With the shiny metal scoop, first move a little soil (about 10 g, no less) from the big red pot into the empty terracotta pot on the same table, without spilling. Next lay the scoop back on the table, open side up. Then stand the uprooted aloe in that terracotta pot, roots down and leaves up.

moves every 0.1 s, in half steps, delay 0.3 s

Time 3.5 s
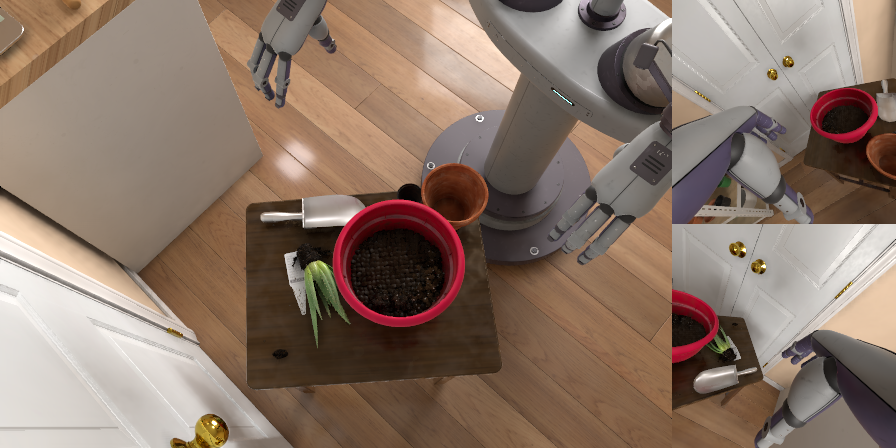C570 R473685382499600500430500429106t516488636i528615637m505616638r482616634 L573675316500600501570499571105t517512636i528385637m506384638r482384634

hold
Rm500498500
Rm500480500r501490502
Rm500458495r504459498
Rm500437476r506432479
Rm500443461r505434459
Rr503461465
Rm500488483r501484475
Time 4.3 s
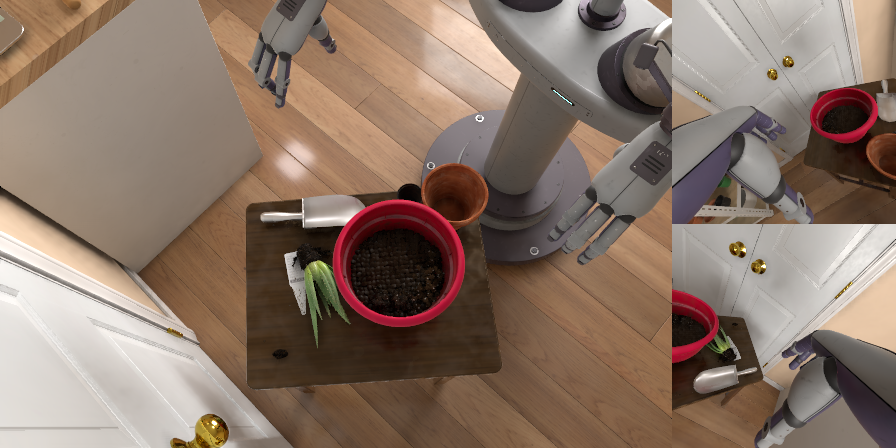C570 R473685382500600500430500429100t516488636i528615637m505594638r484599636 L573675316500600501570499571105t517512636i528385637m505384638r482384634

Rr500495488
hold
R497500496r500499497
R488502485496498503500
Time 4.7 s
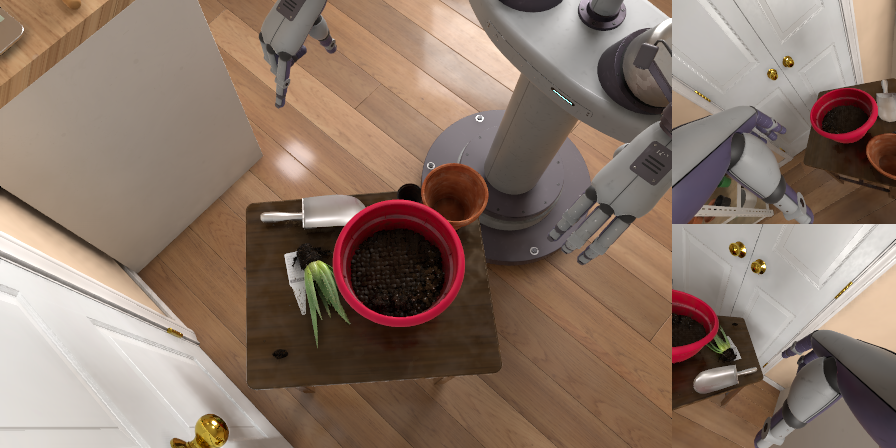C570 R473685382499600500430500429072t517488636i528615637m506537600r489533595 L573675316500600501570499571105t517512636i528385637m505384638r482384634

R473504466489494503500
R455508443484492505500
R442516425478488507500
R436524415474482507500
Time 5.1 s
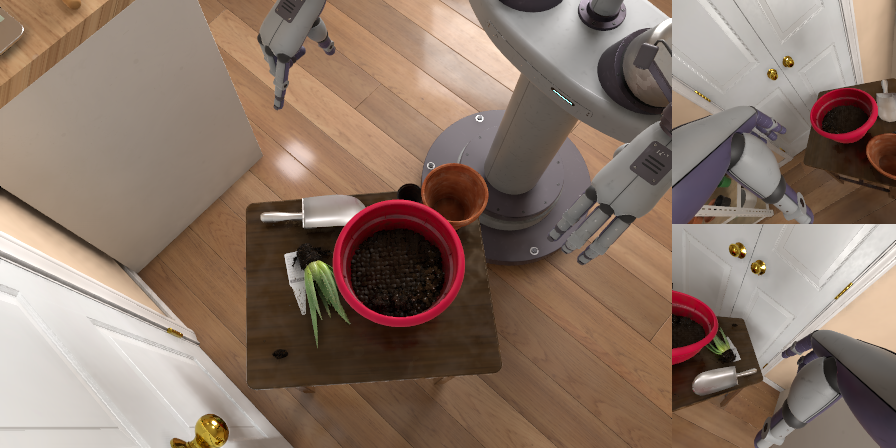C570 R472685380499600499430498428072t517488636i528615637m506537599r489531588 L573675316500600501570499571105t517512636i528385637m505384638r482384634

R432534409470476505500
R436546411470472502500
R444558421470470500500
R456572437472466497500
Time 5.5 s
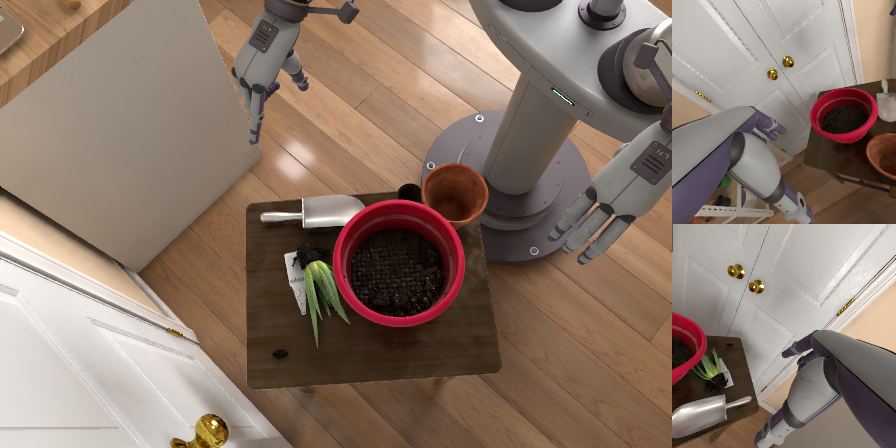C570 R461689364496599484438485423072t517488636i528615637m506537599r489531588 L573675316500600501570499571105t517512636i528385637m505384638r482384634

R474586455475462492500
R491596475480462487500
R505602494483464485500
R517600511488466485500
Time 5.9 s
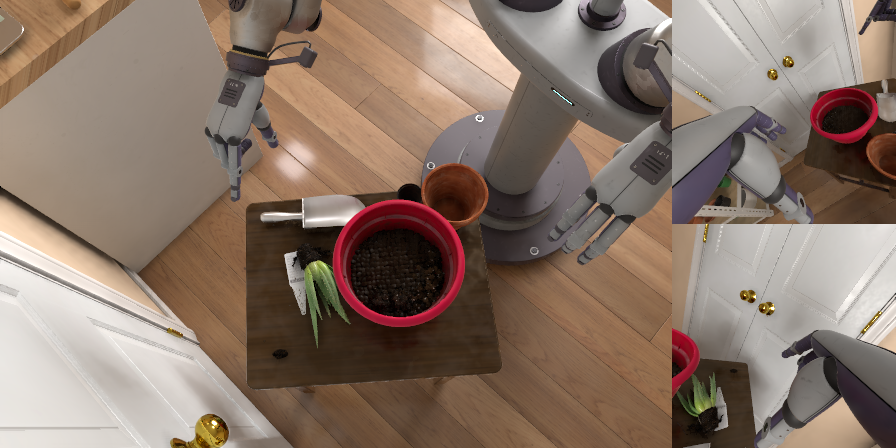C570 R450702346502593464457469416072t517488636i528615637m505537599r489531588 L573675316500600501570499571105t517512636i528385637m506384638r482384634

R523592521492470485500
R524574524494476486500
R520556522497482487500
R515532515499490493500
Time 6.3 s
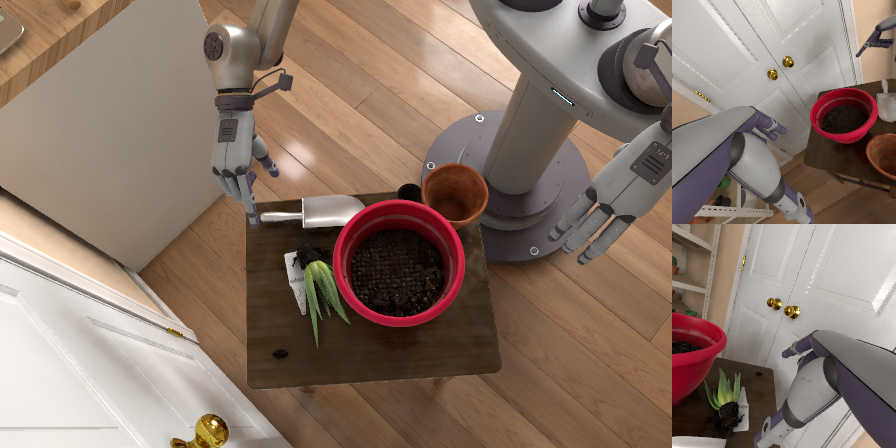C570 R452723343522588457477462410072t517488636i528615637m506537599r489531588 L573675316500600501570499571105t517512636i528385637m505384638r482384634

R508514506499496497500
R501504503
hold
hold
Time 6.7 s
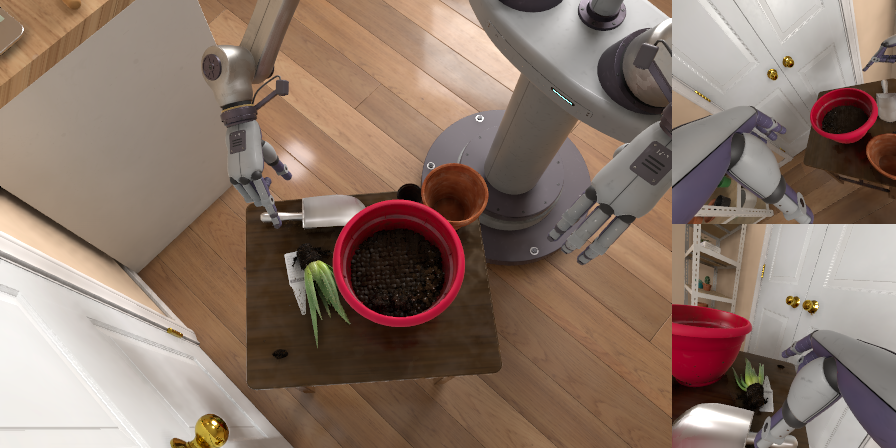C570 R457735348535584459487462409072t517488636i528615637m505537599r489531588 L573675316500600501570499571105t517512636i528385637m506384638r482384634

R500508500t500502501i500498501
R500518500t500507501i499493501
R500524500t500512501i499488501
R500524500t500512501i499488500
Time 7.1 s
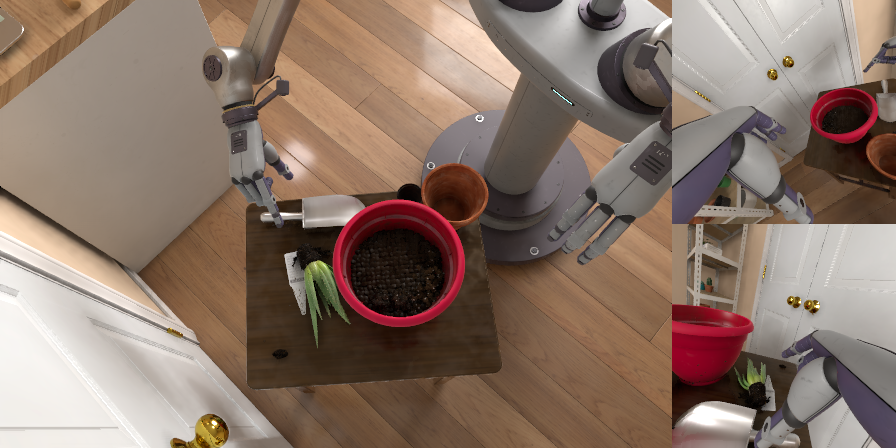C570 R457736348536584459487462409072t517488636i528615637m506537599r489531588 L573675316500600501570499571105t517512636i528385637m505384638r482384634

R500524500i499490499
R500524500i499490500
R500524500t500503498i499488500
R500524500t500508499i499488500
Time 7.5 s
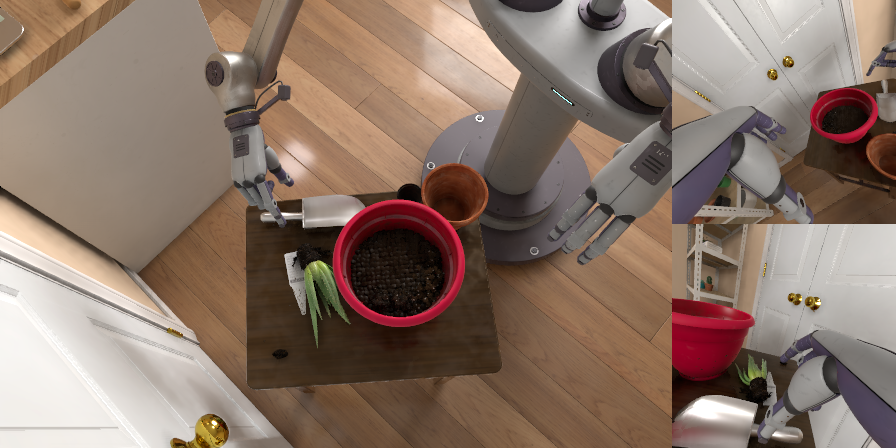C570 R457740348536584459487462409054t517499638i527603639m506537599r489531588 L573675316500600501570499571105t517512636i528385637m506384638r482384634

R500522500t500510500i499489500
R500522500t500511500i500495500
R500522500t500511500i500496500
R500520500t500502500i500495500m500500499
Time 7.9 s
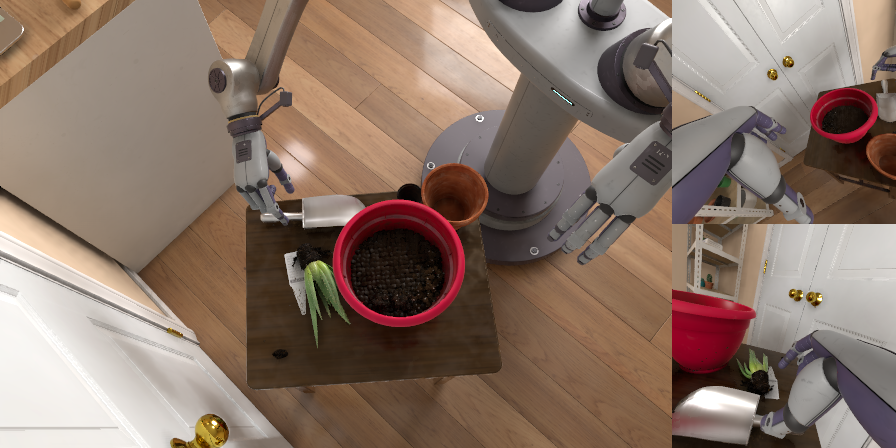C570 R457745348536584459487462409040t517506637i526588638m506537599r489531588 L573675316500600501570499571105t517512636i528385637m506384638r482384634

R500512500t501511499i499484497m500498496r500499496
Rt500502500i500501500m500499500r500499500
Rt500502500m500500501r500500501
Ri501508501
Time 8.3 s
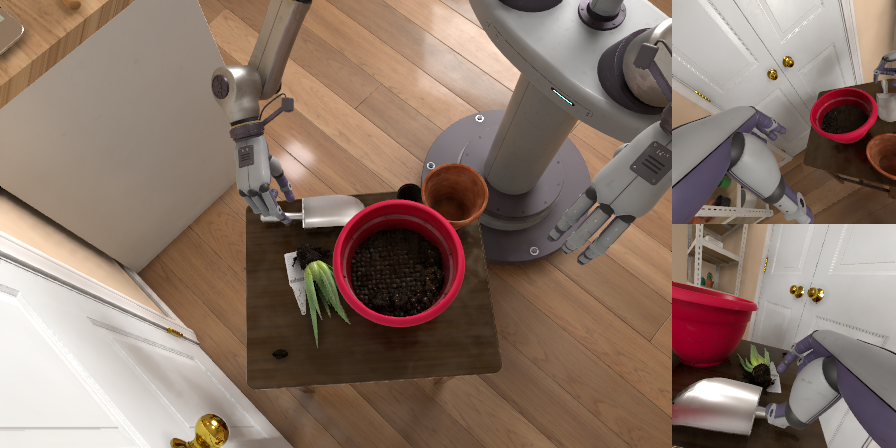C570 R457750348536584459487462409025t517518637i525581638m505537599r489531588 L573675316500600501570499571105t517512636i528385637m506384638r482384634

R500502500t500502500i500499500
R501516498t500504499i500496499
R502532496t500511498i499488498m500499496r500499496
R503540495t500504500i500497500m500501500r500501500
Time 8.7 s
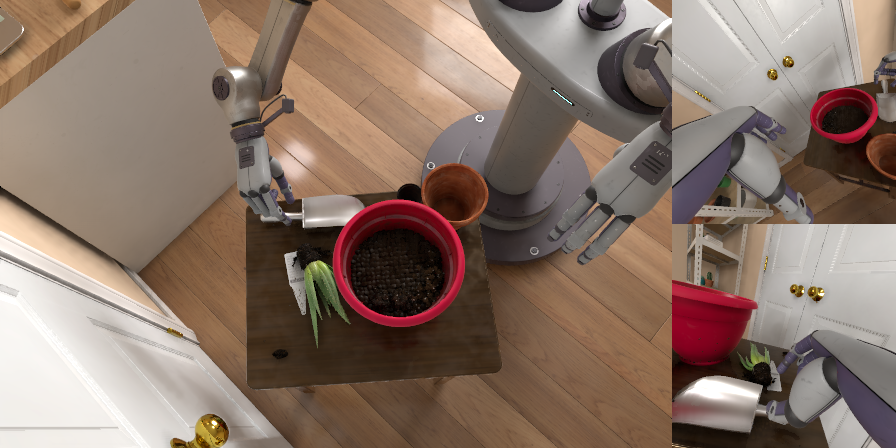C570 R457750348536584459487462409021t517521637i525581638m506536598r489530588 L573675316500600501570499571105t517512636i528385637m506384638r482384634

R505540496t500504500i500497500m500500499r500500499
R504536497t501513497i499488497m500499497r500499497
R500530500500498500500t500499500i500501500m500500501r500500501
R500528500t500503500i500497500m500499500r500500499
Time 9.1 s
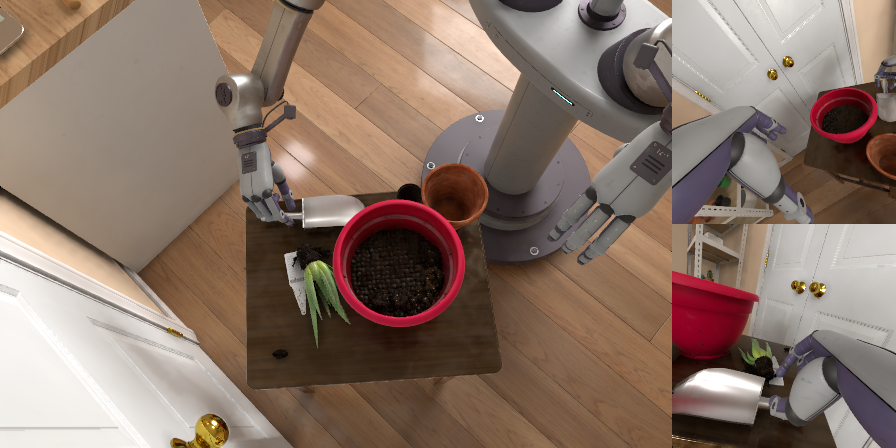C570 R457756347536584459487462409009t517529636i524572637m506536596r489530586 L573675316500600501570499571105t517512636i528385637m506384638r482384634

R500522500t499493502i501507502m500501503r500501503
R500512500
Rt498493502
Rt497497502i500499501
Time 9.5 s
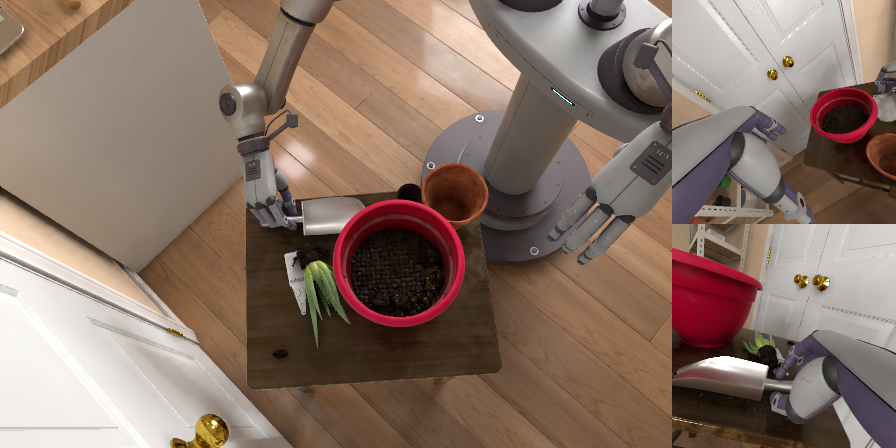C570 R457763347536584460488462408004t517532636i524570637m506536597r489530586 L573675316500600501570499571105t517512636i528385637m505384638r482384634

Rt498500501i500497500
R503510499t497501501i499496500
Rt497502501i499495500
hold
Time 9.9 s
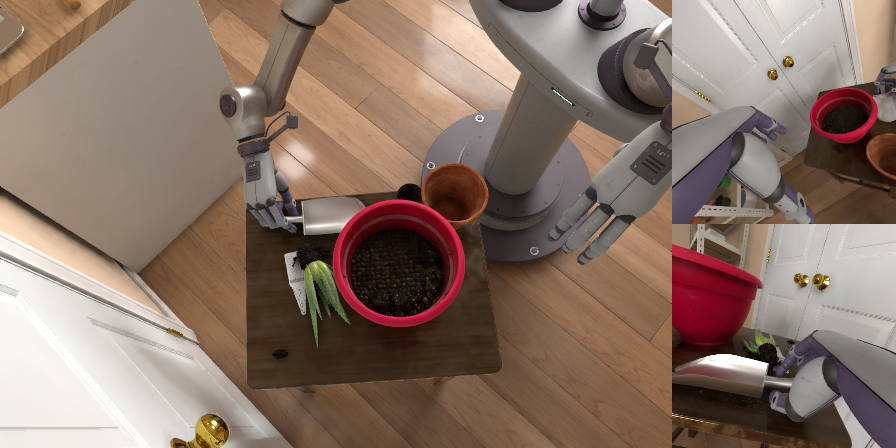C570 R457764347536584460487462409004t519534636i524573638m506536598r489531588 L573675316500600501570499571105t517512636i528385637m506384638r482384634

Rt497501501i499495500
Rt497502500i499495500
Rt498503499i500494498
Rt499516494i498482492m500498496r500499496
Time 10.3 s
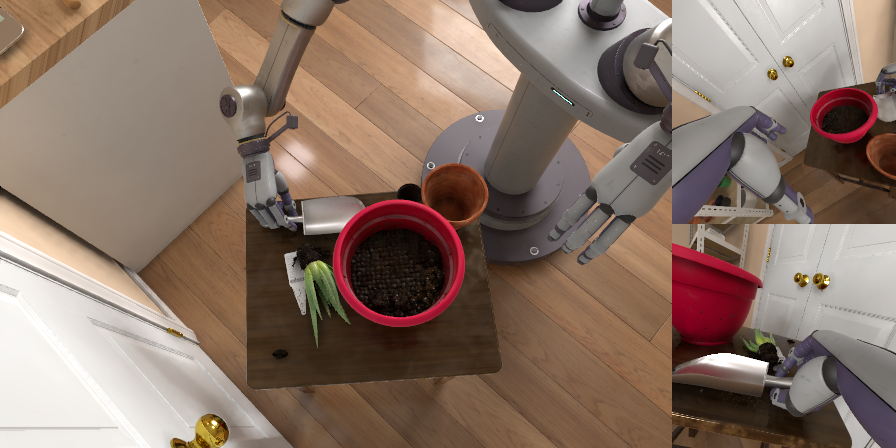C570 R457764347536584460487462408000t519539636i524568638m505536598r489531588 L573675316500600501570499571105t517512636i528385637m506384638r482384634

Rt501527488i498471485m500498495r500498495
Rt502531485i498469483m500498495r500499495
Ri498475486m500498495r500499495
Rt502519492i499486493m500498495r500499495
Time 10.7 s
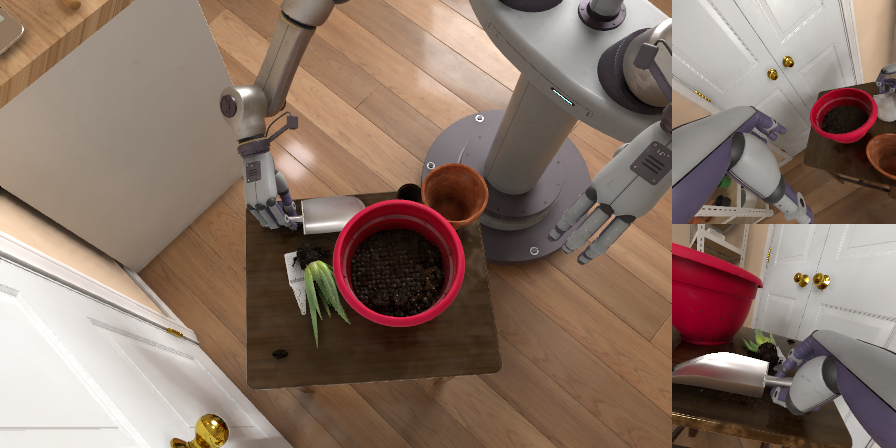C570 R457764347536584460488462408000t519541636i524564638m505536598r489530587 L573675316500600501570499571105t517512636i528385637m506384638r482384634

Rt502517493i499488494m500498495r500499495
Rt502516494i499489495m500498495r500499495
Rt502517493i499487494m500498495r500499495
Rm500498495r500500495
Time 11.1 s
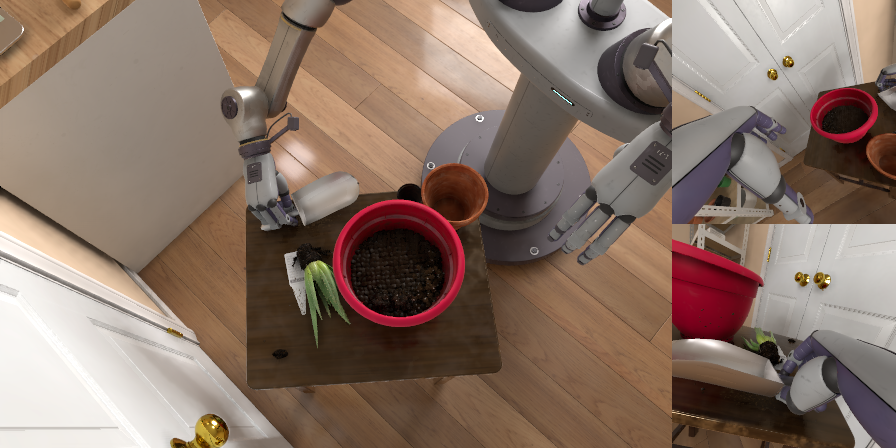C570 R458765347536584460488462409000t517546634i523555634m505536595r489529580 L573675316500600501570499571105t517512636i528385637m505384638r482384634

Ri499486493r500500496
Rm500498495r500500497
hold
hold
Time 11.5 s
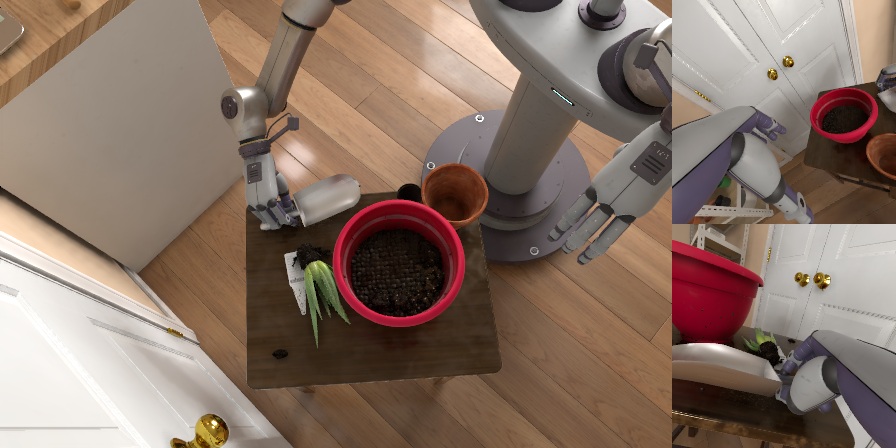C570 R457765347536584460488462409000t517546634i523556635m506536594r489528574 L573675316500600501570499571105t517512636i528385637m506384638r482384634

Rm500498495
R500490500
R500472500
R500452500500502500500
R498434499499504502500
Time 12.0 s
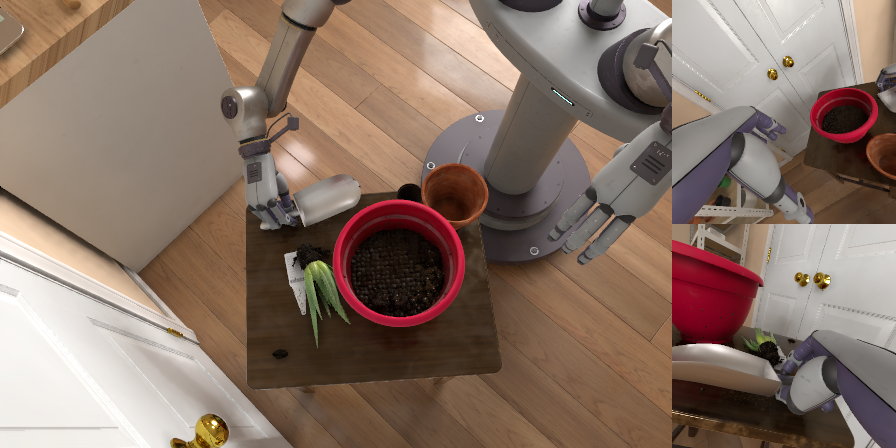C570 R457765347536584460488462409000t517546634i523555635m505536593r489528571 L573675316500600501570499571105t517512636i528385637m505384638r482384634

R499420497497506505500t503520491i499483491
R499410497495508509500t503524489i498480489
R499402497494512511500t504527487i498477487
R499400497494514512500i498478487
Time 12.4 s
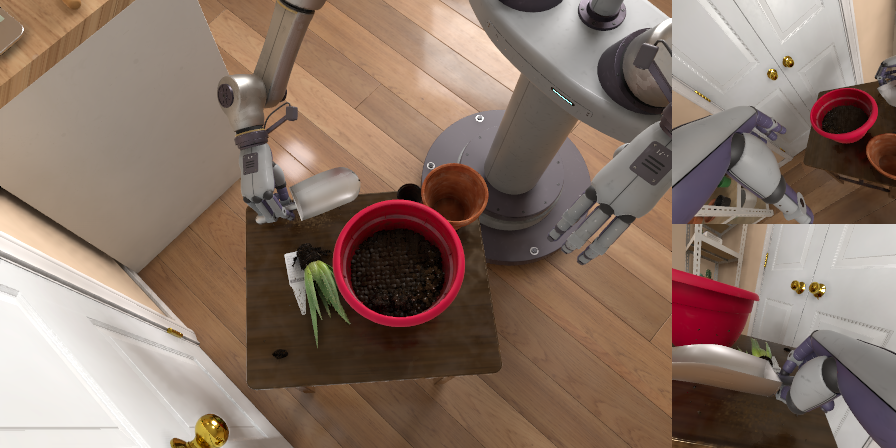C570 R457753347534584458486461409000t516546634i523555635m505536593r489528571 L573675316500600501570499571105t517512636i528385637m506384638r482384634

R501404498494514512500m500498495
R499408497495512513500
R499422497496510512500i498478487
R501440498496508507500
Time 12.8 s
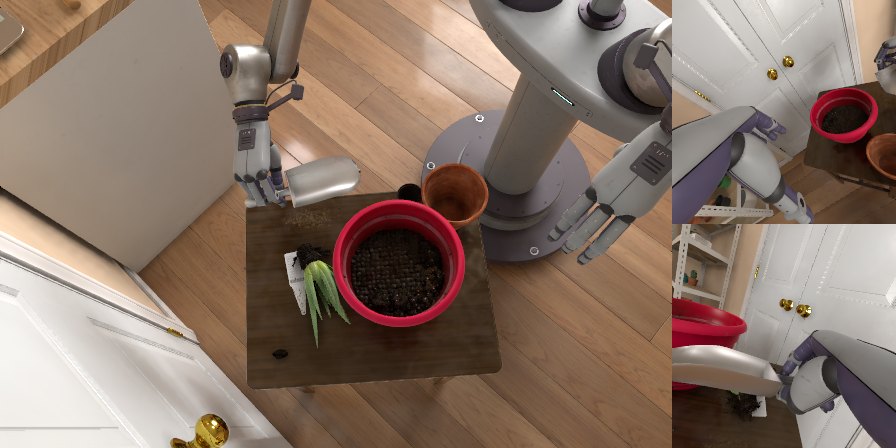C570 R457732346523584451481455413000t516546634i523554634m505536593r489528571 L573675316500600501570499571105t517512636i528385637m505384638r482384634

R500464500498504504500
R500484500499502502500
R500496500
hold
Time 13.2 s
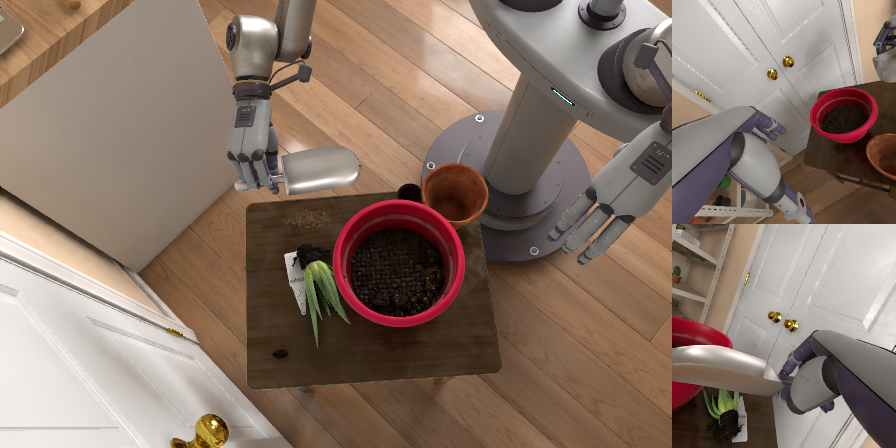C570 R456717346513584447478450416000t516546634i523554634m506536592r489528571 L573675316500600501570499571105t517512636i528385637m506384638r482384634

hold
hold
hold
hold
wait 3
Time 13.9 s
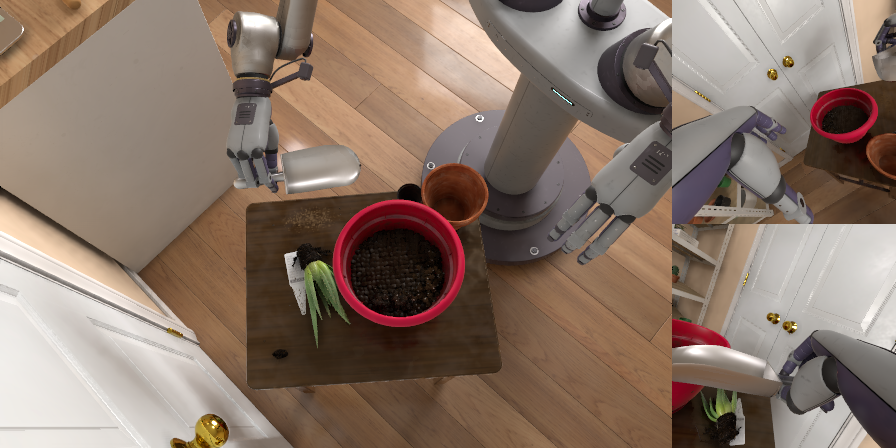C570 R456716346512584447478450416000t516546634i523554634m505536592r489528571 L573675316500600501570499571105t517512636i528385637m506384638r482384634

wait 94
R511490483501504507500
R526478464501508516500
R540468444501510523500
R547462434500514530500
R556458426503516533500
R556460426505516534500
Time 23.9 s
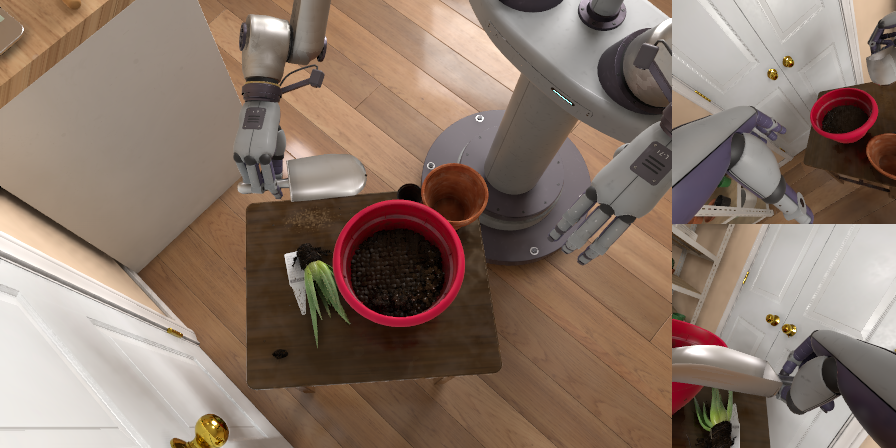C570 R459713340503584446479448417000t516546634i523554634m506536592r489528571 L573675316500600501570499571105t517512636i528385637m506384638r482384634

R555464429505516534500
R553472437505514534500
R548484451506512532500
R541496465509512531500
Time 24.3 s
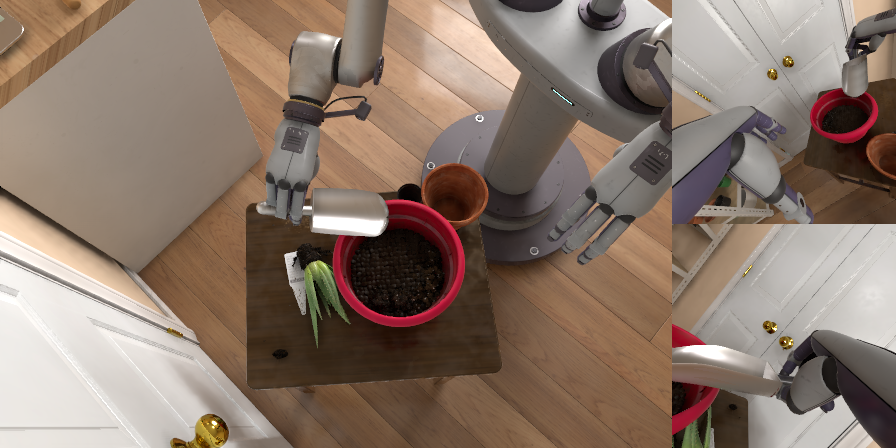C570 R469704325477582448483444419000t516546634i523554634m506536592r489528571 L573675316500600501570499571105t517512636i528385637m506384638r482384634

R532506478510510532500
R527514487511508531500
R526520493512508529500
R525524495513508527500
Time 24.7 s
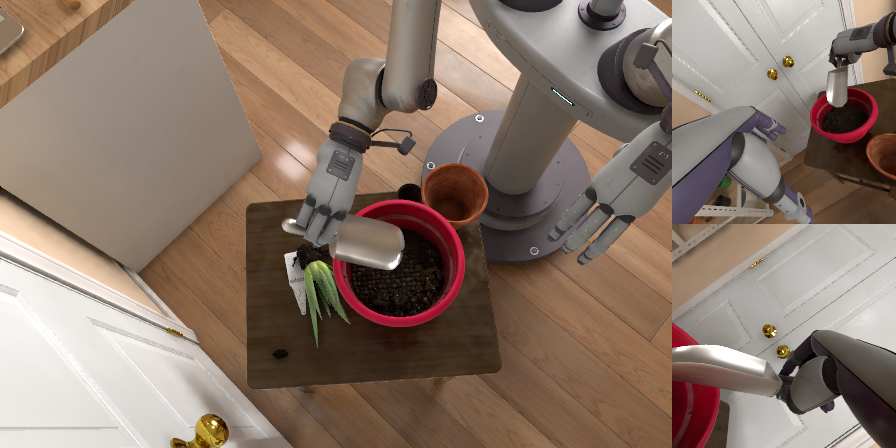C570 R478701315453576455489444418000t516546634i523554634m505536592r489528571 L573675316500600501570499571105t517512636i528385637m506384638r482384634

R524528497511508526500
R526530498509506525500
R529536497508504520500
R529540497505504512500
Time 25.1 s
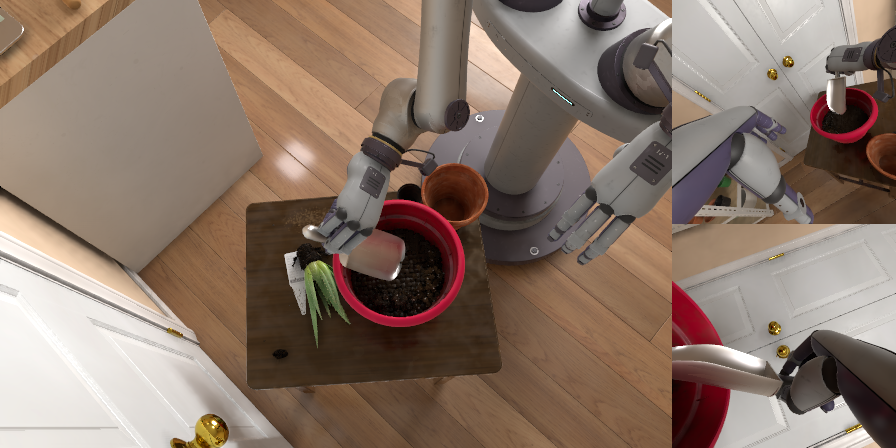C570 R483706314435567465496450414000t516546634i523554634m505536592r489528571 L573675316500600501570499571105t517512636i528385637m506384638r482384634

R526538498
R523534499
R519532498
R521530499
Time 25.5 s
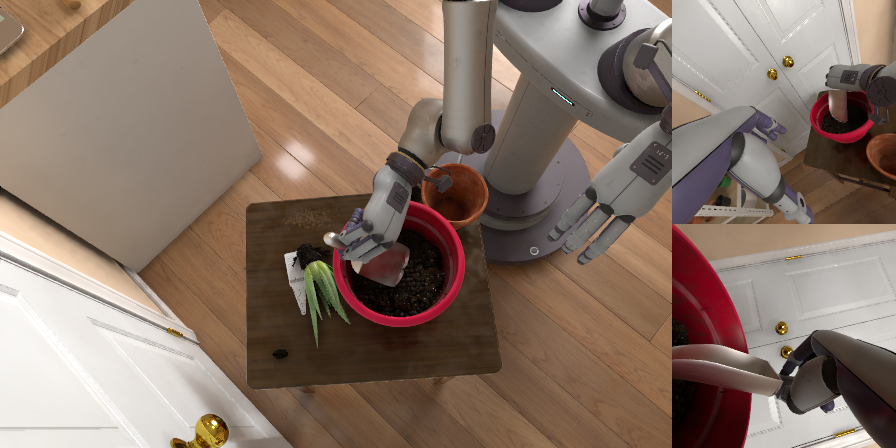C570 R489713314426560470499454411000t516546634i523554634m506536592r489528571 L573675316500600501570499571105t517512636i528385637m506384638r482384634

R521530499
R522530498
R519532498t504521491i499484491r500500499
R519530498t503514495i499490496
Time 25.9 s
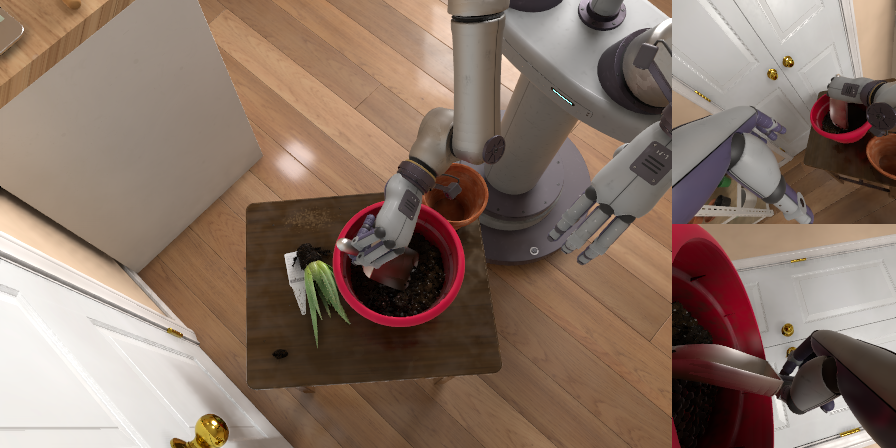C570 R493720314426560470499454411000t516546634i523554634m505536592r489528571 L573675316500600501570499571105t517512636i528385637m506384638r482384634

R519528498499498497500t503518493i499487493
R516522499497496496500t504521491i499483491
R511514501497496494500t504524489i498480489
R508508502495496493500t505527487i498477487
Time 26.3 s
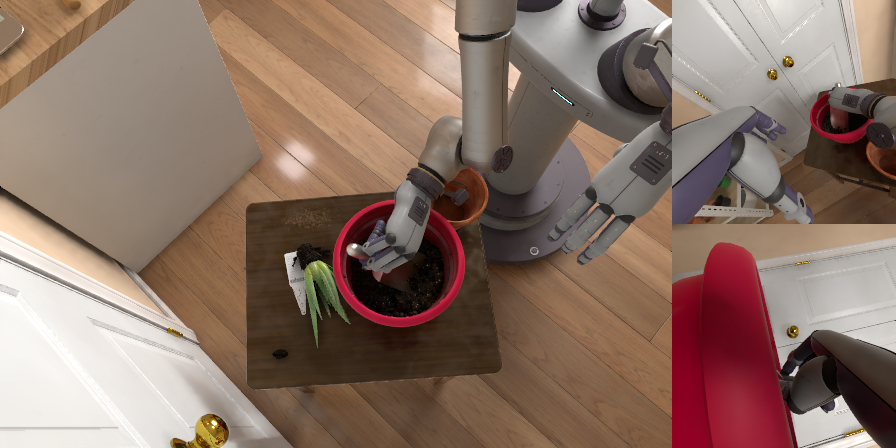C570 R497726313426560470499454411000t516546634i523555635m506536592r489528570 L573675316500600501570499571105t517512636i528385637m506384638r482384634

R506504501493496492500
R504502500493494492500t505527487
R502498501494494490500i498477486
R500498500494496490500t504522491i499483491
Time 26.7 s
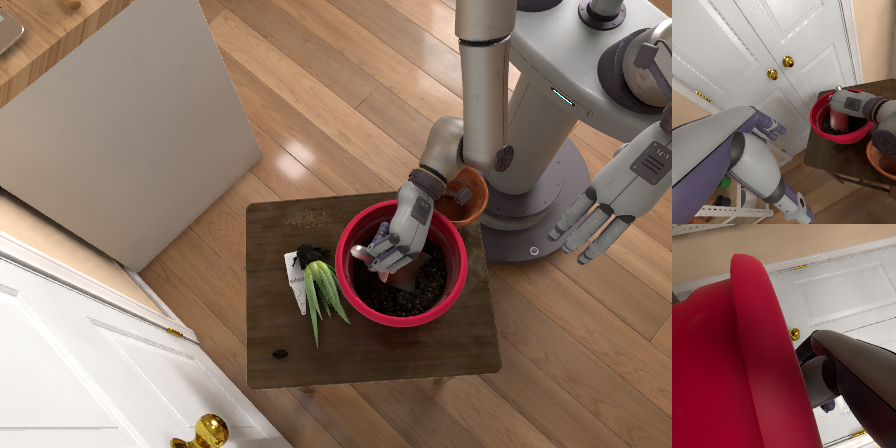C570 R499729313429562465499450413000t515546634i523554635m506536592r489528570 L573675316500600501570499571105t517512636i528385637m506384638r482384634

R497494501494496490500t504519493i499486493
R493488501493496487500t504522491i498483491
R489482499492496485500t504525488i498479488
R487480500492496485500t505528486i498476486m500498495
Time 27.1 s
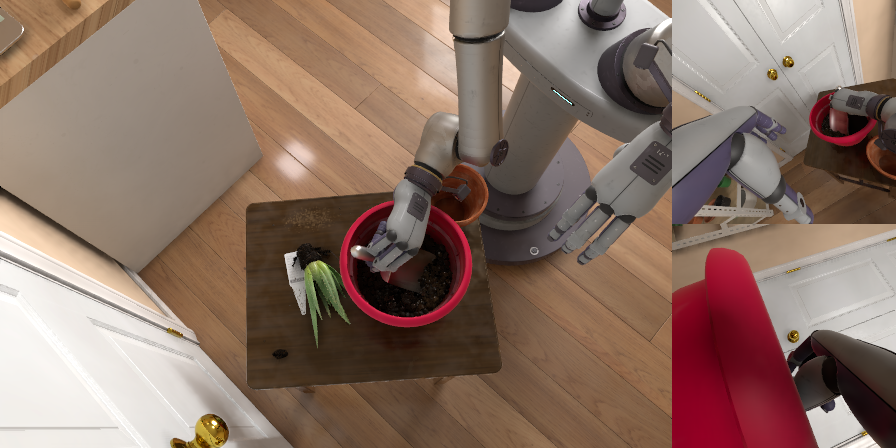C570 R499729313435565460499446416000t515546635i523554635m505536592r489528570 L573675316500600501570499571105t517512636i528385637m505384638r482384634

R486480502492496485500
R487480500492496485500
R487482500495494484500t505528486
R486480502495496484500
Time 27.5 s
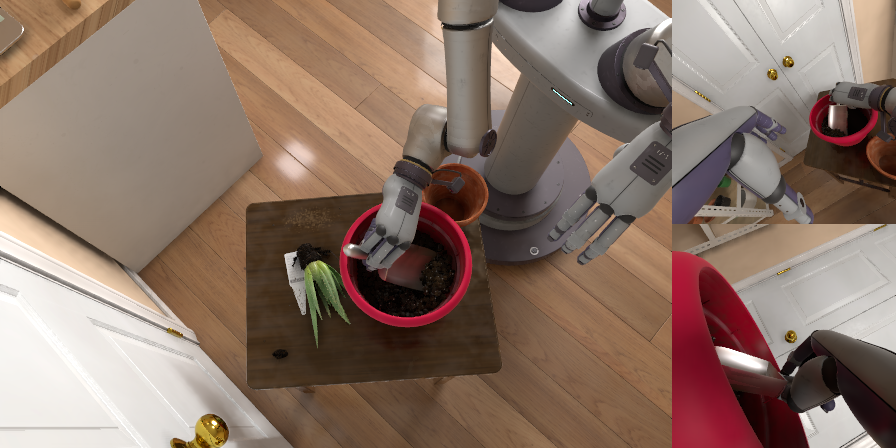C570 R497725313444569454496442419000t515546635i523554635m505537592r489528570 L573675316500600501570499571105t517512636i528385637m505384638r482384634

R484480501493496483500
R484482501494496481500
R484482501494498481500
R482484500493498478500
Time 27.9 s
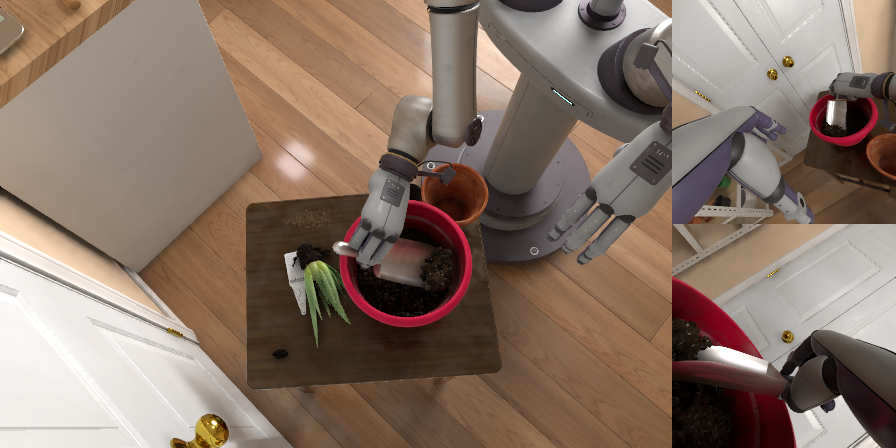C570 R495721313454573449491439421000t515546635i523554635m506537592r489528570 L573675316500600501570499571105t517512636i528385637m506384638r482384634

R479486501494498477500
R481486502496498478500
R481488502496500478500
R481486502494500477500
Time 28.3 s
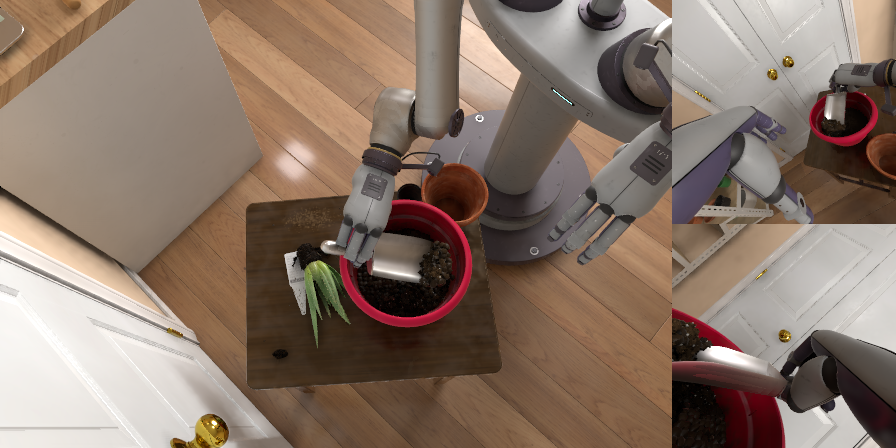C570 R492718313466576445483438424000t515546635i523554635m506537592r489528570 L573675316500600501570499571105t517512636i528385637m506384638r482384634

R481486502494500477500
R481488502497500476500
R479488501497498476500
R479488501496498478500
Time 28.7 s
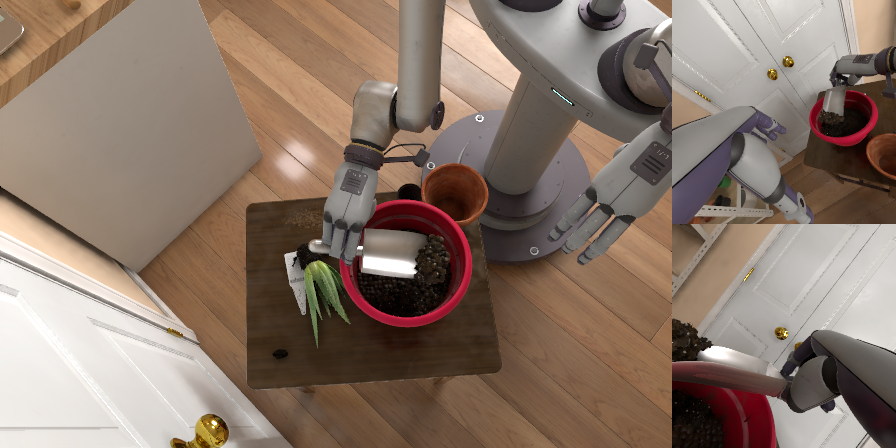C570 R488715313480579442473439426000t515546635i523554635m506537592r489528570 L573675316500600501570499571105t517512636i528385637m506384638r482384634

R481492502497500476500
R479494501497500476500
R478494502497500476500
R480496503499500477500
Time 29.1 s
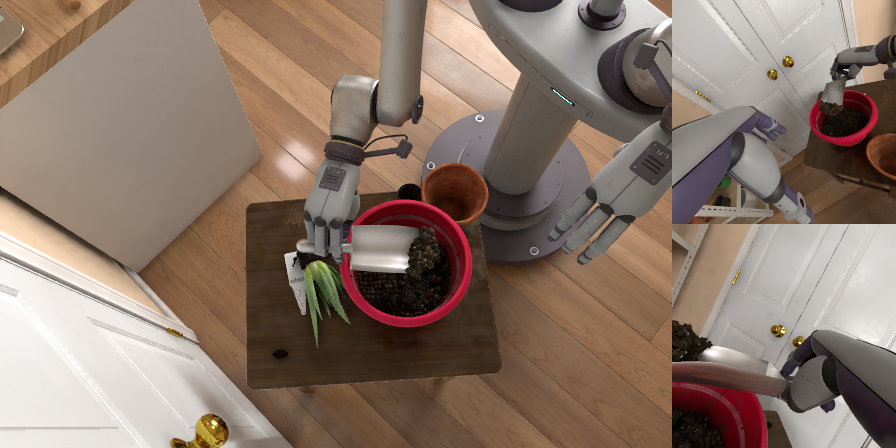C570 R485713313495580440463443427000t515546635i523554635m505537592r489528570 L573675316500600501570499571105t517512636i528385637m505384638r482384634

R481496502498500481500m500498495
R486498502498500486500
R493500501498500490500
hold
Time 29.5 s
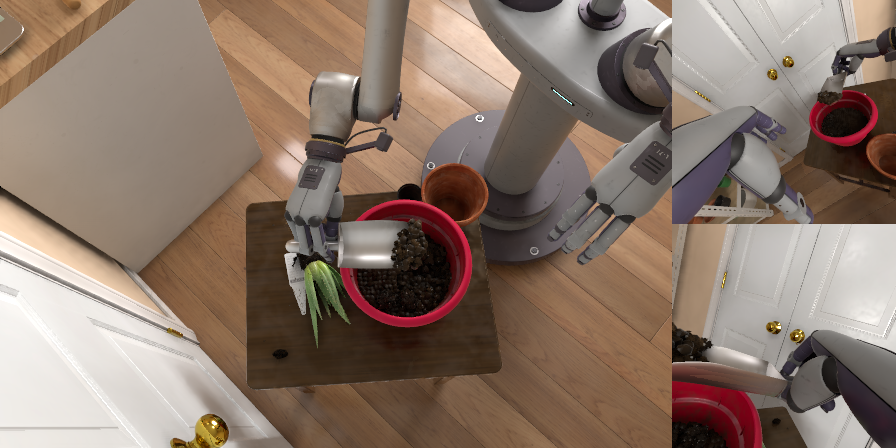C570 R480712313509579439454449427000t515546635i523554635m506537592r489528570 L573675316500600501570499571105t517512636i528385637m505384638r482384634

hold
hold
hold
hold
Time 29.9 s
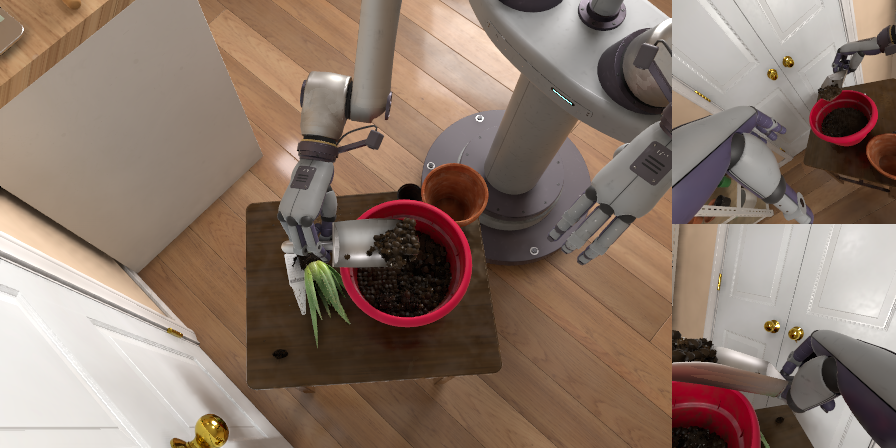C570 R479712313513578439451451428000t515547635i523554635m505537592r489528570 L573675316500600501570499571105t517512636i528385637m505384638r482384634

hold
hold
hold
hold
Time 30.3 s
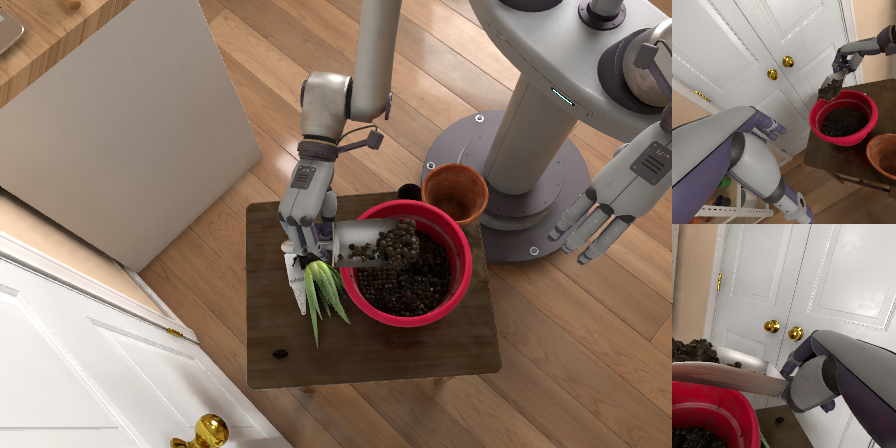C570 R479712313513578438451451428000t515547635i523554635m505537592r489528570 L573675316500600501570499571105t517512636i528385637m505384638r482384634

hold
hold
hold
hold
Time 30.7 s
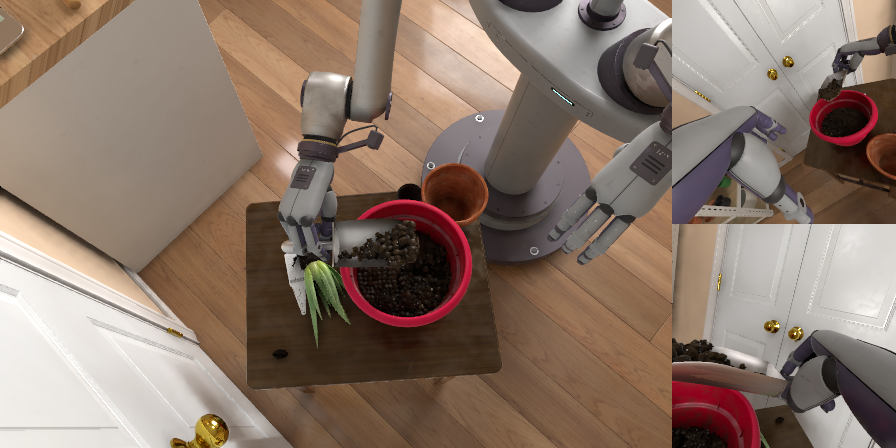C570 R479712313513578438451451428000t515547635i523554635m506537592r489528570 L573675316500600501570499571105t517512636i528385637m506384638r482384634

hold
hold
hold
hold
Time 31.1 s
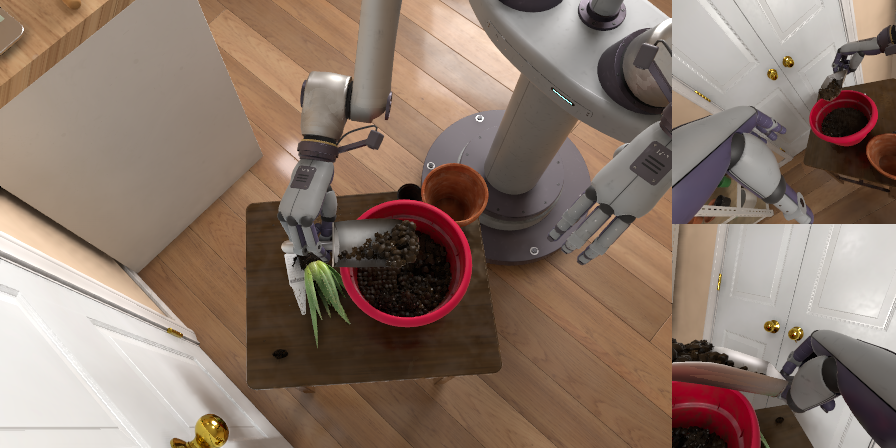C570 R479712313513578438451451428000t515547635i523554635m506537592r489528570 L573675316500600501570499571105t517512636i528385637m505384638r482384634

hold
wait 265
R510498519499504502500
R524500541496508503500
R533500558496508503500
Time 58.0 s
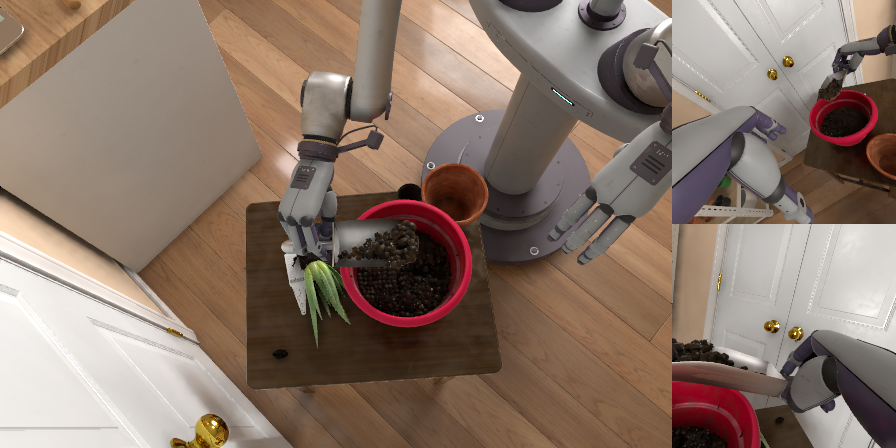C570 R479712313513578438451451428000t515547635i523554635m505537592r489528570 L573675316500600501570499571105t517512636i528385637m506384638r482384634

R538502567496510503500
R540500570495510504500
R540502570495510504500
R540502570495510504500
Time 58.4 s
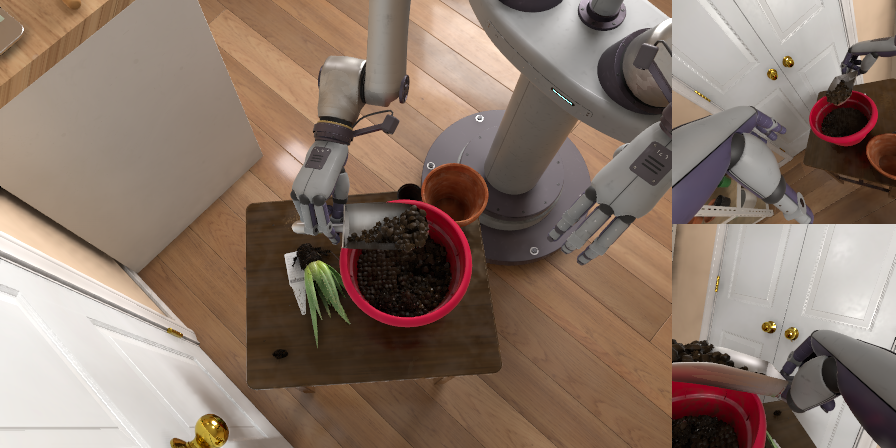C570 R484712323508576436448448432000t515547635i523554635m505537592r489528570 L573675316500600501570499571105t517512636i528385637m505384638r482384634

R540502570495512504500
R540502570495512504500
R540502570495510504500
R540508566497508510500
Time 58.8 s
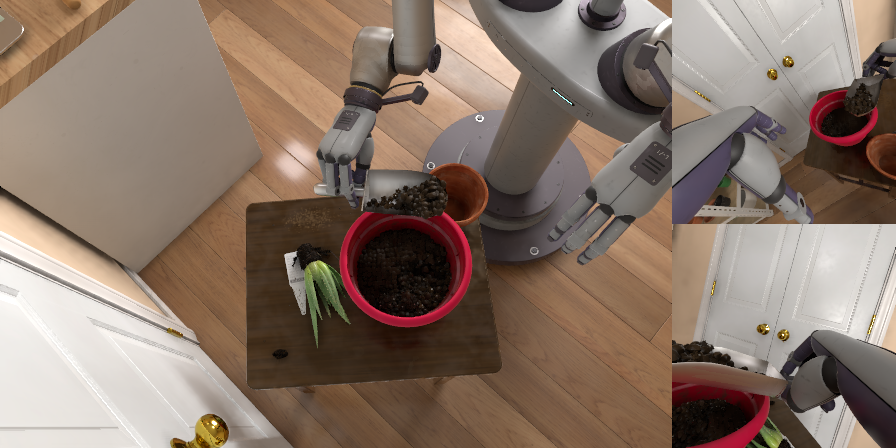C570 R493712338499574433445443439000t515547635i523554635m505537592r489528570 L573675316500600501570499571105t517512636i528385637m506384638r482384634

R539512556499508515500
R528516533502504519500
R519520512506502523500
R512522502507500526500
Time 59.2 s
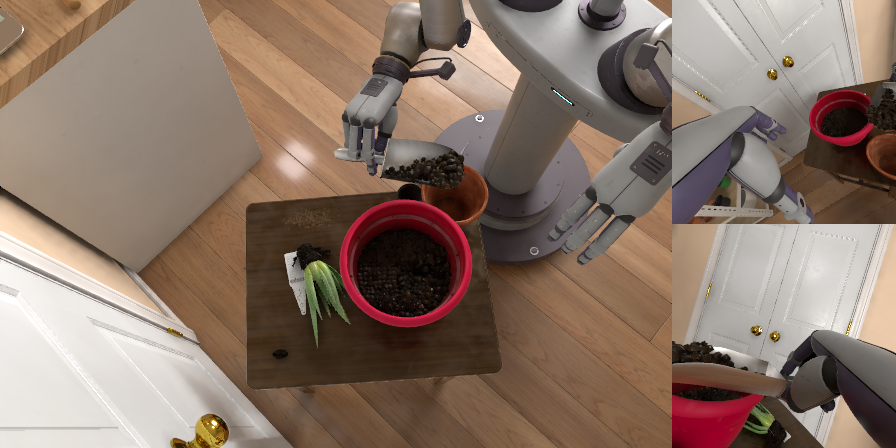C570 R501713353488571431444438445000t515547635i523554635m506537592r489528570 L573675316500600501570499571105t517512636i528385637m505384638r482384634

R512520499507498526500
R510522498507500526500
R512520499508500524500
R512520499508500524500
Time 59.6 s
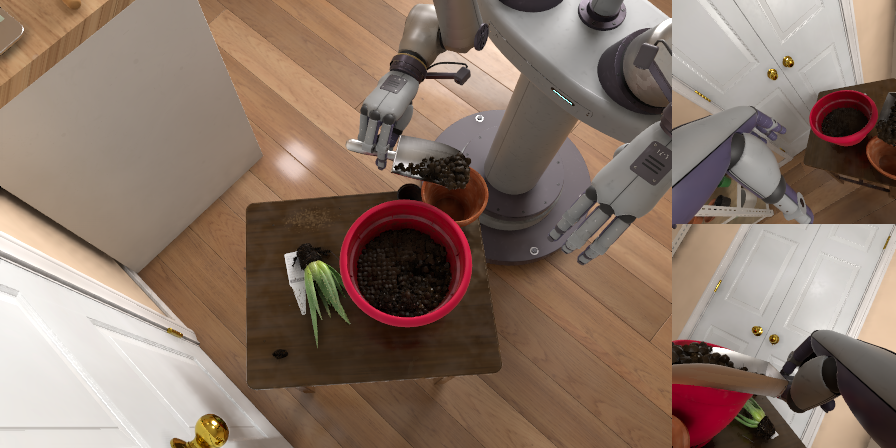C570 R504718356474570434456431443000t515547634i523554635m506537592r489528570 L573675316500600501570499571105t517512636i528385637m505384638r482384634

R512518499508502524500
R514512498509502525500
R517506498509504525500
R518500496512506524500
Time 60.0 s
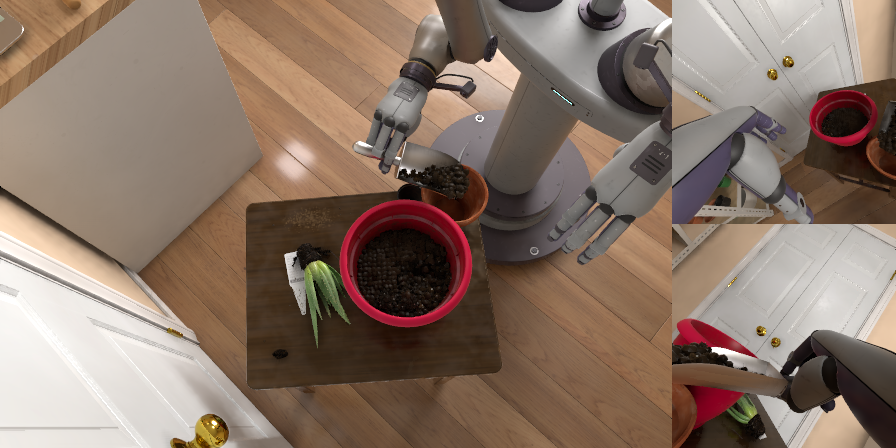C570 R506722356461568438469427439000t515547634i523554635m506537592r489528570 L573675316500600501570499571105t517512636i528385637m506384638r482384634

R520498497513506523500
R522496498513508523500
R522496498513508523500
R520496497513508523500
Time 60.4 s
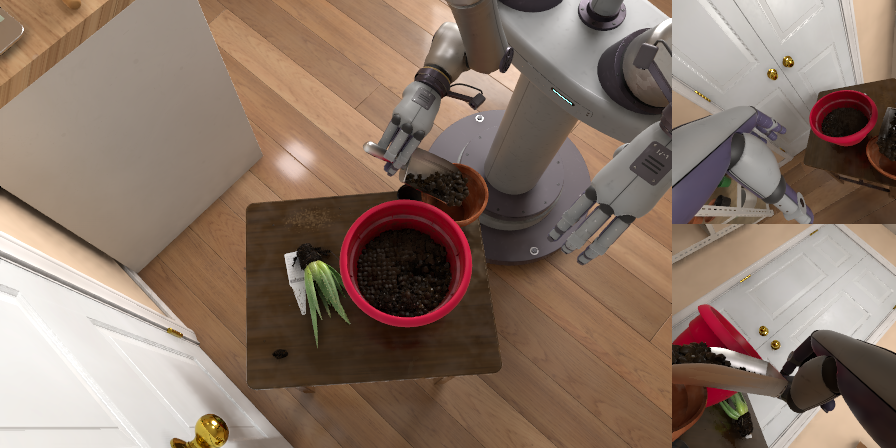C570 R509723356446564445482427434000t515547634i523554635m505537592r489528570 L573675316500600501570499571105t517512636i528385637m506384638r482384634

R520498497513508523500
R522496496513506523500
R523494494513506523500
R523494490516506522500
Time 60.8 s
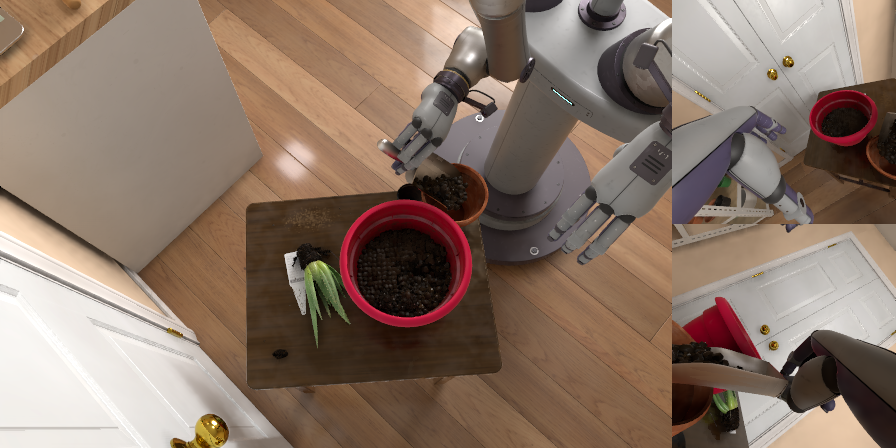C570 R512722356432558454490431428000t515547634i523554635m506537592r489528570 L573675316500600501570499571105t517512636i528385637m505384638r482384634

R524492488518506523500
R523490485518506523500
R524490483519508524500
R526490484519508524500
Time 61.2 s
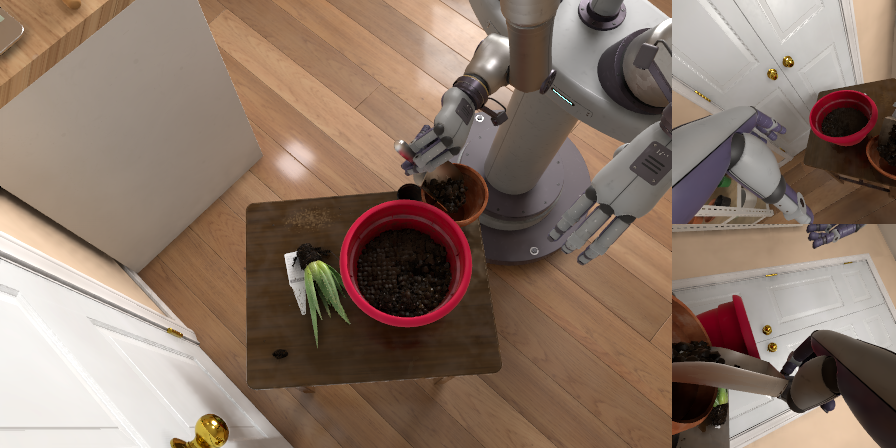C570 R517720354421549464498439421000t515547634i523554635m505537592r489528570 L573675316500600501570499571105t517512636i528385637m506384638r482384634

R526492484518506523500
R523492485518506523500
R523490485518506523500
R525490486518506523500
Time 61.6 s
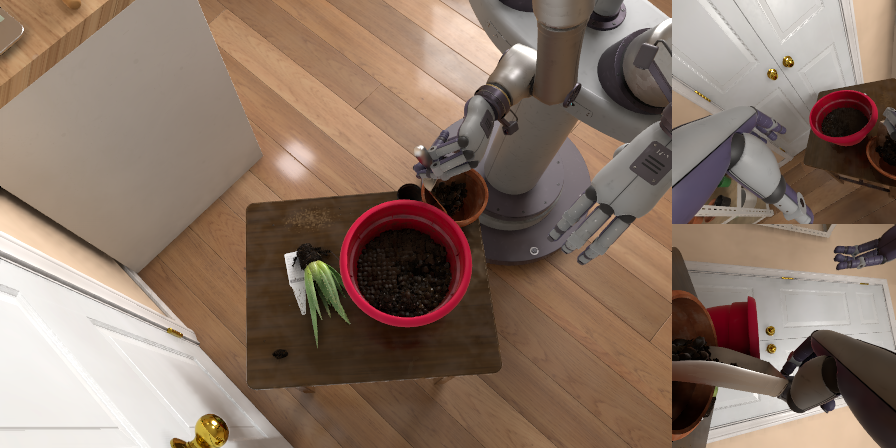C570 R522718351411538475504451413000t515547634i523554635m506537592r489528570 L573675316500600501570499571105t517512636i528385637m505384638r482384634

R525492486519506524500
R523492485519506524500
R523492485518506523500
R523494485518506523500
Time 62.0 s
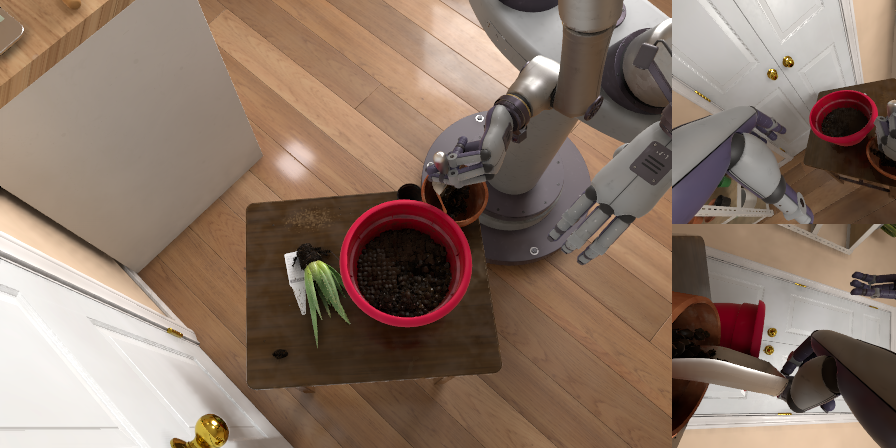C570 R527715349404524483507464407000t515547634i523554635m505537592r489528570 L573675316500600501570499571105t517512636i528385637m506384638r482384634

R523496485518506523500
R522500484518506523500
R521504482519504524500
R521508482519506524500
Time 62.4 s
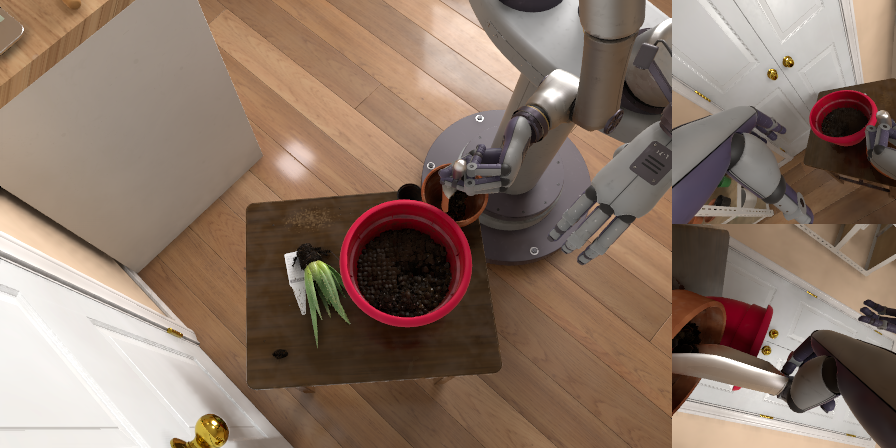C570 R532713346401508490508479403000t515547634i523554635m506537592r489528570 L573675316500600501570499571105t517512636i528385637m505384638r482384634

R521510482518506523500
R520512479518506523500
R520512479518506523500
R522510480519506524500
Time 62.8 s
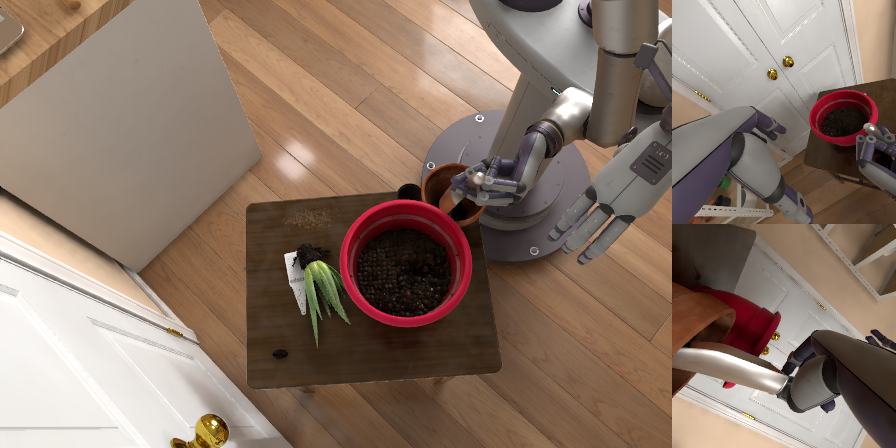C570 R537714342401491495505494400000t515547634i523554635m505537592r489528570 L573675316500600501570499571105t517512636i528385637m505384638r482384634

R518510482518504521500
R510508489511502513500
hold
hold
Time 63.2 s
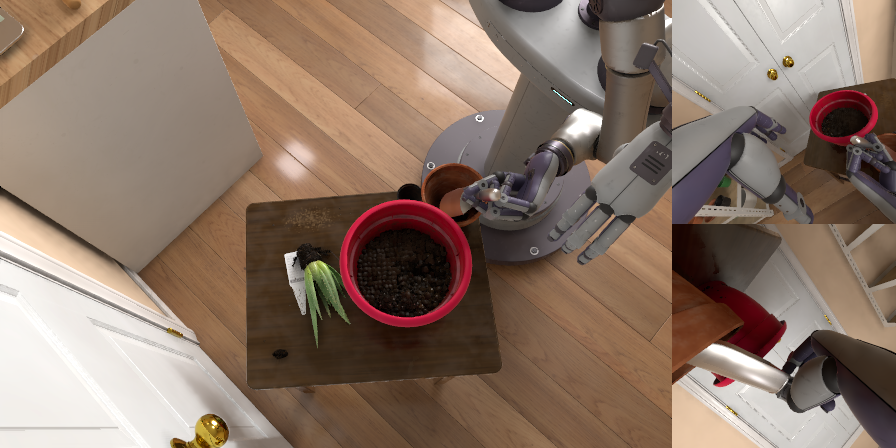C570 R542715337403474498500508400000t515547634i523554635m505537592r489528570 L573675316500600501570499571105t517512636i528385637m506384638r482384634

R500498500
hold
hold
hold
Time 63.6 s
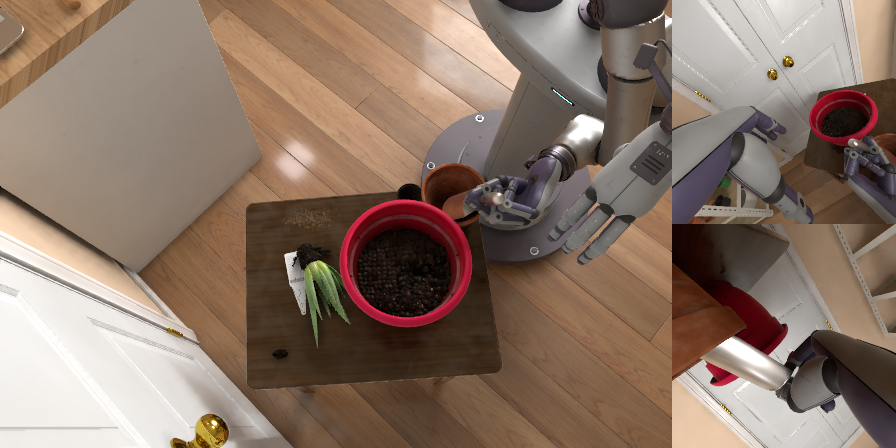C570 R542716337404471497499512401000t515547634i523554635m506537592r489528570 L573675316500600501570499571105t517512636i528385637m505384638r482384634

hold
hold
hold
hold
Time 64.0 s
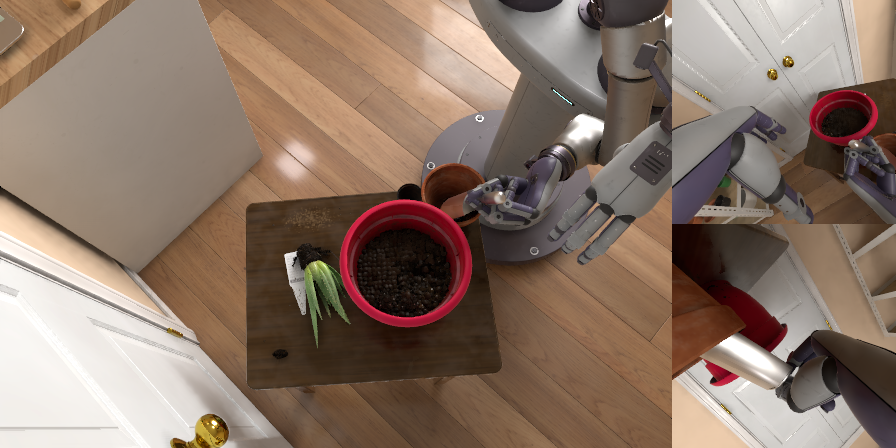C570 R542716337404471497499512401000t515547634i523554635m505537592r489528570 L573675316500600501570499571105t517512636i528385637m506384638r482384634

hold
R509506491508504511500
R515510483514506521500
R519512481518506523500
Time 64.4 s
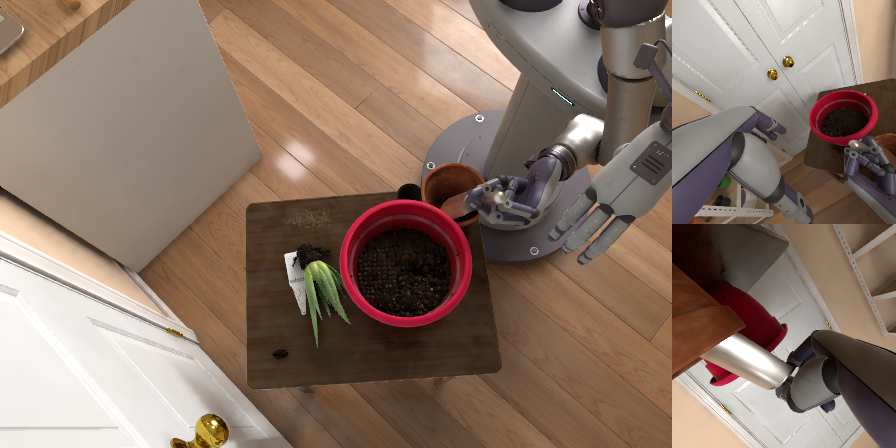C570 R542716337404471497499512401000t515547634i523554635m506537592r489528570 L573675316500600501570499571105t517512636i528385637m506384638r482384634

R519510481519506524500m500498495
R521512482519506524500
R520512483518506523500
R516510486513504518500
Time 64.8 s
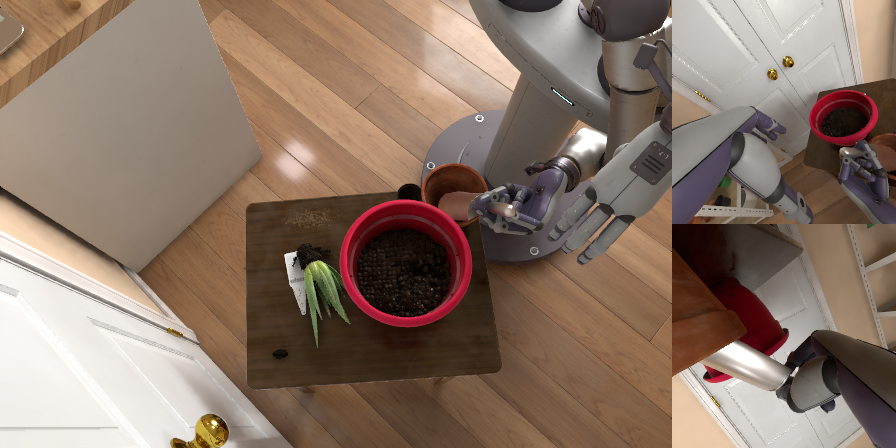C570 R546717333409458497493522403000t515547634i523554635m505537592r489528570 L573675316500600501570499571105t517512636i528385637m505384638r482384634

R510506489510502512500
R505504496m500498495
R503500499501500503500
hold
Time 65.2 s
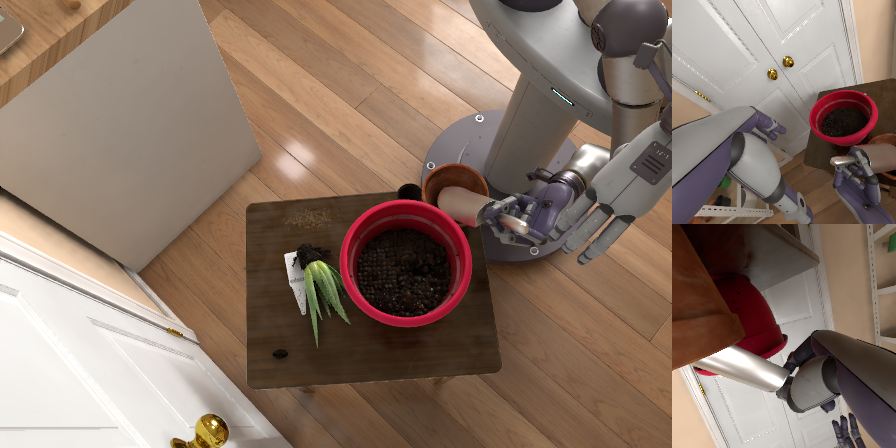C570 R550719329417445495485531406000t515547634i523554635m505537591r489528570 L573675316500600501570499571105t517512636i528385637m505384638r482384634

R500500500499500497500
R495498504495498493500
R491494509489498487500
R483490516483496480500
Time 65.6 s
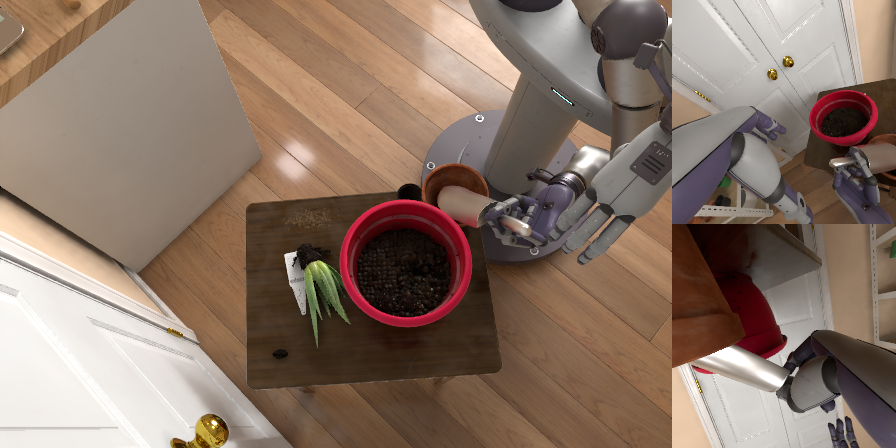C570 R550719329418443494484532407000t515547634i523554635m506537591r489528570 L573675316500600501570499571105t517512636i528385637m505384638r482384634

R480488521480494474500
R477488522479494471500
R477488522477492470500
R476486524477492470500
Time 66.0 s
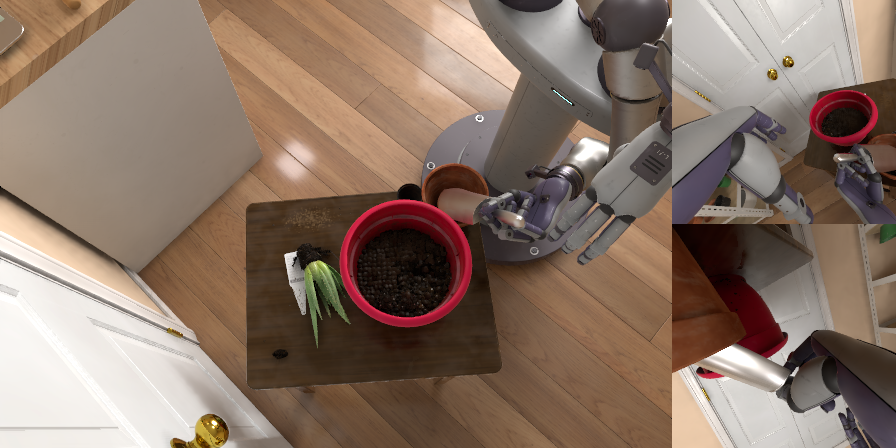C570 R547717332412453496491525404000t515547634i523554635m505537591r489528570 L573675316500600501570499571105t517512636i528385637m505384638r482384634

R476484524478494473500
R474484525478494473500
R474486525477494470500
R476486524477494470500
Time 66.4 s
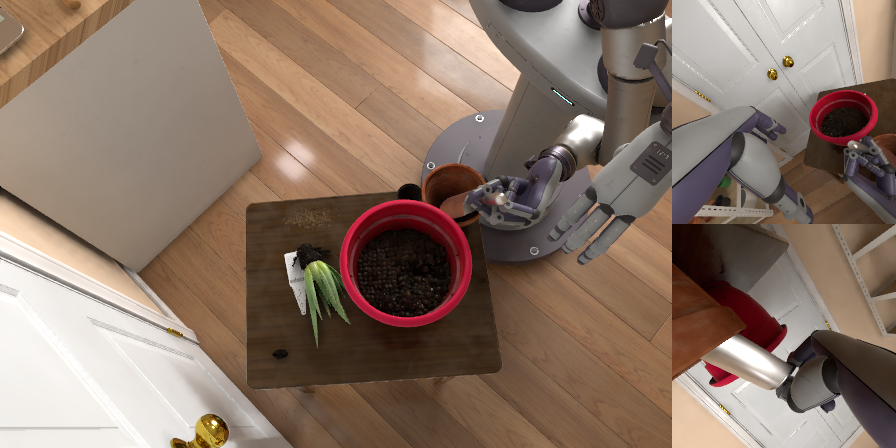C570 R542716337404473497501510400000t515547634i523554635m506537591r489528570 L573675316500600501570499571105t517512636i528385637m506384638r482384634

R476486524478494473500
R475490523478494473500
R473496522477492470500
R472502519477492470500
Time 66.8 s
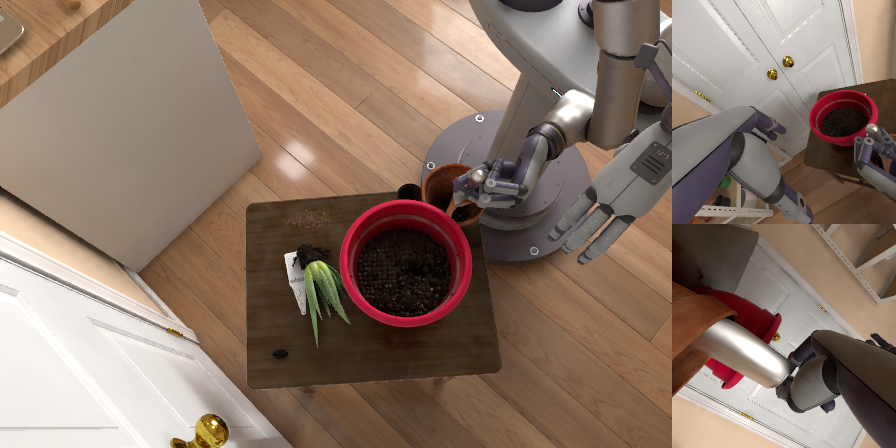C570 R536713342400494494506492401000t515547634i523554635m506537591r489528570 L573675316500600501570499571105t517512636i528385637m505384638r482384634

R470506518479494471500
R470508518478494473500
R470508518476492472500
R470510518476492472500
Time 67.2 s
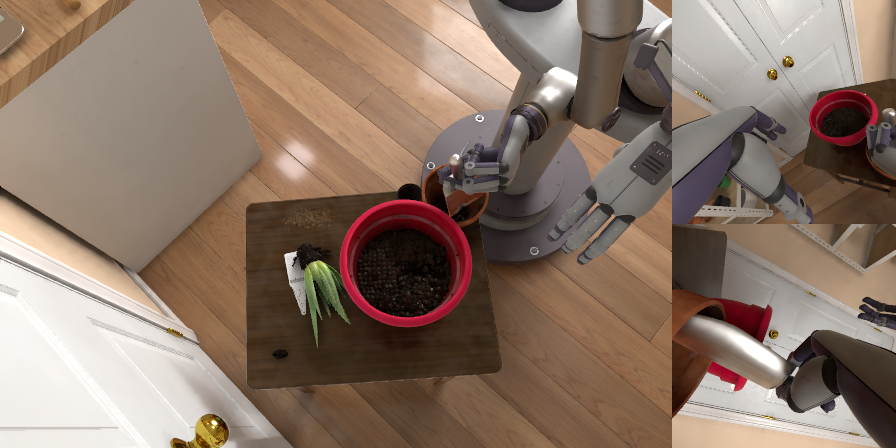C570 R530714347402515488508473404000t515547634i523554635m505537591r489528570 L573675316500600501570499571105t517512636i528385637m506384638r482384634

R470510518479492471500
R470510518479492471500i498477486
R470510518478494473500
R470510518476494472500
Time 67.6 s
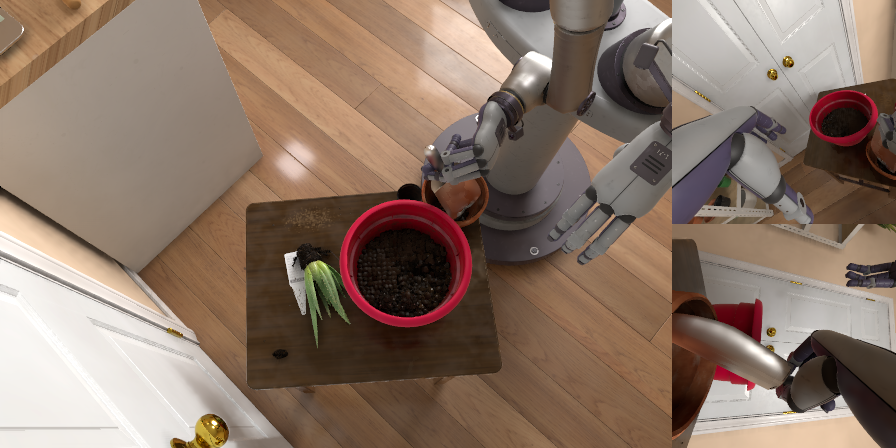C570 R524717350408533478506456411000t515547634i523553635m505537591r489528570 L573675316500600501570499571105t517512636i528385637m506384638r482384634

R468510517477492470500
R469510516479492471500
R471508512480492469500
R471504508480490469500m500499495
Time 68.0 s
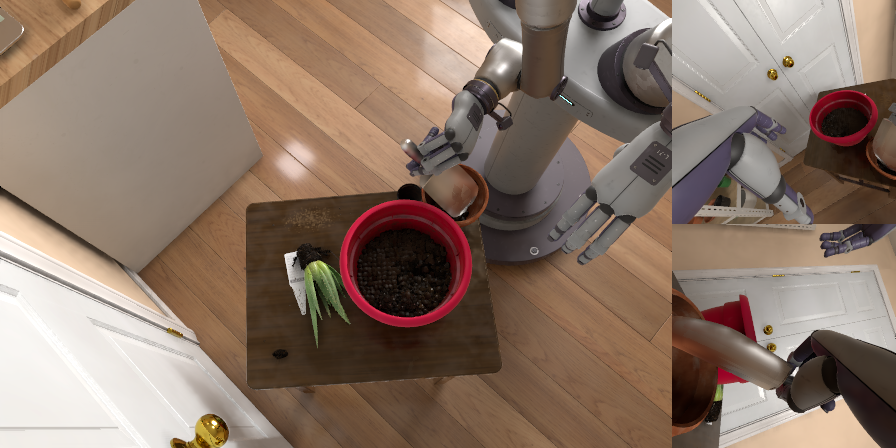C570 R518720354419547466499441420000t514547634i523553635m505537591r489528570 L573675316500600501570499571105t517512636i528385637m505384638r482384634

R472504506483490468500
R473504504483490468500
R473504504483490468500
R473502504483492468500
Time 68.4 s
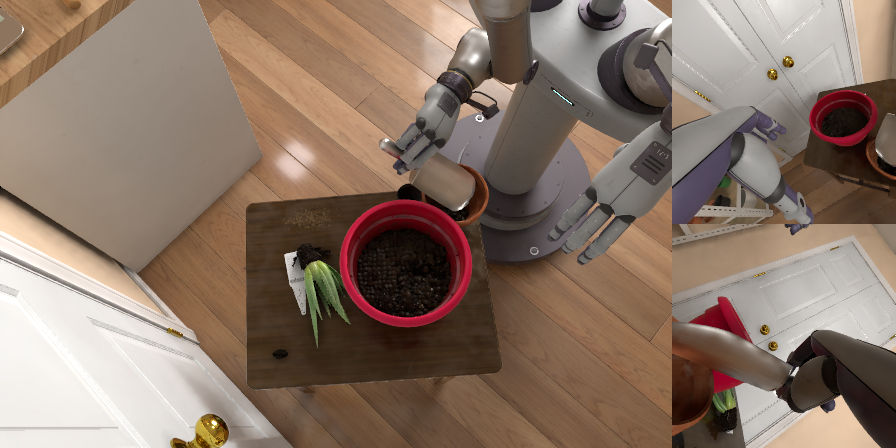C570 R512722356434558453489431429000t514547634i523553635m505538591r489528570 L573675316500600501570499571105t517512636i528385637m505384638r482384634

R476496503483492467500
R478486502486494466500
R481478502489498465500
R486474502489500465500
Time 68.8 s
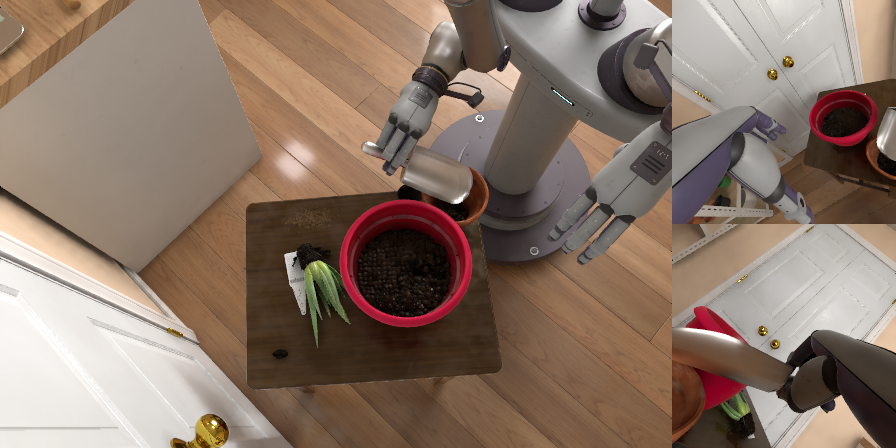C570 R507723356452565441476426437000t514547634i523553635m506538590r489528570 L573675316500600501570499571105t517512636i528385637m505384638r482384634

R487472503490500463500
R487472503492500464500
R487474503491500469500
R489480503493500474500
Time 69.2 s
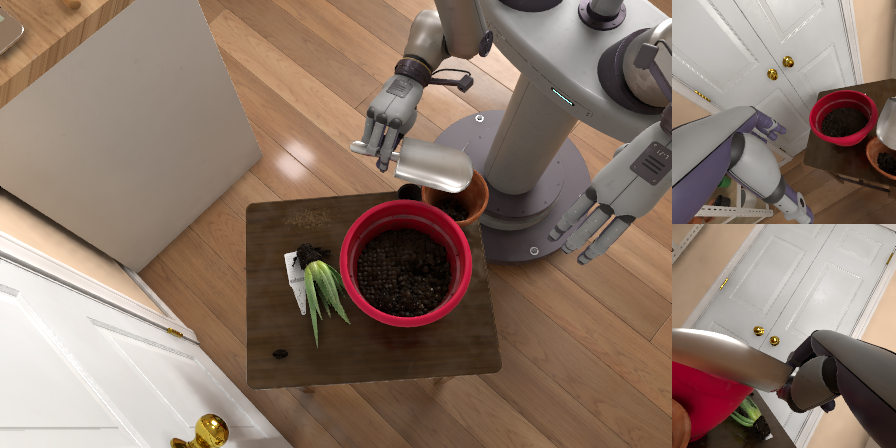C570 R504718356472570434458429443000t514547634i523553635m505538590r489528570 L573675316500600501570499571105t517512636i528385637m505384638r482384634

R493486501496500482500
R496492500497500492500
R498496499499500497500
hold
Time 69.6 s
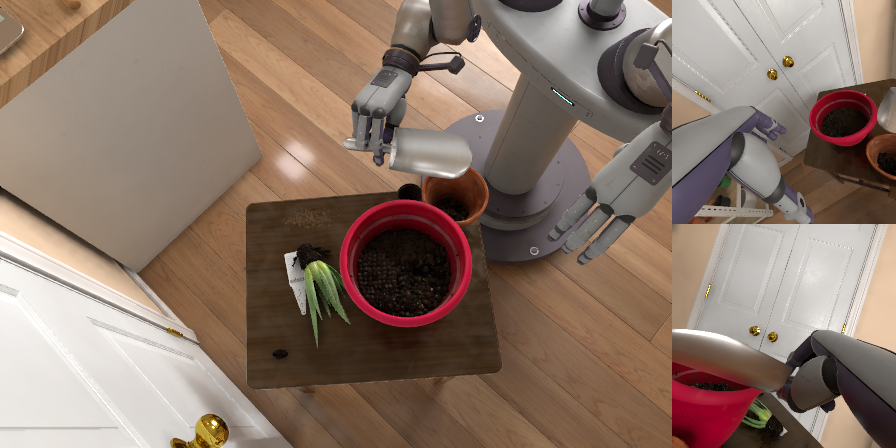C570 R502714356488571430443437447000t514547634i523553635m505538590r489528570 L573675316500600501570499571105t517512636i528385637m505384638r482384634

hold
R481500497500494504500
R458502494499490511500
R432502492497484514500
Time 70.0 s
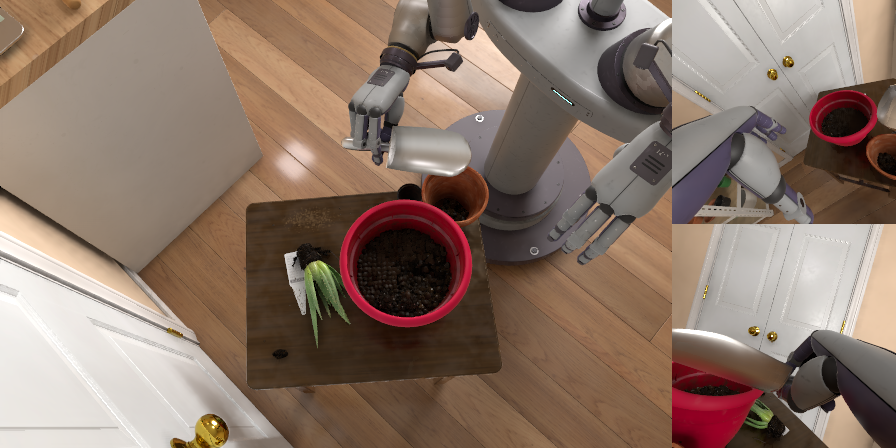C570 R502713356489571430442438447000t514547634i523553635m506538590r489528570 L573675316500600501570499571105t517512636i528385637m506384638r482384634

R414502487497478519500
R403504488498476521500
R403508488500476522500
R403520488498478521500
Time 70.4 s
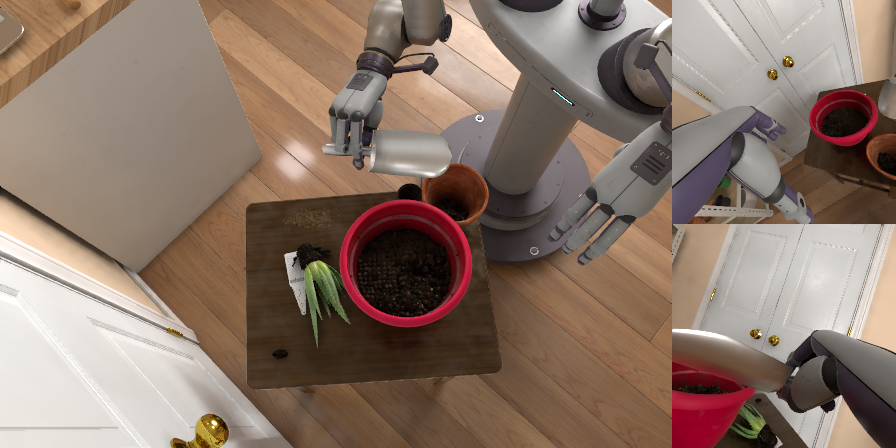C570 R491713354490569428452433443000t514547634i523553635m506538590r489528570 L573675316500600501570499571105t517512636i528385637m506384638r482384634

R413534486497480519500
R430556487498484517500
R449574485498488512500
R472586484499494506500
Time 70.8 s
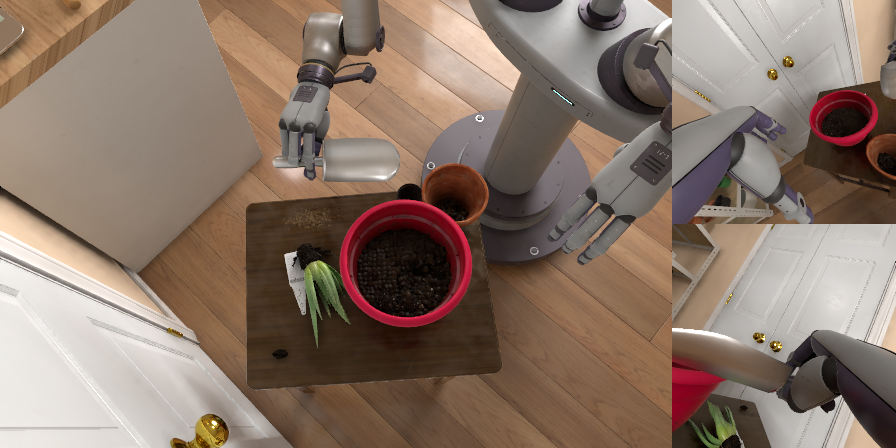C570 R470716351491567426475427437000t514547634i523553635m506538590r489528570 L573675316500600501570499571105t517512636i528385637m506384638r482384634

R488590485499498502500
R497592485499500502500
R500592487
R502590488
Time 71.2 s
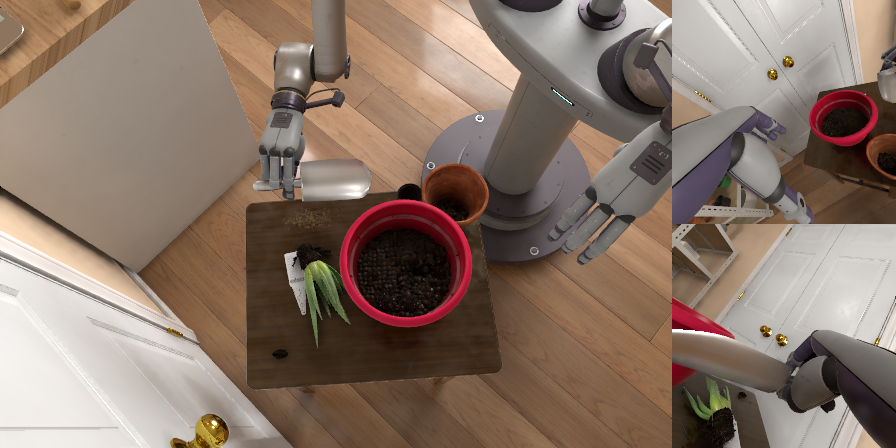C570 R461733347492566425486425436000t514547634i523553635m506538590r489528570 L573675316500600501570499571105t517512636i528385637m505384638r482384634

R502586488
R503572490
R501552494
R500534496
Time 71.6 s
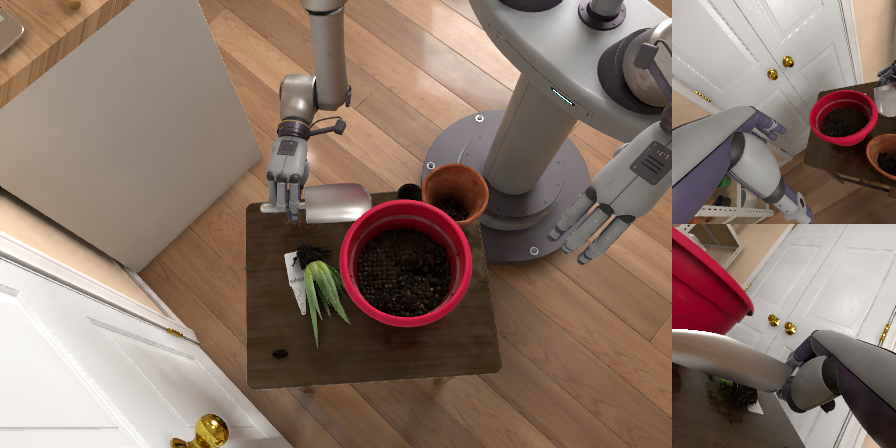C570 R461753344492565425486425436000t514547634i523553635m506538590r489528570 L573675316500600501570499571105t517512636i528385637m505384638r482384634

R502522496
R501512498
hold
hold
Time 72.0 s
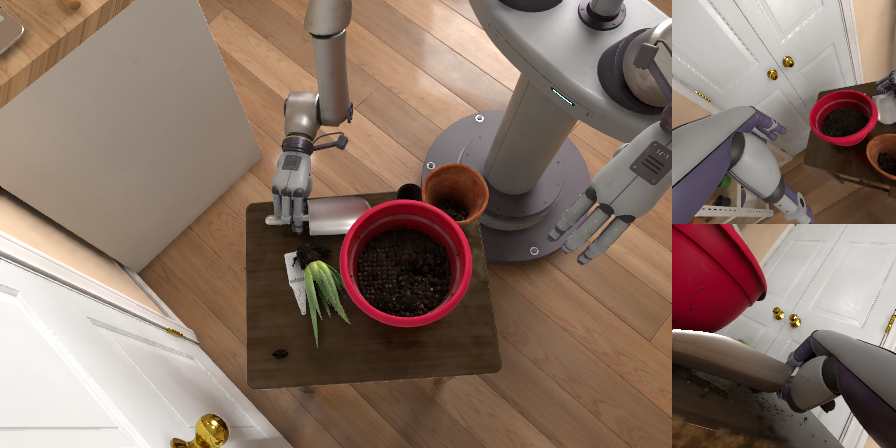C570 R461763342492565425486424436000t514547634i523553635m505538590r489528570 L573675316500600501570499571105t517512636i528385637m505384638r482384634

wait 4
R500498500t504518493i499485492m500499497
R500498500502500501500t501504498i500496498m500500499
R500494500509500500500t500499500i500501500m500500499
R499492502518500500500t500499500i500501500m500500499
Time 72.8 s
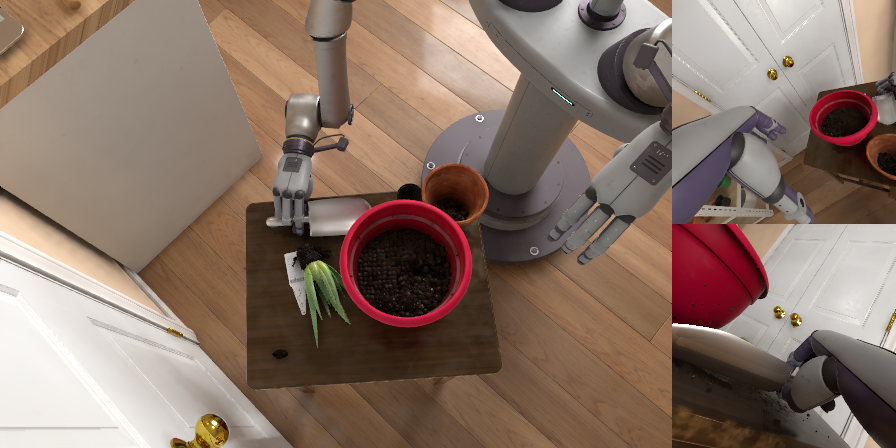C570 R461764342492565425486425436000t514547634i523553635m506538590r489528570 L573675316500600501570499571105t517512636i528385637m505384638r482384634

R500492504524500501500t500499500i500501500
R500492504529500501500t499499500i500502500
R500492504529498501500t501492500i501509501m500499502r500500506
R499490506529500501500t501483501i501517502m500498504r500501510
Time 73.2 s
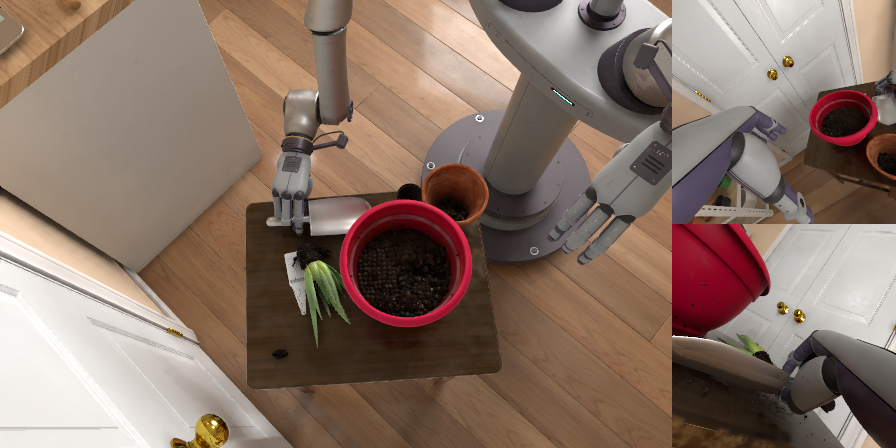C570 R461763343491572431486430429000t514544635i523555635m506539591r489528570 L573675316500600501570499571105t517512636i528385637m506384638r482384634

R499486506526500502500t502479501i501518502m500498502r500501512
R502482505524500501500t502482501m500499504r500502510
R500474509518500500500t501494501m500499505r500502508
R499460511511500501500t500501500i500503500
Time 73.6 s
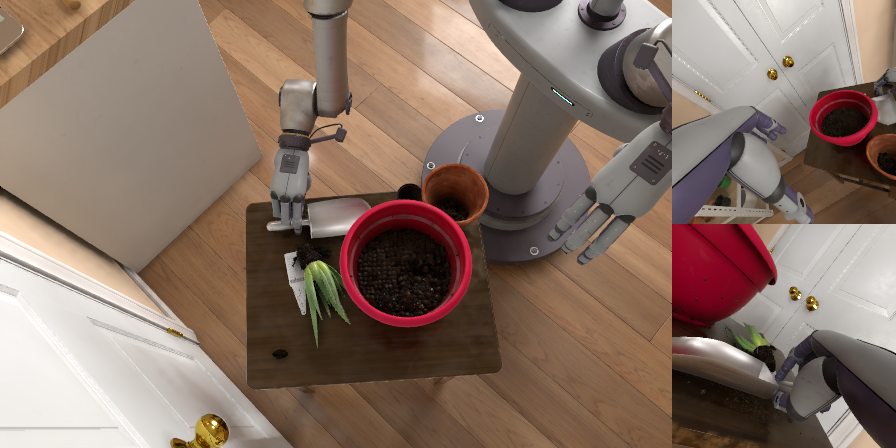C570 R461762345490584447487446417005t515532636i524569637m505537593r489528577 L573675316500600501570499571105t517512636i528385637m505384638r482384634

R499450515509500500500r500501503
R499438515509500500500t500500501i500504500
R498426512506500501500t500499500
R499418511504500500500t500497500i500504500
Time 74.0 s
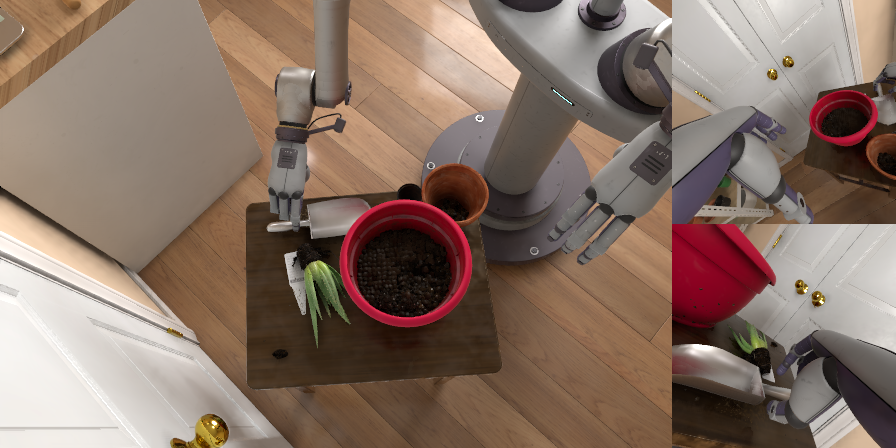C570 R461755347490590457488456411018t516522636i525578638m506536598r489530587 L573675316500600501570499571105t517512636i528385637m505384638r482384634

R499416511504498500500
R500422509504498500500t500497500i500503500
R499438506504500500500
R500458504
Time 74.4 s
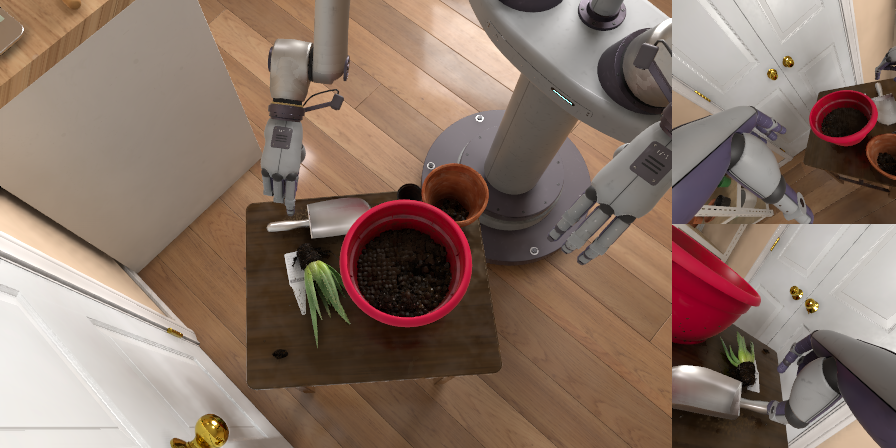C570 R460739351489592461488460409022t516521637i525582638m506536598r489530588 L573675316500600501570499571105t517512636i528385637m506384638r482384634

R499480502503500499500
R500494500
hold
R500500500
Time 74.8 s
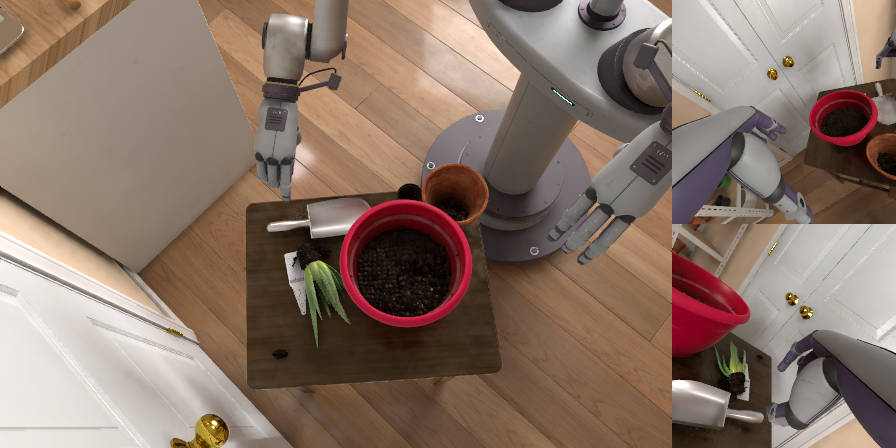C570 R460727352489593464488463408025t516519637i525584638m505536598r489530588 L573675316500600501570499571105t517512636i528385637m505384638r482384634

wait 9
Rt500498501i500502501m500501502
Rt500490501i501511502m500509512r500504509
Rt500480501i502522501m500530530r499522532
Rt501476500i502522500m500561536r496554545
Rt501479497i502519497m500561524r494573533
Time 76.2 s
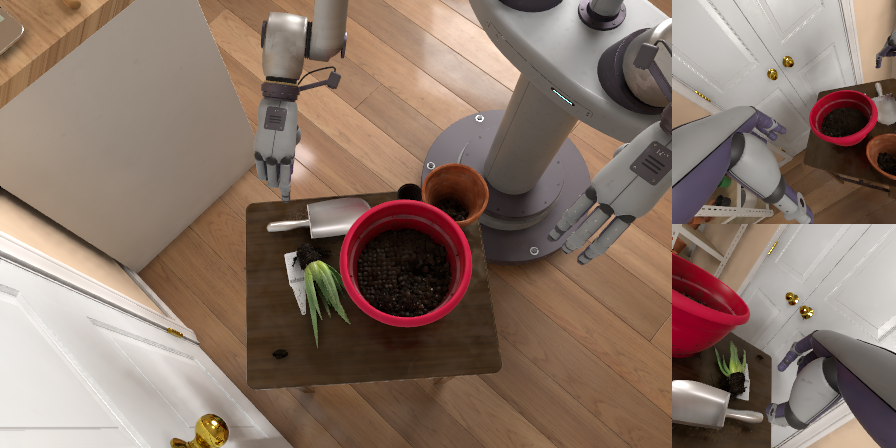C570 R460727352489593465488463408028t516517637i526586638m505537600r489531588 L573675316500600501570499571105t517512636i528385637m506384638r482384634

Rr495560512
Rt500496499m500523500
Rr499513498
hold
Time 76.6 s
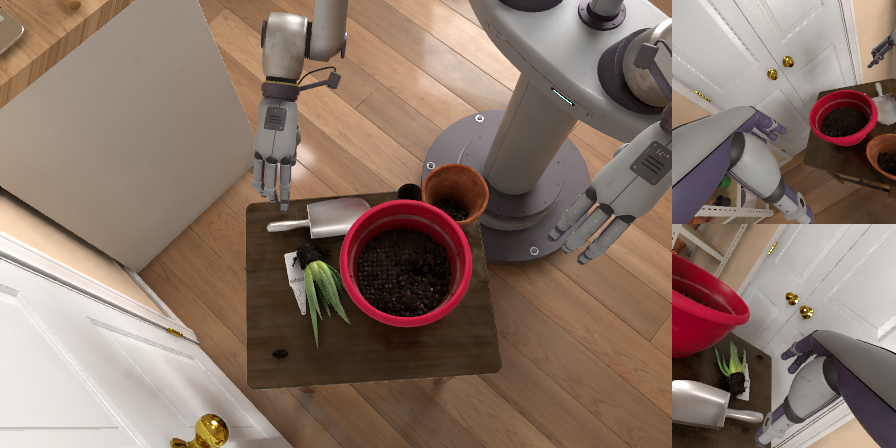C570 R460727352489593465488463408100t517490636i528612638m506600638r484595636 L573675316500600501570499571105t517512636i528385637m506384638r482384634

Rr500502500
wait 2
R498500499
R491498495501504498500
R480496487504512497500
R468492479507520495500
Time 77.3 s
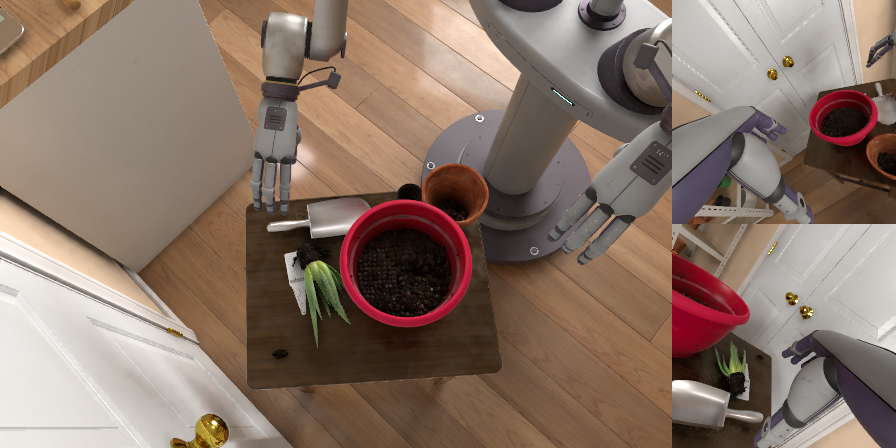C570 R460727352489593465488463408106t517488636i528615637m506616638r482616634 L573675316500600501570499571105t517512636i528385637m506384638r482384634

R459486470510526489500
R458480465510534485500
R464472457510540480500
R476464451508542475500
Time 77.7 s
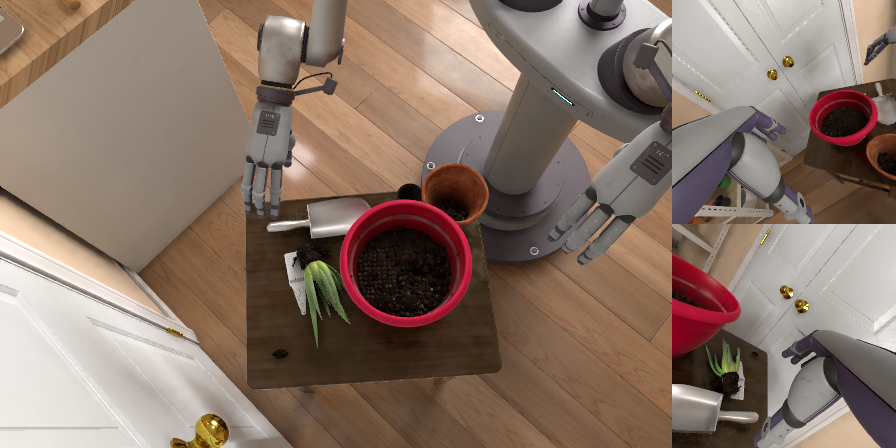C570 R456726349489594468479466408106t517488636i528615637m506616638r482616634 L573675316500600501570499571105t517512636i528385637m505384638r482384634

R492460446506540471500
R509456444503540468500
R529454440503536463500
R544454442501530462500
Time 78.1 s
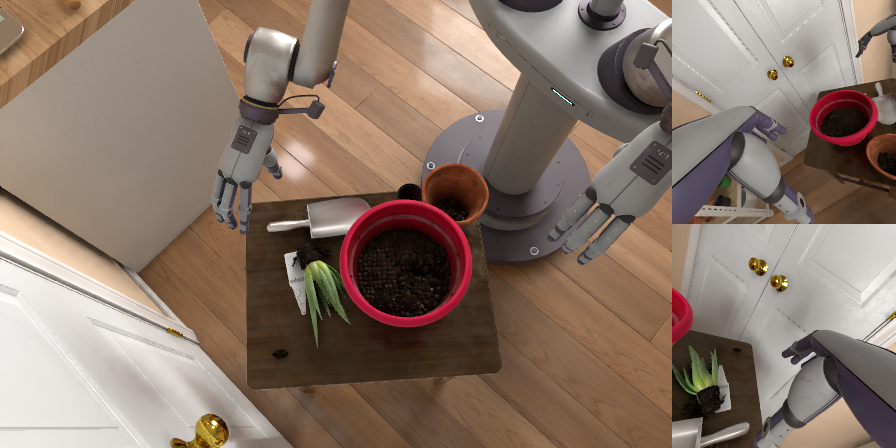C570 R449720341496597477450478416106t517488636i528615637m505616638r482616634 L573675316500600501570499571105t517512636i528385637m505384638r482384634

R554458447500524466500
R557462455498518470500
R551470466499512475500
R539478477500506482500
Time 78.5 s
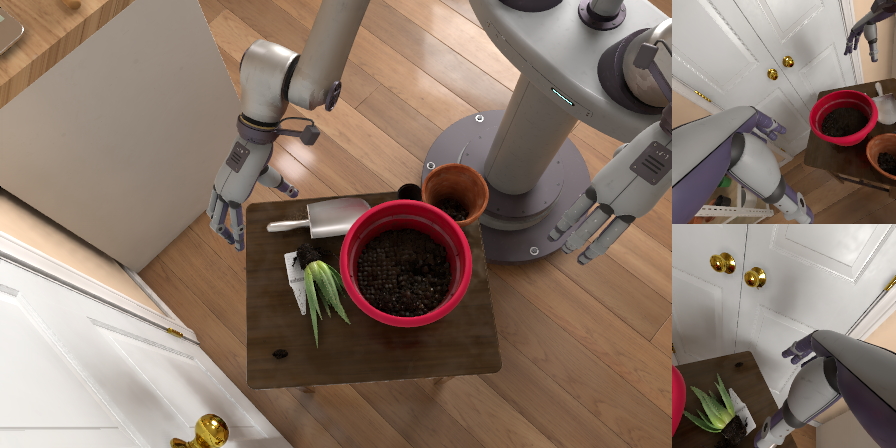C570 R456711329517596477426497433106t517488636i528615637m506616638r482616634 L573675316500600501570499571105t517512636i528385637m505384638r482384634

R523488487498502490500
hold
hold
R500500500500500500500
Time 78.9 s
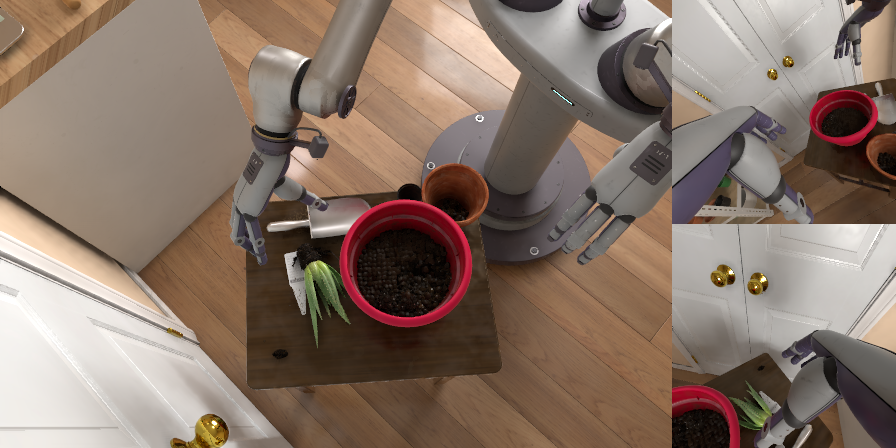C570 R468704321532591474420512441106t517488636i528615637m506616638r482616634 L573675316500600501570499571105t517512636i528385637m505384638r482384634

hold
R501506498t500503501i500496501m500496500r500496500
R502522496t500509501i499491501m500491500r501491500
R503540495t500511501i499487501m500488500r501489500
R503548495t500512500i499489500m500489500r501489500
R504554493t500510500i499490500m500488500r501489500
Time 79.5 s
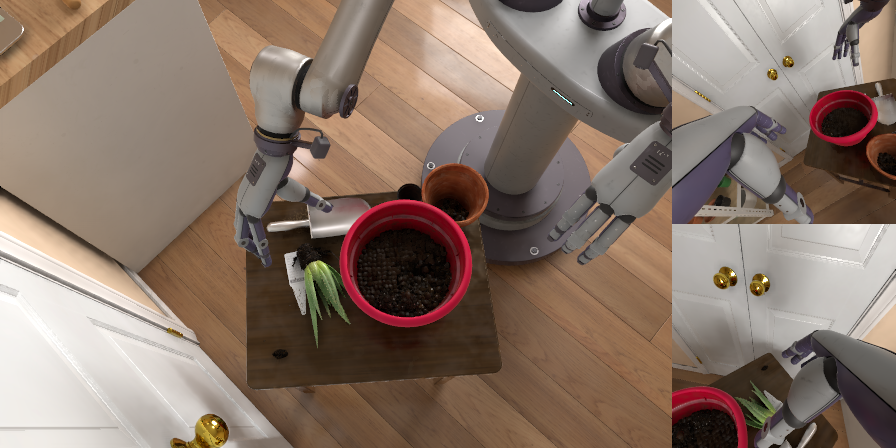C570 R468704320534590474420512441106t517488636i528614638m505615638r482615634 L573675316500600501570499571105t517512636i528385637m506384638r482384634

R504556493t500504500i500500499m500500499r501494500
R504554493t500511500i500495500m500497499r501494500
R504554493t500503500i500498500m500496500r500498500
R505554491t500503500i500495500r500497500
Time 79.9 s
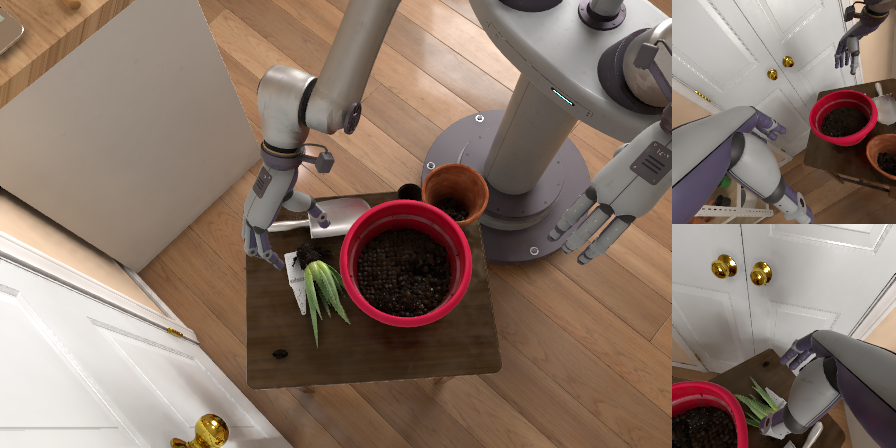C570 R469714319534590474420513441080t517503637i527599638m506600638r484600634 L573675316500600501570499571105t517512636i528385637m506384638r482384634

R505554494t500503500i500498500m500499500
R505554494t500517499i499491500m500496500
R504554493t500499500i500500499m500499500
R503554490i500501500m500499500
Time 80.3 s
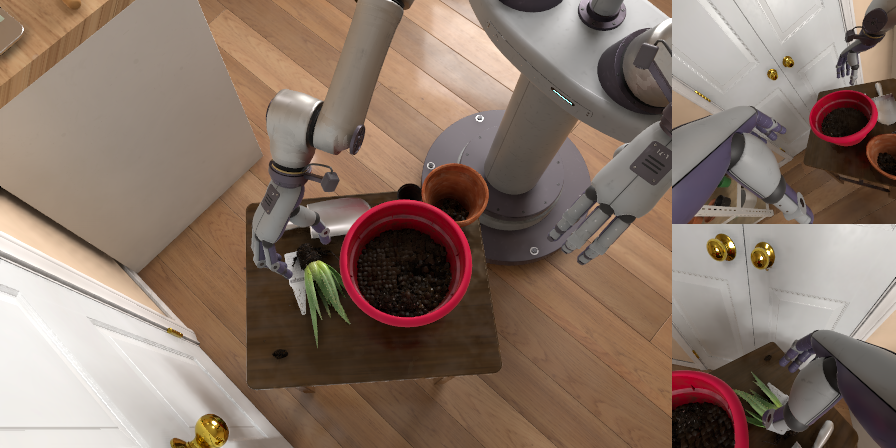C570 R470726317534590474420513441070t517509637i527596638m505596638r484596634 L573675316500600501570499571105t517512636i528385637m505384638r482384634

R504554493
R504552493
R503548495
R503536495
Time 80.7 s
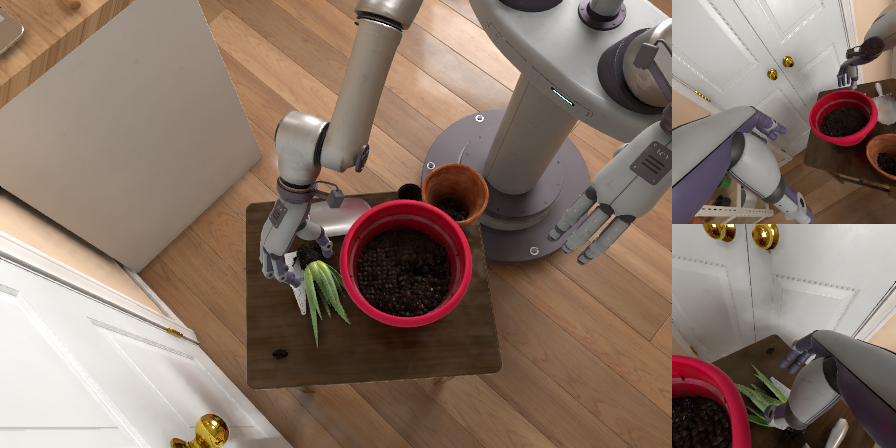C570 R471738315534590474420513441064t517513637i526593638m505594638r484594634 L573675316500600501570499571105t517512636i528385637m506384638r482384634

R502518496
hold
hold
hold
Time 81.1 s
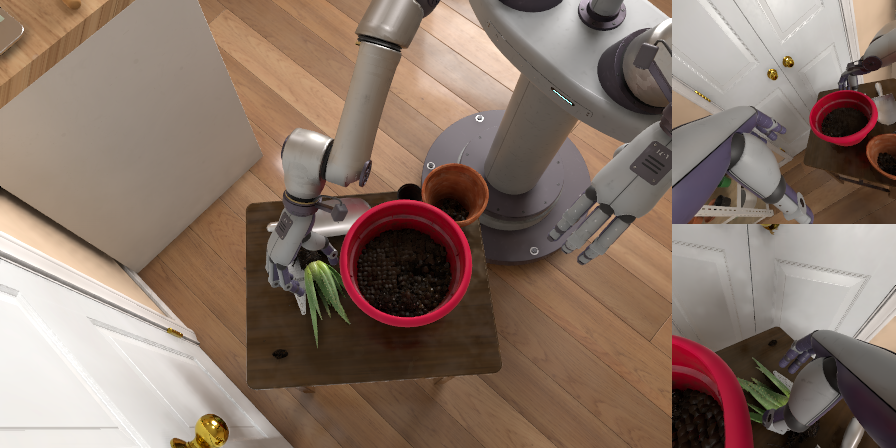C570 R472748314534590474420513441068t517509637i526593638m505594638r484594634 L573675316500600501570499571105t517512636i528385637m506384638r482384634

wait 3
R500514491
R500528482
R503536481
R503532481
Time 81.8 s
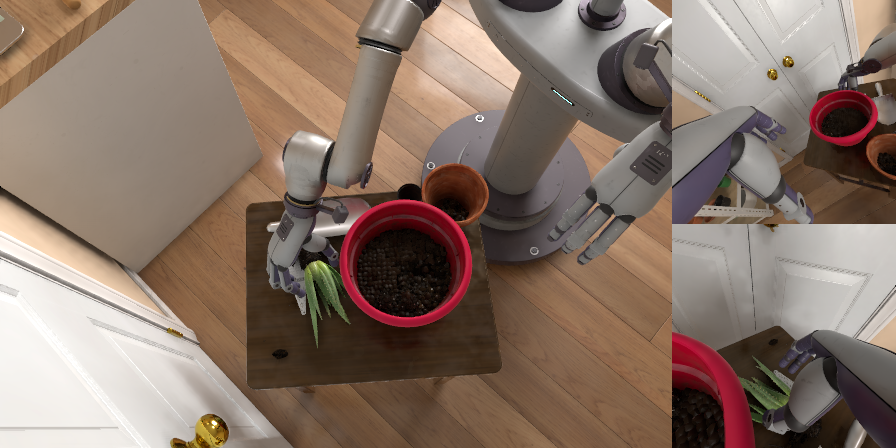C570 R472748314534590474420512441068t517509637i526593638m505594638r484594634 L573675316500600501570499571105t517512636i528385637m505384638r482384634

R502530483
R502528488
R503526490
R502520492
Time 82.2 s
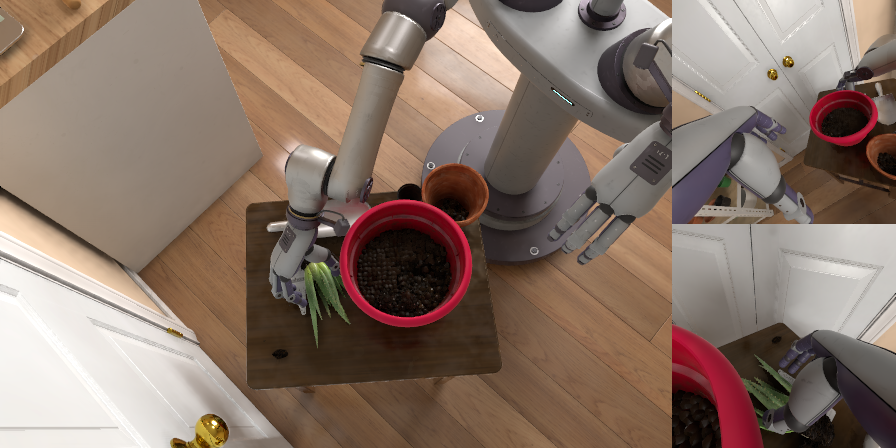C570 R472755310534590474420513441068t517509637i526593638m506594638r484594634 L573675316500600501570499571105t517512636i528385637m506384638r482384634

R501512494
hold
hold
Rt500502500i500498500m500497500r500498500
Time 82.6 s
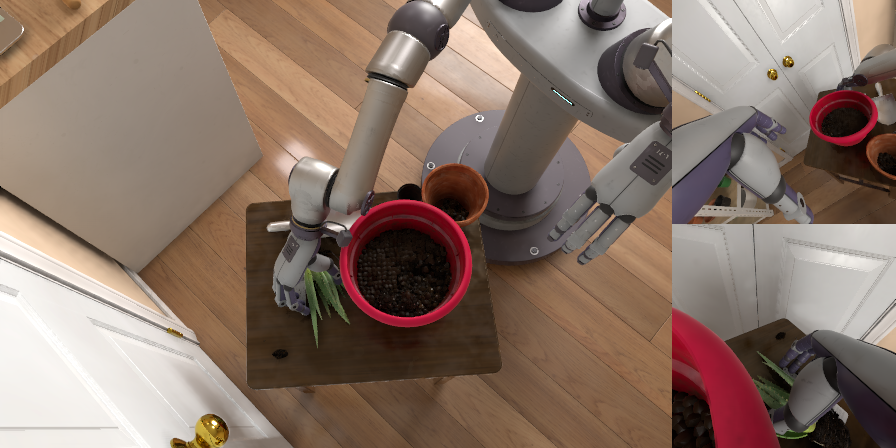C570 R473760308534590474420513441068t517509637i526593638m506594638r484594634 L573675316500600501570499571105t517512636i528385637m505384638r482384634

Rt500504500i500496500m500495500r500495500
Rm500495500
Rt500499500i500501500m500495500r500495500
Ri500501500m500495500r500495500
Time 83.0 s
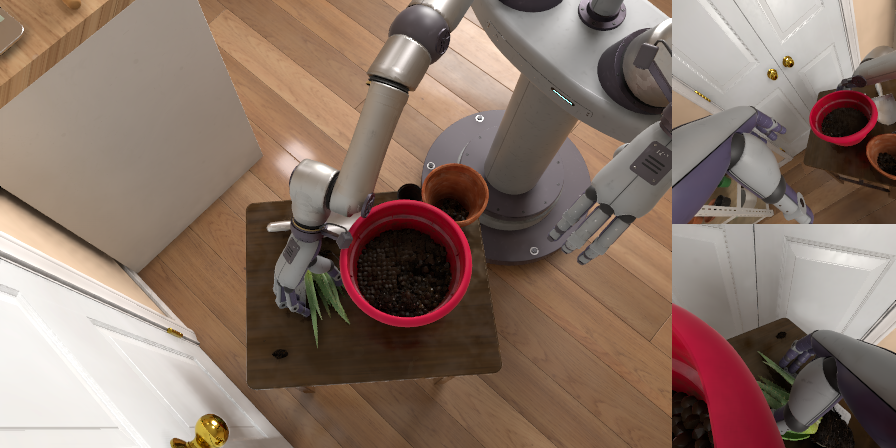C570 R473761307534590474420513441068t517509637i526593638m506593638r484594634 L573675316500600501570499571105t517512636i528385637m505384638r482384634

Rm500495500r500495500
Rm500495500r500495500
Rm500501500r500498500
Rt500508500i500496500m500499500
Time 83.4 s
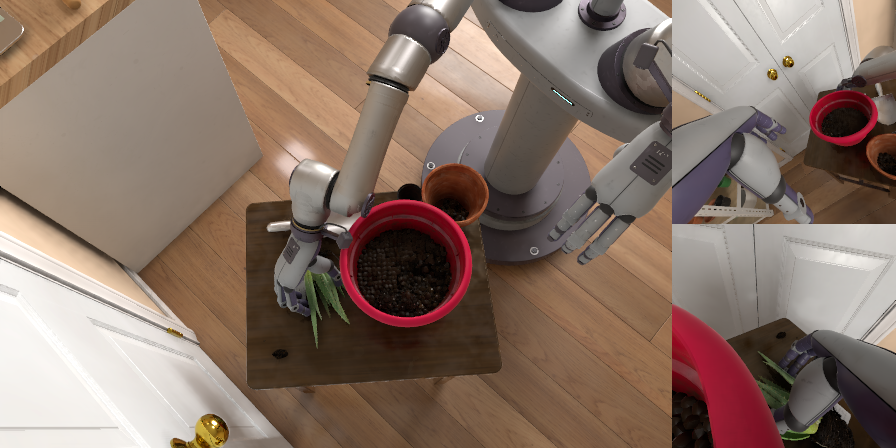C570 R473761307534590474420512441064t517509637i526592638m506586638r485588634 L573675316500600501570499571105t517512636i528385637m506384638r482384634

Rt500515499i499493499m500497499
Rt501518498i499491499m500495498
Rm500494498
Rt500516498i499489499m500489498r500496500
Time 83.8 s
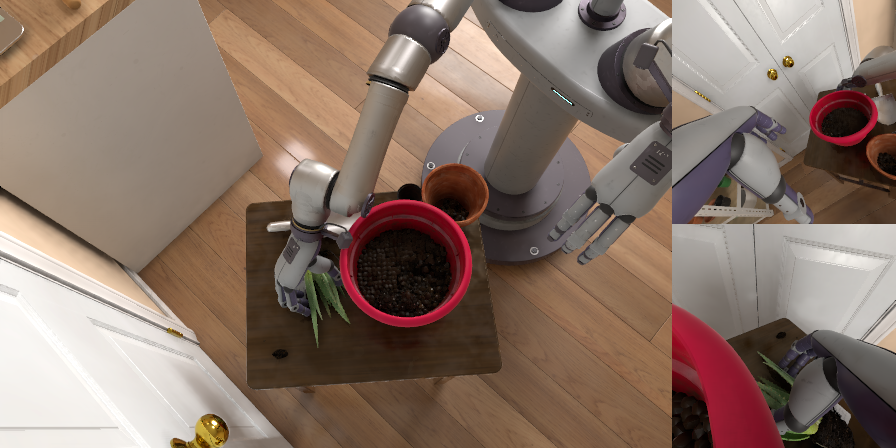C570 R473761307534590474420512441062t517510637i526592638m505585638r485584634 L573675316500600501570499571105t517512636i528385637m505384638r482384634

Ri499488499
Rt499511499i499490499m500488498r501494500
Ri499491499m500488498r500495500
Rt500511499i499491499r500496500
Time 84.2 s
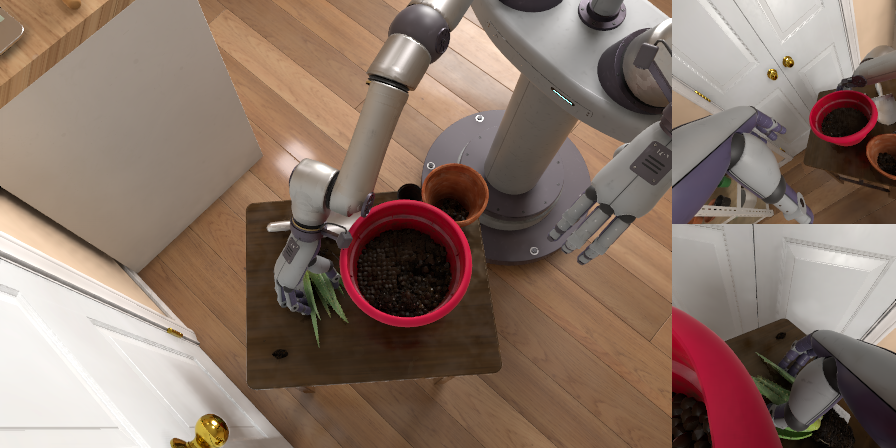C570 R473761307534590473420512441045t518522636i526585638m505582637r485583634 L573675316500600501570499571105t517512636i528385637m506384638r482384634

hold
hold
hold
hold
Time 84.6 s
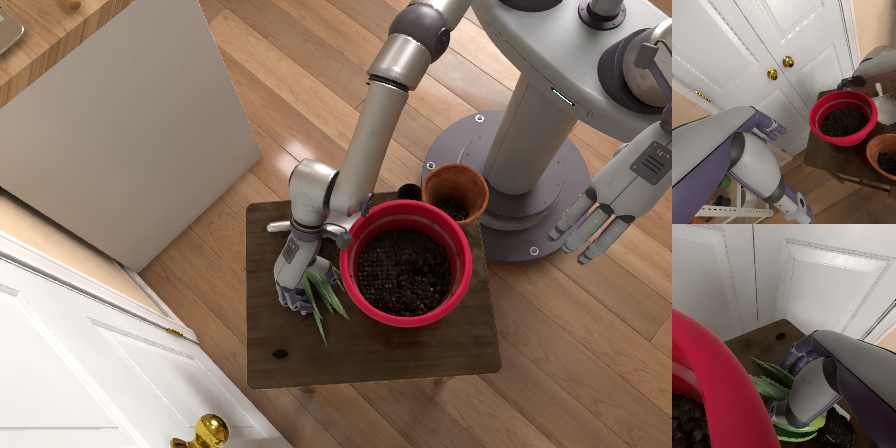C570 R473760307533590473420512441041t517523636i525581638m505579638r486576634 L573675316500600501570499571105t517512636i528385637m505384638r482384634

hold
R502490505
R497474510
R493460514t499512498i500493499m500486496r500498500
R491454522i500492499m500486496r500496500
R483454534t499511498m500489497r500495500
R477456544t499512498i500494499
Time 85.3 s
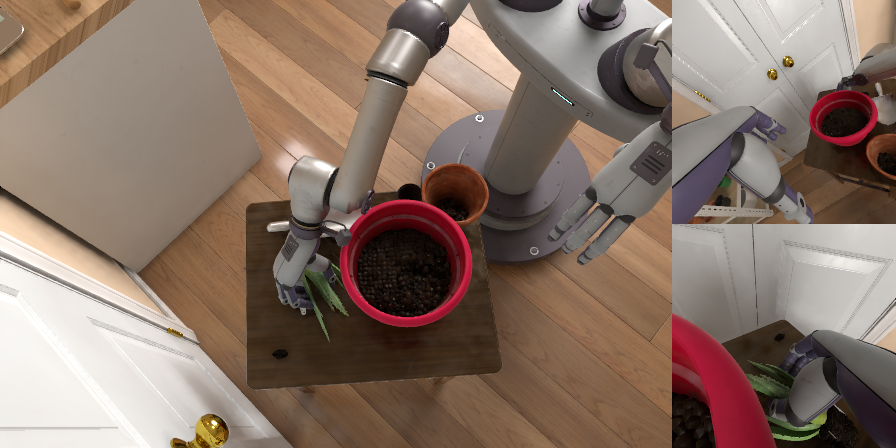C570 R472758308533590474420512441035t518527636i525578637m506578638r486575634 L573675316500600501570499571105t517512636i528385637m506384638r482384634

R474456550t500513497i500494499m500491497r500497500
R474454550
R477456549t501514497i500494499m500491497r500498500
R478458547
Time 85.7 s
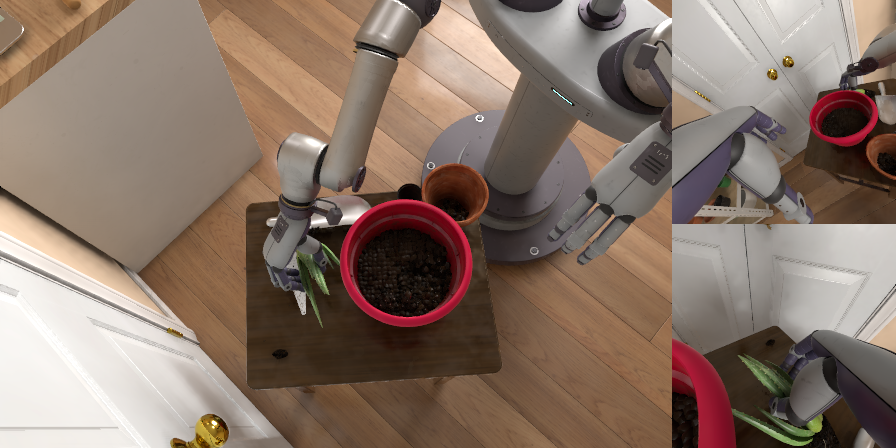C570 R469748315533590474420512441030t517527636i525575637m505572637r486571634 L573675316500600501570499571105t517512636i528385637m506384638r482384634

R480466539
R485476528
R493488514
hold
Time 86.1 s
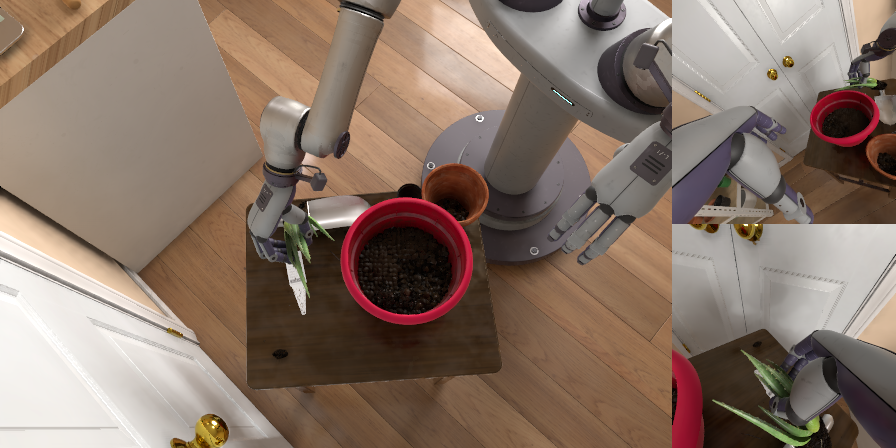C570 R463739326533590473420512441027t516528636i524573637m506570637r487568634 L573675316500600501570499571105t517512636i528385637m505384638r482384634

hold
hold
R503482513496500500500
R504460527488498498500
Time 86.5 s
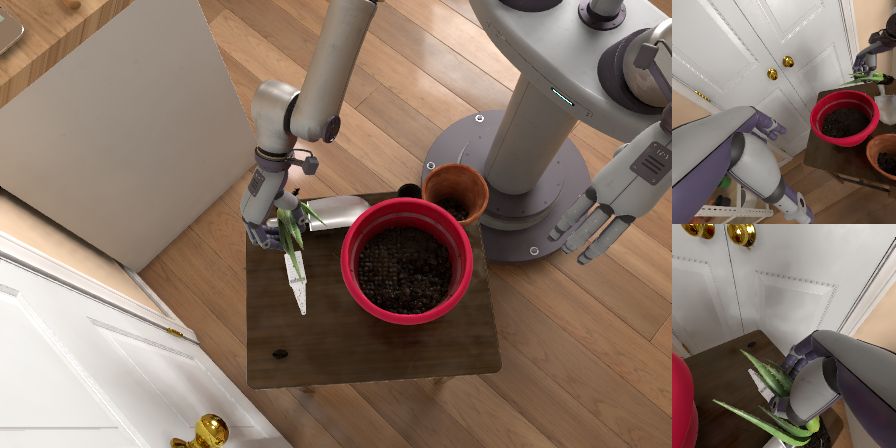C570 R461736330534590473420512441027t516528636i524573637m506570638r487568634 L573675316500600501570499571105t517512636i528385637m506384638r482384634

R505442539481498497500
R508436545478498495500
R517430549475496496500
R528436550475496496500
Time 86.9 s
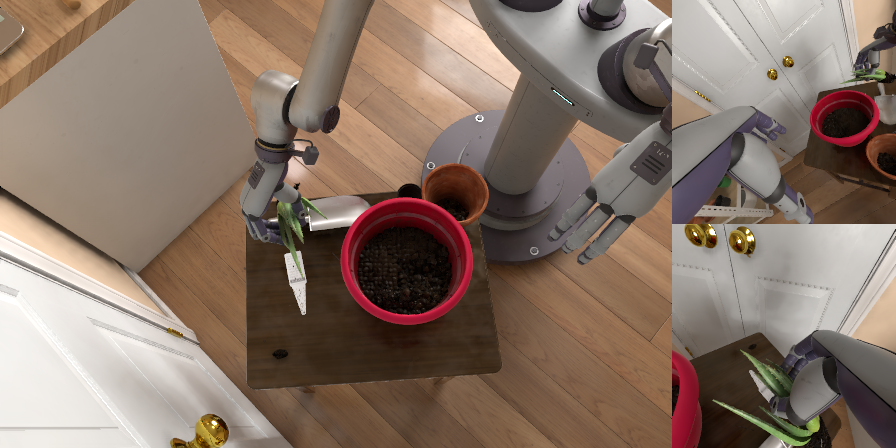C570 R462732332534589470421510440027t516528636i524574637m505570638r487568634 L573675316500600501570499571105t517512636i528385637m505384638r482384634

R545446548478496495500
R558456544479496493500
R569468536480496494500
R578480531484496496500
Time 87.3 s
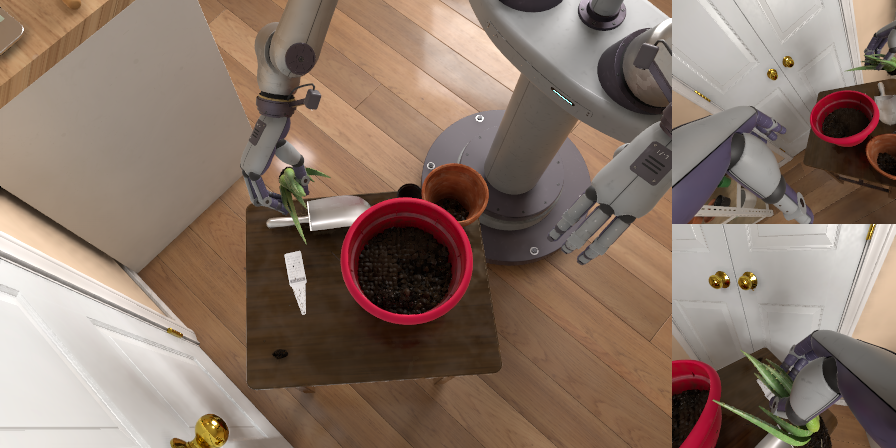C570 R466717342537581455422500438027t516528636i524573637m505570638r487568634 L573675316500600501570499571105t517512636i528385637m506384638r482384634

R582486529486496497500
R582486529485496494500
R582486529485496494500
R583488527484496496500
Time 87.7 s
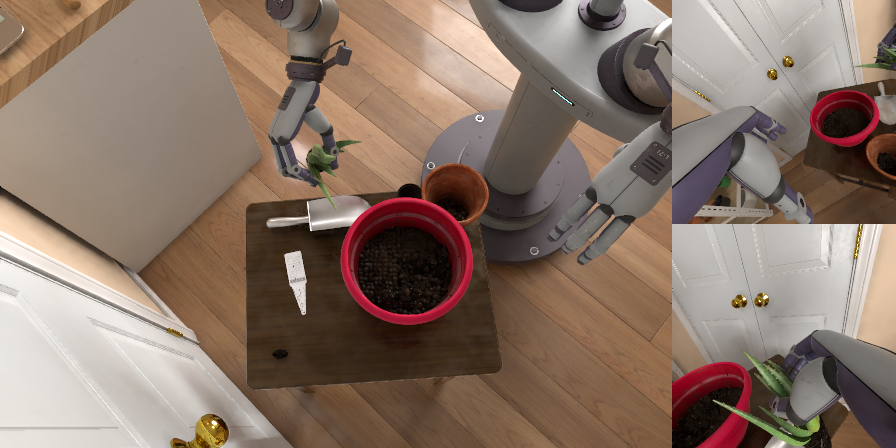C570 R481710350539573444423493437027t516528636i524573637m506570638r487568634 L573675316500600501570499571105t517512636i528385637m505384638r482384634

R585490524484496496500
R585490519484496496500
R588492509482496495500
R584494498480496494500
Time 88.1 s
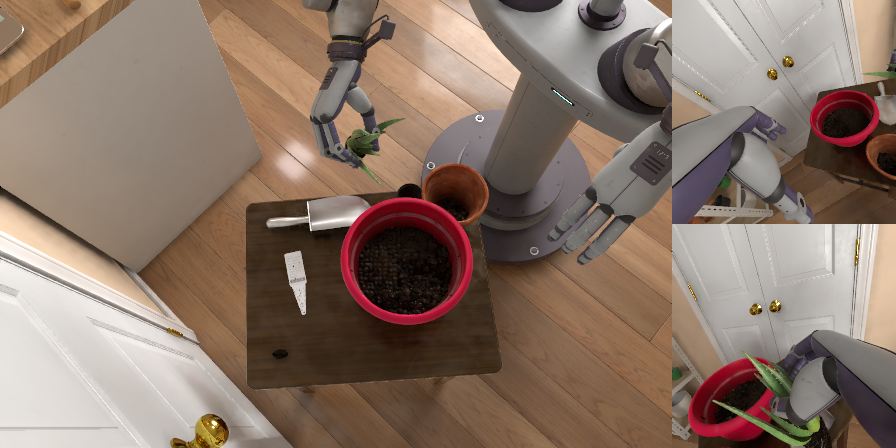C570 R498707356542566438424488436027t516528636i524573637m506570638r487568634 L573675316500600501570499571105t517512636i528385637m506384638r482384634

R582498486479496493500
R581500474478496495500
R577502465478498495500
R571504463478498495500t502514497i500494499
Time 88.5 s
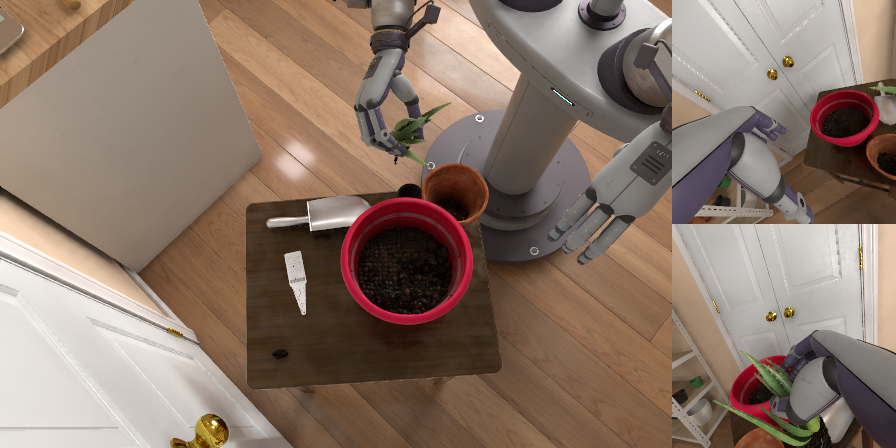C570 R517704358544557431425482437027t516528636i524573637m506570638r487568634 L573675316500600501570499571105t517512636i528385637m506384638r482384634

R555506468482496495500
R540504475487498495500
R520502488
R509500496
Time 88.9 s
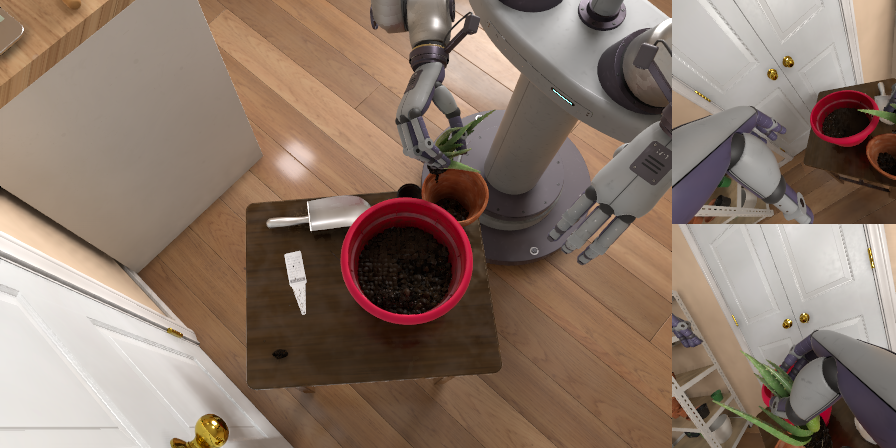C570 R534704351547543423425474439027t516528636i524573637m505570637r487568634 L573675316500600501570499571105t517512636i528385637m506384638r482384634

R500500500498498499500
R500500500
R499500502500500500500
hold
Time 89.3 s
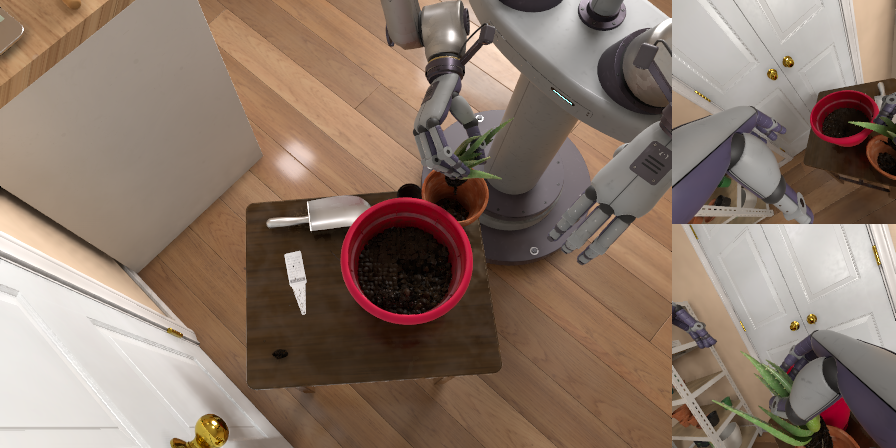C570 R539704347549538421425472440027t516528636i524573638m506570637r487568634 L573675316500600501570499571105t517512636i528385637m505384638r482384634

R500504500
R500522500
R500542500
R500556500
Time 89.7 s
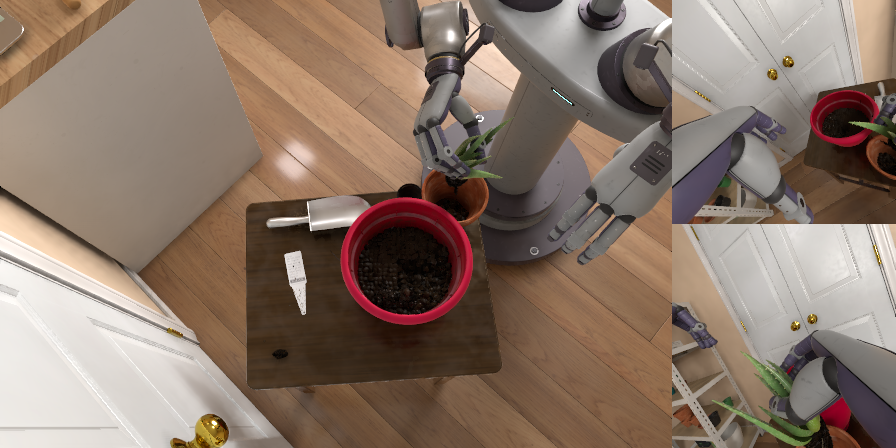C570 R539704348549537421425472440027t516528636i524573638m505570637r487568634 L573675316500600501570499571105t517512636i528385637m505384638r482384634

R500564500
R500566500
R500564500
R500556500
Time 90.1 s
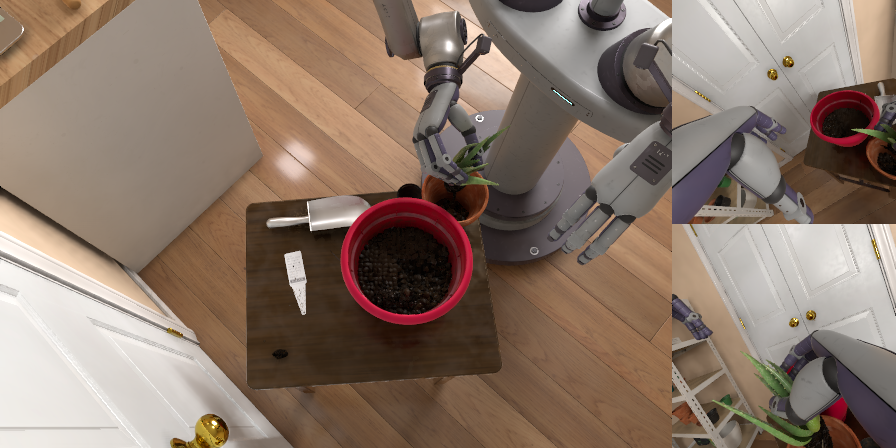C570 R540712347549537421425472440027t516528636i524573638m506570637r487568634 L573675316500600501570499571105t517512636i528385637m505384638r482384634

R500544500
R502526501
hold
hold
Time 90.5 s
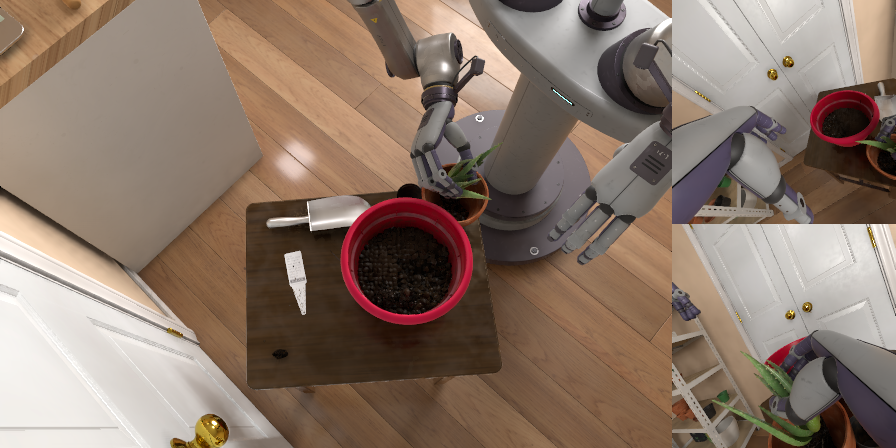C570 R539726347549537421425472440027t516528636i524573638m505570637r487568634 L573675316500600501570499571105t517512636i528385637m506384638r482384634

Rt498513497i500493498
hold
R500506500
R500510500
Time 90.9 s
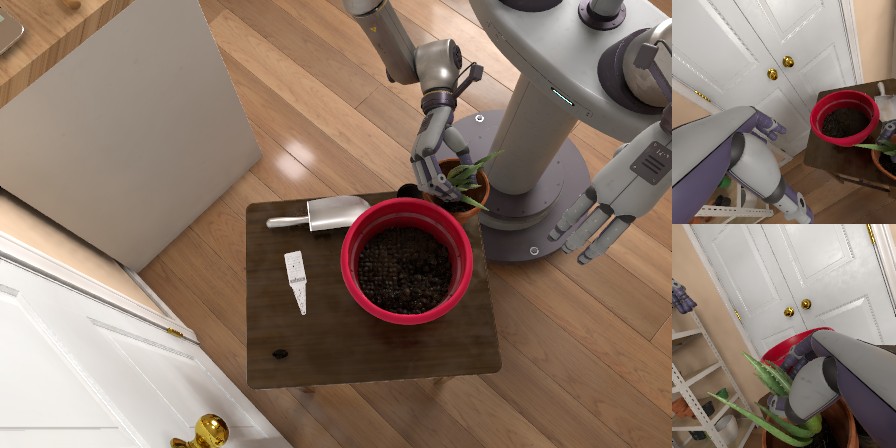C570 R539729347549537421425472440026t519528636i524574638m505569637r487568634 L573675316500600501570499571105t517512636i528385637m505384638r482384634

R500512500t497513497i500493498
R500512500
R500512500
R498510499i501495499m500493498
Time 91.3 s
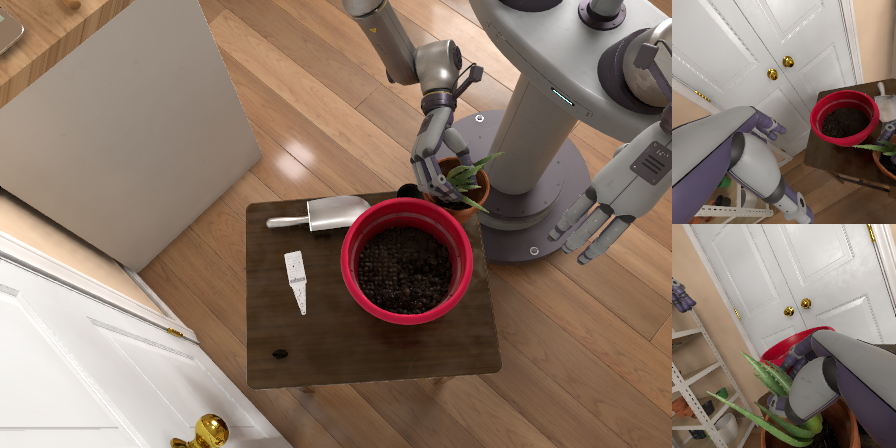C570 R540730347549538421425472440026t519528636i524574638m506568637r487568634 L573675316500600501570499571105t517512636i528385637m505384638r482384634

R500496500t502513497i501496499r500497499
hold
hold
hold
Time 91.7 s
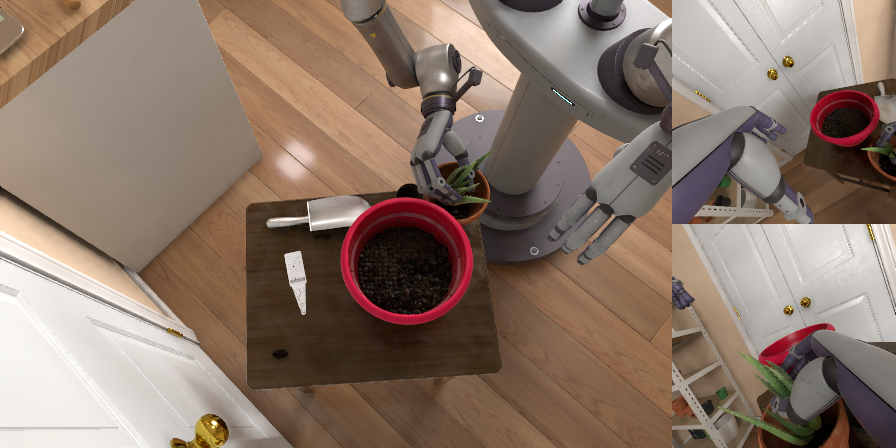C570 R540733347549537421425472440026t514529636i524572637m506570638r487568634 L573675316500600501570499571105t517512636i528385637m506384638r482384634

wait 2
Rt502508498i500497499m500495498r500499500
R499500502t500502500i500499500m500499500r500499500
Rt500499500i500501500m500501500r500501500
Rt500499500i500502500m500502500r500502500
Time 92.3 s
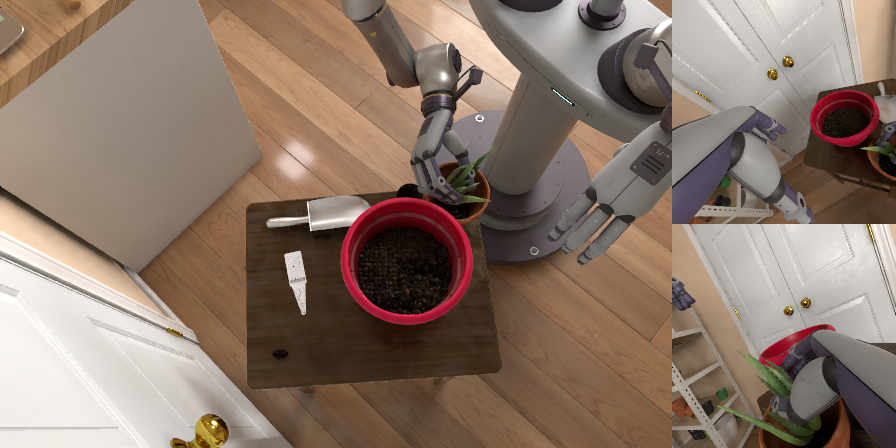C570 R540732347549537421425472440026t515528636i524572637m506569638r487567634 L573675316500600501570499571105t517512636i528385637m505384638r482384634

R500500500t500499500i500503500m500502500r500503500
Rt500498500i500503500m500503500r500503500
Rt501494500i501507501m500509500r499509500
Rt502493500i501507501m500510500r499510500
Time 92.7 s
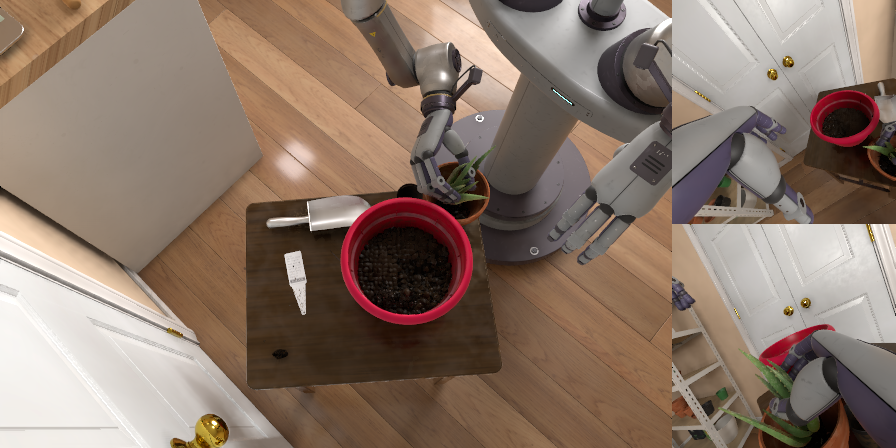C570 R540732348549537421425472440030t514526637i525574637m506571638r487569634 L573675316500600501570499571105t517512636i528385637m506384638r482384634

Rt502495500r499510500
Ri500501500
Rt501499500
hold
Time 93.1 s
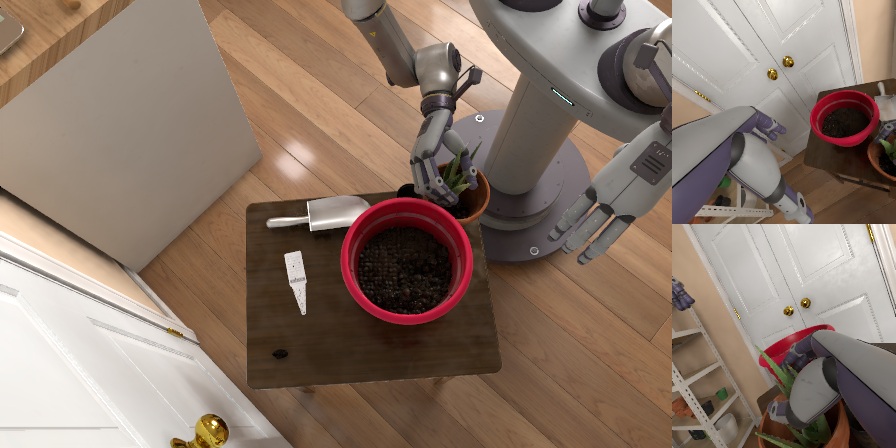C570 R539732347549537421425472440044t516521637i525581638m506581638r486579634 L573675316500600501570499571105t517512636i528385637m506384638r482384634

R498498504
R490488515
R483478529
R480474535t500501500
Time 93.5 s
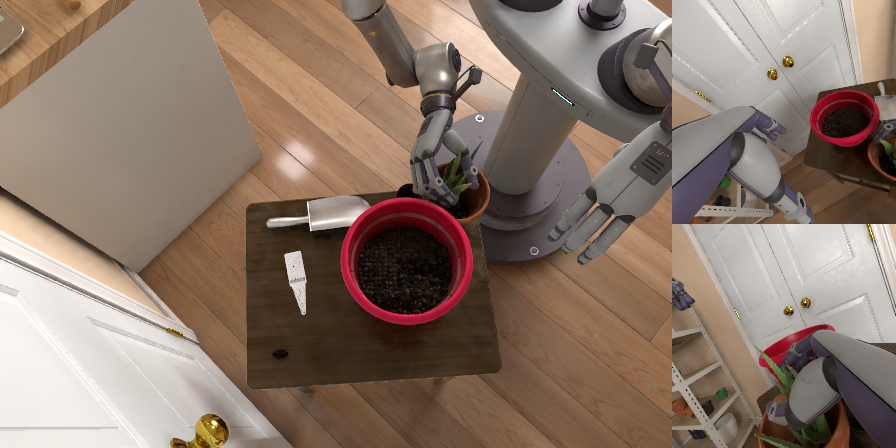C570 R539732347549537421425472440045t517520637i525582638m506582638r485583634 L573675316500600501570499571105t517512636i528385637m505384638r482384634

R477470535
R474462538
R468452535
R466442532
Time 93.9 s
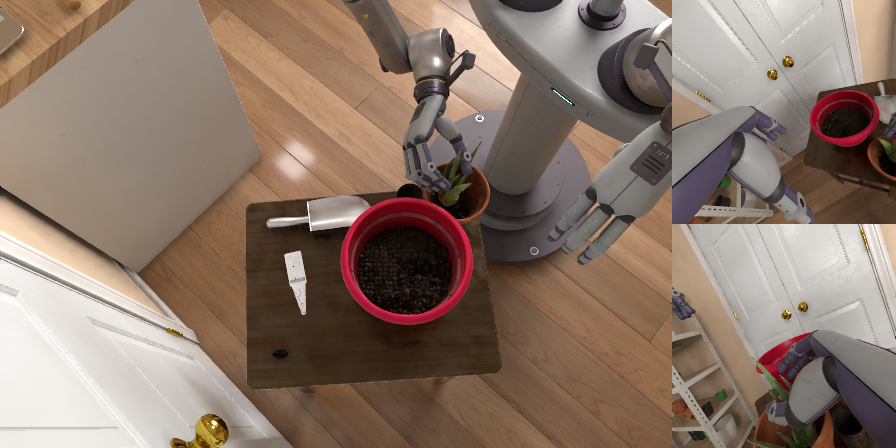C570 R536727354549537421425472440045t517520637i525582638m506582638r485583634 L573675316500600501570499571105t517512636i528385637m506384638r482384634

R464432531
R464428531
R466434527
R471448521
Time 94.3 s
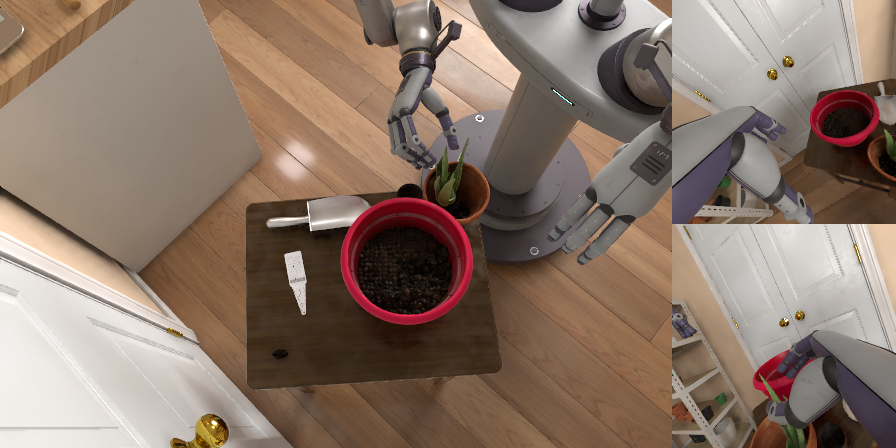C570 R529715361549537421425472440045t517521637i525582638m505582638r485583634 L573675316500600501570499571105t517512636i528385637m506384638r482384634

R479464514
R490482506
hold
hold
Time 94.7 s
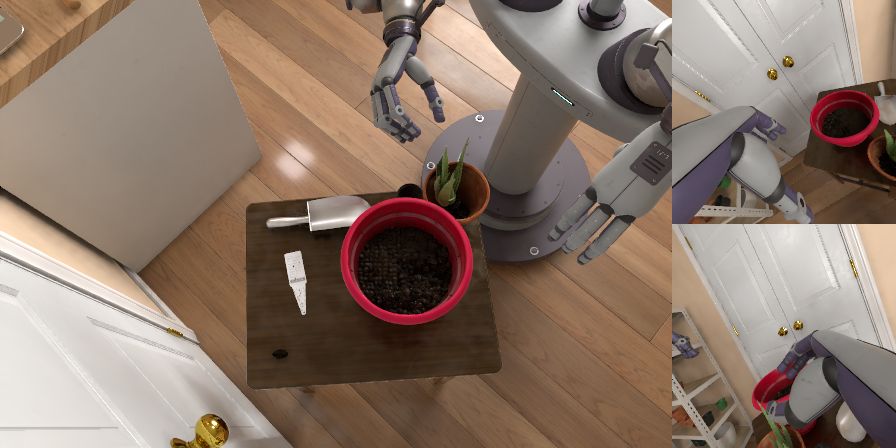C570 R522702367549537421425472440045t517521637i525582638m506582638r485583634 L573675316500600501570499571105t517512636i528385637m506384638r482384634

hold
hold
hold
hold
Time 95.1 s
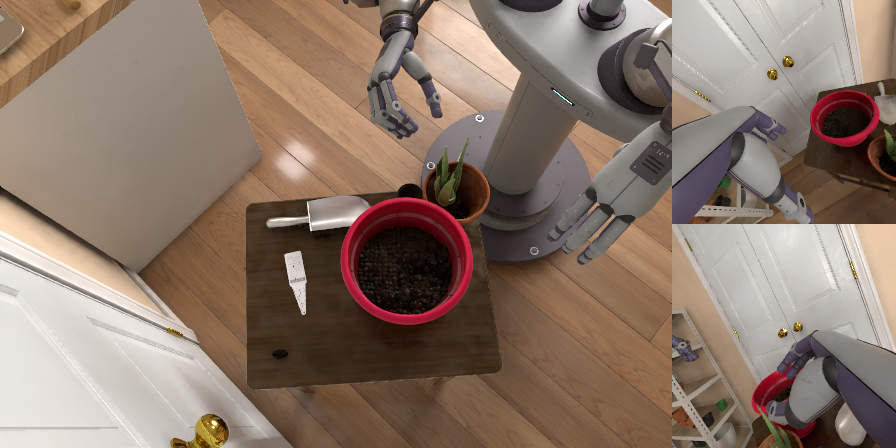C570 R521701367549537421425472440045t517521637i525582638m506582638r485583634 L573675316500600501570499571105t517512636i528385637m506384638r482384634

hold
hold
hold
hold
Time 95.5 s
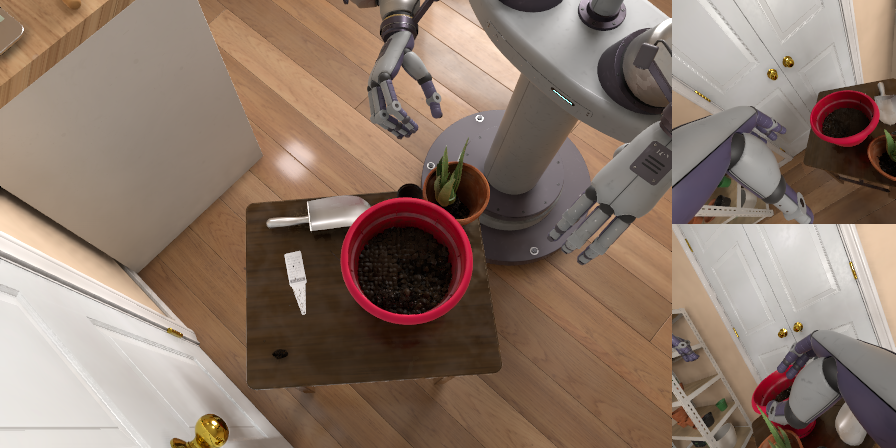C570 R521701367549537421425472440045t517521637i525582638m506582638r485583634 L573675316500600501570499571105t517512636i528385637m505384638r482384634

hold
hold
hold
hold
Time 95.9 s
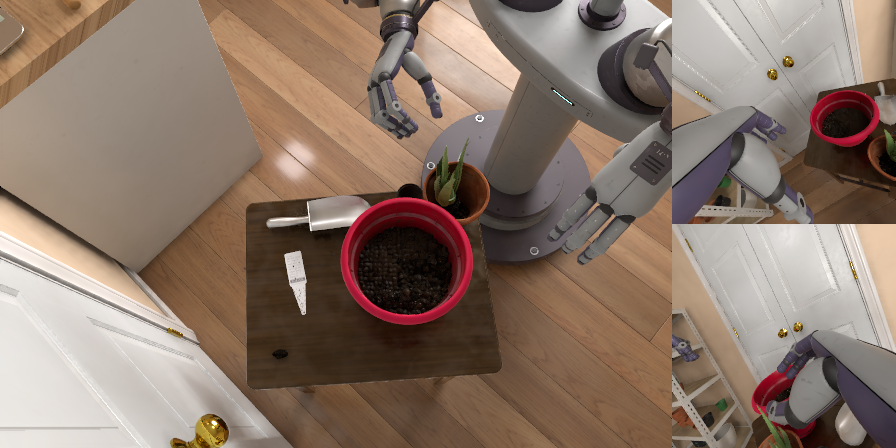C570 R521701367549537421425472440045t517521637i525582638m506582638r485583634 L573675316500600501570499571105t517512636i528385637m506384638r482384634

done
